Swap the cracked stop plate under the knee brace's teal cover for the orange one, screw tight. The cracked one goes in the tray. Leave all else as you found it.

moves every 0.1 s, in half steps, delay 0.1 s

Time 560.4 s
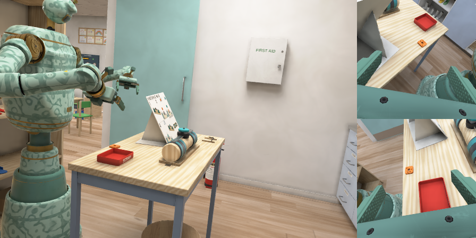C510 R437541526516552584597510476110e358523463 L429536665519551416404490472110e349525723

hold
B500499501
B498496503
B496492506
B495487510
B493483513
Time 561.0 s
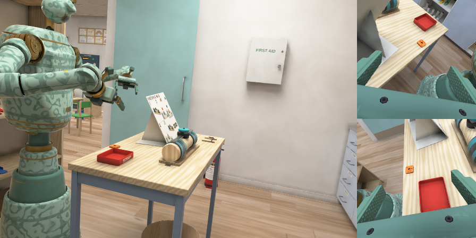C510 R436540524514552584597510478110e359523460 L425536663521551416405490470110e345525720

B492480515
B490476518
B489472522
B488468524
B486465526
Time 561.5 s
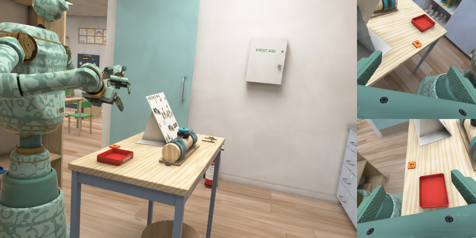C510 R436540518508552585598510485110e364523448 L415537656527551418407490463110e330525707

B485463528
B484460531
B484458532
B483456533
B482455534
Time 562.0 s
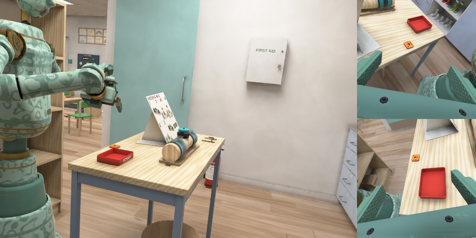C510 R436541507497552585600510498110e372523431 L397536641538551422413490451110e308525683

B482454535
B482453536
B482453536
B482453536
B482453535
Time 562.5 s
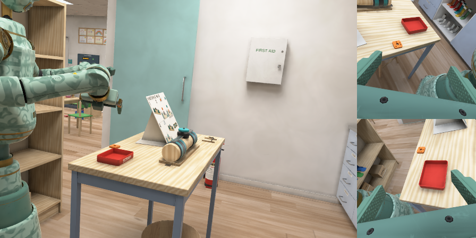C510 R437541497486552584599510510110e385523412 L382536626547551428420490441110e287525653

B482454534
B483456534
R500500500 L500500500 B484457533
B484459531
B485462529
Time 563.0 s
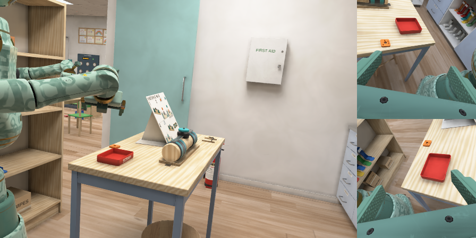C510 R440541486475552582597510524110e399523395 L368536606557551435429490431110e271525622

B486464527
B486466525
B488470523
B490474520
B491478517
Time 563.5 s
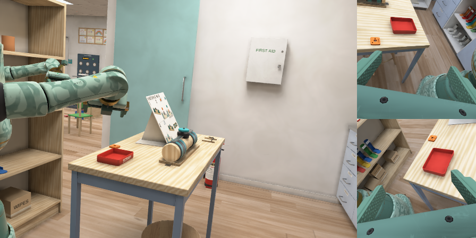C510 R443541479468552579594510532110e411523385 L361536593562551440435491425110e262525599

B492482514
B494486511
B496490508
B498494504
hold
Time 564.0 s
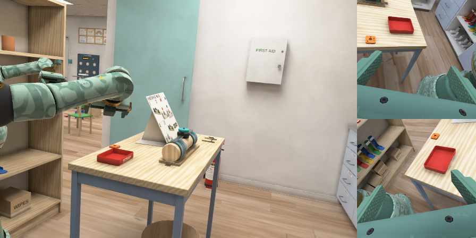C510 R444541477465552578593510535110e416523381 L358536587564551442438490423110e259525589

B501496502
B502490505
B503485508
B505479510
B507473513
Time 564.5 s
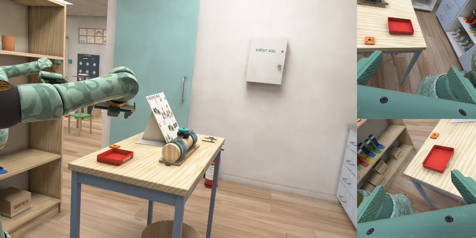C510 R449540475463552577592510537110e423523379 L360536583565551444439490421110e261525583

B508468515
B509463518
B510458520
B511453522
B512450525
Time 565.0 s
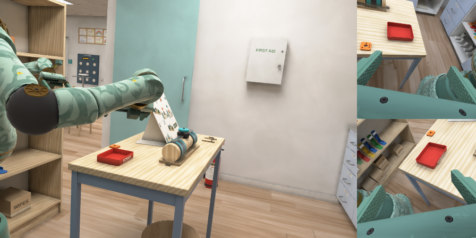C510 R465541470458552574589510544110e445523372 L369536572569551448445490417110e270525564

B514445527
B515442528
B515439529
B515437530
B516435532
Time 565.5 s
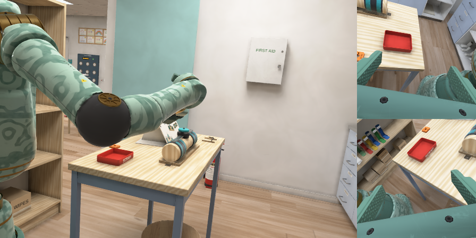C510 R493540464449552569583510554110e481523365 L385537553575551457456490411110e286525537

B517435532
B517434532
B516434532
B517433532
B517434531
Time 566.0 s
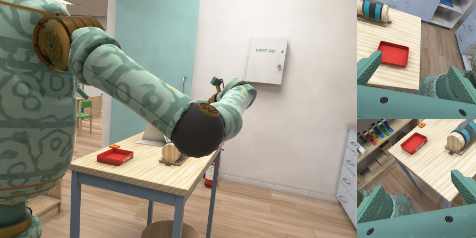C510 R519540462442552563577510563110e522523362 L402536539579551466466491407110e307525509

B516437531
B515438531
B514441528
B514443527
B513447526
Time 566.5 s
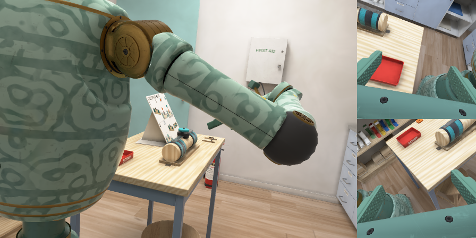C510 R545541462435552556569510572110e560523363 L420536525582551475476491403110e330525485

B513450525
B511454522
B509460519
B509465517
B508469515
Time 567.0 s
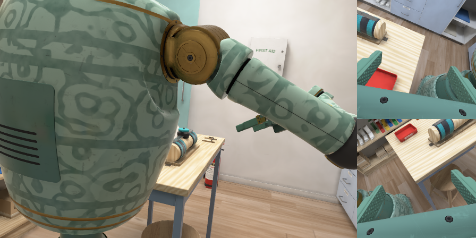C510 R564541464431552550563510577110e587523367 L434536517584551482484491402110e347525470

B506475512
B504481509
B503487506
B502493503
B501496502
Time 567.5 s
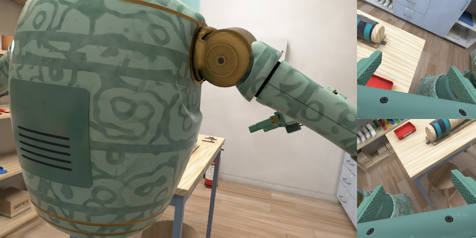C510 R571541466429552548561510579110e597523369 L440537515585551484487490401110e355525465

B501495503
B504489506
B507483509
B509477513
B511470516
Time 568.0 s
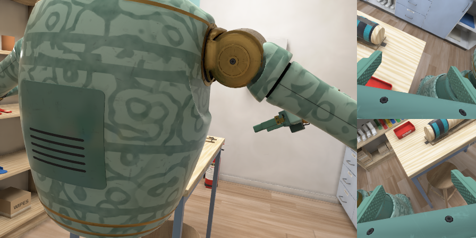C510 R578541469428552545558510581110e606523373 L446537513585551487491490401110e361525461

B513465519
B515460522
B518454524
B519451526
B521445530
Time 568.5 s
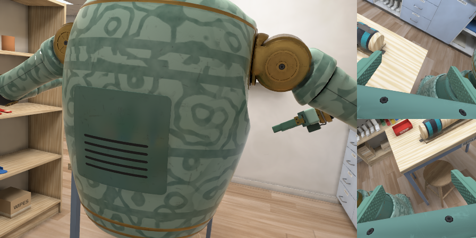C510 R595541477424552540551510585110e632523384 L459537511586551494499490400110e380525451

B523442531
B524440532
B526436535
B526435535
B526435535
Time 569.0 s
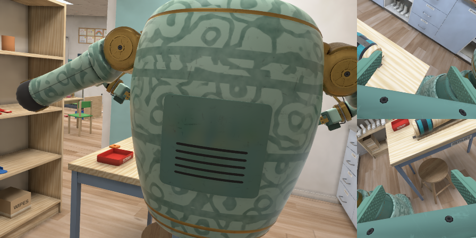C510 R621541493420552530540510591110e669523405 L482536509586551505511490401110e410525439

B527433536
B527433536
B526433536
B526434536
B525437534
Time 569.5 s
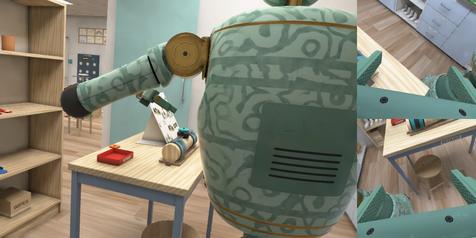C510 R648541515416552517526510596110e705523432 L508536509584551518526491404110e445525431

B524439533
B524441532
B522445530
B520448528
B518453525
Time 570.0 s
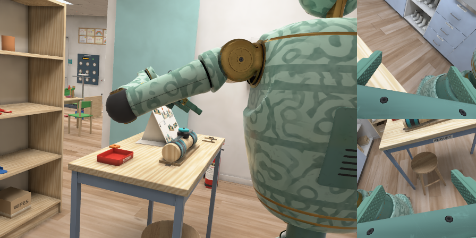C510 R664541533415552508516510598110e733523460 L526536513582551527536490407110e474525428

B517458523
B514463520
B512469516
B510474513
B507480511
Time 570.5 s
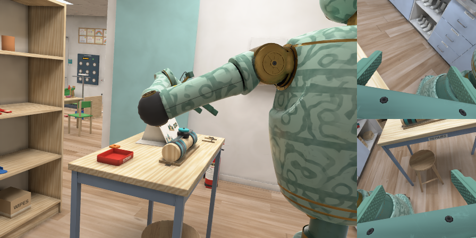C510 R675541547415552502508510599110e748523478 L538537516580551533543490410110e493525428

B505487508
B503493504
hold
B502498503
B505495508
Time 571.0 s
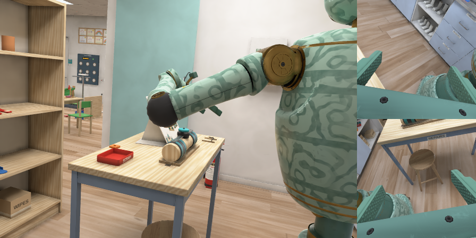C510 R675540549415552500506509599110e751523483 L539536517579551534545491411110e497525428

B508493512
B510492515
B513489519
B516487523
B518485526
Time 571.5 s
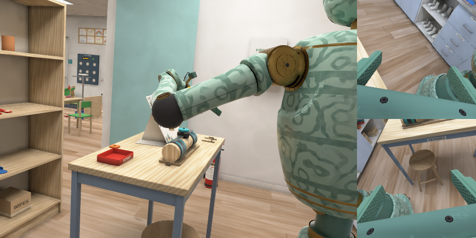C510 R672540559415552495500510600110e752523498 L538536518577551539550491414110e501525426

B520483529
B523481533
B525480535
B527478538
B529476541
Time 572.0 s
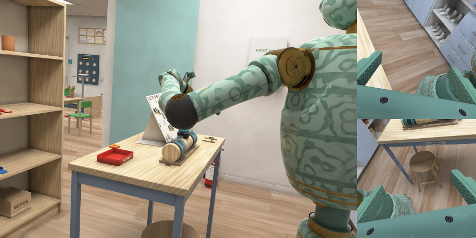C510 R662540581416552483486510599110e750523528 L536536521570551550562490422110e511525425

B530475543
B531475544
B532474546
B533473548
B534473548
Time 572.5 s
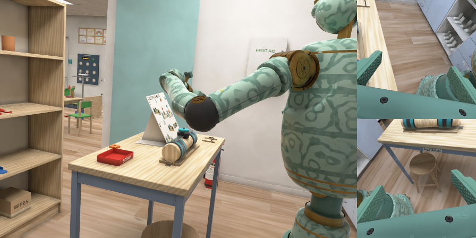C510 R648541603420552470471510595110e742523568 L533537524562551560573490433110e524525425

B535472549
B535472549
B535472549
B534473548
B534473549
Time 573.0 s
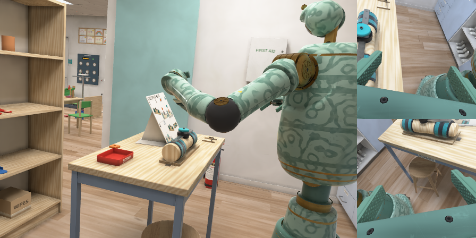C510 R625541627428552454452510587110e726523609 L528536527548551572586490449110e538525428

B532474547
B531474545
B530475543
B529476541
B528477539
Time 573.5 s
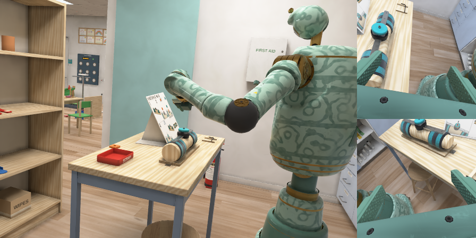C510 R604541642436552444439510579110e704523643 L524536528537551578592490463110e551525432

B526479537
B524481534
B521482531
B519483529
B517486524
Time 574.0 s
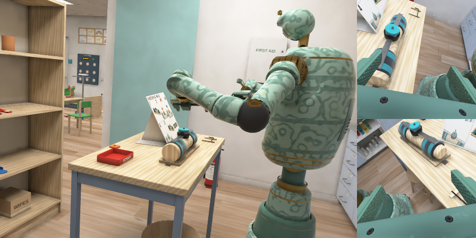C510 R586541652443552436430510570110e685523665 L520537528526551582596490475110e560525437

B515488520
B512490517
B509492514
B507494510
R502498499 B504497505
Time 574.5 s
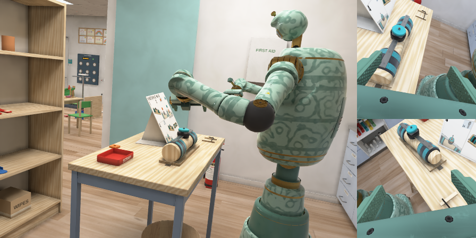C510 R576541656447552433425510566110e674523675 L519536529521551583598490481110e563525440

hold
hold
hold
hold
hold
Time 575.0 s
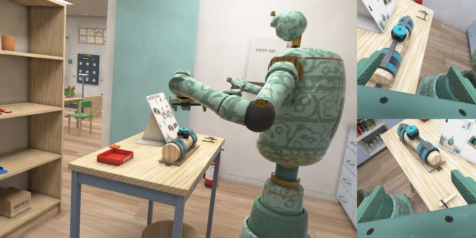C510 R576541656448552433425510566110e674523676 L519537529521551584598490481110e563525440

hold
hold
R500506500 L500506500
R500518500e503500508 L500518500e496498491
R500534500e506506513 L500534500e496506486
R498546501e505516511 L500546500e495518489
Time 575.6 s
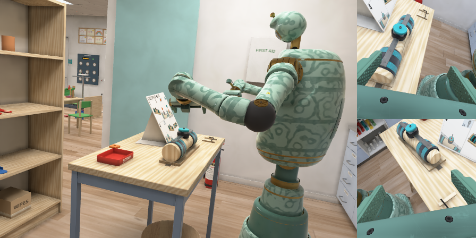C510 R576546656448552433425510566110e675524677 L519542529521551583598490481110e563526439

R498550501e504522509 L498550501e497526492
R500548500e503526508 L500548500e497532495
R502544499499500498500e503528508 L502544499499500498500e498536497
R502542499e503528508 L502542499e499538498
R500540500e502526506 L500540500500500500500e499538498
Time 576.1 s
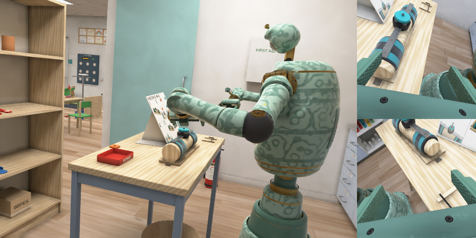C510 R576560656448552432425510566110e675531679 L518555529521551583598490481110e562535437

R500540500e503524508 L500540500e500538500
R502534499e503518508 L502536499e500538500
R502526499501500502500e504514509 L502526499e500538500
R502512499e504504507 L502512499501500502500e500526500
Re502498503 L503502501
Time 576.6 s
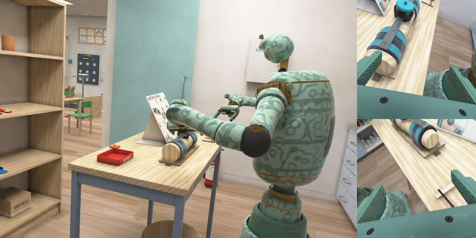C510 R576566656448552433425510566110e676536682 L518562529521551583598490481110e562545437

hold
L502500499
hold
hold
R499498498498500501500
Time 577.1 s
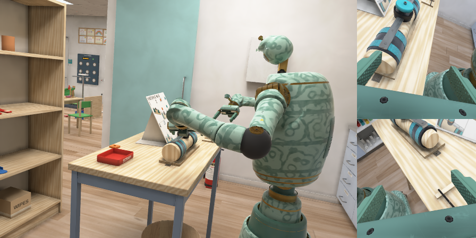C510 R576566656447552433425510566110e676535682 L519562529521551584598491481110e562544437

R494492494497502502500e498500501
R485486491491506504500e497498502
R474476486484510505500e492500503
R465466482479512509500e491500504
R458458480473516510500e491500504
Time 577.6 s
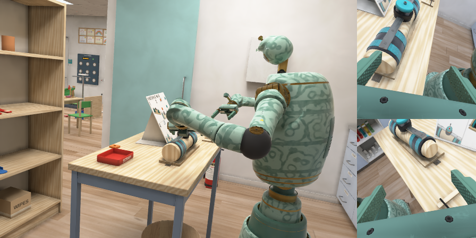C510 R569560653440540431430515570110e675535682 L519562529521551584598491481110e562545437

R449450481465522508500e486500504
R444444484459528507500e484498505
R441442490453532504500e483496506
R439446501448536500500e483496506
R438452511445538493500e478494507
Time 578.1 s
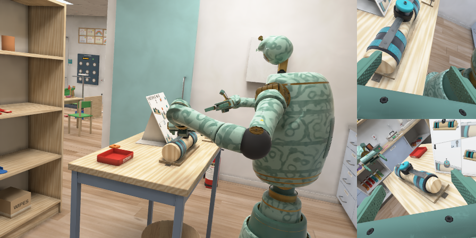C510 R553545650420511441450545574110e670535684 L519562529521551584598491481110e562545437

R440464522441542486500e478492507
R442484533439546480500e481492508
R450508540441548472500e478492507
R459530543443550463500
R473550544444550458500e481482508
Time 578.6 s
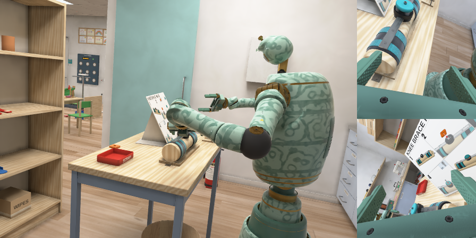C510 R540545659405508471492584553110e664532686 L519562529521551584598491481110e562544437

R493570540450548452500
R510590534455546446500
R527596528461546444500e484482505
R545598521467542442500e486482504
R559592514475538443500e489478505
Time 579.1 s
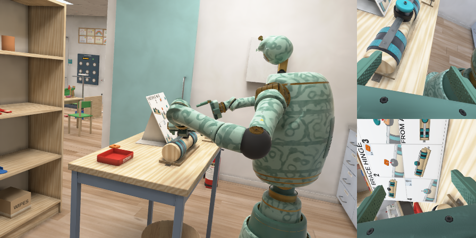C510 R546571668416555503555584503110e660527688 L519562529521551584598491481110e562544437

R569584507478534445500e489476505
R574572504483530449500e491480504
R576560503488524453500e491484501
R571548499492520458500e494486502
R563536497494516466500e494486502
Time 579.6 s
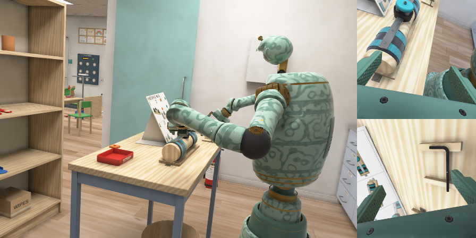C510 R564587669447584511581554478110e658522688 L519562529521551584598491481110e562544437

R549524499497512473500
R533514500499508479500
R519508500500504488500
R507502500499502496500
hold
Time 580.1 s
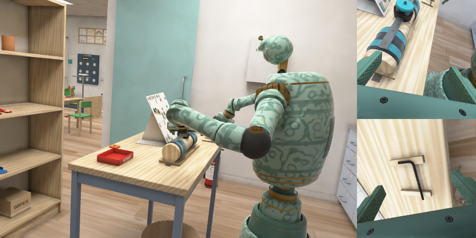C510 R572591669462591513587541471110e658520688 L519562529521551584598491481110e562544437

hold
hold
R498500497500500500460
R496502493500500500460
R494504487500498500460
R492506484501498502460
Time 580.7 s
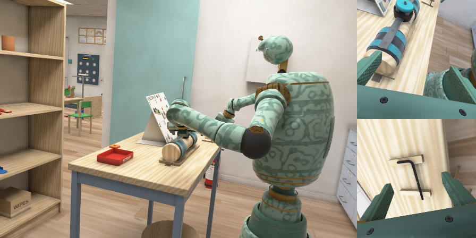C510 R571592667462592512587540472056e656521689 L519562529521551584598491481110e562544437

R489508483501498502462
R488510482
R487514484
R487518492500498500500
R490520495
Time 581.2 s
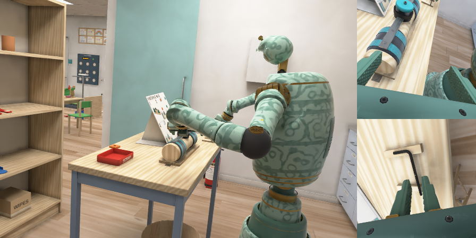C510 R568595663461591512587541473018e650523689 L519562529521551584598491481110e562544437

R491520497
R490518499
R492516503
R496512501
R498508501e493496500
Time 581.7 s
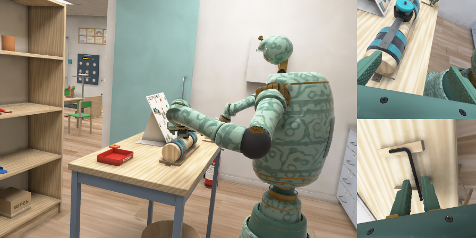C510 R565600663461591512587541474018e647525689 L519562529521551584598491481110e562544437

hold
hold
hold
R500502500500498500482
hold
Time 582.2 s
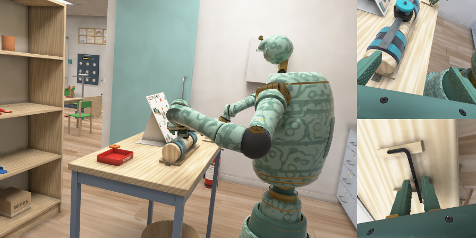C510 R565601663461591512587541474016e647524689 L519562529521551584598491481110e562544437

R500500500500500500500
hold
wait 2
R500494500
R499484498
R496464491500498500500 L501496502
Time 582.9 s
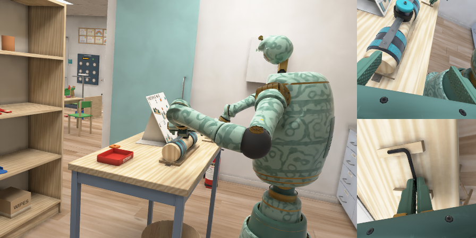C510 R565600663461591512588541474004e647524689 L519562529521551584598491481110e562544437

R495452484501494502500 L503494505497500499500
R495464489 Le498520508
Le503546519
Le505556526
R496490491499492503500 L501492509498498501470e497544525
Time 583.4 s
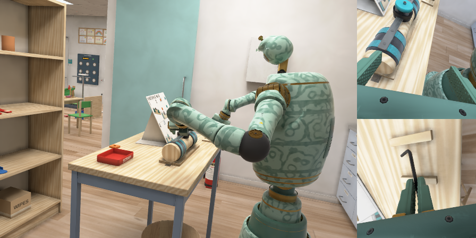C510 R564593661460591511588542477005e647521689 L519562529521552583598490481110e563552440

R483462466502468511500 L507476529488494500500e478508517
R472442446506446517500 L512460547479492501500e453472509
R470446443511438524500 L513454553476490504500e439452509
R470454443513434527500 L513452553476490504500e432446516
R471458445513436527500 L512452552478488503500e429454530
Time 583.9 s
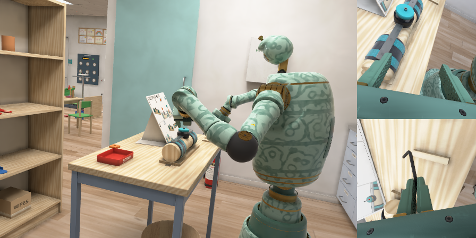C510 R558582650446584497583554515004e648519689 L521553540515564575599489489080e549545445

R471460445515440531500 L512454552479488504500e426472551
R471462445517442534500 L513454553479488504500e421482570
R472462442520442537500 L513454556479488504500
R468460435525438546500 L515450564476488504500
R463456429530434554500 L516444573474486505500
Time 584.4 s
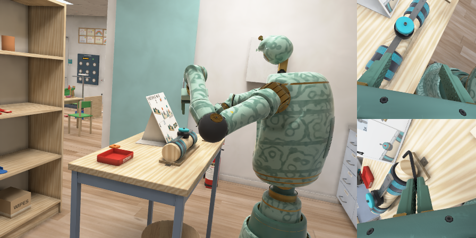C510 R550571634430567474540566563004e646520689 L525541555505579561600491503080e527537466

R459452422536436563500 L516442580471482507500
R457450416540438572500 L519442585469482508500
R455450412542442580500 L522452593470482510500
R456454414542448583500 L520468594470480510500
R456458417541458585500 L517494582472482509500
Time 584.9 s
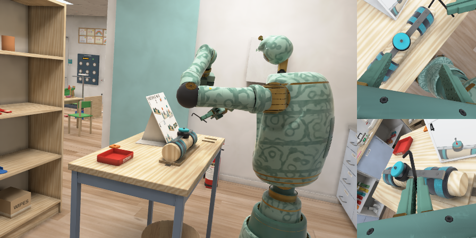C510 R538558612421532448459535584004e634530687 L530527579492593536598501521080e515512505

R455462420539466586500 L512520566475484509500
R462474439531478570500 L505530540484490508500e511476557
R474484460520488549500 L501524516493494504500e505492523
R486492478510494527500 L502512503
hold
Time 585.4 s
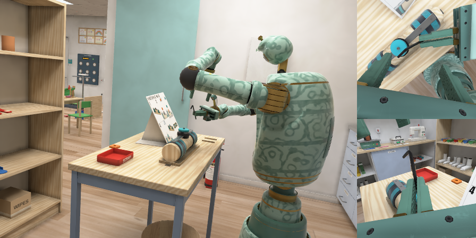C510 R528550595425499434436476573004e625549678 L532532591483597518594511531080e517505519

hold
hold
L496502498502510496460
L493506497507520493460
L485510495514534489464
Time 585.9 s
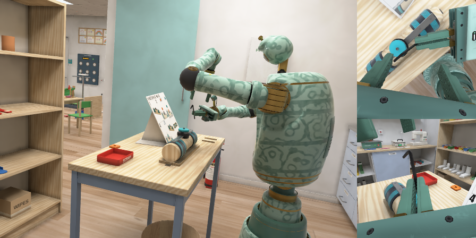C510 R528551595425499434436476573004e625549678 L531533591487597521597508524040e516507516

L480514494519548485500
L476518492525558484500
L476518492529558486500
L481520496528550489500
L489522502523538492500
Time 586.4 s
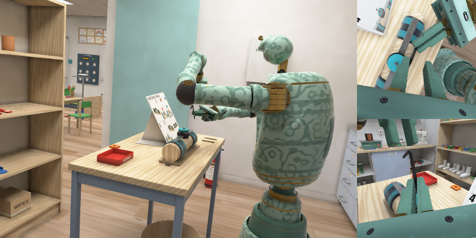C510 R528551595425499434436476573004e625549678 L525537589513590541598496479024e515523503

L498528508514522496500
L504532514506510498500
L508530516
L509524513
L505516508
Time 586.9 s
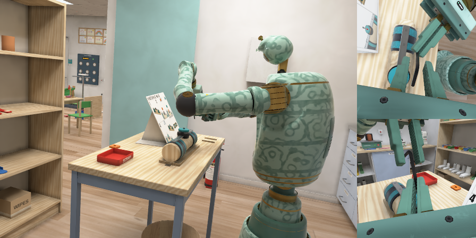C510 R528551595425499434436476573004e625549678 L526546593522586546593495464024e516530502

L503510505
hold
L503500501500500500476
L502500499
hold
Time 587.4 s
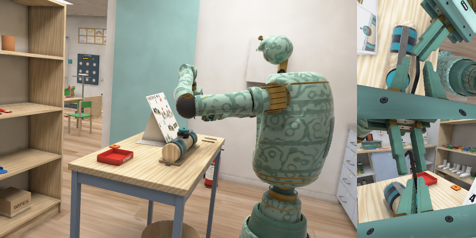C510 R528551595425499433436476573004e625549678 L526547594522586546593495465005e516531503

hold
hold
hold
R502498499500500500521
hold
hold
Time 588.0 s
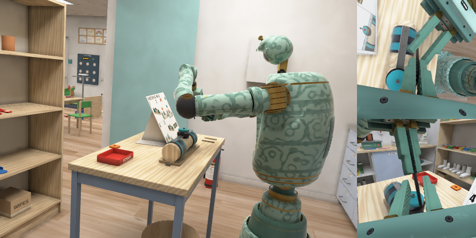C510 R528551595425499433436476573025e625549678 L526547594522586546593495465004e516531503

hold
R500500500501500502540 L500498500
R500500500501500502540 L498498497
R502498499500500500540 L493498493500510507500
R502498499500500500540 L489498486496524517500e497484499
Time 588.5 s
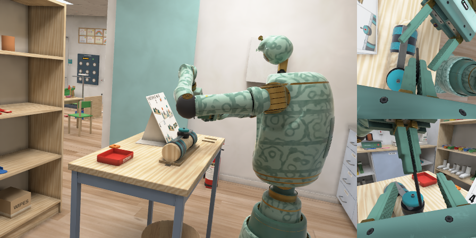C510 R528551595425499433436476573105e625549678 L525547592521587545591499459004e516530502

R502498499500500500516 L484498482493544526500
L481498481491564537500
L478496481488578541500
L478494481485586539500
L477496484482588535500
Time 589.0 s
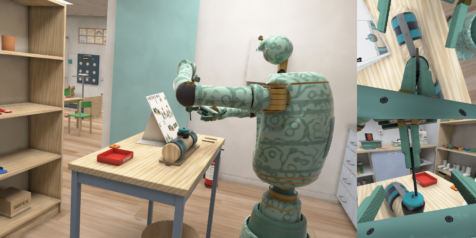C510 R528550595425499433436476573110e625549678 L519547588512597523542516411004e514516505

L479498485482590531500
L483504489480586525500
L488512493480578520500
L494516494484560515500e505480523
L498518497491538508500
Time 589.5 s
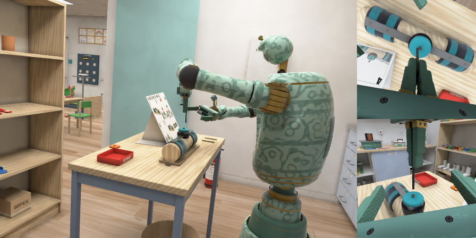C510 R528551595425499433436476573110e625549678 L515550585501600502473502404004e516503512

R500500500 L499516498495518503500
L500510500
L502504499500502500500
L502502499
hold
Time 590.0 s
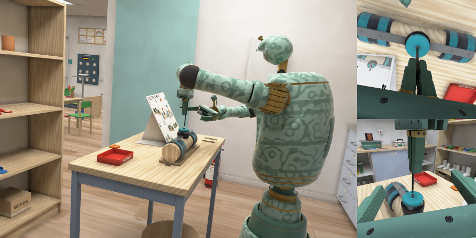C510 R528551595425499433436476573110e625549678 L515552585500600500468500405004e516504513

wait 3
R502498499 L502498499
hold
R502498499
L502498499
hold
hold
R502498499
L500502500
L499506498499498503500
L499508498501498504500
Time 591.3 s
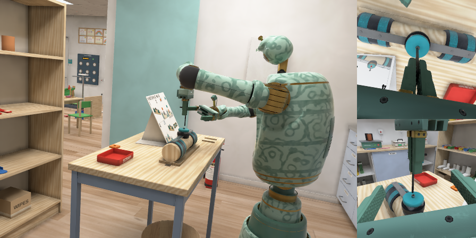C510 R528550595425499433436476573110e625549678 L515552585500600500469500405004e516504513

L501508497502498503500
L502508499
L502508499
L502508499
hold
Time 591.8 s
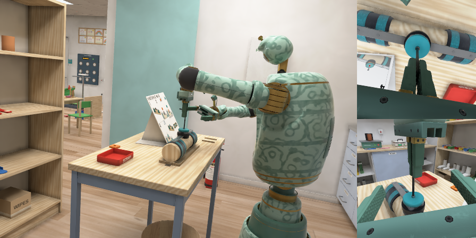C510 R528550595425499433436476573110e625549678 L515554585498600501470500405004e516505512

L502504499
hold
hold
L502500499500484500500
L502500499500464500500
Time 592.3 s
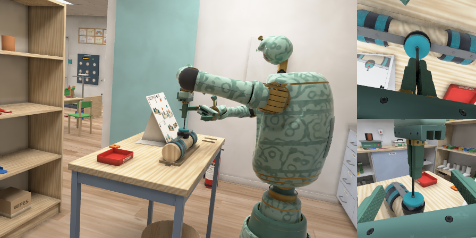C510 R528550595425499433436476573110e625549678 L515555585497600501478500402004e516506512

L501500497500440500500
L502500496500416500500
L502500496500400500500e498524504
L502500496500396500500
L502500496500396500500
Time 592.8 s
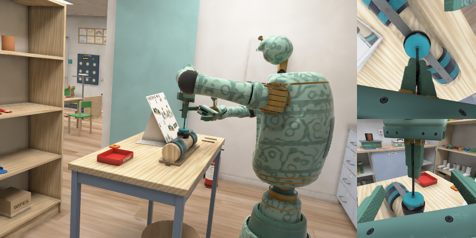C510 R528550595425499433436476573110e625549678 L515555584498600498550499414004e515510513

L503500498501394502500
L505500497501394502500
L504500499501396502500e499530503
L504500499501396502500
L506500501501396502500
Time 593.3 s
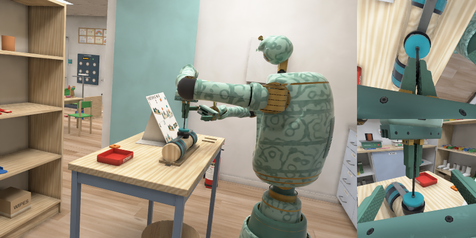C510 R528550595425499433436476573110e625549678 L516555583500600497600500496004e515516514

L506500501501394502500e500512500
L504500502501394502500e500504500
L504500502501396502500e500504500
L502500503501396502500e500504500
L502500503500394500500e500504500
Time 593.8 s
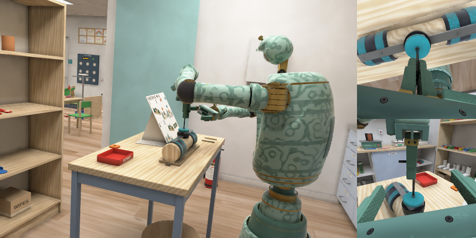C510 R528550595425499433436476573110e625549678 L517555584502600499557500582004e515518514

L501500504500392500500e500504500
L501500504499394503500
L501500504499396503500e500504500
L501500504499394503500e500498500
L498500504500392500500e500500500
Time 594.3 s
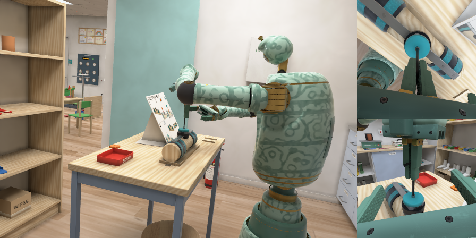C510 R528550595425499433436476573110e625549678 L517555585502600501452500588004e515519514

L498500504500394500500e500502500
L497500502498396501500e500498500
L497500502498400501500
L498500501500406500500e500500500
L497500499500430500500
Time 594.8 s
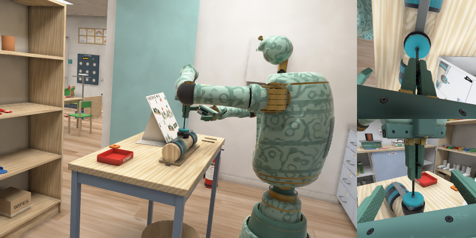C510 R528550595425499433436476573110e625549678 L516555586500600502402500520004e515519515

L500500500500454500500
L500500500498478501500
L502500499500494500500
hold
hold
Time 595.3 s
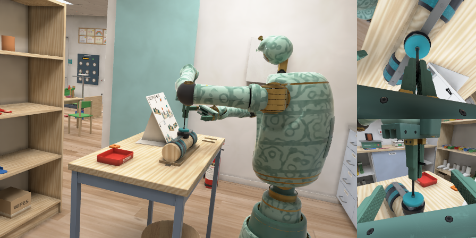C510 R528550595425499433436476573110e625549678 L516555586500600502400500499004e515519515

R500498500496500498500 L502494499
R499498498491502489500 L501486497
R497496495474506471500 L495474482499502503500
R496496493456508455500 L488466460500502507500
R490498492442514440500 L481468431503504512500
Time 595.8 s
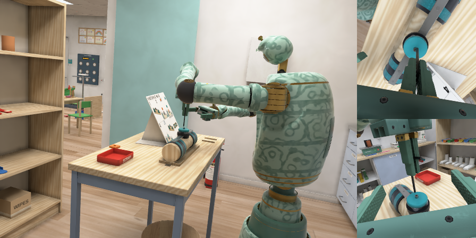C510 R527550594423502436436504577110e624548678 L515550582497600502400497500004e515516511

R486498490433518429500e482510488 L473476408503506515500
R487500487428522425500e479518483 L467484390502506518500
R490504488429526424500e475518480 L466490386501506516500
R488506489431528423500e470520476 L468494385499506517500
R488506489431532423460e466520470 L466496386500506519500
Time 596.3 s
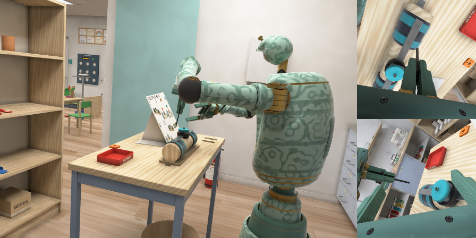C510 R523551592418520447485582555110e617552674 L506546553481598506402481505004e518514481

R490506488432536425460 L466500386500506519500
R491506487435538425460 L467500390499506517500
R491508489438542426460 L475500414500504514500
R490508492438548426460 L484500439499502510500
R492510491440552427484 L491500468499502506500
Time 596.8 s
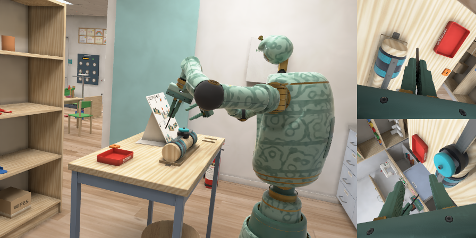C510 R520553589424548456558581488030e605554664 L498546528467594508406467510004e531515456

R493508490446556428500 L497500488
R493508490449562428500
R493508490451566429500
R495510489457570430500
R495510489463574431500
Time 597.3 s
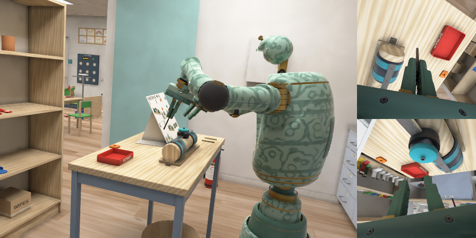C510 R518556585447578467559506419025e591545655 L498547526467594507406466510004e532515454

R496508491468580435500
R497508492474584438500
R497508492479588442500
R497508492486592445500
R500510493493596449500
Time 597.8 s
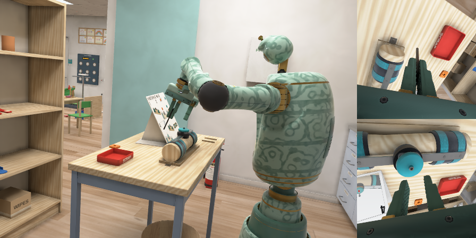C510 R517559583473594481483476405025e579527646 L498547526467594507406466510004e532515454

R500512493499596455500
R501512497504596462500
R502512499507592467500e477458443
R503510501509570477500e484474453
R503506501508544487500
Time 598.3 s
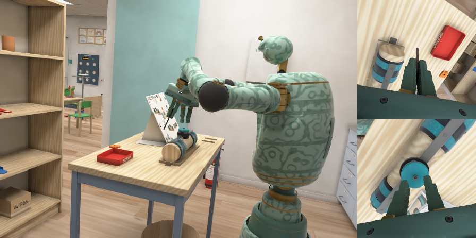C510 R517563583499600499411498455025e573514631 L498547526467594507406466510004e532516454

R503500501504522495500
R502498499502508499500
hold
hold
R501506502500498500493
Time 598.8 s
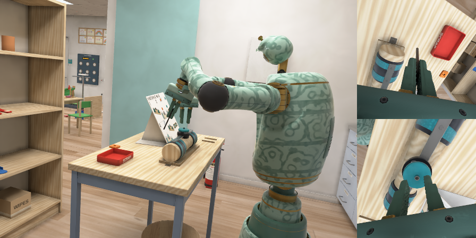C510 R517563583500600501408501461025e573512629 L498547526467594508406466510004e532516454

R501514502
R499522503
R499526503
R499524503
R501520502
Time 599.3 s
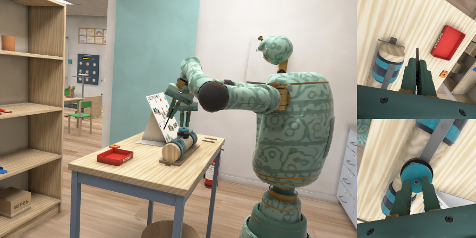C510 R517569583500600501408501460018e572516630 L498547526467594508406466510004e532516454

R501514502
R502508499
hold
hold
R502500499
R502498499500498500481
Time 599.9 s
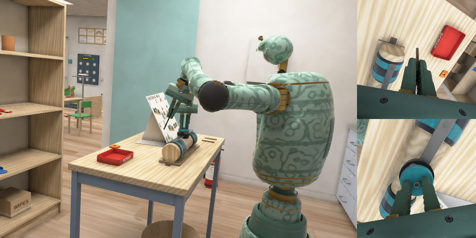C510 R517570583500600500408500460018e573517630 L498547526467594508406466510004e532516454

L500498500
hold
hold
R501498502500496500500
R501498502500474500500
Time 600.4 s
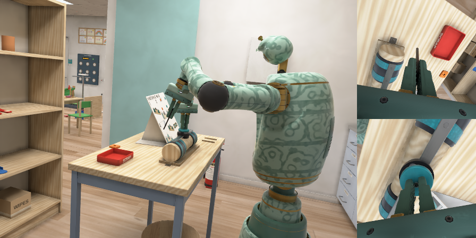C510 R517570583500600500409500458009e573517630 L498546526467594508406466510004e532515454

R501498502500448500500
R501498502500418500500
R501498502500396500500
R500498500500388500500
R500498500500386500500e502532492
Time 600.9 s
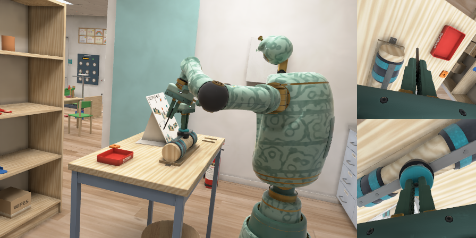C510 R517570583500600500477500403009e573522629 L498546526467594508406466510004e532515454

R500498500500386500500
R500498500500386500500
R500498500499386503500
R500498500499384503500
R500498500500386500500e503528486
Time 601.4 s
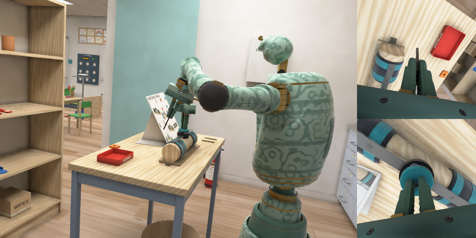C510 R517570583500600500568500427009e573530627 L498546526467594508406466510004e532515454

R500498500500388500500
R500498500500386500500e503510493
R502498499499386503500e501500502
R502498499499386503500
R502498499500384500500e500500500
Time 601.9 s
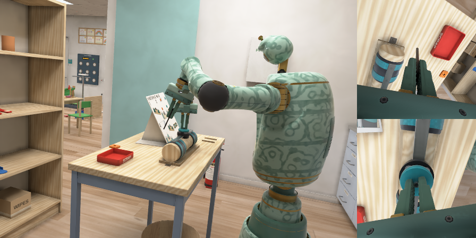C510 R517570583499600500597501526009e574533625 L498546526467594508406466510004e532515454

R502498499500386500500e499494503
R502498499500386500500e501498502
R502498499500386500500e501498502
R503498501500384500500e499498503
R503498501498386501500e501500502
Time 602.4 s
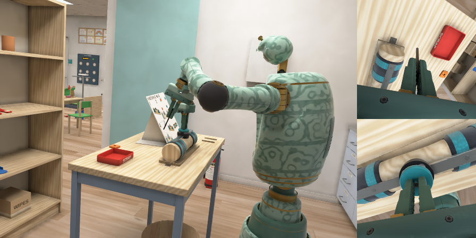C510 R517570583500600500511500599009e573533625 L498547526467594508406466510004e532516454

R503498501498388501500e501500502
R503498501500386500500e500500500
R503498501500388500500e498496501
R503498501500408500500
R503498501500432500500
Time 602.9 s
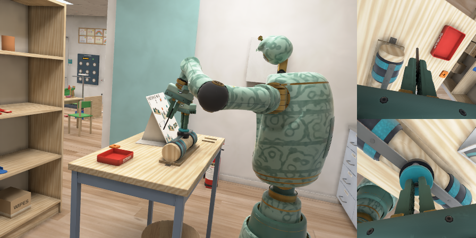C510 R517570583500600500428500570009e573533625 L498546526467594508406466510004e532515454

R503498501500462500500
R503498501500488500510
hold
hold
hold
hold
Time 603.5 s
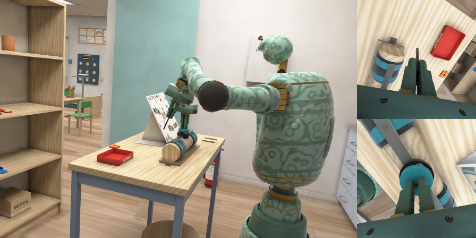C510 R517570583500600500418500557019e573534625 L498547526467594508406466510004e532515454

hold
R501500502500504500500
R500500500500526500500
R502498499500554500500
R502498499500584500500
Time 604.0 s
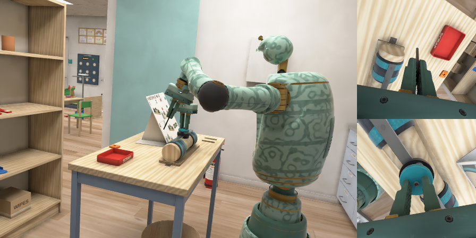C510 R517569583500600500431500573019e573532626 L498547526467594508406466510004e532515454

R500500500500604500500
R500498500500612500500
R502498499500612500500
R502498499500614500500
R500498500499612498500
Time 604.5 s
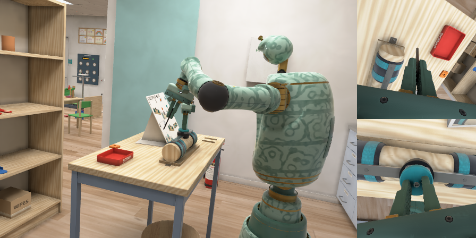C510 R517570583500600500528500596019e573525629 L498546526467594508406466510004e532515454

R500498500499614498500
R502498499500616500500
R500498500500614500500
R501498502500614500500
R501498502500612500500
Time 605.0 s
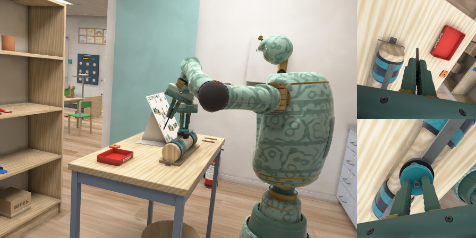C510 R517570583499600500595501530019e573518630 L498546526467594508406466510004e532515454

R502498499499614498500
R502498499499616498500
R502498499500614500500
R500498500500614500500
R500498500499614498500
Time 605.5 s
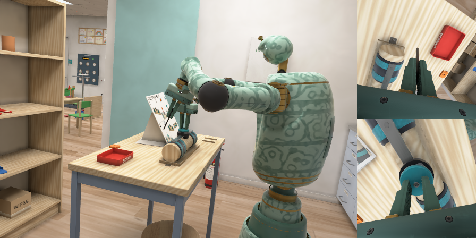C510 R517570583499600501571501430019e573510630 L498546526467594508406466510004e532515454

R502498499499614498500
R502498499500614500500
R503498501500614500500
R503498501500612500500
R502498499499614498500
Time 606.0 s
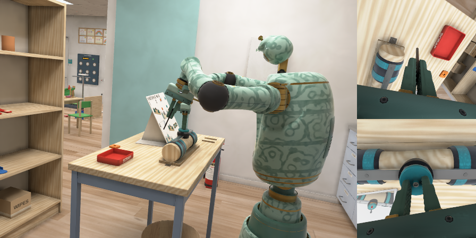C510 R517570583500600501470501404019e573502628 L498546526467594508406466510004e532515454

R500498500499610498500
R500498500500592500500e500488493
R502500499500568500500e499506503
R502500499500536500500
R501498502
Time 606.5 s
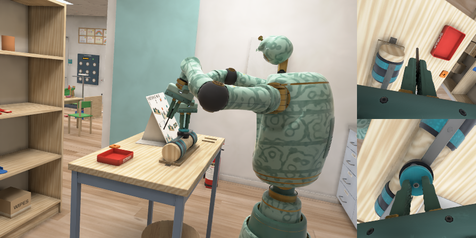C510 R517570583501600500409501458019e573500626 L498546526467594508406466510004e532515454

hold
R500498500500500500500
hold
R502500499
R503500501500500500481
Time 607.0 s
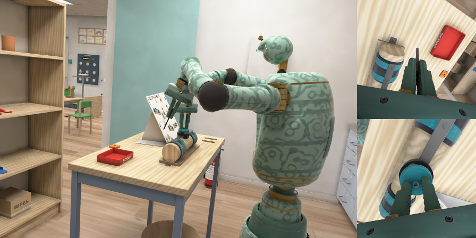C510 R517570583501600500408501460015e573500626 L498546526467594508406466510004e532515454

hold
hold
hold
R500498500500496500500
R500498500500474500500
R500500500499446503500
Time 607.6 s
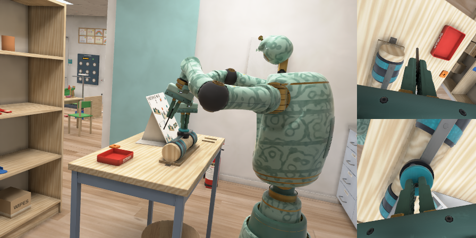C510 R517570583501600500410501456009e573501626 L498546526467594508406466510004e532515454

R500500500499418503500
R500500500500396500500
R500500500500388500500
R500500500500386500500
R499500498500386500500
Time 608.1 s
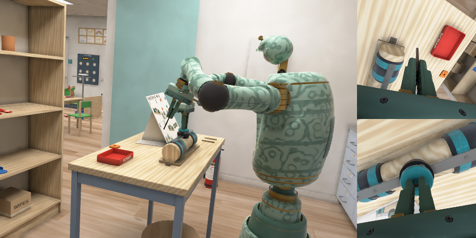C510 R517570583500600501488501401009e573508629 L498546526467594508406466510004e532515454

R501500497498386501500
R501500497498388501500
R501500497498386501500
R501500497498386501500
R502500496500386500500
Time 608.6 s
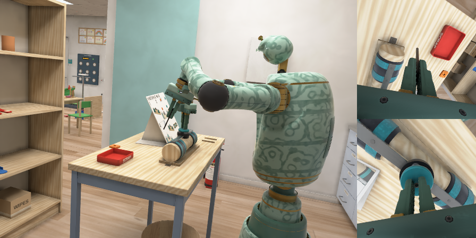C510 R517570583500600500582500442009e573517630 L498546526467594508406466510004e532515454

R502500496500384500500
R503500498498386501500
R503500498498384501500
R505500497500386500500
R505500497500386500500
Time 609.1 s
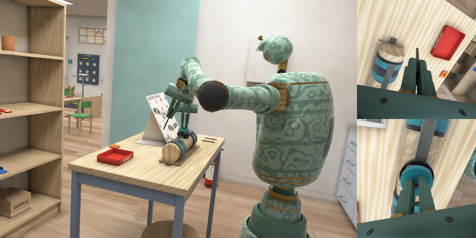C510 R517569583499600500589500546009e573524629 L497547526467594508406466510004e532515454

R506502498499384498500
R506502498499386498500
R506502498500386500500
R507502500500386500500
R507502500499388498500
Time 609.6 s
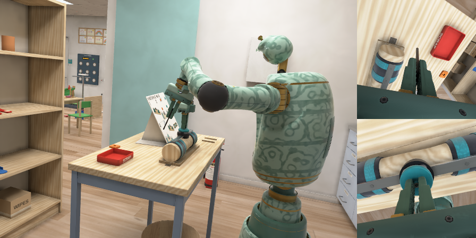C510 R517569583499600500511500599009e573531627 L497547526467594508406466510004e532515454

R506502501499386498500e500510493
R506502501500388500500e499500498
R506502501502406499500
R504502502502432499500e499502498
R504502502501464497500
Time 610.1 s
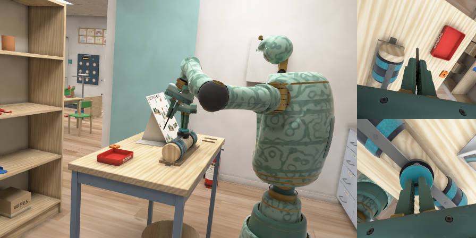C510 R517569583500600500421500561009e573533625 L498547526467594508406466510004e532515454

R504502502501488497510
R504502502500498500500
R503500501500504500500
R502498499500528500500
R502498499500554500500
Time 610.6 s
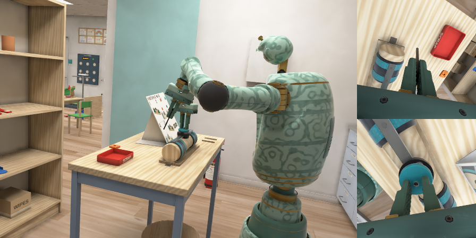C510 R517570583500600500423500564019e573532626 L498546526467594508406466510004e532515455

R503498501500582500500
R502498499500604500500
R502498499500614500500
R502498499500614500500
R502498499499614498500
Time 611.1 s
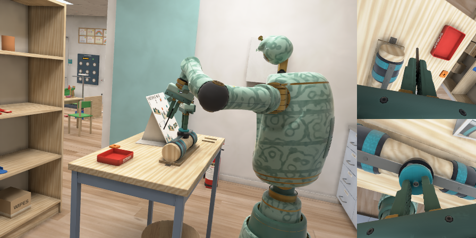C510 R517570583500600500496500600019e573526629 L498546526467594508406466510004e532515454

R502498499499614498500
R502498499500614500500
R500498500500614500500
R500498500500614500500
R502498499499616498500
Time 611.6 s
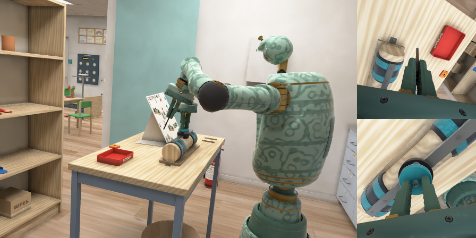C510 R517570583499600500591501540019e573518631 L498546526467594508406466510004e532515454

R502498499499614498500
R500498500500614500500
R499500498500614500500
R501500497499614498500
R502498499499614498500
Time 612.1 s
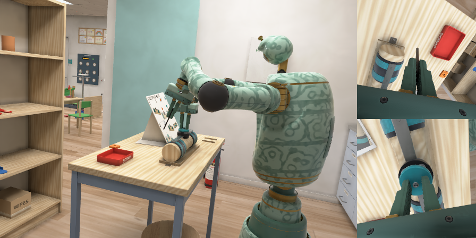C510 R517570583499600500584501446019e573511630 L498546526467594507406466510004e532515454

R500496500500614500500
R500498500500614500500
R501498502499612498500
R501498502499614498500
R502498499500614500500
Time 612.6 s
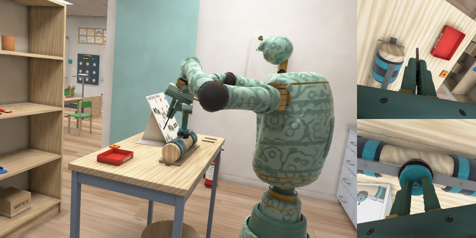C510 R517570583500600500492500400019e573503628 L498546526467594508406466510004e532515454

R502498499500614500500
R500498500499610498500e503486493
R501500502499592498500e499500498
R501500502500568500500
R502498499500536500500
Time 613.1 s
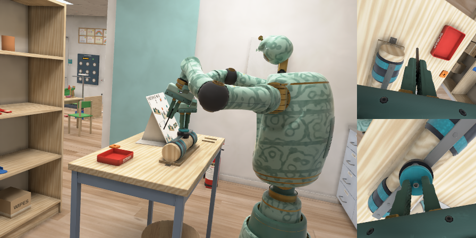C510 R517570584501600500411501455019e574499626 L498547526467594507406466510004e532515454

R502498499500512500500
hold
hold
R502498499500498500481
R502498499
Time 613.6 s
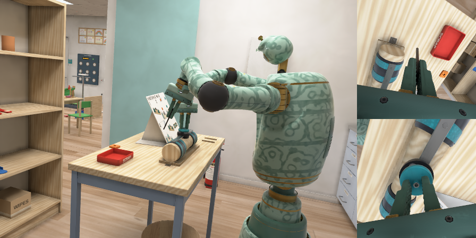C510 R517570583501600500408501460015e574499626 L498546526467594508406466510004e532515454

hold
hold
R500500500500496500500
R500500500500474500500
R500500500500448500500
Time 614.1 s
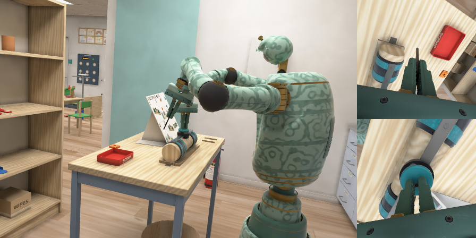C510 R517570583501600500412501452009e574499626 L498546526467594508406466510004e532515454

R500500500501418502500
R500500500499396503500
R500500500498386501500
R500500500500386500500
R499500498500386500500
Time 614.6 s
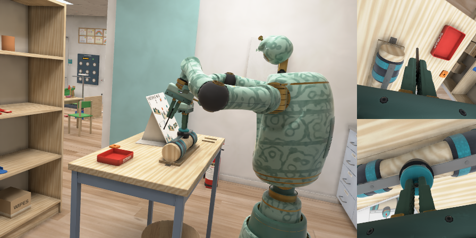C510 R517570583500600501488501401009e573507629 L498546526467594508406466510004e532515454

R499500498500386500500
R499500498498386501500
R499500498498386501500
R501500497498386501500
R501500497498386501500
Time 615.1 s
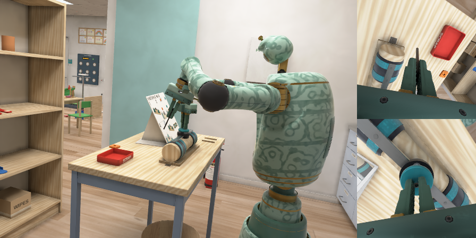C510 R517569583500600500588500452009e573516630 L498546526467594508406466510004e532515454

R501500497498386501500
R501500497501384502500
R501502497499386503500
R503502498498386501500
R503502498500384500500
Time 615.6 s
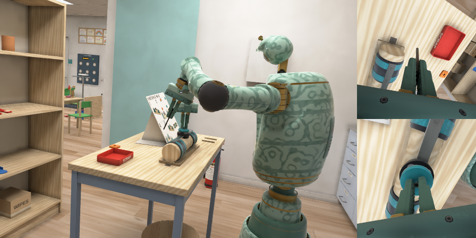C510 R517569583499600500589501545009e573524629 L498546526467594508406466510004e532515454

R503502498500384500500
R503502498500384500500
R503502498500386500500
R504502499499384498500
R504502499499386498500
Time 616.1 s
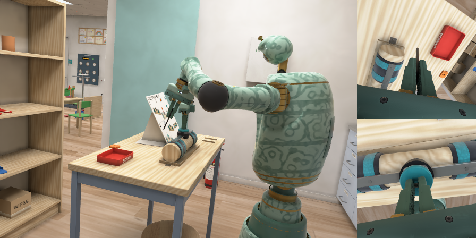C510 R517569583500600500500500600009e573530627 L498547526467594508406466510004e532515454

R504502499500386500500e503516493
R504502499500390500500
R503502501499408498500e502504499
R504502502499430498500
R504502502500462500500e501498504
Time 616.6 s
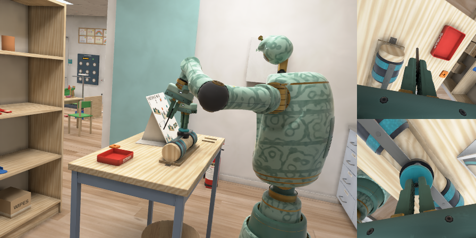C510 R517569583500600500419500559009e573533625 L498547526467594508406466510004e532515454

R504502502500488500510
hold
hold
hold
R502498499502504499500
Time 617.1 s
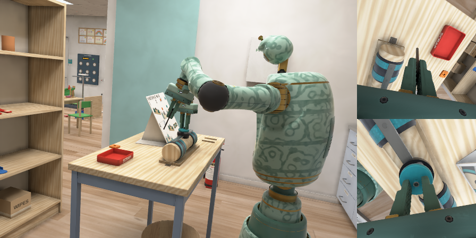C510 R517570583500600500418500557019e574532626 L498546526467594508406466510004e532515454

R502498499502526499500
R502498499500554500500
R500500500500582500500
R500498500500604500500
R502498499500612500500
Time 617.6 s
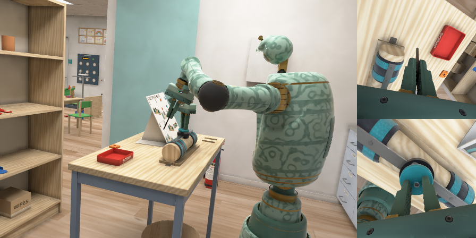C510 R517570583500600500475500597019e573528627 L498546526467594508406466510004e532515454

R502498499500614500500
R500498500500612500500
R500498500500612500500
R502498499500616500500
R502498499500614500500
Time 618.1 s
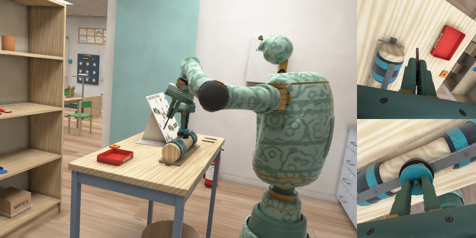C510 R517570583500600500574500567019e573521630 L498546526467594508406466510004e532515454

R500498500500614500500
R500498500500614500500
R500498500499614498500
R500498500499614498500
R502498499500614500500
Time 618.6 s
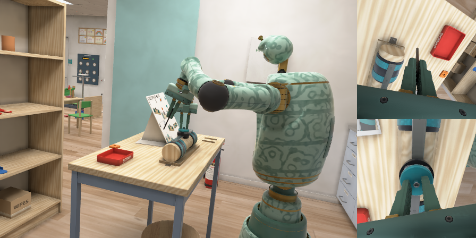C510 R517570583500600500597500476019e573513630 L498546526467594508406466510004e532515454

R502498499500612500500
R502498499500614500500
R500500500499614498500
R501500502499612498500
R501498502500612500500
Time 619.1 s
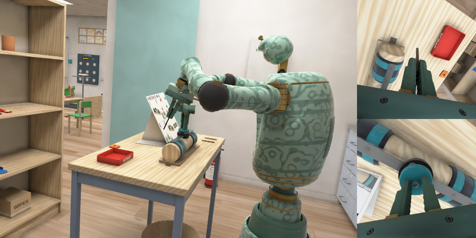C510 R517570583500600500524500403019e573506629 L498546526467594508406466510004e532515454

R502498499500612500500e502462484
R502498499500614500500
R500498500500614500500e503484493
R503498501499610498500e499504503
R503498501499594498500
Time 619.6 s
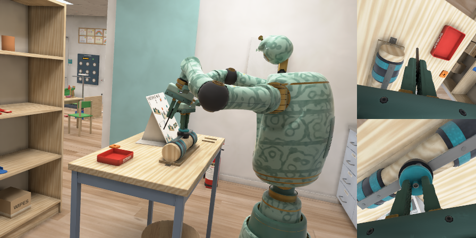C510 R517570583500600500426501433019e574500626 L498546526467594508406466510004e532515454

R500500500500568500500
R499498498501536502500
R502498499
hold
hold
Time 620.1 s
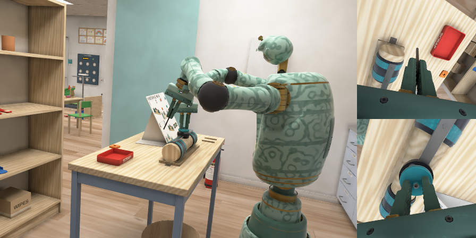C510 R517570583500600501408500460019e574498625 L498546526467594508406466510004e532516454

R502500499500500500481
hold
hold
hold
R500500500498496501500
R500500500498474501500
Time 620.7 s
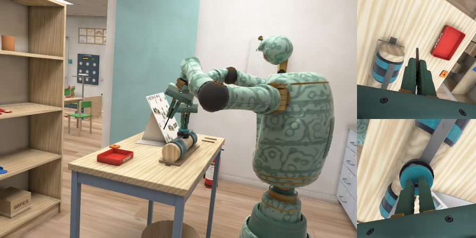C510 R517570583500600501409501459009e574498626 L498546526467594508406466510004e532516454

R500500500500446500500
R500500500500418500500
R500500500500396500500
R500500500500386500500
R500500500500384500500
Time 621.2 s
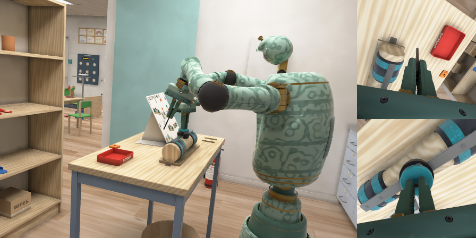C510 R517570583500600501467501406009e573505628 L498546526467594508406466510004e532516454

R500500500498386501500
R500500500498386501500
R502500499500386500500
R502500499501388502500
R502500499498386501500
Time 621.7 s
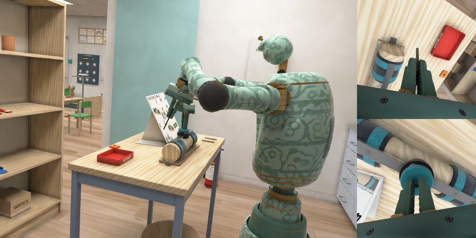C510 R517570583500600501559500419009e573514630 L498546526467594508406466510004e532515454

R502500499500386500500
R502500499500384500500
R502500499500386500500
R502500499498388501500
R502500499498386501500
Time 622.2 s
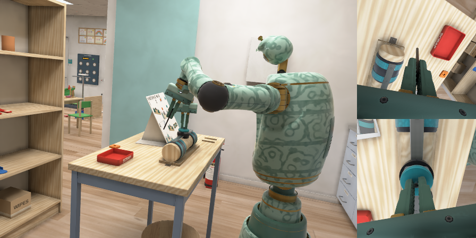C510 R517569583500600500599500515009e573522630 L498546526467594508406466510004e532515454

R502502499500386500500
R504502499500386500500
R504502499498386501500
R504502499500384500500
R504502499500386500500
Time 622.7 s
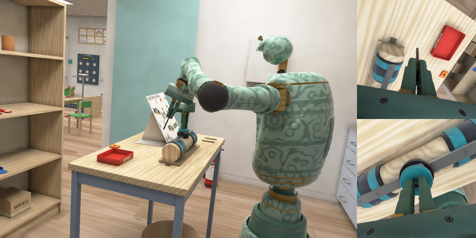C510 R517569583500600499533501594009e573529627 L497547526467594508406466510004e532516454

R503502501500384500500
R503502501500384500500
R503502501500390500500e501506497
R504502502500408500500
R504502502500432500500
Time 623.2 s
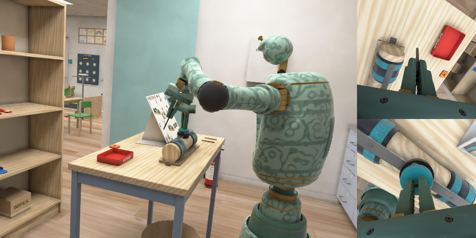C510 R517569583500600500434500575009e573533625 L498547526467594508406466510004e532516454

R504502502500462500500
R502502503500488500510
hold
R503500501
hold
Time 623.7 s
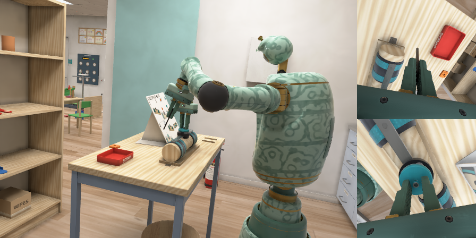C510 R517570584500600499418500557019e574534625 L498546526467594508406466510004e532516455

hold
hold
R500496500500502500540
R500492500501508502540
R499488498500526507540
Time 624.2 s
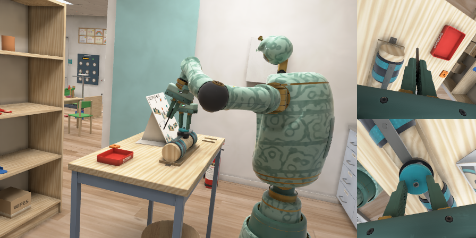C510 R517569583500600500419500559059e573533625 L498546526467594508406466510004e532516454

R497486499498546516521
R497486499495568522500
R498488501491584527500
R498490501485586529500
R500492500484580527500e512510530
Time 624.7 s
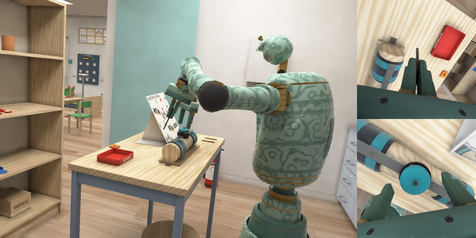C510 R516566583478598500472494596080e576533634 L498546526467594508406466510004e532516454

R500494500487562520500
R502496499490540514500
R502498499494518506500
hold
R500500500500500500500
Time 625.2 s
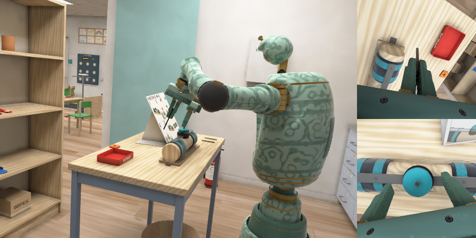C510 R516565583467595502505500600080e577534637 L498546526467594508406466510004e532515454

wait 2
R502502499
R502508499
R501516497
R499520498
R500522500
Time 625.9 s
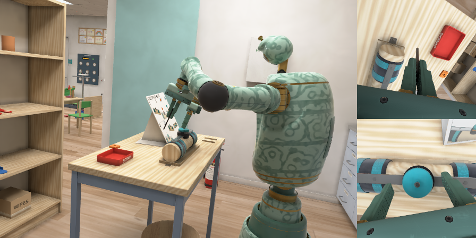C510 R516568583467595501505500600080e577537637 L498546526467594508406466510004e532515454

R503520501
R501512502
R500506500
hold
R502500499
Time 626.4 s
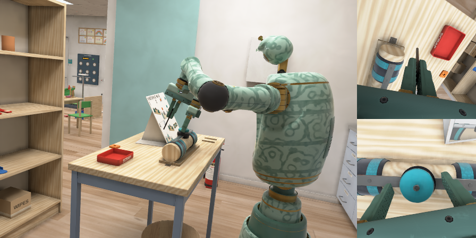C510 R516572583467595501505500600080e578539637 L498546526467594508406466510004e532515454

R502500499500500500460
R502500499500500500460
R500498500500500500460
R500498500500500500460
R503498501500500500490
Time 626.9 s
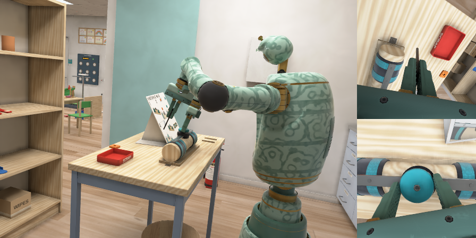C510 R516572583468595501505500600054e578539636 L498546526467594508406466510004e532515454

R503500501500500500490
R500500500500500500490
hold
hold
hold
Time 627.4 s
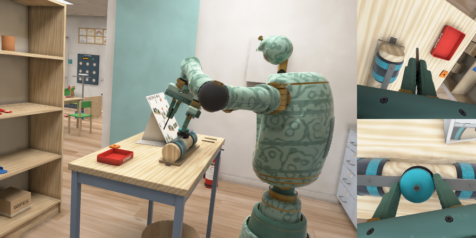C510 R516572583468595501505500600054e578539636 L498546526467594508406466510004e532515454

hold
R503494501
R503490501
R500488500
R500490500
R502494499
R502496499
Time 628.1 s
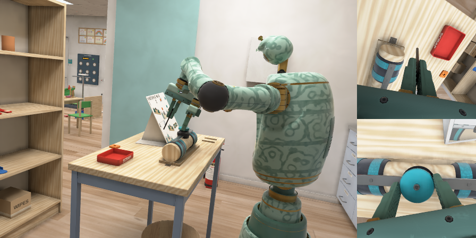C510 R516570583468595501505500600054e578537637 L498546526467594508406466510004e532515454

hold
hold
R501494502
R503486508
R506474527500504500500
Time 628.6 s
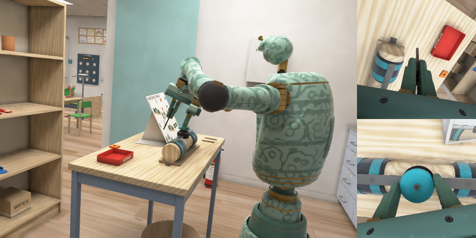C510 R516567584468595501505500600054e578536637 L498546526467594508406466510004e532515454

R510468548500506500500
R515472571500508500500
R519476588500508500500e531494563
R520482594499510498500e537500564
R520490597499510498500
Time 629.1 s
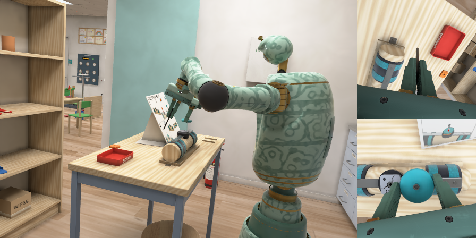C510 R520561606467595503513501599054e584534652 L498547526467594508406466510004e532515454

R519498600502510499500
R521502598502510499500
R522508596502510499500
R519514595500510500500
R518524593500510500500
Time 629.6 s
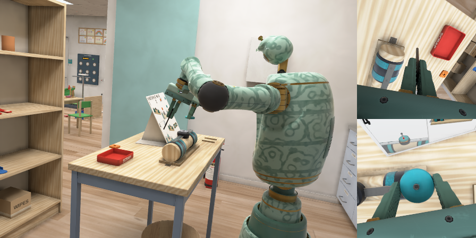C510 R525563630468595506522501598054e598535667 L498546526467594508406466510004e532515454

R518534591500510500500e550532529
R518546583502510499500
R517556577502510499500
R515566567500510500500
R512576555501508502500
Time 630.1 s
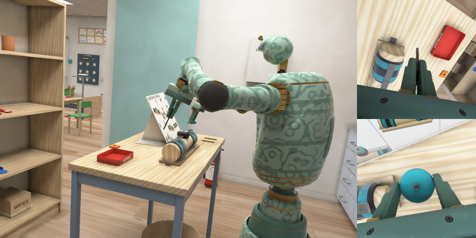C510 R529577652470595509530501595054e611545673 L498546526467594508406466510004e532515454

R508584542501510502500
R506586527501510502500
R505578516
R503560508501504502500
R501540502500504500500
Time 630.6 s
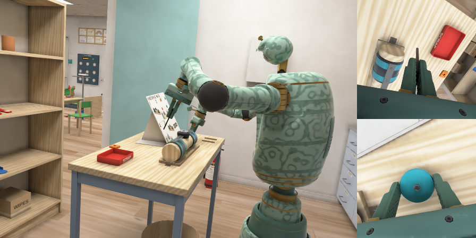C510 R530598659470595511537501593054e617555671 L498546526467594508406466510004e532515454

R501524497
R501512497
R502508499
hold
hold
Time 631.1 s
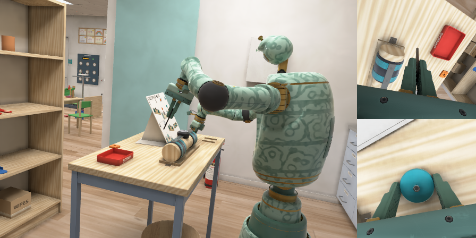C510 R531602659470595512538500593054e617556670 L498546526467594508406466510004e532515454

R502502499500500500522
hold
hold
hold
R501500502
R501492502
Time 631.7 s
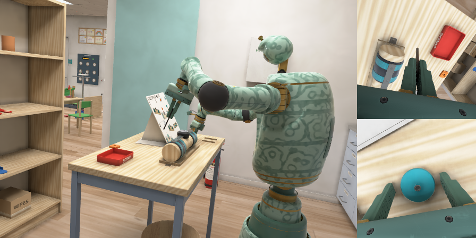C510 R531602659470595512538500593076e617556670 L498546526467594508406466510004e532515454

R500478500
R498452497
R497430492
R498412482500498500500
R495402467500496500490
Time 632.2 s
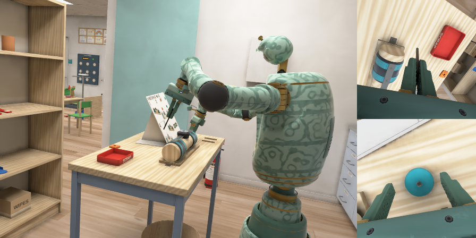C510 R530588657470595512537500593076e615550673 L498546526467594507406466510004e532515454

R490402447
R486414430498498501500
R482428414499498503500
R482442402501498502500e438464467
R481458393500496500500e434470457
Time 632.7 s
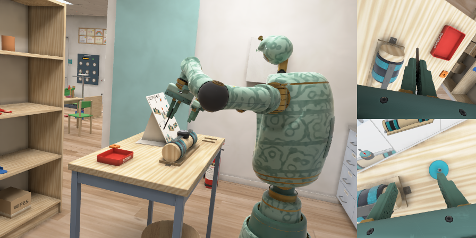C510 R526566637468594512535500594066e601538669 L498546526467594507406466510004e532515454

R479470390500496500500e435470452
R479480387e437474443
R479488387501498502500e441480435
R478496385e445488426
R478504385499498503500
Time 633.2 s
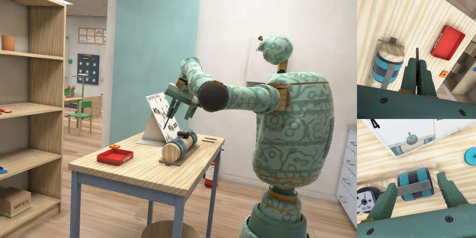C510 R521561610467594512533500594066e584532652 L498546526467594507406466510004e532515455

R480514392499496503500
R482520402
R486520428
R492516455
R499510479498498501500
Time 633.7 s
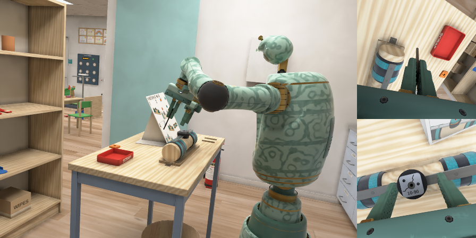C510 R516565585466593512531500595066e576532635 L498547526467594507406466510004e532515454

R501502494
hold
hold
hold
hold
R501504502
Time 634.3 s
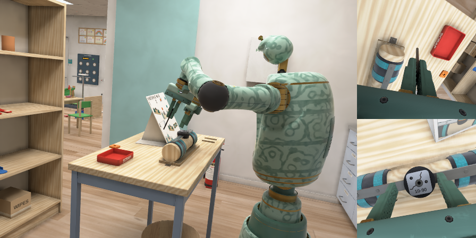C510 R516566583466593511531500595066e576533634 L498546526467594508406466510004e532515454

R501510502
R501518502500498500500
R503524501
R503524501500498500500
R500520500
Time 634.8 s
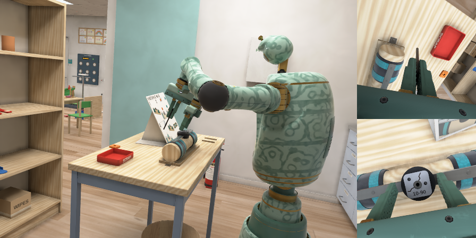C510 R516572583466593510529500596066e577536635 L498546526467594508406466510004e532515454

R500514500
R502508499
hold
hold
R500500500500500500460
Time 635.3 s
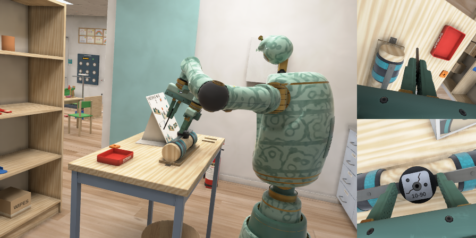C510 R516573583466593510529500596066e577538635 L498546526467594508406466510004e532515454

R500500500500500500460
R500498500500500500460
R502498499500500500490
R503498501500500500490
R503500501500500500490
R500500500
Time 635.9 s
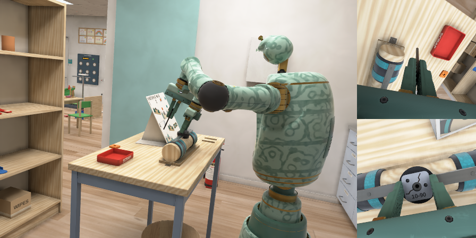C510 R516573583466593510529500596043e577538635 L498546526467594508406466510004e532515454

hold
hold
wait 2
R503494501
R503490501
R505480508500502500500
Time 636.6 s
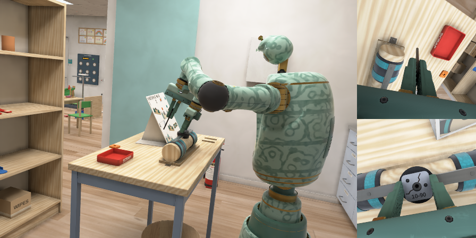C510 R516573584466593510529500596043e577537635 L498546526467594508406466510004e532515454

R512472523500506500500
R529466553500514500500e511478546
R543470574499522498500e521478565
R552476590498526497500e532472579
R556480597499528496500e543468584
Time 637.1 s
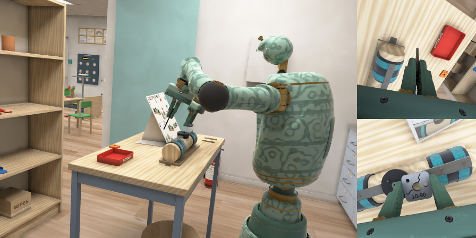C510 R524565599467594514543502590043e582532649 L498547526467594508406466510004e532516454

R559484602499528496500e551470582
R560488604499528496500e558474579
R559490602499528496500
R558490603501528497500
R559490605501530497500
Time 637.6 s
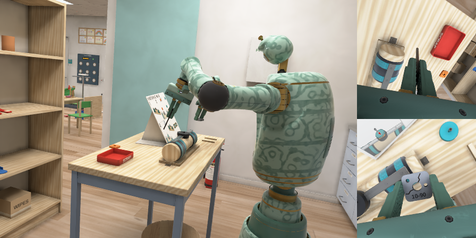C510 R540562626474594521565501576043e599525671 L498547526467594508406466510004e532515454

R561490606502530499500
R559492602502528499500e581490552
R560492604502528499500e587494546
R560494604502530499500e587492539
R559492602503528501500e586494530
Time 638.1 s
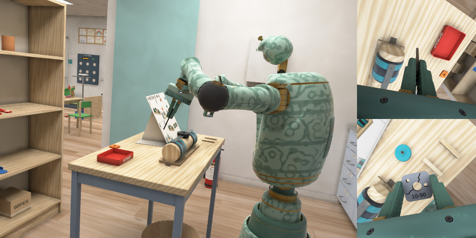C510 R555560655480594528583501556043e622522684 L498546526467594508406466510004e532516454

R558494601503528501500
R553494592503526501500
R540496569503518501500
R527496545503512501500
R512498523
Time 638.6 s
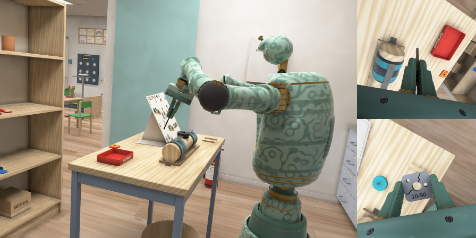C510 R568559676485593533592501539043e640521689 L498546526467594508406466510004e532515454

R504498507502502499500
hold
hold
hold
B497505503
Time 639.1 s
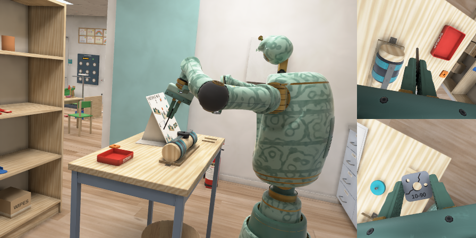C510 R568559677486593534592500538043e641521689 L498546526467594508406466510004e532515454

B493514509
B488522515
B483530520
B480535523
B479537525
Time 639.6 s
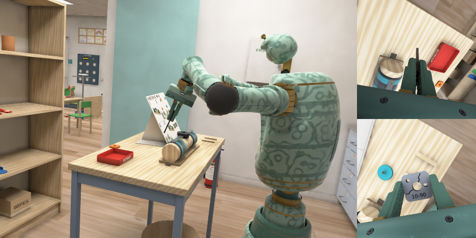C510 R561559657484593533590500544043e633521673 L500546503466594505406466505004e538515433

B479538526
R500500500 B481536524
B483531520
B487524516
B492515510
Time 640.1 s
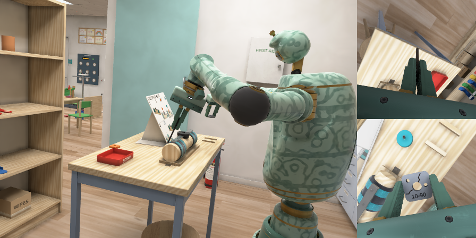C510 R553558630481593532586500551043e623521652 L505546471466594503406466497004e549515405

B496508505
B499509505
B499518511
B498530517
B498539522
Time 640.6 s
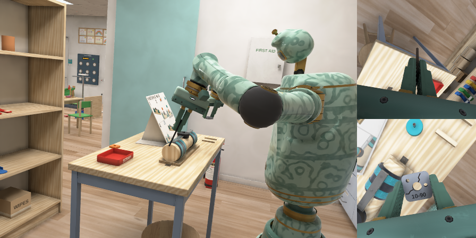C510 R545559615480593530584500555043e616521642 L505546454466594501406466492004e551515392

B497544526
B496547528
B497545526
B497540523
B498531519
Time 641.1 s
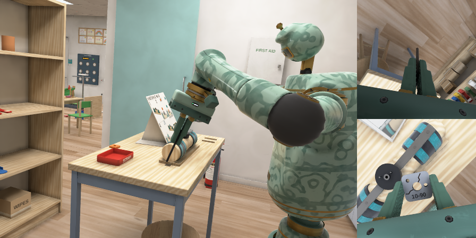C510 R530559581477593529578500563043e598521616 L505547417466594498407466483004e558515361

B499520512
B500509505
B503507504
B508513509
B514521515
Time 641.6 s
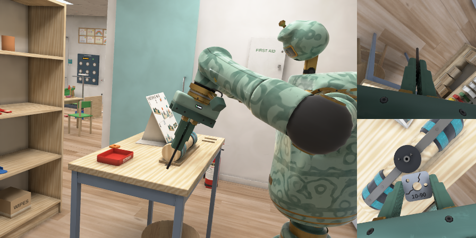C510 R525559574476593527576501565043e590521607 L505546409466594496408466481004e559515351

B518528519
B521533523
B522536525
B522535524
B521533523
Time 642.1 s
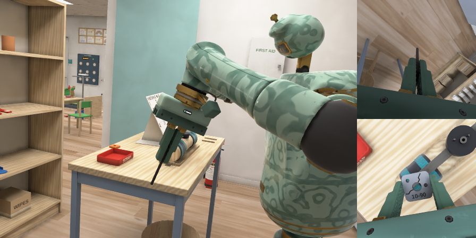C510 R503559548474593525570500571043e565521587 L497546382466594494410466473004e556515329

B518529520
B514523515
B509515510
B504506504
B503502502
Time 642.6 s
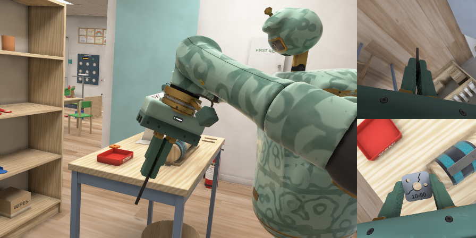C510 R491559532473593524567500574043e552521574 L494547366467594493411466469004e555515316

B506502504
B510503506
B514505508
B517507511
B520508513
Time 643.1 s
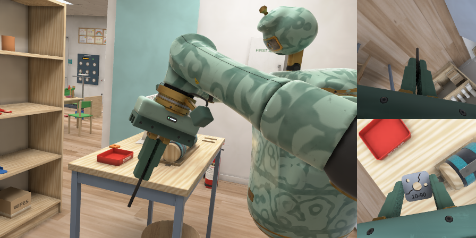C510 R483559527472593523565500576043e542521570 L490546361467594491412466466004e553515312

B523508514
B524509515
B525510516
B526510516
B525510516
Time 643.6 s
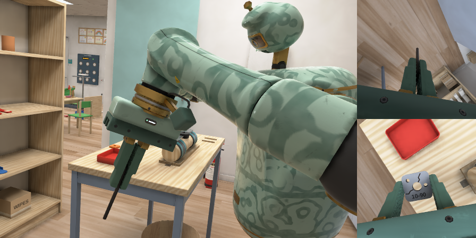C510 R463559513471593522560500580043e521521561 L481546347468594489415466461004e547515304

B524509515
B523509514
B520508513
B518507511
B515506509
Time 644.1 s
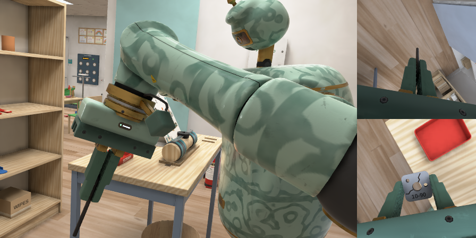C510 R450559502470593520556500583043e504521552 L475546338468594488416466457004e543515297

B510504507
B507502504
hold
hold
hold
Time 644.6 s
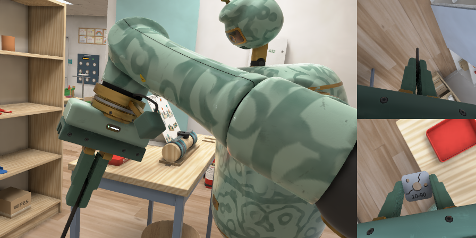C510 R446559499470593520555500584043e499521550 L473546335468594487417466456004e541515295

hold
hold
R499500513
R498502530500498500500
R497514554500494500500
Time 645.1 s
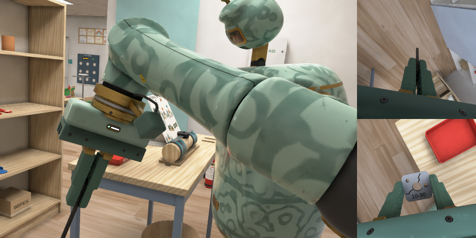C510 R445559503469593519554500584043e501521551 L473546335468594488417466456004e541515295

R497528576500494500500
R495540587500494500500
R494550590500492500500
R493556588498492501500
R495562587499492503500
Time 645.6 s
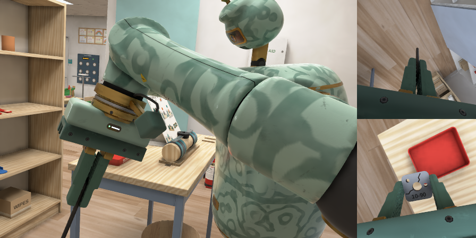C510 R444571525469594517548500587043e517524561 L473546335468594488417466456004e541515295

R495562580501492502500
R495560570500492500500
R497546550
R500530529501498502500
R502514513501498502500
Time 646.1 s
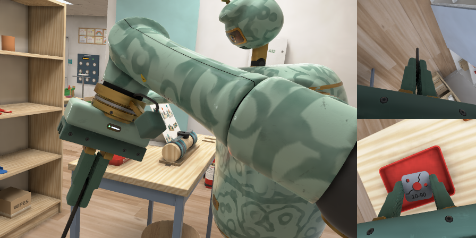C510 R443586541468593515543500590043e525523564 L473546335468594487417466456004e541515295

hold
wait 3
R499500498
hold
hold
hold
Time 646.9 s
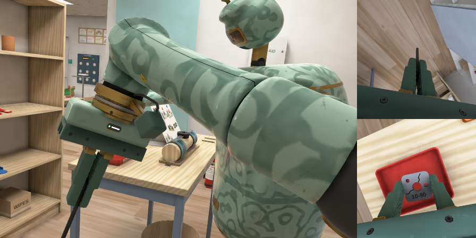C510 R442586541468593515543500590043e525523564 L473546335468594487417466456004e541515295

R499506496
R499514491500498500500
R498528489
R498538489500496500500
R498540489
R498538494
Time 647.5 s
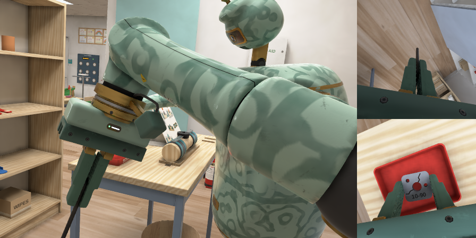C510 R442593539468594514541500591043e523527563 L473546335468594487417466456004e541515295

R501530497
R502520499
R500512500
R500506500
hold
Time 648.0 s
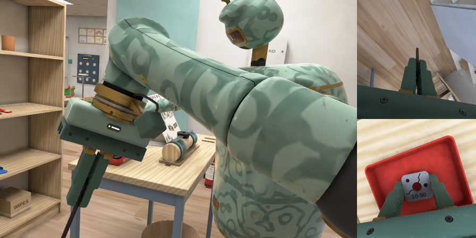C510 R441600538467593514541500591043e522529562 L473546335468594487417466456004e541515295

R503500501
hold
hold
R500500500
R500502500
hold
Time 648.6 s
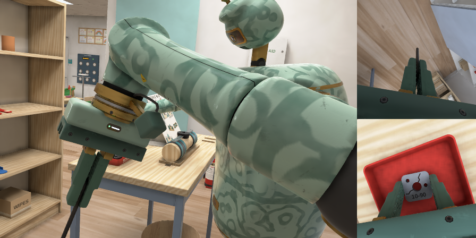C510 R441600538467593514541500591043e522529562 L473546335468594487417466456004e541515295

hold
R500500500
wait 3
R502500499
R502502499
R500502500
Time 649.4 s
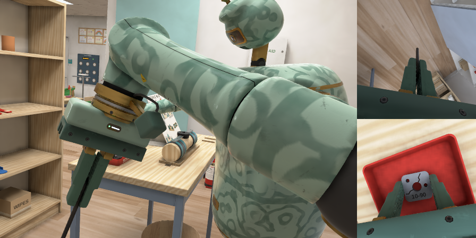C510 R442601538468593514541500591043e522529562 L473546335468594487417466456004e541515295

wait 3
R501502502
R501504502
hold
R502504499
hold
hold
R502502499500500500510
R502502499500500500512
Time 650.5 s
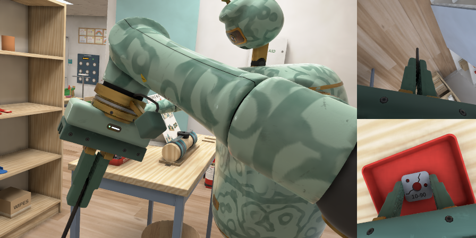C510 R441601538467593514541500591047e522529562 L473546335468594487417466456004e541515295

hold
R500500500
R500492500
R501482502
R501466502498502501500
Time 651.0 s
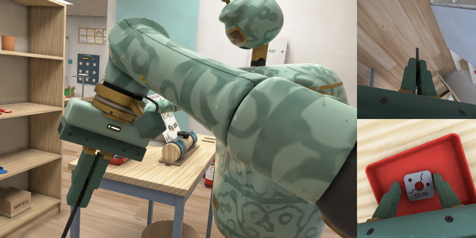C510 R441599538467593514541500591055e522528562 L473546335468594487417466456004e541515295

R502454503496508501500
R499452513491528504500
R495454525483550506500
R492466539473570510500
R488474551468586513511
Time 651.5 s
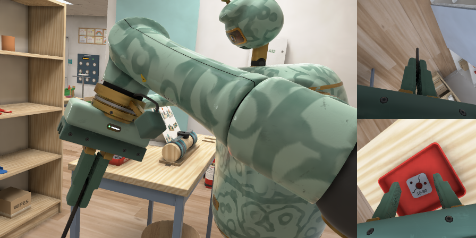C510 R440587545467594513575517564059e525524564 L473546335468594487417466456004e541515295

R487482561467594515500
R487488561467596515500
R487492561467594512500
R486494564465596513500
R487496561467596515500
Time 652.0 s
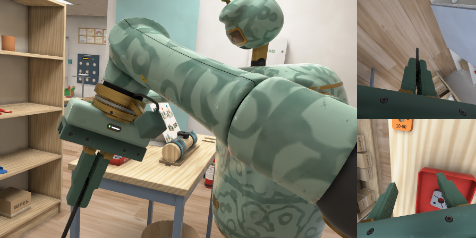C510 R436585562468594513589535472066e526523564 L473546335468594487417466456004e541515295

R487498561468596513500
R487500561468594513500
R487504561468594513500e485500495
R487510561465596513500
R488514558468594513500
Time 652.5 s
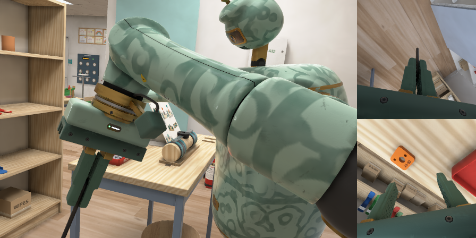C510 R432587579468594512524520405066e522524563 L473546335468594487417466456004e541516295

R492522553470592512500
R492528543472584511500
R495526529478564510500
R498518516487540506500
R499508506495520503500
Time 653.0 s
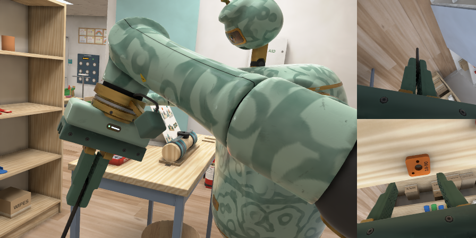C510 R430593587468594512466501406066e517528560 L473546335468594487417466456004e541516295

R501502502498506501500
hold
hold
R499504498
R497512495
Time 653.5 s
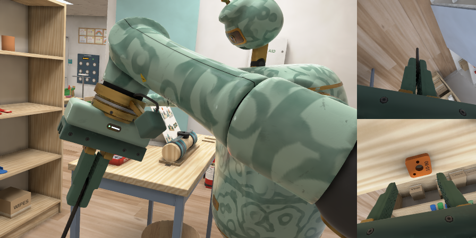C510 R430594587468594512464500407066e517529560 L473546335468594487417466456004e541516295

R496522493500498500500
R495530492
R496532493500498500500
R499528496
R501518497
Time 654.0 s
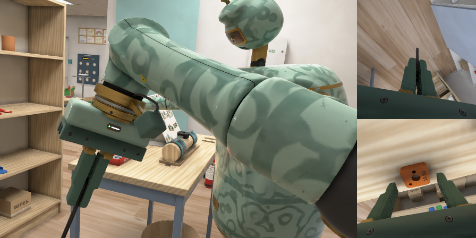C510 R429602586468594512465500406066e514532558 L473546335468594487417466456004e541516295

R500508500
R500502500
hold
R502500499500500500460
R503500501500500500460
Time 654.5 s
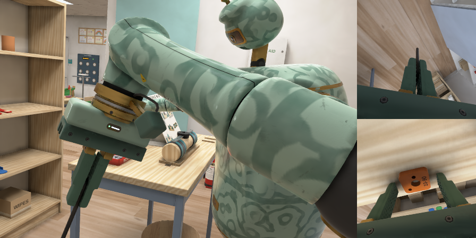C510 R429602585468594512465500406049e514532558 L473546335468594487417466456004e541516295

R501498502500500500460
R500498500500500500490
R500500500500500500490
R500500500500500500490
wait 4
R502494499
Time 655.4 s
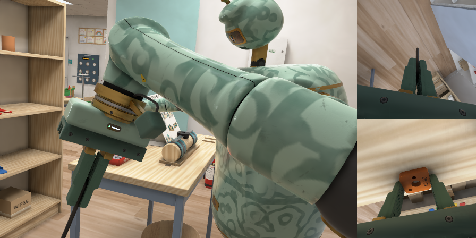C510 R429602586468594512465500406043e514533558 L473546335468594487417466456004e541516295

R501484494500498500500
R505468478500494500500
R507456455500490500500
R511448429501484497500
R513444406499480498500
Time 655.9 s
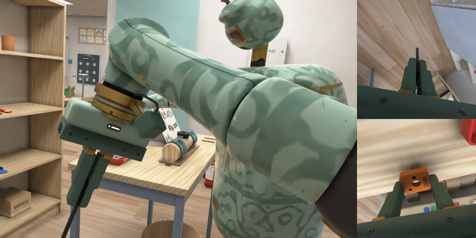C510 R430593576467594510472500404043e519528561 L473546335468594487417466456004e541516295

R513446396499478498500
R515450390498478497500
R515452388498478497500
R514454389499478498500
R515456388499476498500
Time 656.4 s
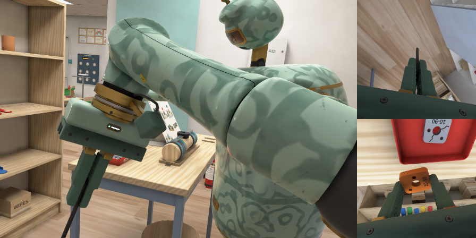C510 R434578544467594502494501400043e523523563 L473546335468594487417466456004e541516295

R515456388499476498500
R516456385499478498500e475494490
R514458386498478501500e467496486
R514458386498478501500
R515458388500478500500
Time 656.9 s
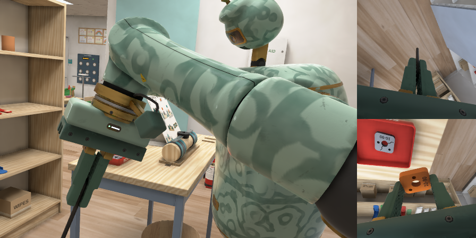C510 R438568516467594496513500401043e516523560 L473546335468594487417466456004e541516295

R515458390500478500500
R513462399498480501500
R509470422498484501500
R508482450500490500500
R504492476
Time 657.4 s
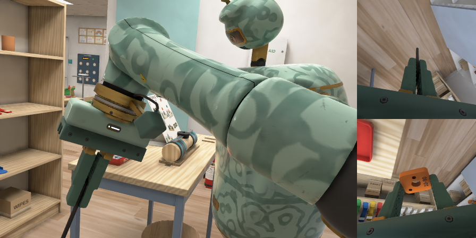C510 R441559493467594491528501404043e504523553 L473546335468594487417466456004e541515295

R500496493498498501500
hold
hold
hold
B492498495
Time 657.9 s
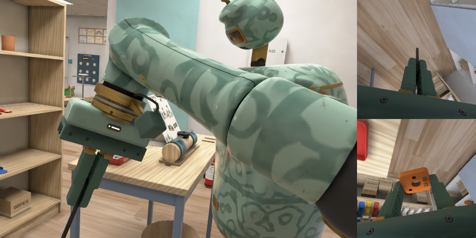C510 R441559492467594490529500404043e504524553 L473546335468594487417466456004e541516295

B478494487
B464490480
B454487474
B449486471
B449487471
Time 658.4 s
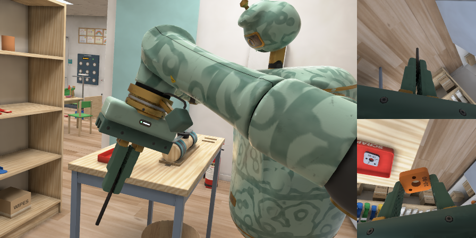C510 R466559510466594492521500402043e533523566 L485546351467594490414466462004e550515306

B453488474
R502498499 B462490479
B476493486
B490496494
R492504495501500497500 B493494495
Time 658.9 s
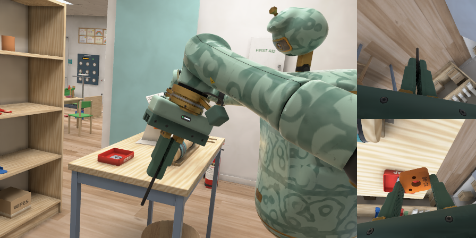C510 R488559524465594495515500401043e558523575 L496546364467594492412466468004e558515314

B488487490
R506496506 B481479484
B476472479
B472469476
B471468475
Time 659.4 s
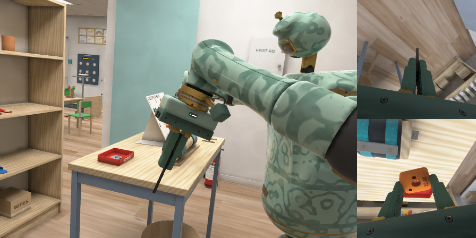C510 R504559544466594497509500400043e578523590 L502546383466594494410466474004e561515330

B471468475
B473471477
B478475481
B484482486
B492490492
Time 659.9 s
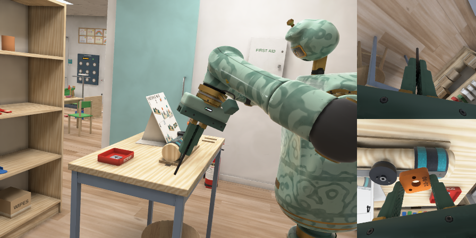C510 R527559566466594499500500400043e603523606 L512546407466594497408466482004e566515348

B498493496
B501486492
B502473485
B502461478
B502454474
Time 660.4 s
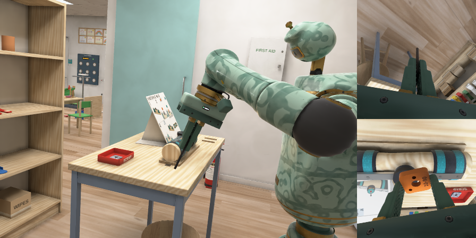C510 R534559586466594502495500400043e611523619 L510546427466594499407466487004e562516363

B503451473
B503452473
B502458476
B502467482
B501480489
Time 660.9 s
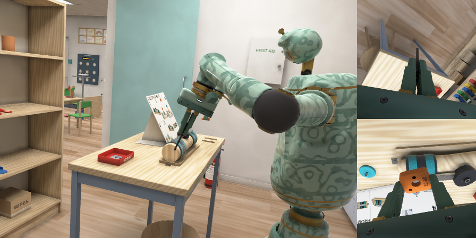C510 R547559617466594504487499401043e629523644 L511546461466594501406466495004e556515394

B501491495
B504493496
B509488492
B514480486
B518474482
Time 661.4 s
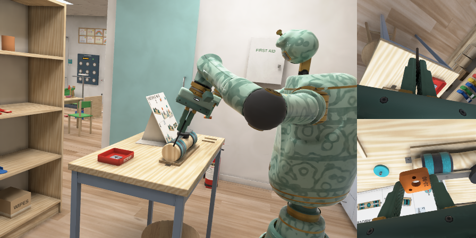C510 R549559625466594506484500401043e632523653 L507547471466594503406466497004e551516405

B521470480
B523468479
B524467478
B522468478
B520470480
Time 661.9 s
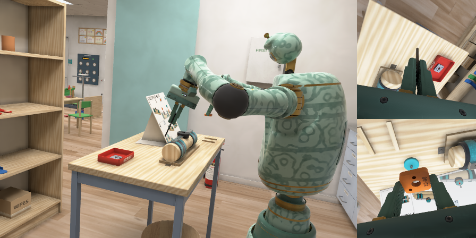C510 R554559657467594508475500403043e638523674 L499547506467594506406466506004e537516433

B517475484
B513482488
B508490493
hold
hold
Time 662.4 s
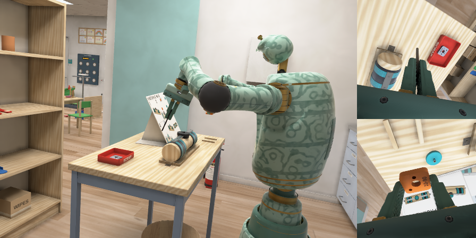C510 R556559667467594509472500404043e642523684 L496546518467594507406466509004e532515447

hold
hold
hold
hold
hold
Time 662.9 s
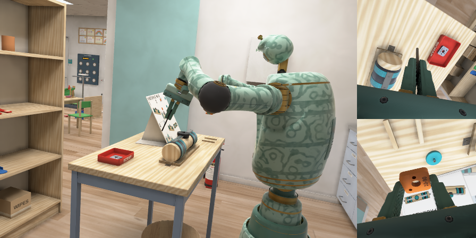C510 R556559667467594509472500404043e641523684 L496546518467594507406466508004e532516447

hold
hold
R494492487
R487484468500496500500
R472484439501486497500
R460486416501474494500
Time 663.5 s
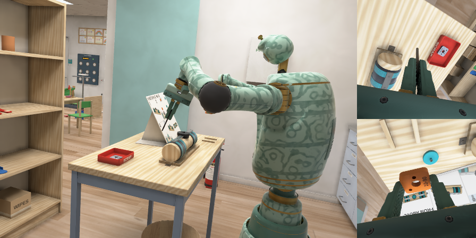C510 R552556660467594508477500403043e635523683 L497546518467594507406466508004e532515447

R453492402502458492500
R451498396501448490500
R451504391499442491500
R451506391498440494500
R451510391498440497500
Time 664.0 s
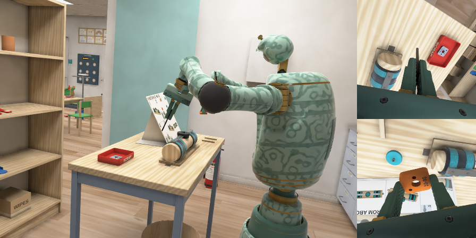C510 R539556631475597494525501403043e610524675 L496546518467594507406466508004e532515447

R451512391497440499500e419530445
R453514390496440501500e421534437
R451514391494440502500e425532429
R452516393493440504500e431534423
R453518395493440507500
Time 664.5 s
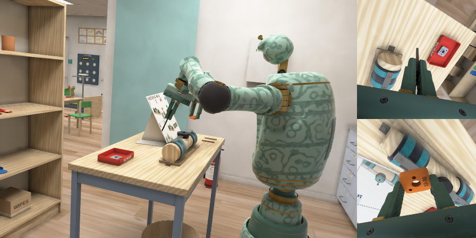C510 R527560604483597480570498428043e588531657 L496546518467594507406466508004e532515447

R455524398491442508500
R457524409491448508500
R467522431493462507500
R482516457494476506500
R492508481498488504500
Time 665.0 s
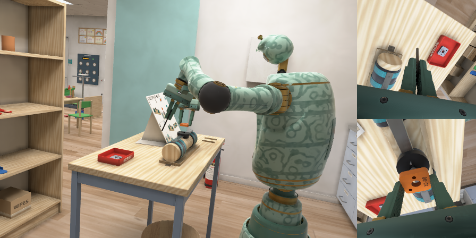C510 R516566580491594467595498467043e577538638 L496547518467594507406466508004e532516447

hold
hold
hold
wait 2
R501498502
R502498503
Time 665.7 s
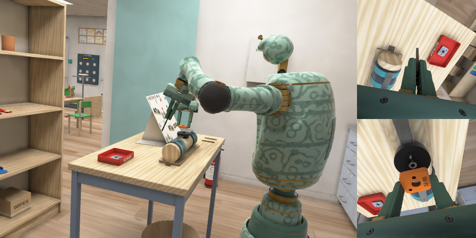C510 R516567579491594467596499470043e577538637 L496546518467594507406466508004e532516447

hold
hold
hold
R501502502
R503504505
R504508509
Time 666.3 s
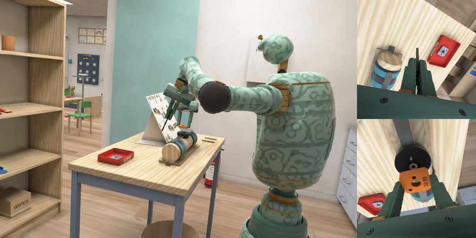C510 R516567580491594467596499470043e578538638 L496546518467594507406466508004e532516447

R505512511
R504516509
R502514506
R501510502
hold
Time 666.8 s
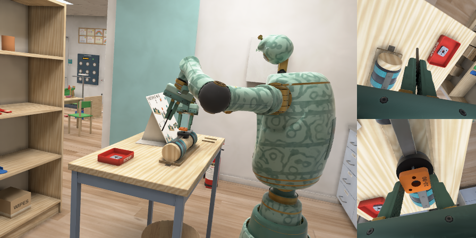C510 R516571582491594466595499470043e579541639 L496546518467594507406466508004e532516447

hold
R502500499
hold
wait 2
R501500502
R501502502499500503500
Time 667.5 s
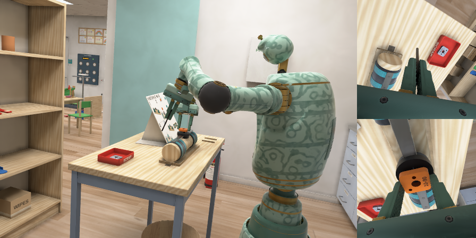C510 R516571582491594467596499470043e579541639 L496546518467594507406466508004e532516447

R500502500
R500504500
R502504499
R502504499
R502506499
R502508499
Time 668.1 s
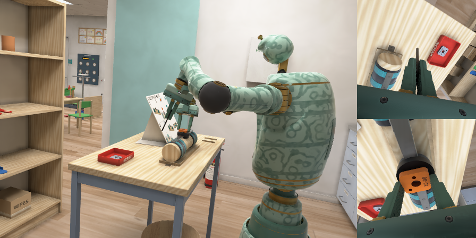C510 R516572582489593466595500470043e580542639 L497546518467594507406466508004e532515447

R500500500
hold
R502500499
hold
hold
hold
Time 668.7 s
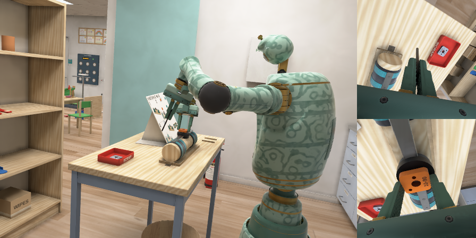C510 R516572582489594466595500470043e580542639 L496546518467594507406466508004e532516447

hold
R503496501500502500500
hold
R502500499
R500504500
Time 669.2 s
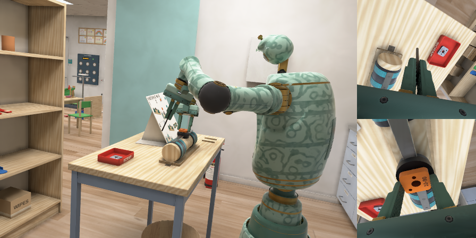C510 R517572582489594466595500469043e580542640 L496546518467594507406466508004e532516447

R500504500
R503504501
R503506501
R500506500
R500504500
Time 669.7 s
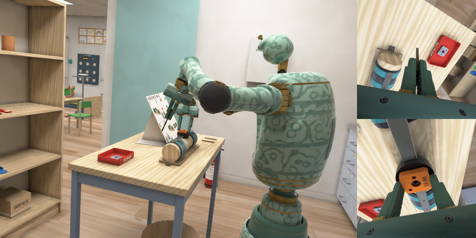C510 R517574582489594466595500470043e580543640 L496546518467594507406466508004e532516447

R502504499
hold
R500500500
hold
R500500500500500500500
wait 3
R502498499500500500516
hold
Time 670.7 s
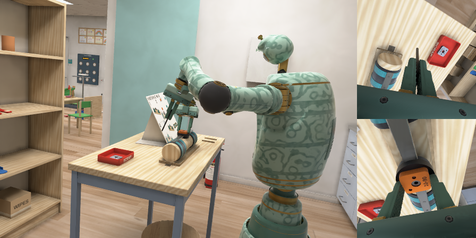C510 R516574582490594467595500469043e580543639 L496546518467594507406466508004e532516447

hold
hold
hold
R501496502
R501488502500498500520
R504476514502492503500
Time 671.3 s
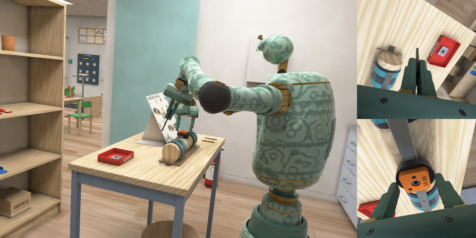C510 R516573582490594467595500470076e580542640 L496546518467594507406466508004e532516447

R507464533507484507500
R513458563513474513500
R519464588518464517500
R521472603521456517500
R521480610524452518500
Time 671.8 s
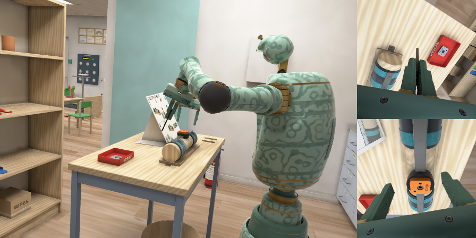C510 R520563601486596476599514498079e585537651 L496546518467594507406466508004e532516447

R522488612524454518500e543506548
R523496616524454515500e546514544
R523506616526452511500e548518541
R524518613526452511500
R521530610528452510500
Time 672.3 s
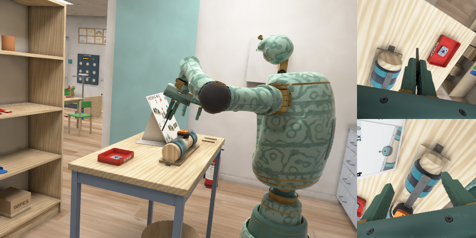C510 R526564635479597492584523550079e598541663 L496547518467594507406466508004e532516447

R520544604528452510500
R518560593529454508500
R517576582530454506500
R511588562529454505500
R509594544528458503500e537566476
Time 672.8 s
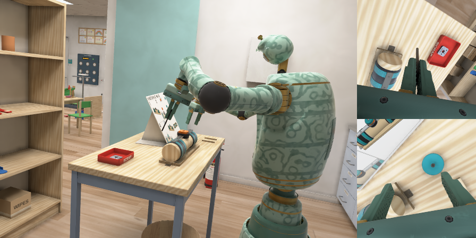C510 R530584656473596506552509585079e611555664 L496546518467594507406466508004e532516447

R505582526525466503500
R503558512518476502500
R501532504510486501500
R501512502
hold
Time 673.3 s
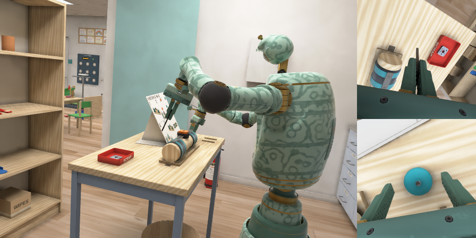C510 R531594659471595512538499593079e616563661 L496546518467594507406466508004e532515447

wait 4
R501500497
hold
hold
hold
R500504500
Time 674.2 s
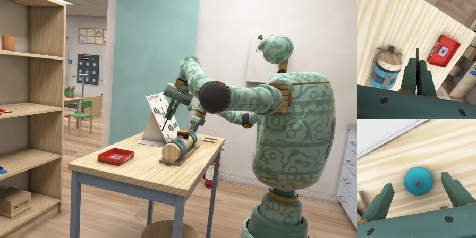C510 R531595659471595512538499592079e616563661 L496546518467594507406466508004e532516447

R500510500
R500516500
R501522502
R501522502
R500520500
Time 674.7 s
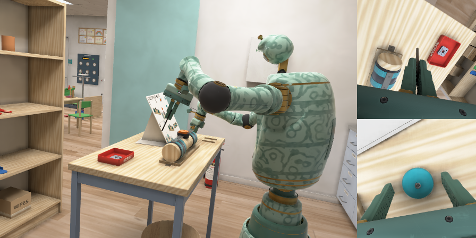C510 R531600659471595512538499592079e617565660 L496546518467594507406466508004e532516447

R502514499
R502508499
hold
R500500500
R500498500500500500460
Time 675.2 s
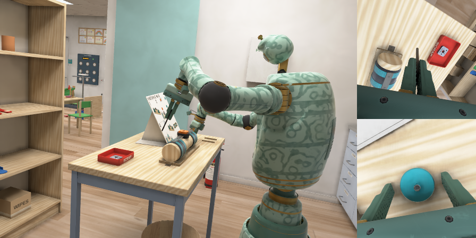C510 R531602659471595512538499592079e617566659 L496546518467594507406466508004e532516447

R500498500500500500460
R500500500500500500460
R502500499500500500490
R502500499500500500490
R500500500500500500490
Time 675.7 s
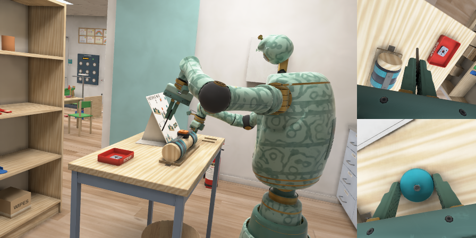C510 R531602659471595513538499592054e617566659 L496546518467594507406466508004e532516447

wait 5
R502494499
R502488499
R500472500500498500500
R501454497500496500500
R500434488500494500500
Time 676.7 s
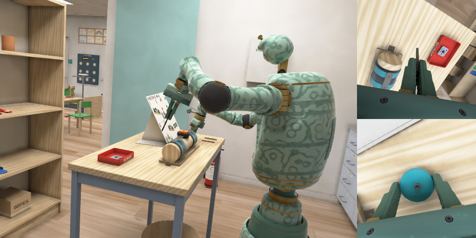C510 R531594658471595512536499593054e616564661 L496546518467594507406466508004e532516447

R500420481500494500500e478474510
R499418469500492500500
R497420459499490498500
R497426447499490498500
R496434436499492498500
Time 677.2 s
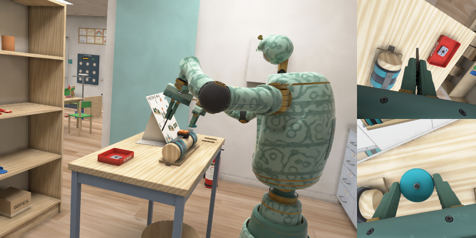C510 R530573648470595510528499596054e609554664 L496546518467594507406466508004e532516447

R496444424500492500500
R496452417500490500500
R496462412499490498500
R493470409499490498500e453472476
R493478409500492500500e454478470
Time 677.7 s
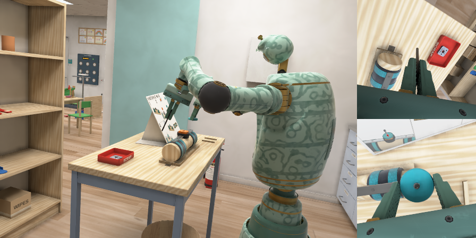C510 R528562625470595507520499598054e597544661 L496546518467594507406466508004e532516447

R495484408500492500500e455480467
R497490407498490501500e456484462
R496494405498490501500e457488456
R495500408500490500500e458494451
R495506408500490500500
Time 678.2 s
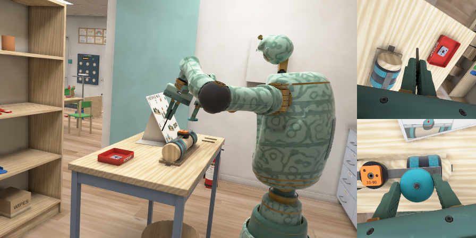C510 R527561599469595505512498599054e585540650 L496546518467594507406466508004e532516447

R494512411498492501500
R495516420498492501500
R498516442500494500500
R500514464500496500500
R501508483
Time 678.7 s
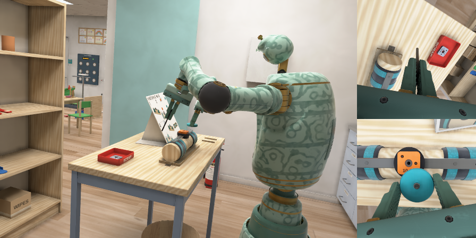C510 R526565583469595503506499600054e579541638 L496546518467594507406466508004e532516447

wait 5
R501498502
hold
hold
hold
R496498501
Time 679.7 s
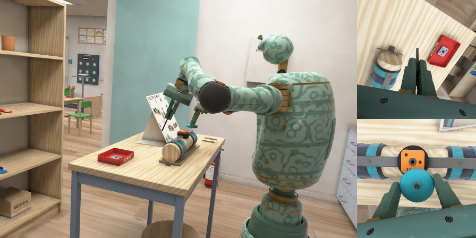C510 R526565583469595503506499600054e579542638 L496546518467594507406466508004e532516447

R488500500e500510488
R481502500
R473502499
R469506501
R471510500
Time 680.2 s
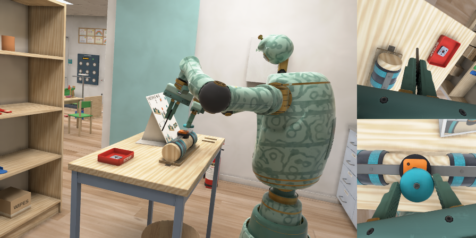C510 R519567583469595503506499600054e578544633 L496547518467594507406466508004e532515447

R479512501
R488516500
R494516499
R497514499
R500510500
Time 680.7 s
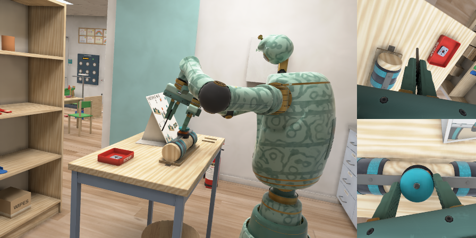C510 R516571583469595503506499600054e578547630 L496546518467594507406466508004e532515447

R503506501
hold
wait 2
R500502500
R500504500
hold
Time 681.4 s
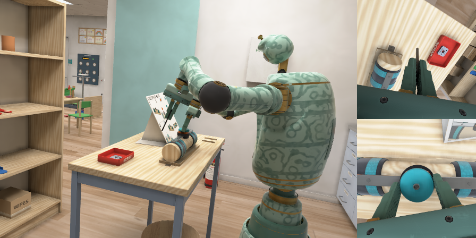C510 R516571583469595503506499600054e578548631 L497546518467594507406466508004e532515447

hold
R500502500500500500514
R500500500500500500518
hold
hold
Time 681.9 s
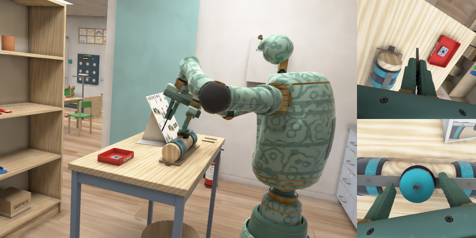C510 R516571583469595503506499600072e578548631 L496547518467594507406466508004e532515447

R503492501502498499500
R503486501503492498500
R502480499506472491500
R503476498511448483460e486478490
R504476499515426479460e481460493
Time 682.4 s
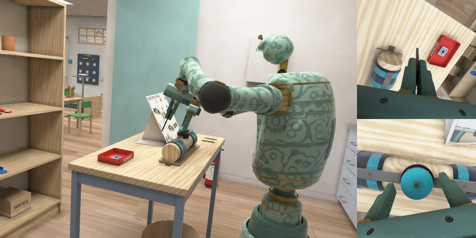C510 R517567583477597501476493597072e576544630 L496547518467594507406466508004e532516447

R506478498514410474460e479444497
R504480499511406474500e480444491
R500482500508410476500e483450485
R500484500502430482473e486464483
R500490500501456487500
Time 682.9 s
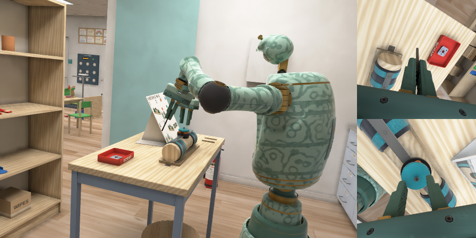C510 R517563583498600500415498553025e572531627 L496546518467594507406466508004e532515447

R500496500501478494500
hold
hold
hold
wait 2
R501504502500484500494
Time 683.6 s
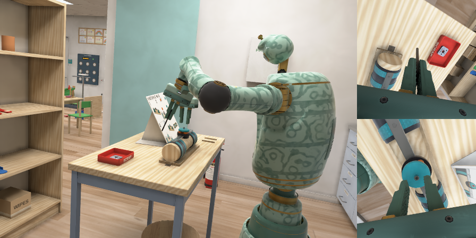C510 R517563583500600500412499548025e571530626 L496546518467594507406466508004e532515447

R501512502500466500500
R502520499500452500500
R502524499500444500500
R500524500500458500500
R500522500500478500500
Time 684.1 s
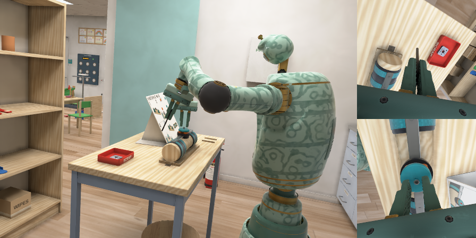C510 R517569583500600500400500508019e572538623 L496546518467594507406466508004e532515447

R503516501500492500500
R503508501500498500500
hold
R500504500
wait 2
R501496502
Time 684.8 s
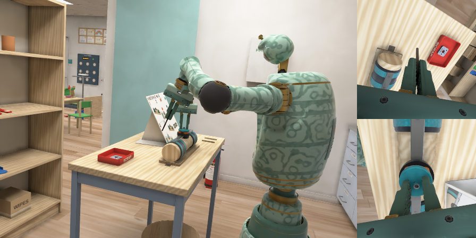C510 R517570583500600500400500505020e573539622 L496546518467594507406466508004e532515447

R501490502500500500480
R502490499
R502494499
hold
R502494499500506500500
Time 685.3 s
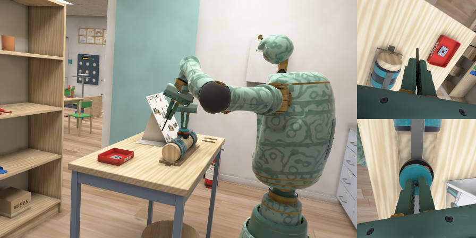C510 R517569583500600500400500505009e572539623 L496546518467594507406466508004e532515447

R502498499500528500500
R500502500500554500500
R500502500500584500500e499488513
R502500499500606500500
R500498500500616500500
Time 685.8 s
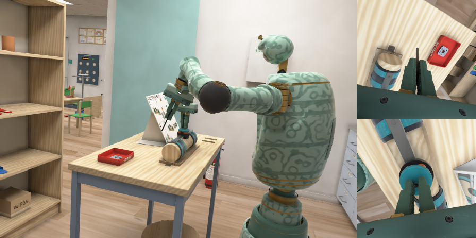C510 R517569583500600500421500561009e572535626 L496547518467594507406466508004e532516447

R502498499500618500500
R502498499500614500500
R502498499500616500500
R502498499500618500500e498472508
R502496499502614499500
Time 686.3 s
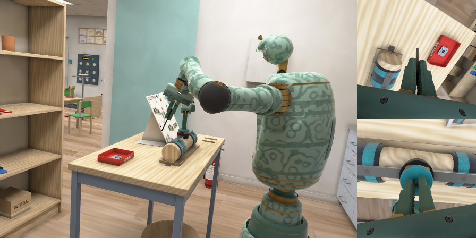C510 R517569583500600500531500595009e572526630 L496546518467594507406466508004e532516447

R502496499502614499500
R501496497500616500500
R501496497500616500500
R501496497500616500500
R501496497500618500500
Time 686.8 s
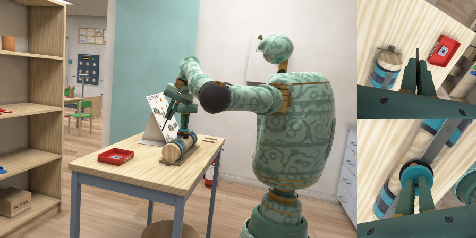C510 R517569583500600500597500525009e571517631 L496546518467594507406466508004e532516447

R501496497500614500500
R501496497500616500500
R501496497500616500500
R499496496500616500500
R499496496500616500500
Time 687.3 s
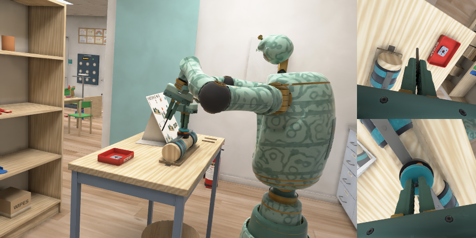C510 R517570583501600501557500418009e572508630 L496546518467594507406466508004e532516447

R499496496498614501500
R498496497498614501500
R498496497498616501500
R499496496498618501500
R499494496500616500500
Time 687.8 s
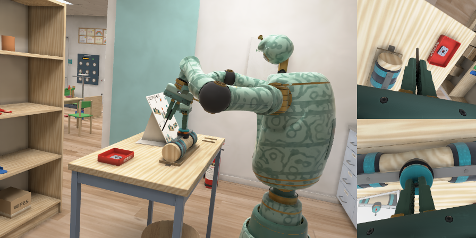C510 R517570583500600500463500407009e572500628 L497546518467594507406466508004e532516447

R499494496500612500500
R499494496498594501500
R498494497498570501500e503490498
R498494497498538501500
R498494497498512501510
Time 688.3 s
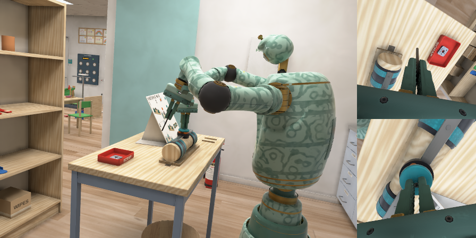C510 R517570583500600500409500459011e573495626 L496546518467594507406466508004e532515447

hold
hold
R503500501
R503500501500494500500
R502500499500472500500
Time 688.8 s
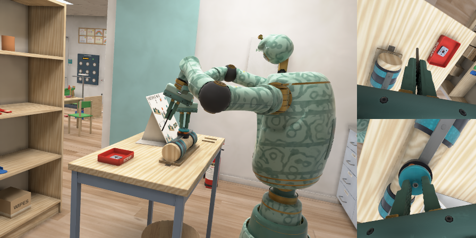C510 R517569583500600499409500458019e573495626 L496546518467594507406466508004e532515447

R502500499500446500500
R501500502501418502500
R501498502501396502500
R501498502500384500500
R500500500500384500500
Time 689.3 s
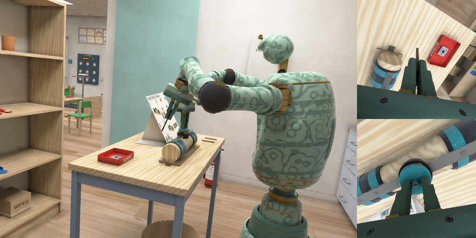C510 R517569583500600499469499405019e572503629 L496546518467594507406466508004e532515447

R500500500501384502500
R503500501501384502500
R503500501500386500500
R502500499500386500500
R502500499501384502500
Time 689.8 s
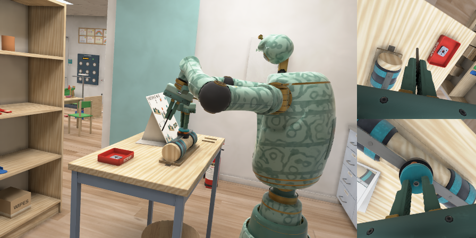C510 R517569583501600499571499429019e572512631 L496546518467594507406466508004e532515447

R500500500501384502500
R501500502500384500500
R502500499500382500500
R502500499501384502500
R502500499501386502500
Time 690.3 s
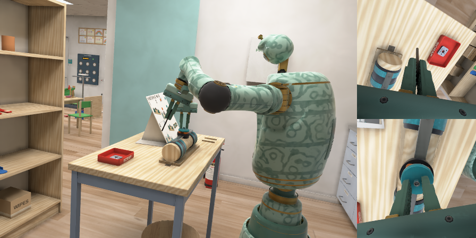C510 R517569583500600500595500532019e571521630 L496546518467594507406466508004e532515447

R503500501500384500500
R501500502500384500500
R500500500500384500500
R502498499499384503500
R502498499499384503500
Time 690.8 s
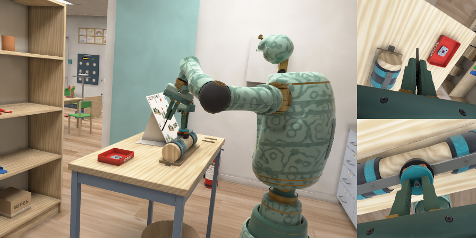C510 R517569583500600500514500599019e572529628 L496546518467594507406466508004e532515447

R501500502500382500500
R501500502500384500500
R500500500500384500500e500516493
R502500499500384500500
R502498499500388500500
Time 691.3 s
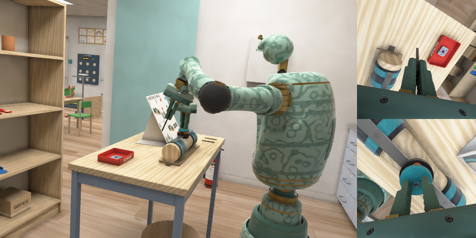C510 R517569583500600500417500556019e572535625 L496547518467594507406466508004e532516447

R502498499501408502500
R500500500501430502500
R500500500500462500500
hold
R503500501500498500500
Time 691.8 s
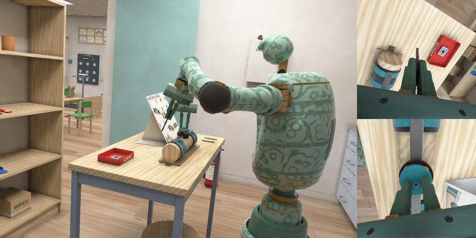C510 R517569583500600500400500506019e572539623 L496546518467594507406466508004e532516447

R503500501500500500500
R500500500500502500481
R500498500
R502498499500500500500
hold
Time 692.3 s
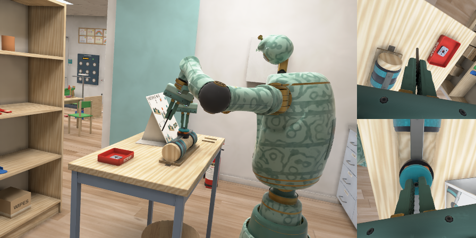C510 R517569583500600500400500506009e572539623 L496547518467594507406466508004e532516447

R500498500500504500500
R500498500500528500500
R500498500500556500500
R500498500500584500500
R500498500500604500500e500478514
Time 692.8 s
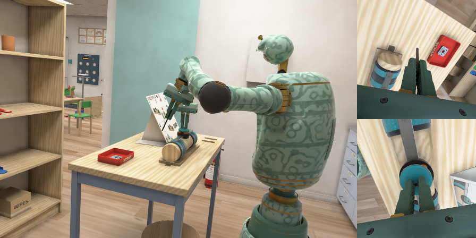C510 R517569583500600500410500544009e572536625 L496546518467594507406466508004e532516447

R501498502500614500500
R503498501500616500500
R503498501502614499500
R503498501502618499500
R502498499500618500500
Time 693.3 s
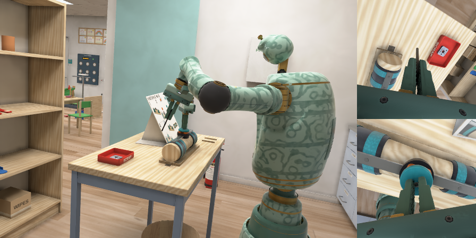C510 R517569583500600500498500600009e572528629 L496547518467594507406466508004e532515447

R502498499500616500500
R502496499500614500500
R502496499502616499500
R502496499501616497500
R502496499499614498500
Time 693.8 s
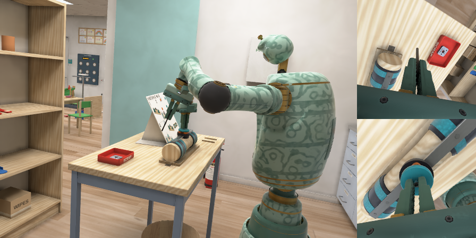C510 R517569583501600500589499546009e571518631 L496546518467594507406466508004e532515447

R502496499500614500500
R503496498500616500500
R502496496500618500500
R502496496500618500500
R502496496499616498500
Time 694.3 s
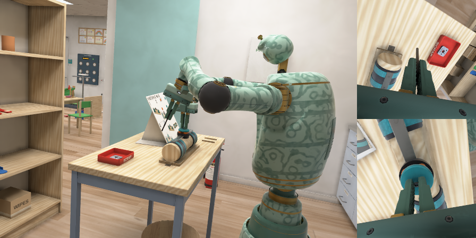C510 R517570583500600500574500433009e572510631 L496546518467594507406466508004e532515447

R502496496499616498500
R502496496499616498500
R502496496499614498500
R501496494500616500500
R499496496500618500500
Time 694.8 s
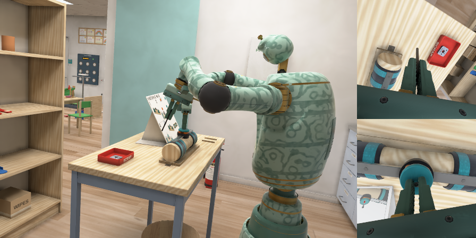C510 R517570583500600500483500401009e572501629 L496546518467594507406466508004e532515447

R499496496498614501500
R499496496498612501500
R499494496498594501500
R499494496500570500500e501492494
R499494496500540500500
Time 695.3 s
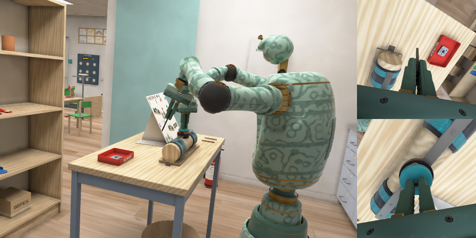C510 R517570584500600501410500457009e573495625 L496547518467594507406466508004e532516447

R499494496498512501510
hold
hold
hold
R501500502500496500500
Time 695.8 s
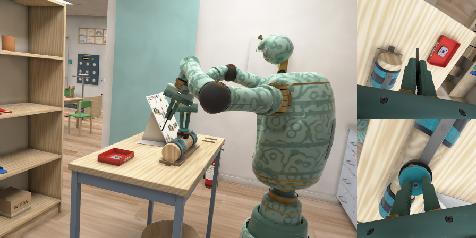C510 R517569583500600500409500459019e573494625 L496546518467594507406466508004e532516447

R502500499500472500500
R502500499500444500500
R502500499500416500500
R503500501500396500500
R501500502500388500500
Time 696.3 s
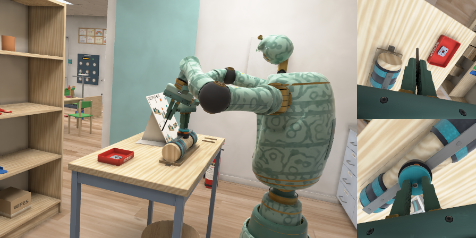C510 R517569583500600500449500414019e572500628 L496546518467594507406466508004e532516447

R501500502500384500500
R502500499501384502500
R503500501501384502500
R503498501500384500500
R501498502500384500500e499526503
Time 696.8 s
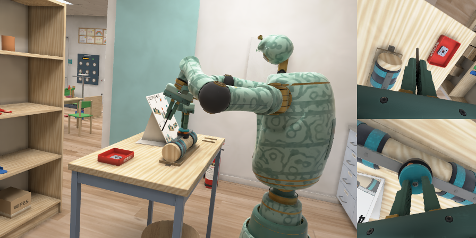C510 R517569583500600500563499422019e572510631 L496546518467594507406466508004e532516447

R500500500500384500500
R502500499500384500500
R502500499501384502500
R503500501501384502500
R503500501500384500500
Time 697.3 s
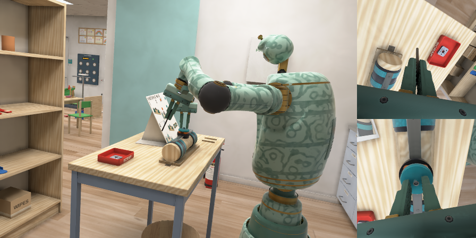C510 R517569583500600500599500510019e571518631 L496546518467594507406466508004e532515447

R500500500500382500500
R500500500500384500500
R501500502500384500500
R501500502499384503500
R502500499498384501500
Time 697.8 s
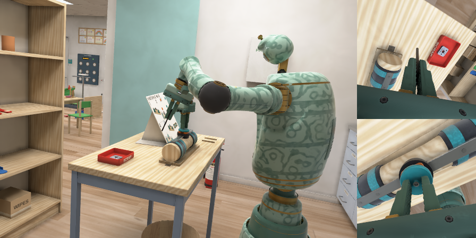C510 R517569583500600500534500594019e572527629 L496546518467594507406466508004e532515447

R500500500500386500500
R500500500501384502500
R502498499501384502500
R502498499500382500500e502522489
R500500500500382500500
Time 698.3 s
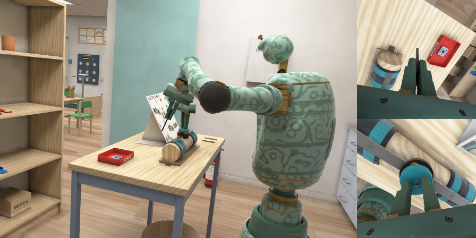C510 R517569583500600500431500572019e572534626 L496546518467594507406466508004e532516447

R500500500500390500500
R502500499500406500500
R502500499500430500500
R500500500500462500500
R500498500500488500500
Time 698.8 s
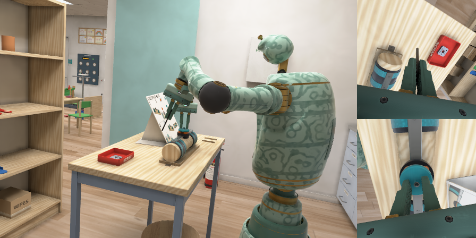C510 R517569583500600500400500505019e572539623 L496546518467594507406466508004e532516447

hold
hold
R503500501500500500481
hold
hold
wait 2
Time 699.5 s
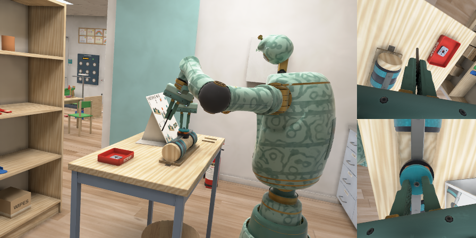C510 R517569583500600500400500505019e572539623 L496546518467594507406466508004e532516447

hold
hold
hold
R500498500500516500500
R500498500500542500500
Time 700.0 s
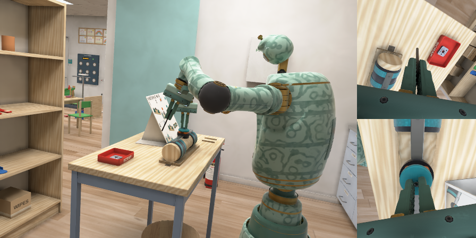C510 R517569583500600500401500515009e572539623 L496546518467594507406466508004e532516447

R500498500500570500500
R501498502500596500500
R503498501500610500500
R503498501502616499500
R503498501502616499500
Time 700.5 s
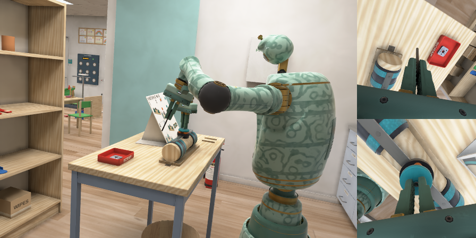C510 R517569583500600500445500584009e572531628 L496546518467594507406466508004e532516447

R503498501502616499500e499472510
R503498501502616499500
R503498501500616500500
R502498499500616500500
R503498498501616497500
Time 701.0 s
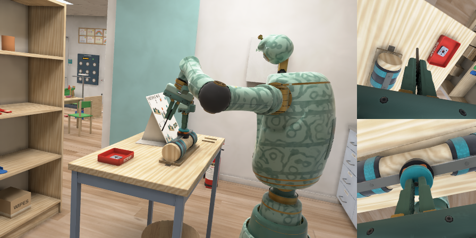C510 R517569583500600500560500580009e572523631 L496546518467594507406466508004e532515447

R503496498501616497500
R503496498500616500500
R503496498500616500500
R503496498499614498500
R502496496499616498500
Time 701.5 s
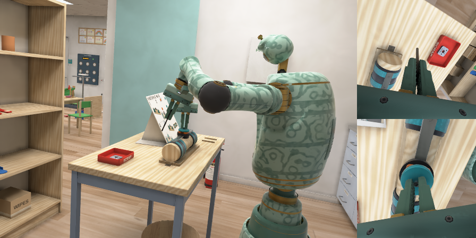C510 R517569583500600500598500481009e572514632 L496546518467594507406466508004e532515447

R502496496499614498500
R502496496499614498500
R502496496499616498500
R501496494499618498500
R501496494500616500500
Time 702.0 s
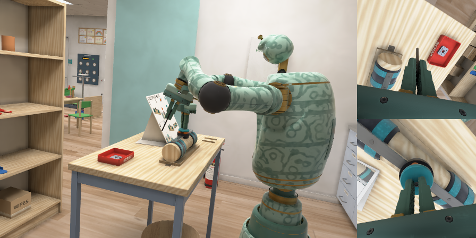C510 R517570583500600500538500407009e572505630 L496546518467594507406466508004e532515447

R501496494500614500500
R501496494499618498500
R499496496499616498500
R499496496500616500500
R499496496498602501500
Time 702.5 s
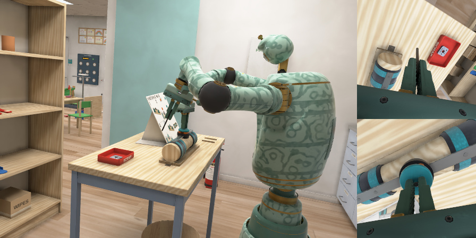C510 R517570584500600500434500425009e573497626 L497546518467594507406466508004e532515447

R499496496498582501500e503482493
R499496496500554500500
R499494496500524500500
R499494496498504501510
hold
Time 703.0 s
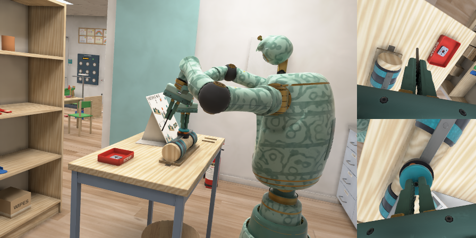C510 R517569583500600500409500459019e573494625 L496546518467594507406466508004e532516447

hold
hold
R502500499500486500500
R502500499501460502500
R502500499501430502500
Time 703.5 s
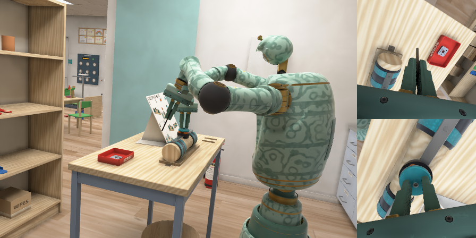C510 R517569583500600500415500447019e573495626 L496546518467594507406466508004e532516447

R501500502500402500500
R501500502500388500500
R501500502501386502500
R502500499501384502500
R502500499500382500500
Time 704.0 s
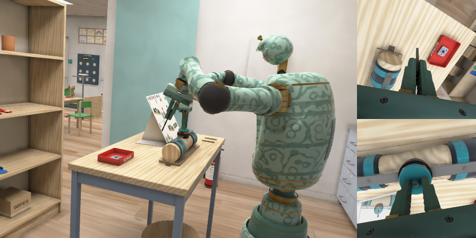C510 R517569583500600500513500401019e572505630 L496546518467594507406466508004e532516447

R503500501500384500500
R503500501500384500500
R503500501501384502500
R500498500501384502500
R501498502501384502500
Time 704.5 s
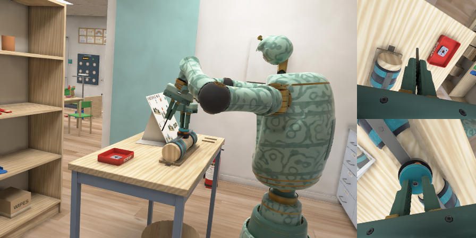C510 R517569583500600500590500457019e571515631 L496546518467594507406466508004e532516447

R503500501500386500500
R503500501500386500500
R500500500500384500500
R500500500501382502500
R501500502501384502500
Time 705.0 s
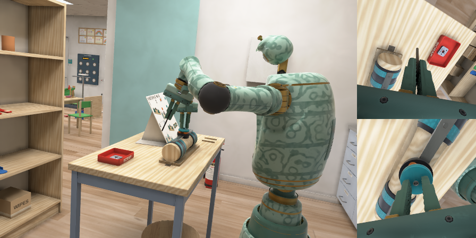C510 R517569583500600500572500570019e571523630 L496546518467594507406466508004e532516447

R503500501500384500500
R500500500500384500500
R500500500498384501500
R502500499498384501500
R500500500501384502500
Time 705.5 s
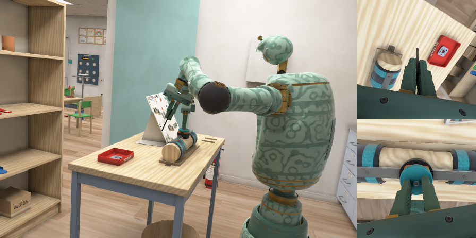C510 R517569583500600500480500598019e572532628 L496546518467594507406466508004e532516447

R500500500501384502500
R500498500500386500500e503512491
R502498499500384500500
R502498499500394500500
R502502499500416500500
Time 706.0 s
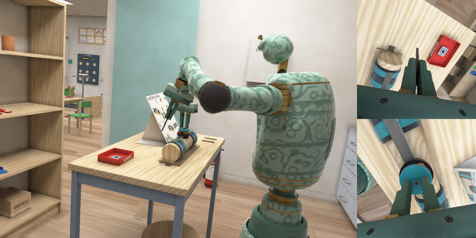C510 R517569583500600500403500522019e572537624 L496546518467594507406466508004e532516447

R500500500500446500500
R500500500500476500500
hold
hold
R502498499500502500481
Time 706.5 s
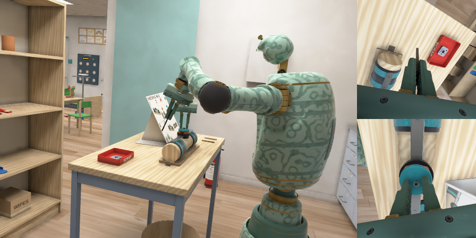C510 R517569583500600500400500505018e572538623 L496546518467594507406466508004e532516447

hold
hold
hold
R500498500501504502500
R500498500501526502500
R501498502500554500500
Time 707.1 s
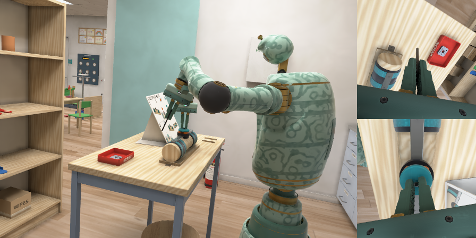C510 R517569583500600500400500509009e572538624 L496546518467594507406466508004e532516447

R501498502500584500500
R503498501500606500500
R503498501500616500500
R503498501500616500500e496472512
R503498501500616500500
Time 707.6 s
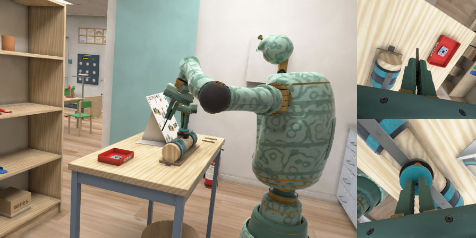C510 R517569583499600500445500584009e572531628 L496546518467594507406466508004e532516447

R502498499499618498500
R503498498501616497500
R503498498501616497500
R503498498500616500500
R503498498500616500500
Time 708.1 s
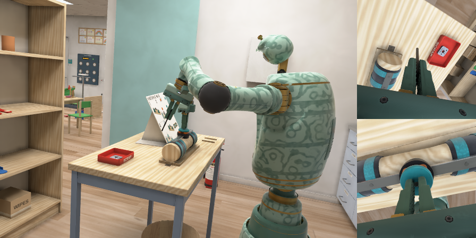C510 R517569583500600500560500580009e572522631 L496546518467594507406466508004e532516447

R502498496499616498500
R502496496499616498500
R502496496499614498500
R502496496500614500500
R502496496500616500500
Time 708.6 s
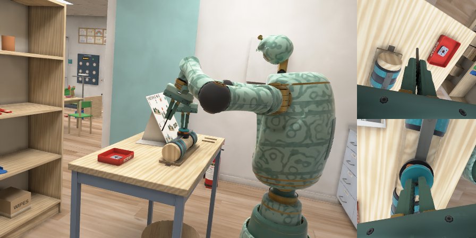C510 R517569583500600500600500493008e572513631 L496547518467594507406466508004e532516447

R502496496499616498500
R502496496499616498500
R502496496499616498500
R502496496499614498500
R501496494499616498500
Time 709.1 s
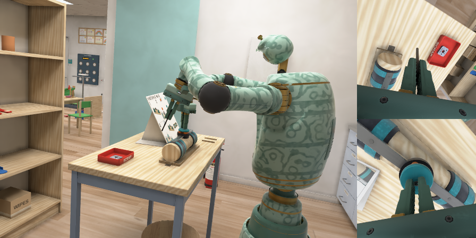C510 R517569583500600500538500408008e572504630 L496546518467594507406466508004e532516447

R501496494500616500500
R501496494500614500500
R501496494498616501500
R501496494498614501500
R501496494497594499500e502484492
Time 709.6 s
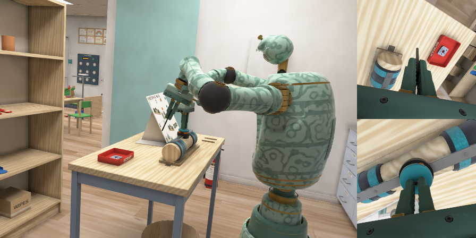C510 R517570584500600500427500432008e573495626 L496546518467594507406466508004e532516447

R501496494497568499500
R501496494498538501500
R500496493500512500511
hold
R500496493498500501500
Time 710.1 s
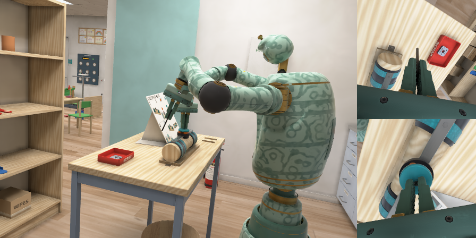C510 R517570584500600501409501459008e573494625 L496546518467594507406466508004e532515447

hold
hold
hold
hold
hold
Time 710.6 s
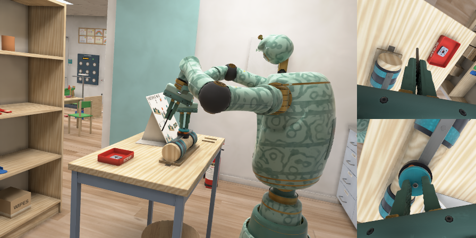C510 R517569583500600500409500459019e573494625 L496546518467594507406466508004e532515447

hold
R500494500 L505494516501498497500
R501486502497500502500 L510486534501494494500
R502478503488506508500 L519478562502490492500
R504472507478514514500 L525472586502486489500
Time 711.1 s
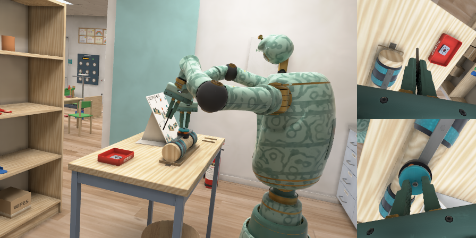C510 R517567583497600496408496461019e574492628 L499544525470595507405470504004e526514454

R508472512464522521500 L528470599501484487500
R510472515451528524500 L531470604503482486500e456470605
R513472520445530526500 L532474608503482486500e466468606
R514474522441530524500 L531478606503482486500e474476607
R517476522439526520500 L531486606503482486500
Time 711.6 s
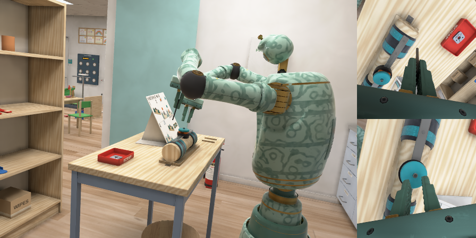C510 R519560587473589462406467490019e590494656 L506537551481598504402482489004e515507484

R515476523438524519540 L531494606501482487500
R515476523437522517540 L531508606501482487500
R519476526435520514540 L529524600501482487500
R517474527434516512540 L525544579501484487500
R517474527434514512540 L518560557502486489500
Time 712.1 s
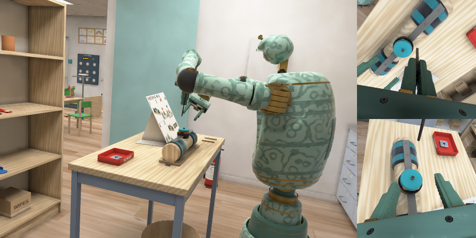C510 R523553593450550429414460532059e611518676 L514540579494600502404495472004e515509511

R514476525437512510540 L510558534503490493500
R512478518443508508540 L504544514502494496500
R507486510459504507519e536602482 L501526502
R502494503477502505500e517568482 L501512497
R499498498489500502500 L501504497500500500500
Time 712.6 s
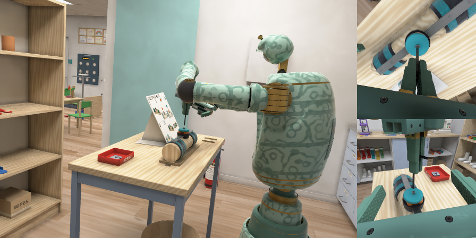C510 R526548598442509419420475555110e623545675 L516552586499600502406500465004e515518515

R499498498
L500500500
hold
R502500499
L502498499
hold
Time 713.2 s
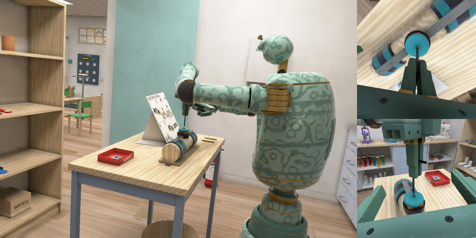C510 R526547598442506419420476555110e623547674 L516552586499600502406500465004e515518515

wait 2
L500500500500498500500
L500502500
L498504501499496498500
L498506501499494498500
L500508500
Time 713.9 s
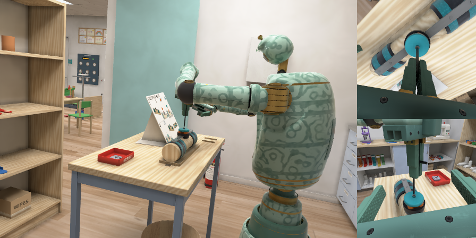C510 R526547598442506419420476555110e623547674 L515553586500600502407500462004e516518515

L502508499498498501500
L502506499498498501500
L502506499
L500506500
hold
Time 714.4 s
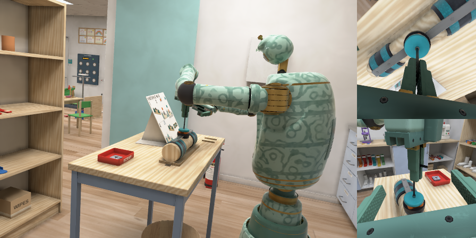C510 R526547598442506419420476555110e623547674 L516555586499600501408500461004e516520516

hold
L502502499500516500500
L503502501500536500500
L504502499500564500500
L506502498500588500500
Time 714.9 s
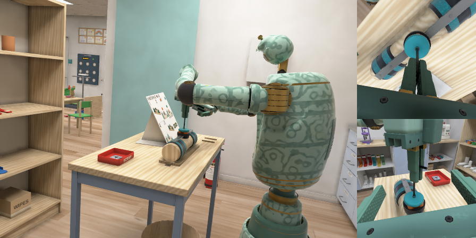C510 R526547598442506419420476555110e623547674 L516555586500600501401500488004e515518515

L506502498500600500500
L507502496499606498500
L507502496499610498500
L506502494500606500500
L506502494500608500500
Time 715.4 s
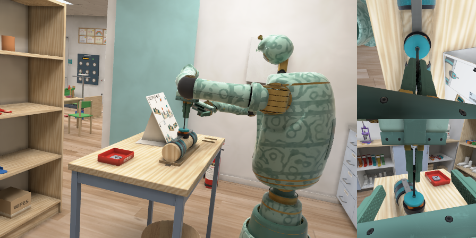C510 R526547598442506419420476555110e623547674 L517555586501600501428500570004e515511513

L505502492499608498500
L502502492499608498500e501486494
L502502492499606498500
L502502492500606500500
L499502491500606500500
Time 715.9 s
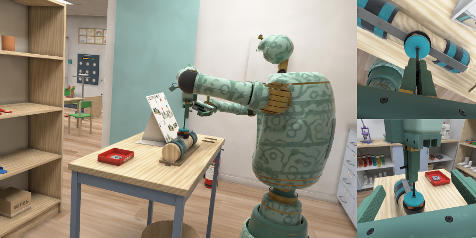C510 R526547598442506419420476555110e623546674 L518555584501600500522499597004e516506511

L497502492499606498500
L497502492497604499500
L497502495497592499500
L497502495499582498500
L497502495500574500500
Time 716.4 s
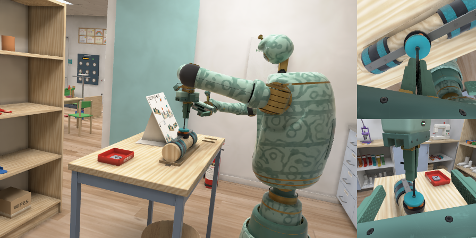C510 R526547598442506419420476555110e623546674 L517555583501600499592500539004e516501511

L498502497500570500500
L498502497497568499500
L498502497497566499500
L496502498499566498500
L496502498499562498500
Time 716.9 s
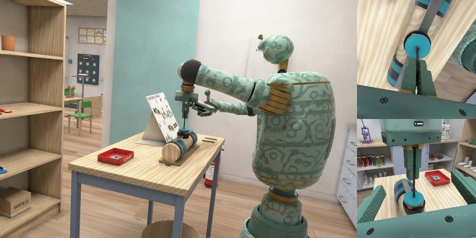C510 R526547598442506419420476555110e623546674 L516555583500600499597500474004e517498511

L499502498500546500500
L499502498500532500500
L499502498499524498500
L499502498499522498500
L501502497500522500500
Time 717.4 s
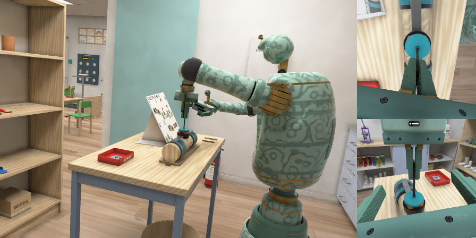C510 R526547598442506419420476555110e623546674 L515555583499600499582500442004e517497511

L501502497500524500500
L501502497499524498500
L499502498497522499500
L502498499500496500500
hold
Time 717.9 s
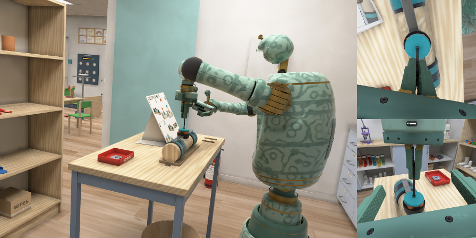C510 R526547598442506419420476555110e623546674 L515555583499600500572501430004e517496511

hold
hold
hold
L502496499500496500500
L502492499500492500500
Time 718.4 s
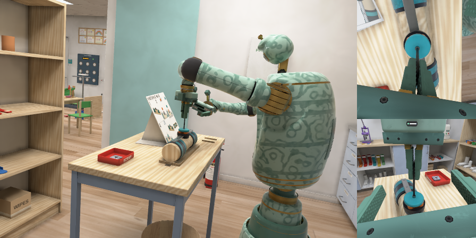C510 R526547598442506419420476555110e623546674 L515555583499600500574501433004e517496511

L502482499501490502500
L504472502502482503500
L512464511508458505500
L520458523513434506500
L528462532518414505500
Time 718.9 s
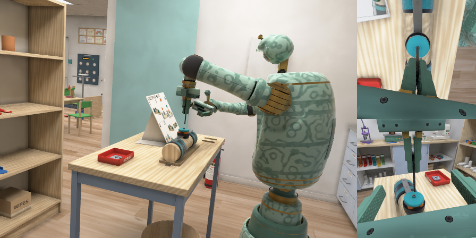C510 R526547598442506419420476555110e623546674 L518546587494600506595507469004e518493511

R502498499500500500460 L536470541522402505500
R502500499500500500460 L538480544524406504500
R500500500500500500460 L538488544522418500500
R500498500500500500460 L529492534516444499500
R502498499500500500466 L517494522509470499500
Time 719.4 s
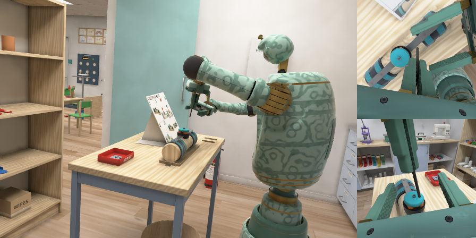C510 R526547598442506419420477555050e623546674 L527542597486598516593507537004e519494517

R502500499 L509498511504488499500
hold
hold
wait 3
R502498499500500500482
hold
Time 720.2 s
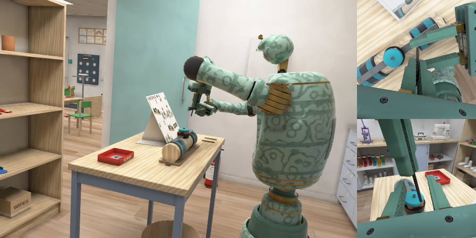C510 R526547598442506419420477555035e623546674 L528542598485597517590506542004e520495518

hold
L502498499500498500500
hold
hold
R499498498500500500482
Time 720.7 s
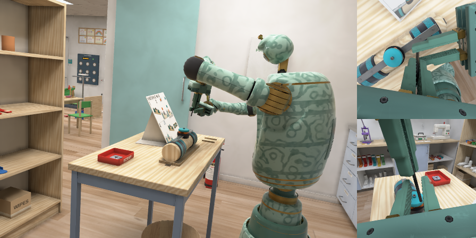C510 R526547598442506419420477555018e623546674 L528542598485597517590506543004e520495518

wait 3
L503500501
hold
hold
L502500499500502500521
hold
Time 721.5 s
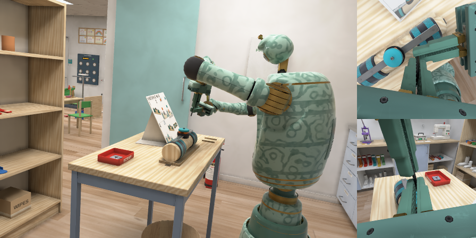C510 R526547598442506419420476555004e623546674 L528542598485597517590506543012e520495518

L500500500500500500500
R502500499
L502494499
L505482497
L505464490500500500540
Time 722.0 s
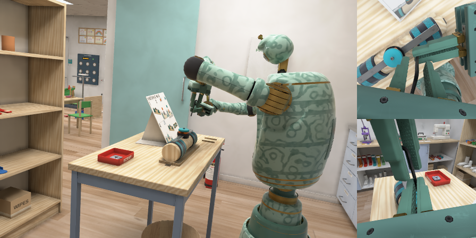C510 R526547598442506419420477555004e623546674 L528540598485597517590506543025e520494518

L504446481499500503540
L497442462499500503540
L486452438498498504540
R502500499503500501500 L473470415497498507528
R502500503505500504500 L465494401497498507500e489502407
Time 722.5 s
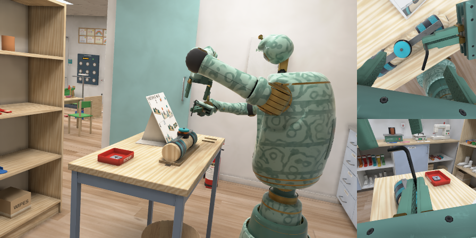C510 R526547598442507419420476555004e623546674 L525528585481597516590510543110e520486506

R508502512519502514500 L460512395497498507500e490520399
R516508525539502527500 L459522393497498507500e498520394
R525516539558502538500 L460528395497498507500e506522396
R533522550575498549500e547468522 L459532396497498507500
R535528558584494553500 L459536396495498508500
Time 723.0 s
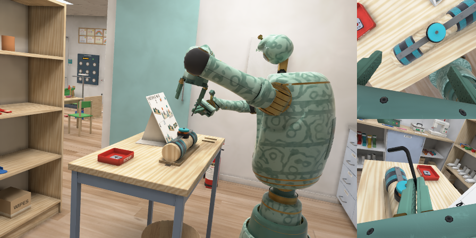C510 R530550605437520424431440541004e632540679 L515533559475596515588516545110e520492477

R534530556587490549500 L460536397495498508500
R534532556590484547500 L464536404497498507500
R534532556592478543500 L467532416497500507500
R533534558591474537500 L475526440
R534536559590468532500 L487516465
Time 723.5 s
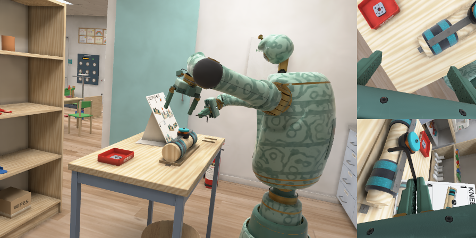C510 R540560622432549446473414457004e644533682 L504543533469594513587523545110e528501454

R535536558591464529500 L496506486498498501500
R535538558592460524500 L499500496
R535538558590456518500
R534538556590452513500
R534540556589448509500
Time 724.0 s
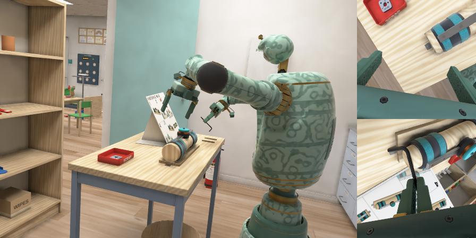C510 R549569637435569468513469406004e652529683 L503544531468594512586523545110e529502453

R536540555588446503500
R536540555583442496500
R535542554582440490500
R533544550577440486500e498496501
R532548549572442482500
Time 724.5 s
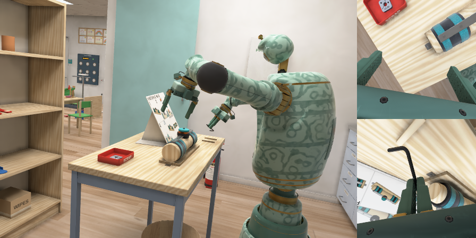C510 R558581652445583497563539433004e655527683 L503544531468594512586523545110e529502453

R529548545558452484500
R526550536537468488500
R519544526521484491500
R511534514508494497500
R505518504
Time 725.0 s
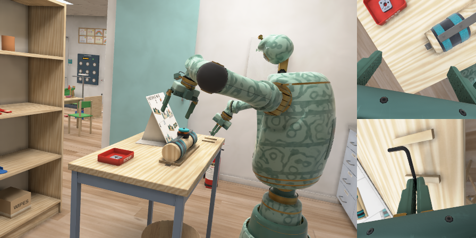C510 R564594662452587514583550475004e656529682 L503544531468594512586523545110e529502453

R504508502500500500500
hold
hold
hold
R500502500
R500508500499500498500
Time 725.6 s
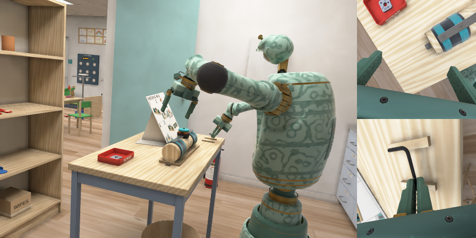C510 R565595663453587514583550476004e656530682 L503544531468594512586523545110e529502453

R502514499498500497500
R502518499497500495500
R502518499
R502514499
R502508499
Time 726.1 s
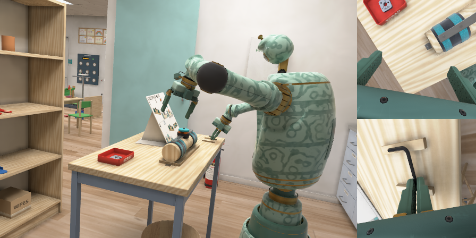C510 R565600663455588513585547475004e655531682 L503544531468594512586523545110e529502453

R502504499
R500502500
hold
hold
R500502500
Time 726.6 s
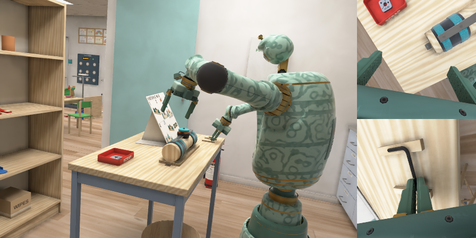C510 R565601662455588513585547475004e654531682 L503544531468594512586523545110e529502453

R500504500
hold
hold
R502502499499500498510
R502502499499500498512
hold
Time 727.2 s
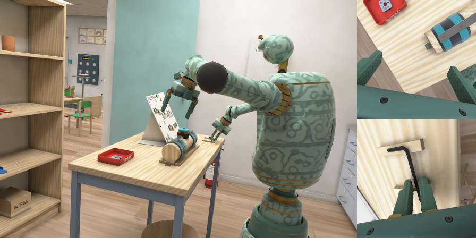C510 R565601663455588513585547475015e654531682 L503544531468594512586523545110e529502453

R504502499
R506496498
R511488498
R512468497
R511450495500500500540
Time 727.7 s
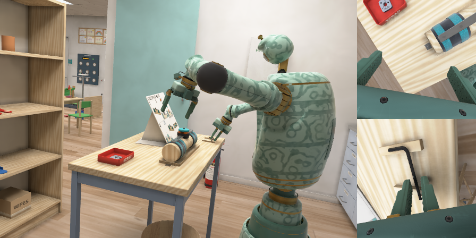C510 R567596662455589513585546475017e656530682 L503544531468594512586523545110e529502453

R507432496500500500540
R503420498498500501540
R502414499500500500540
R502420499500500500540
R500438500
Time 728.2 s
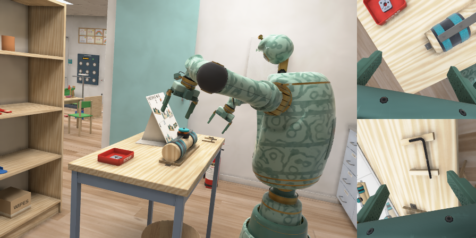C510 R568575662455588513584547474110e660523682 L503544531468594512586523545110e529502453

R500458500
R500480500
R500494500
hold
hold
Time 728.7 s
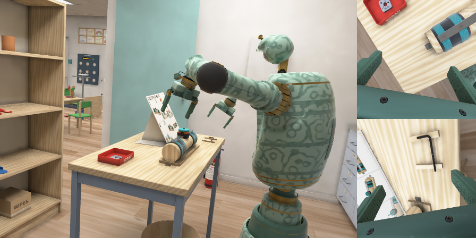C510 R568571662455588512585547474110e660522682 L503544531468594512586523545110e529502453

hold
hold
hold
hold
hold
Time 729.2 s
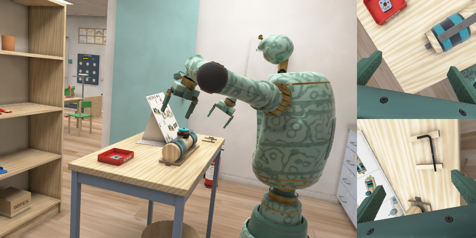C510 R567571662455588512585547474110e660522682 L503544531468594512586523545110e529502453

done
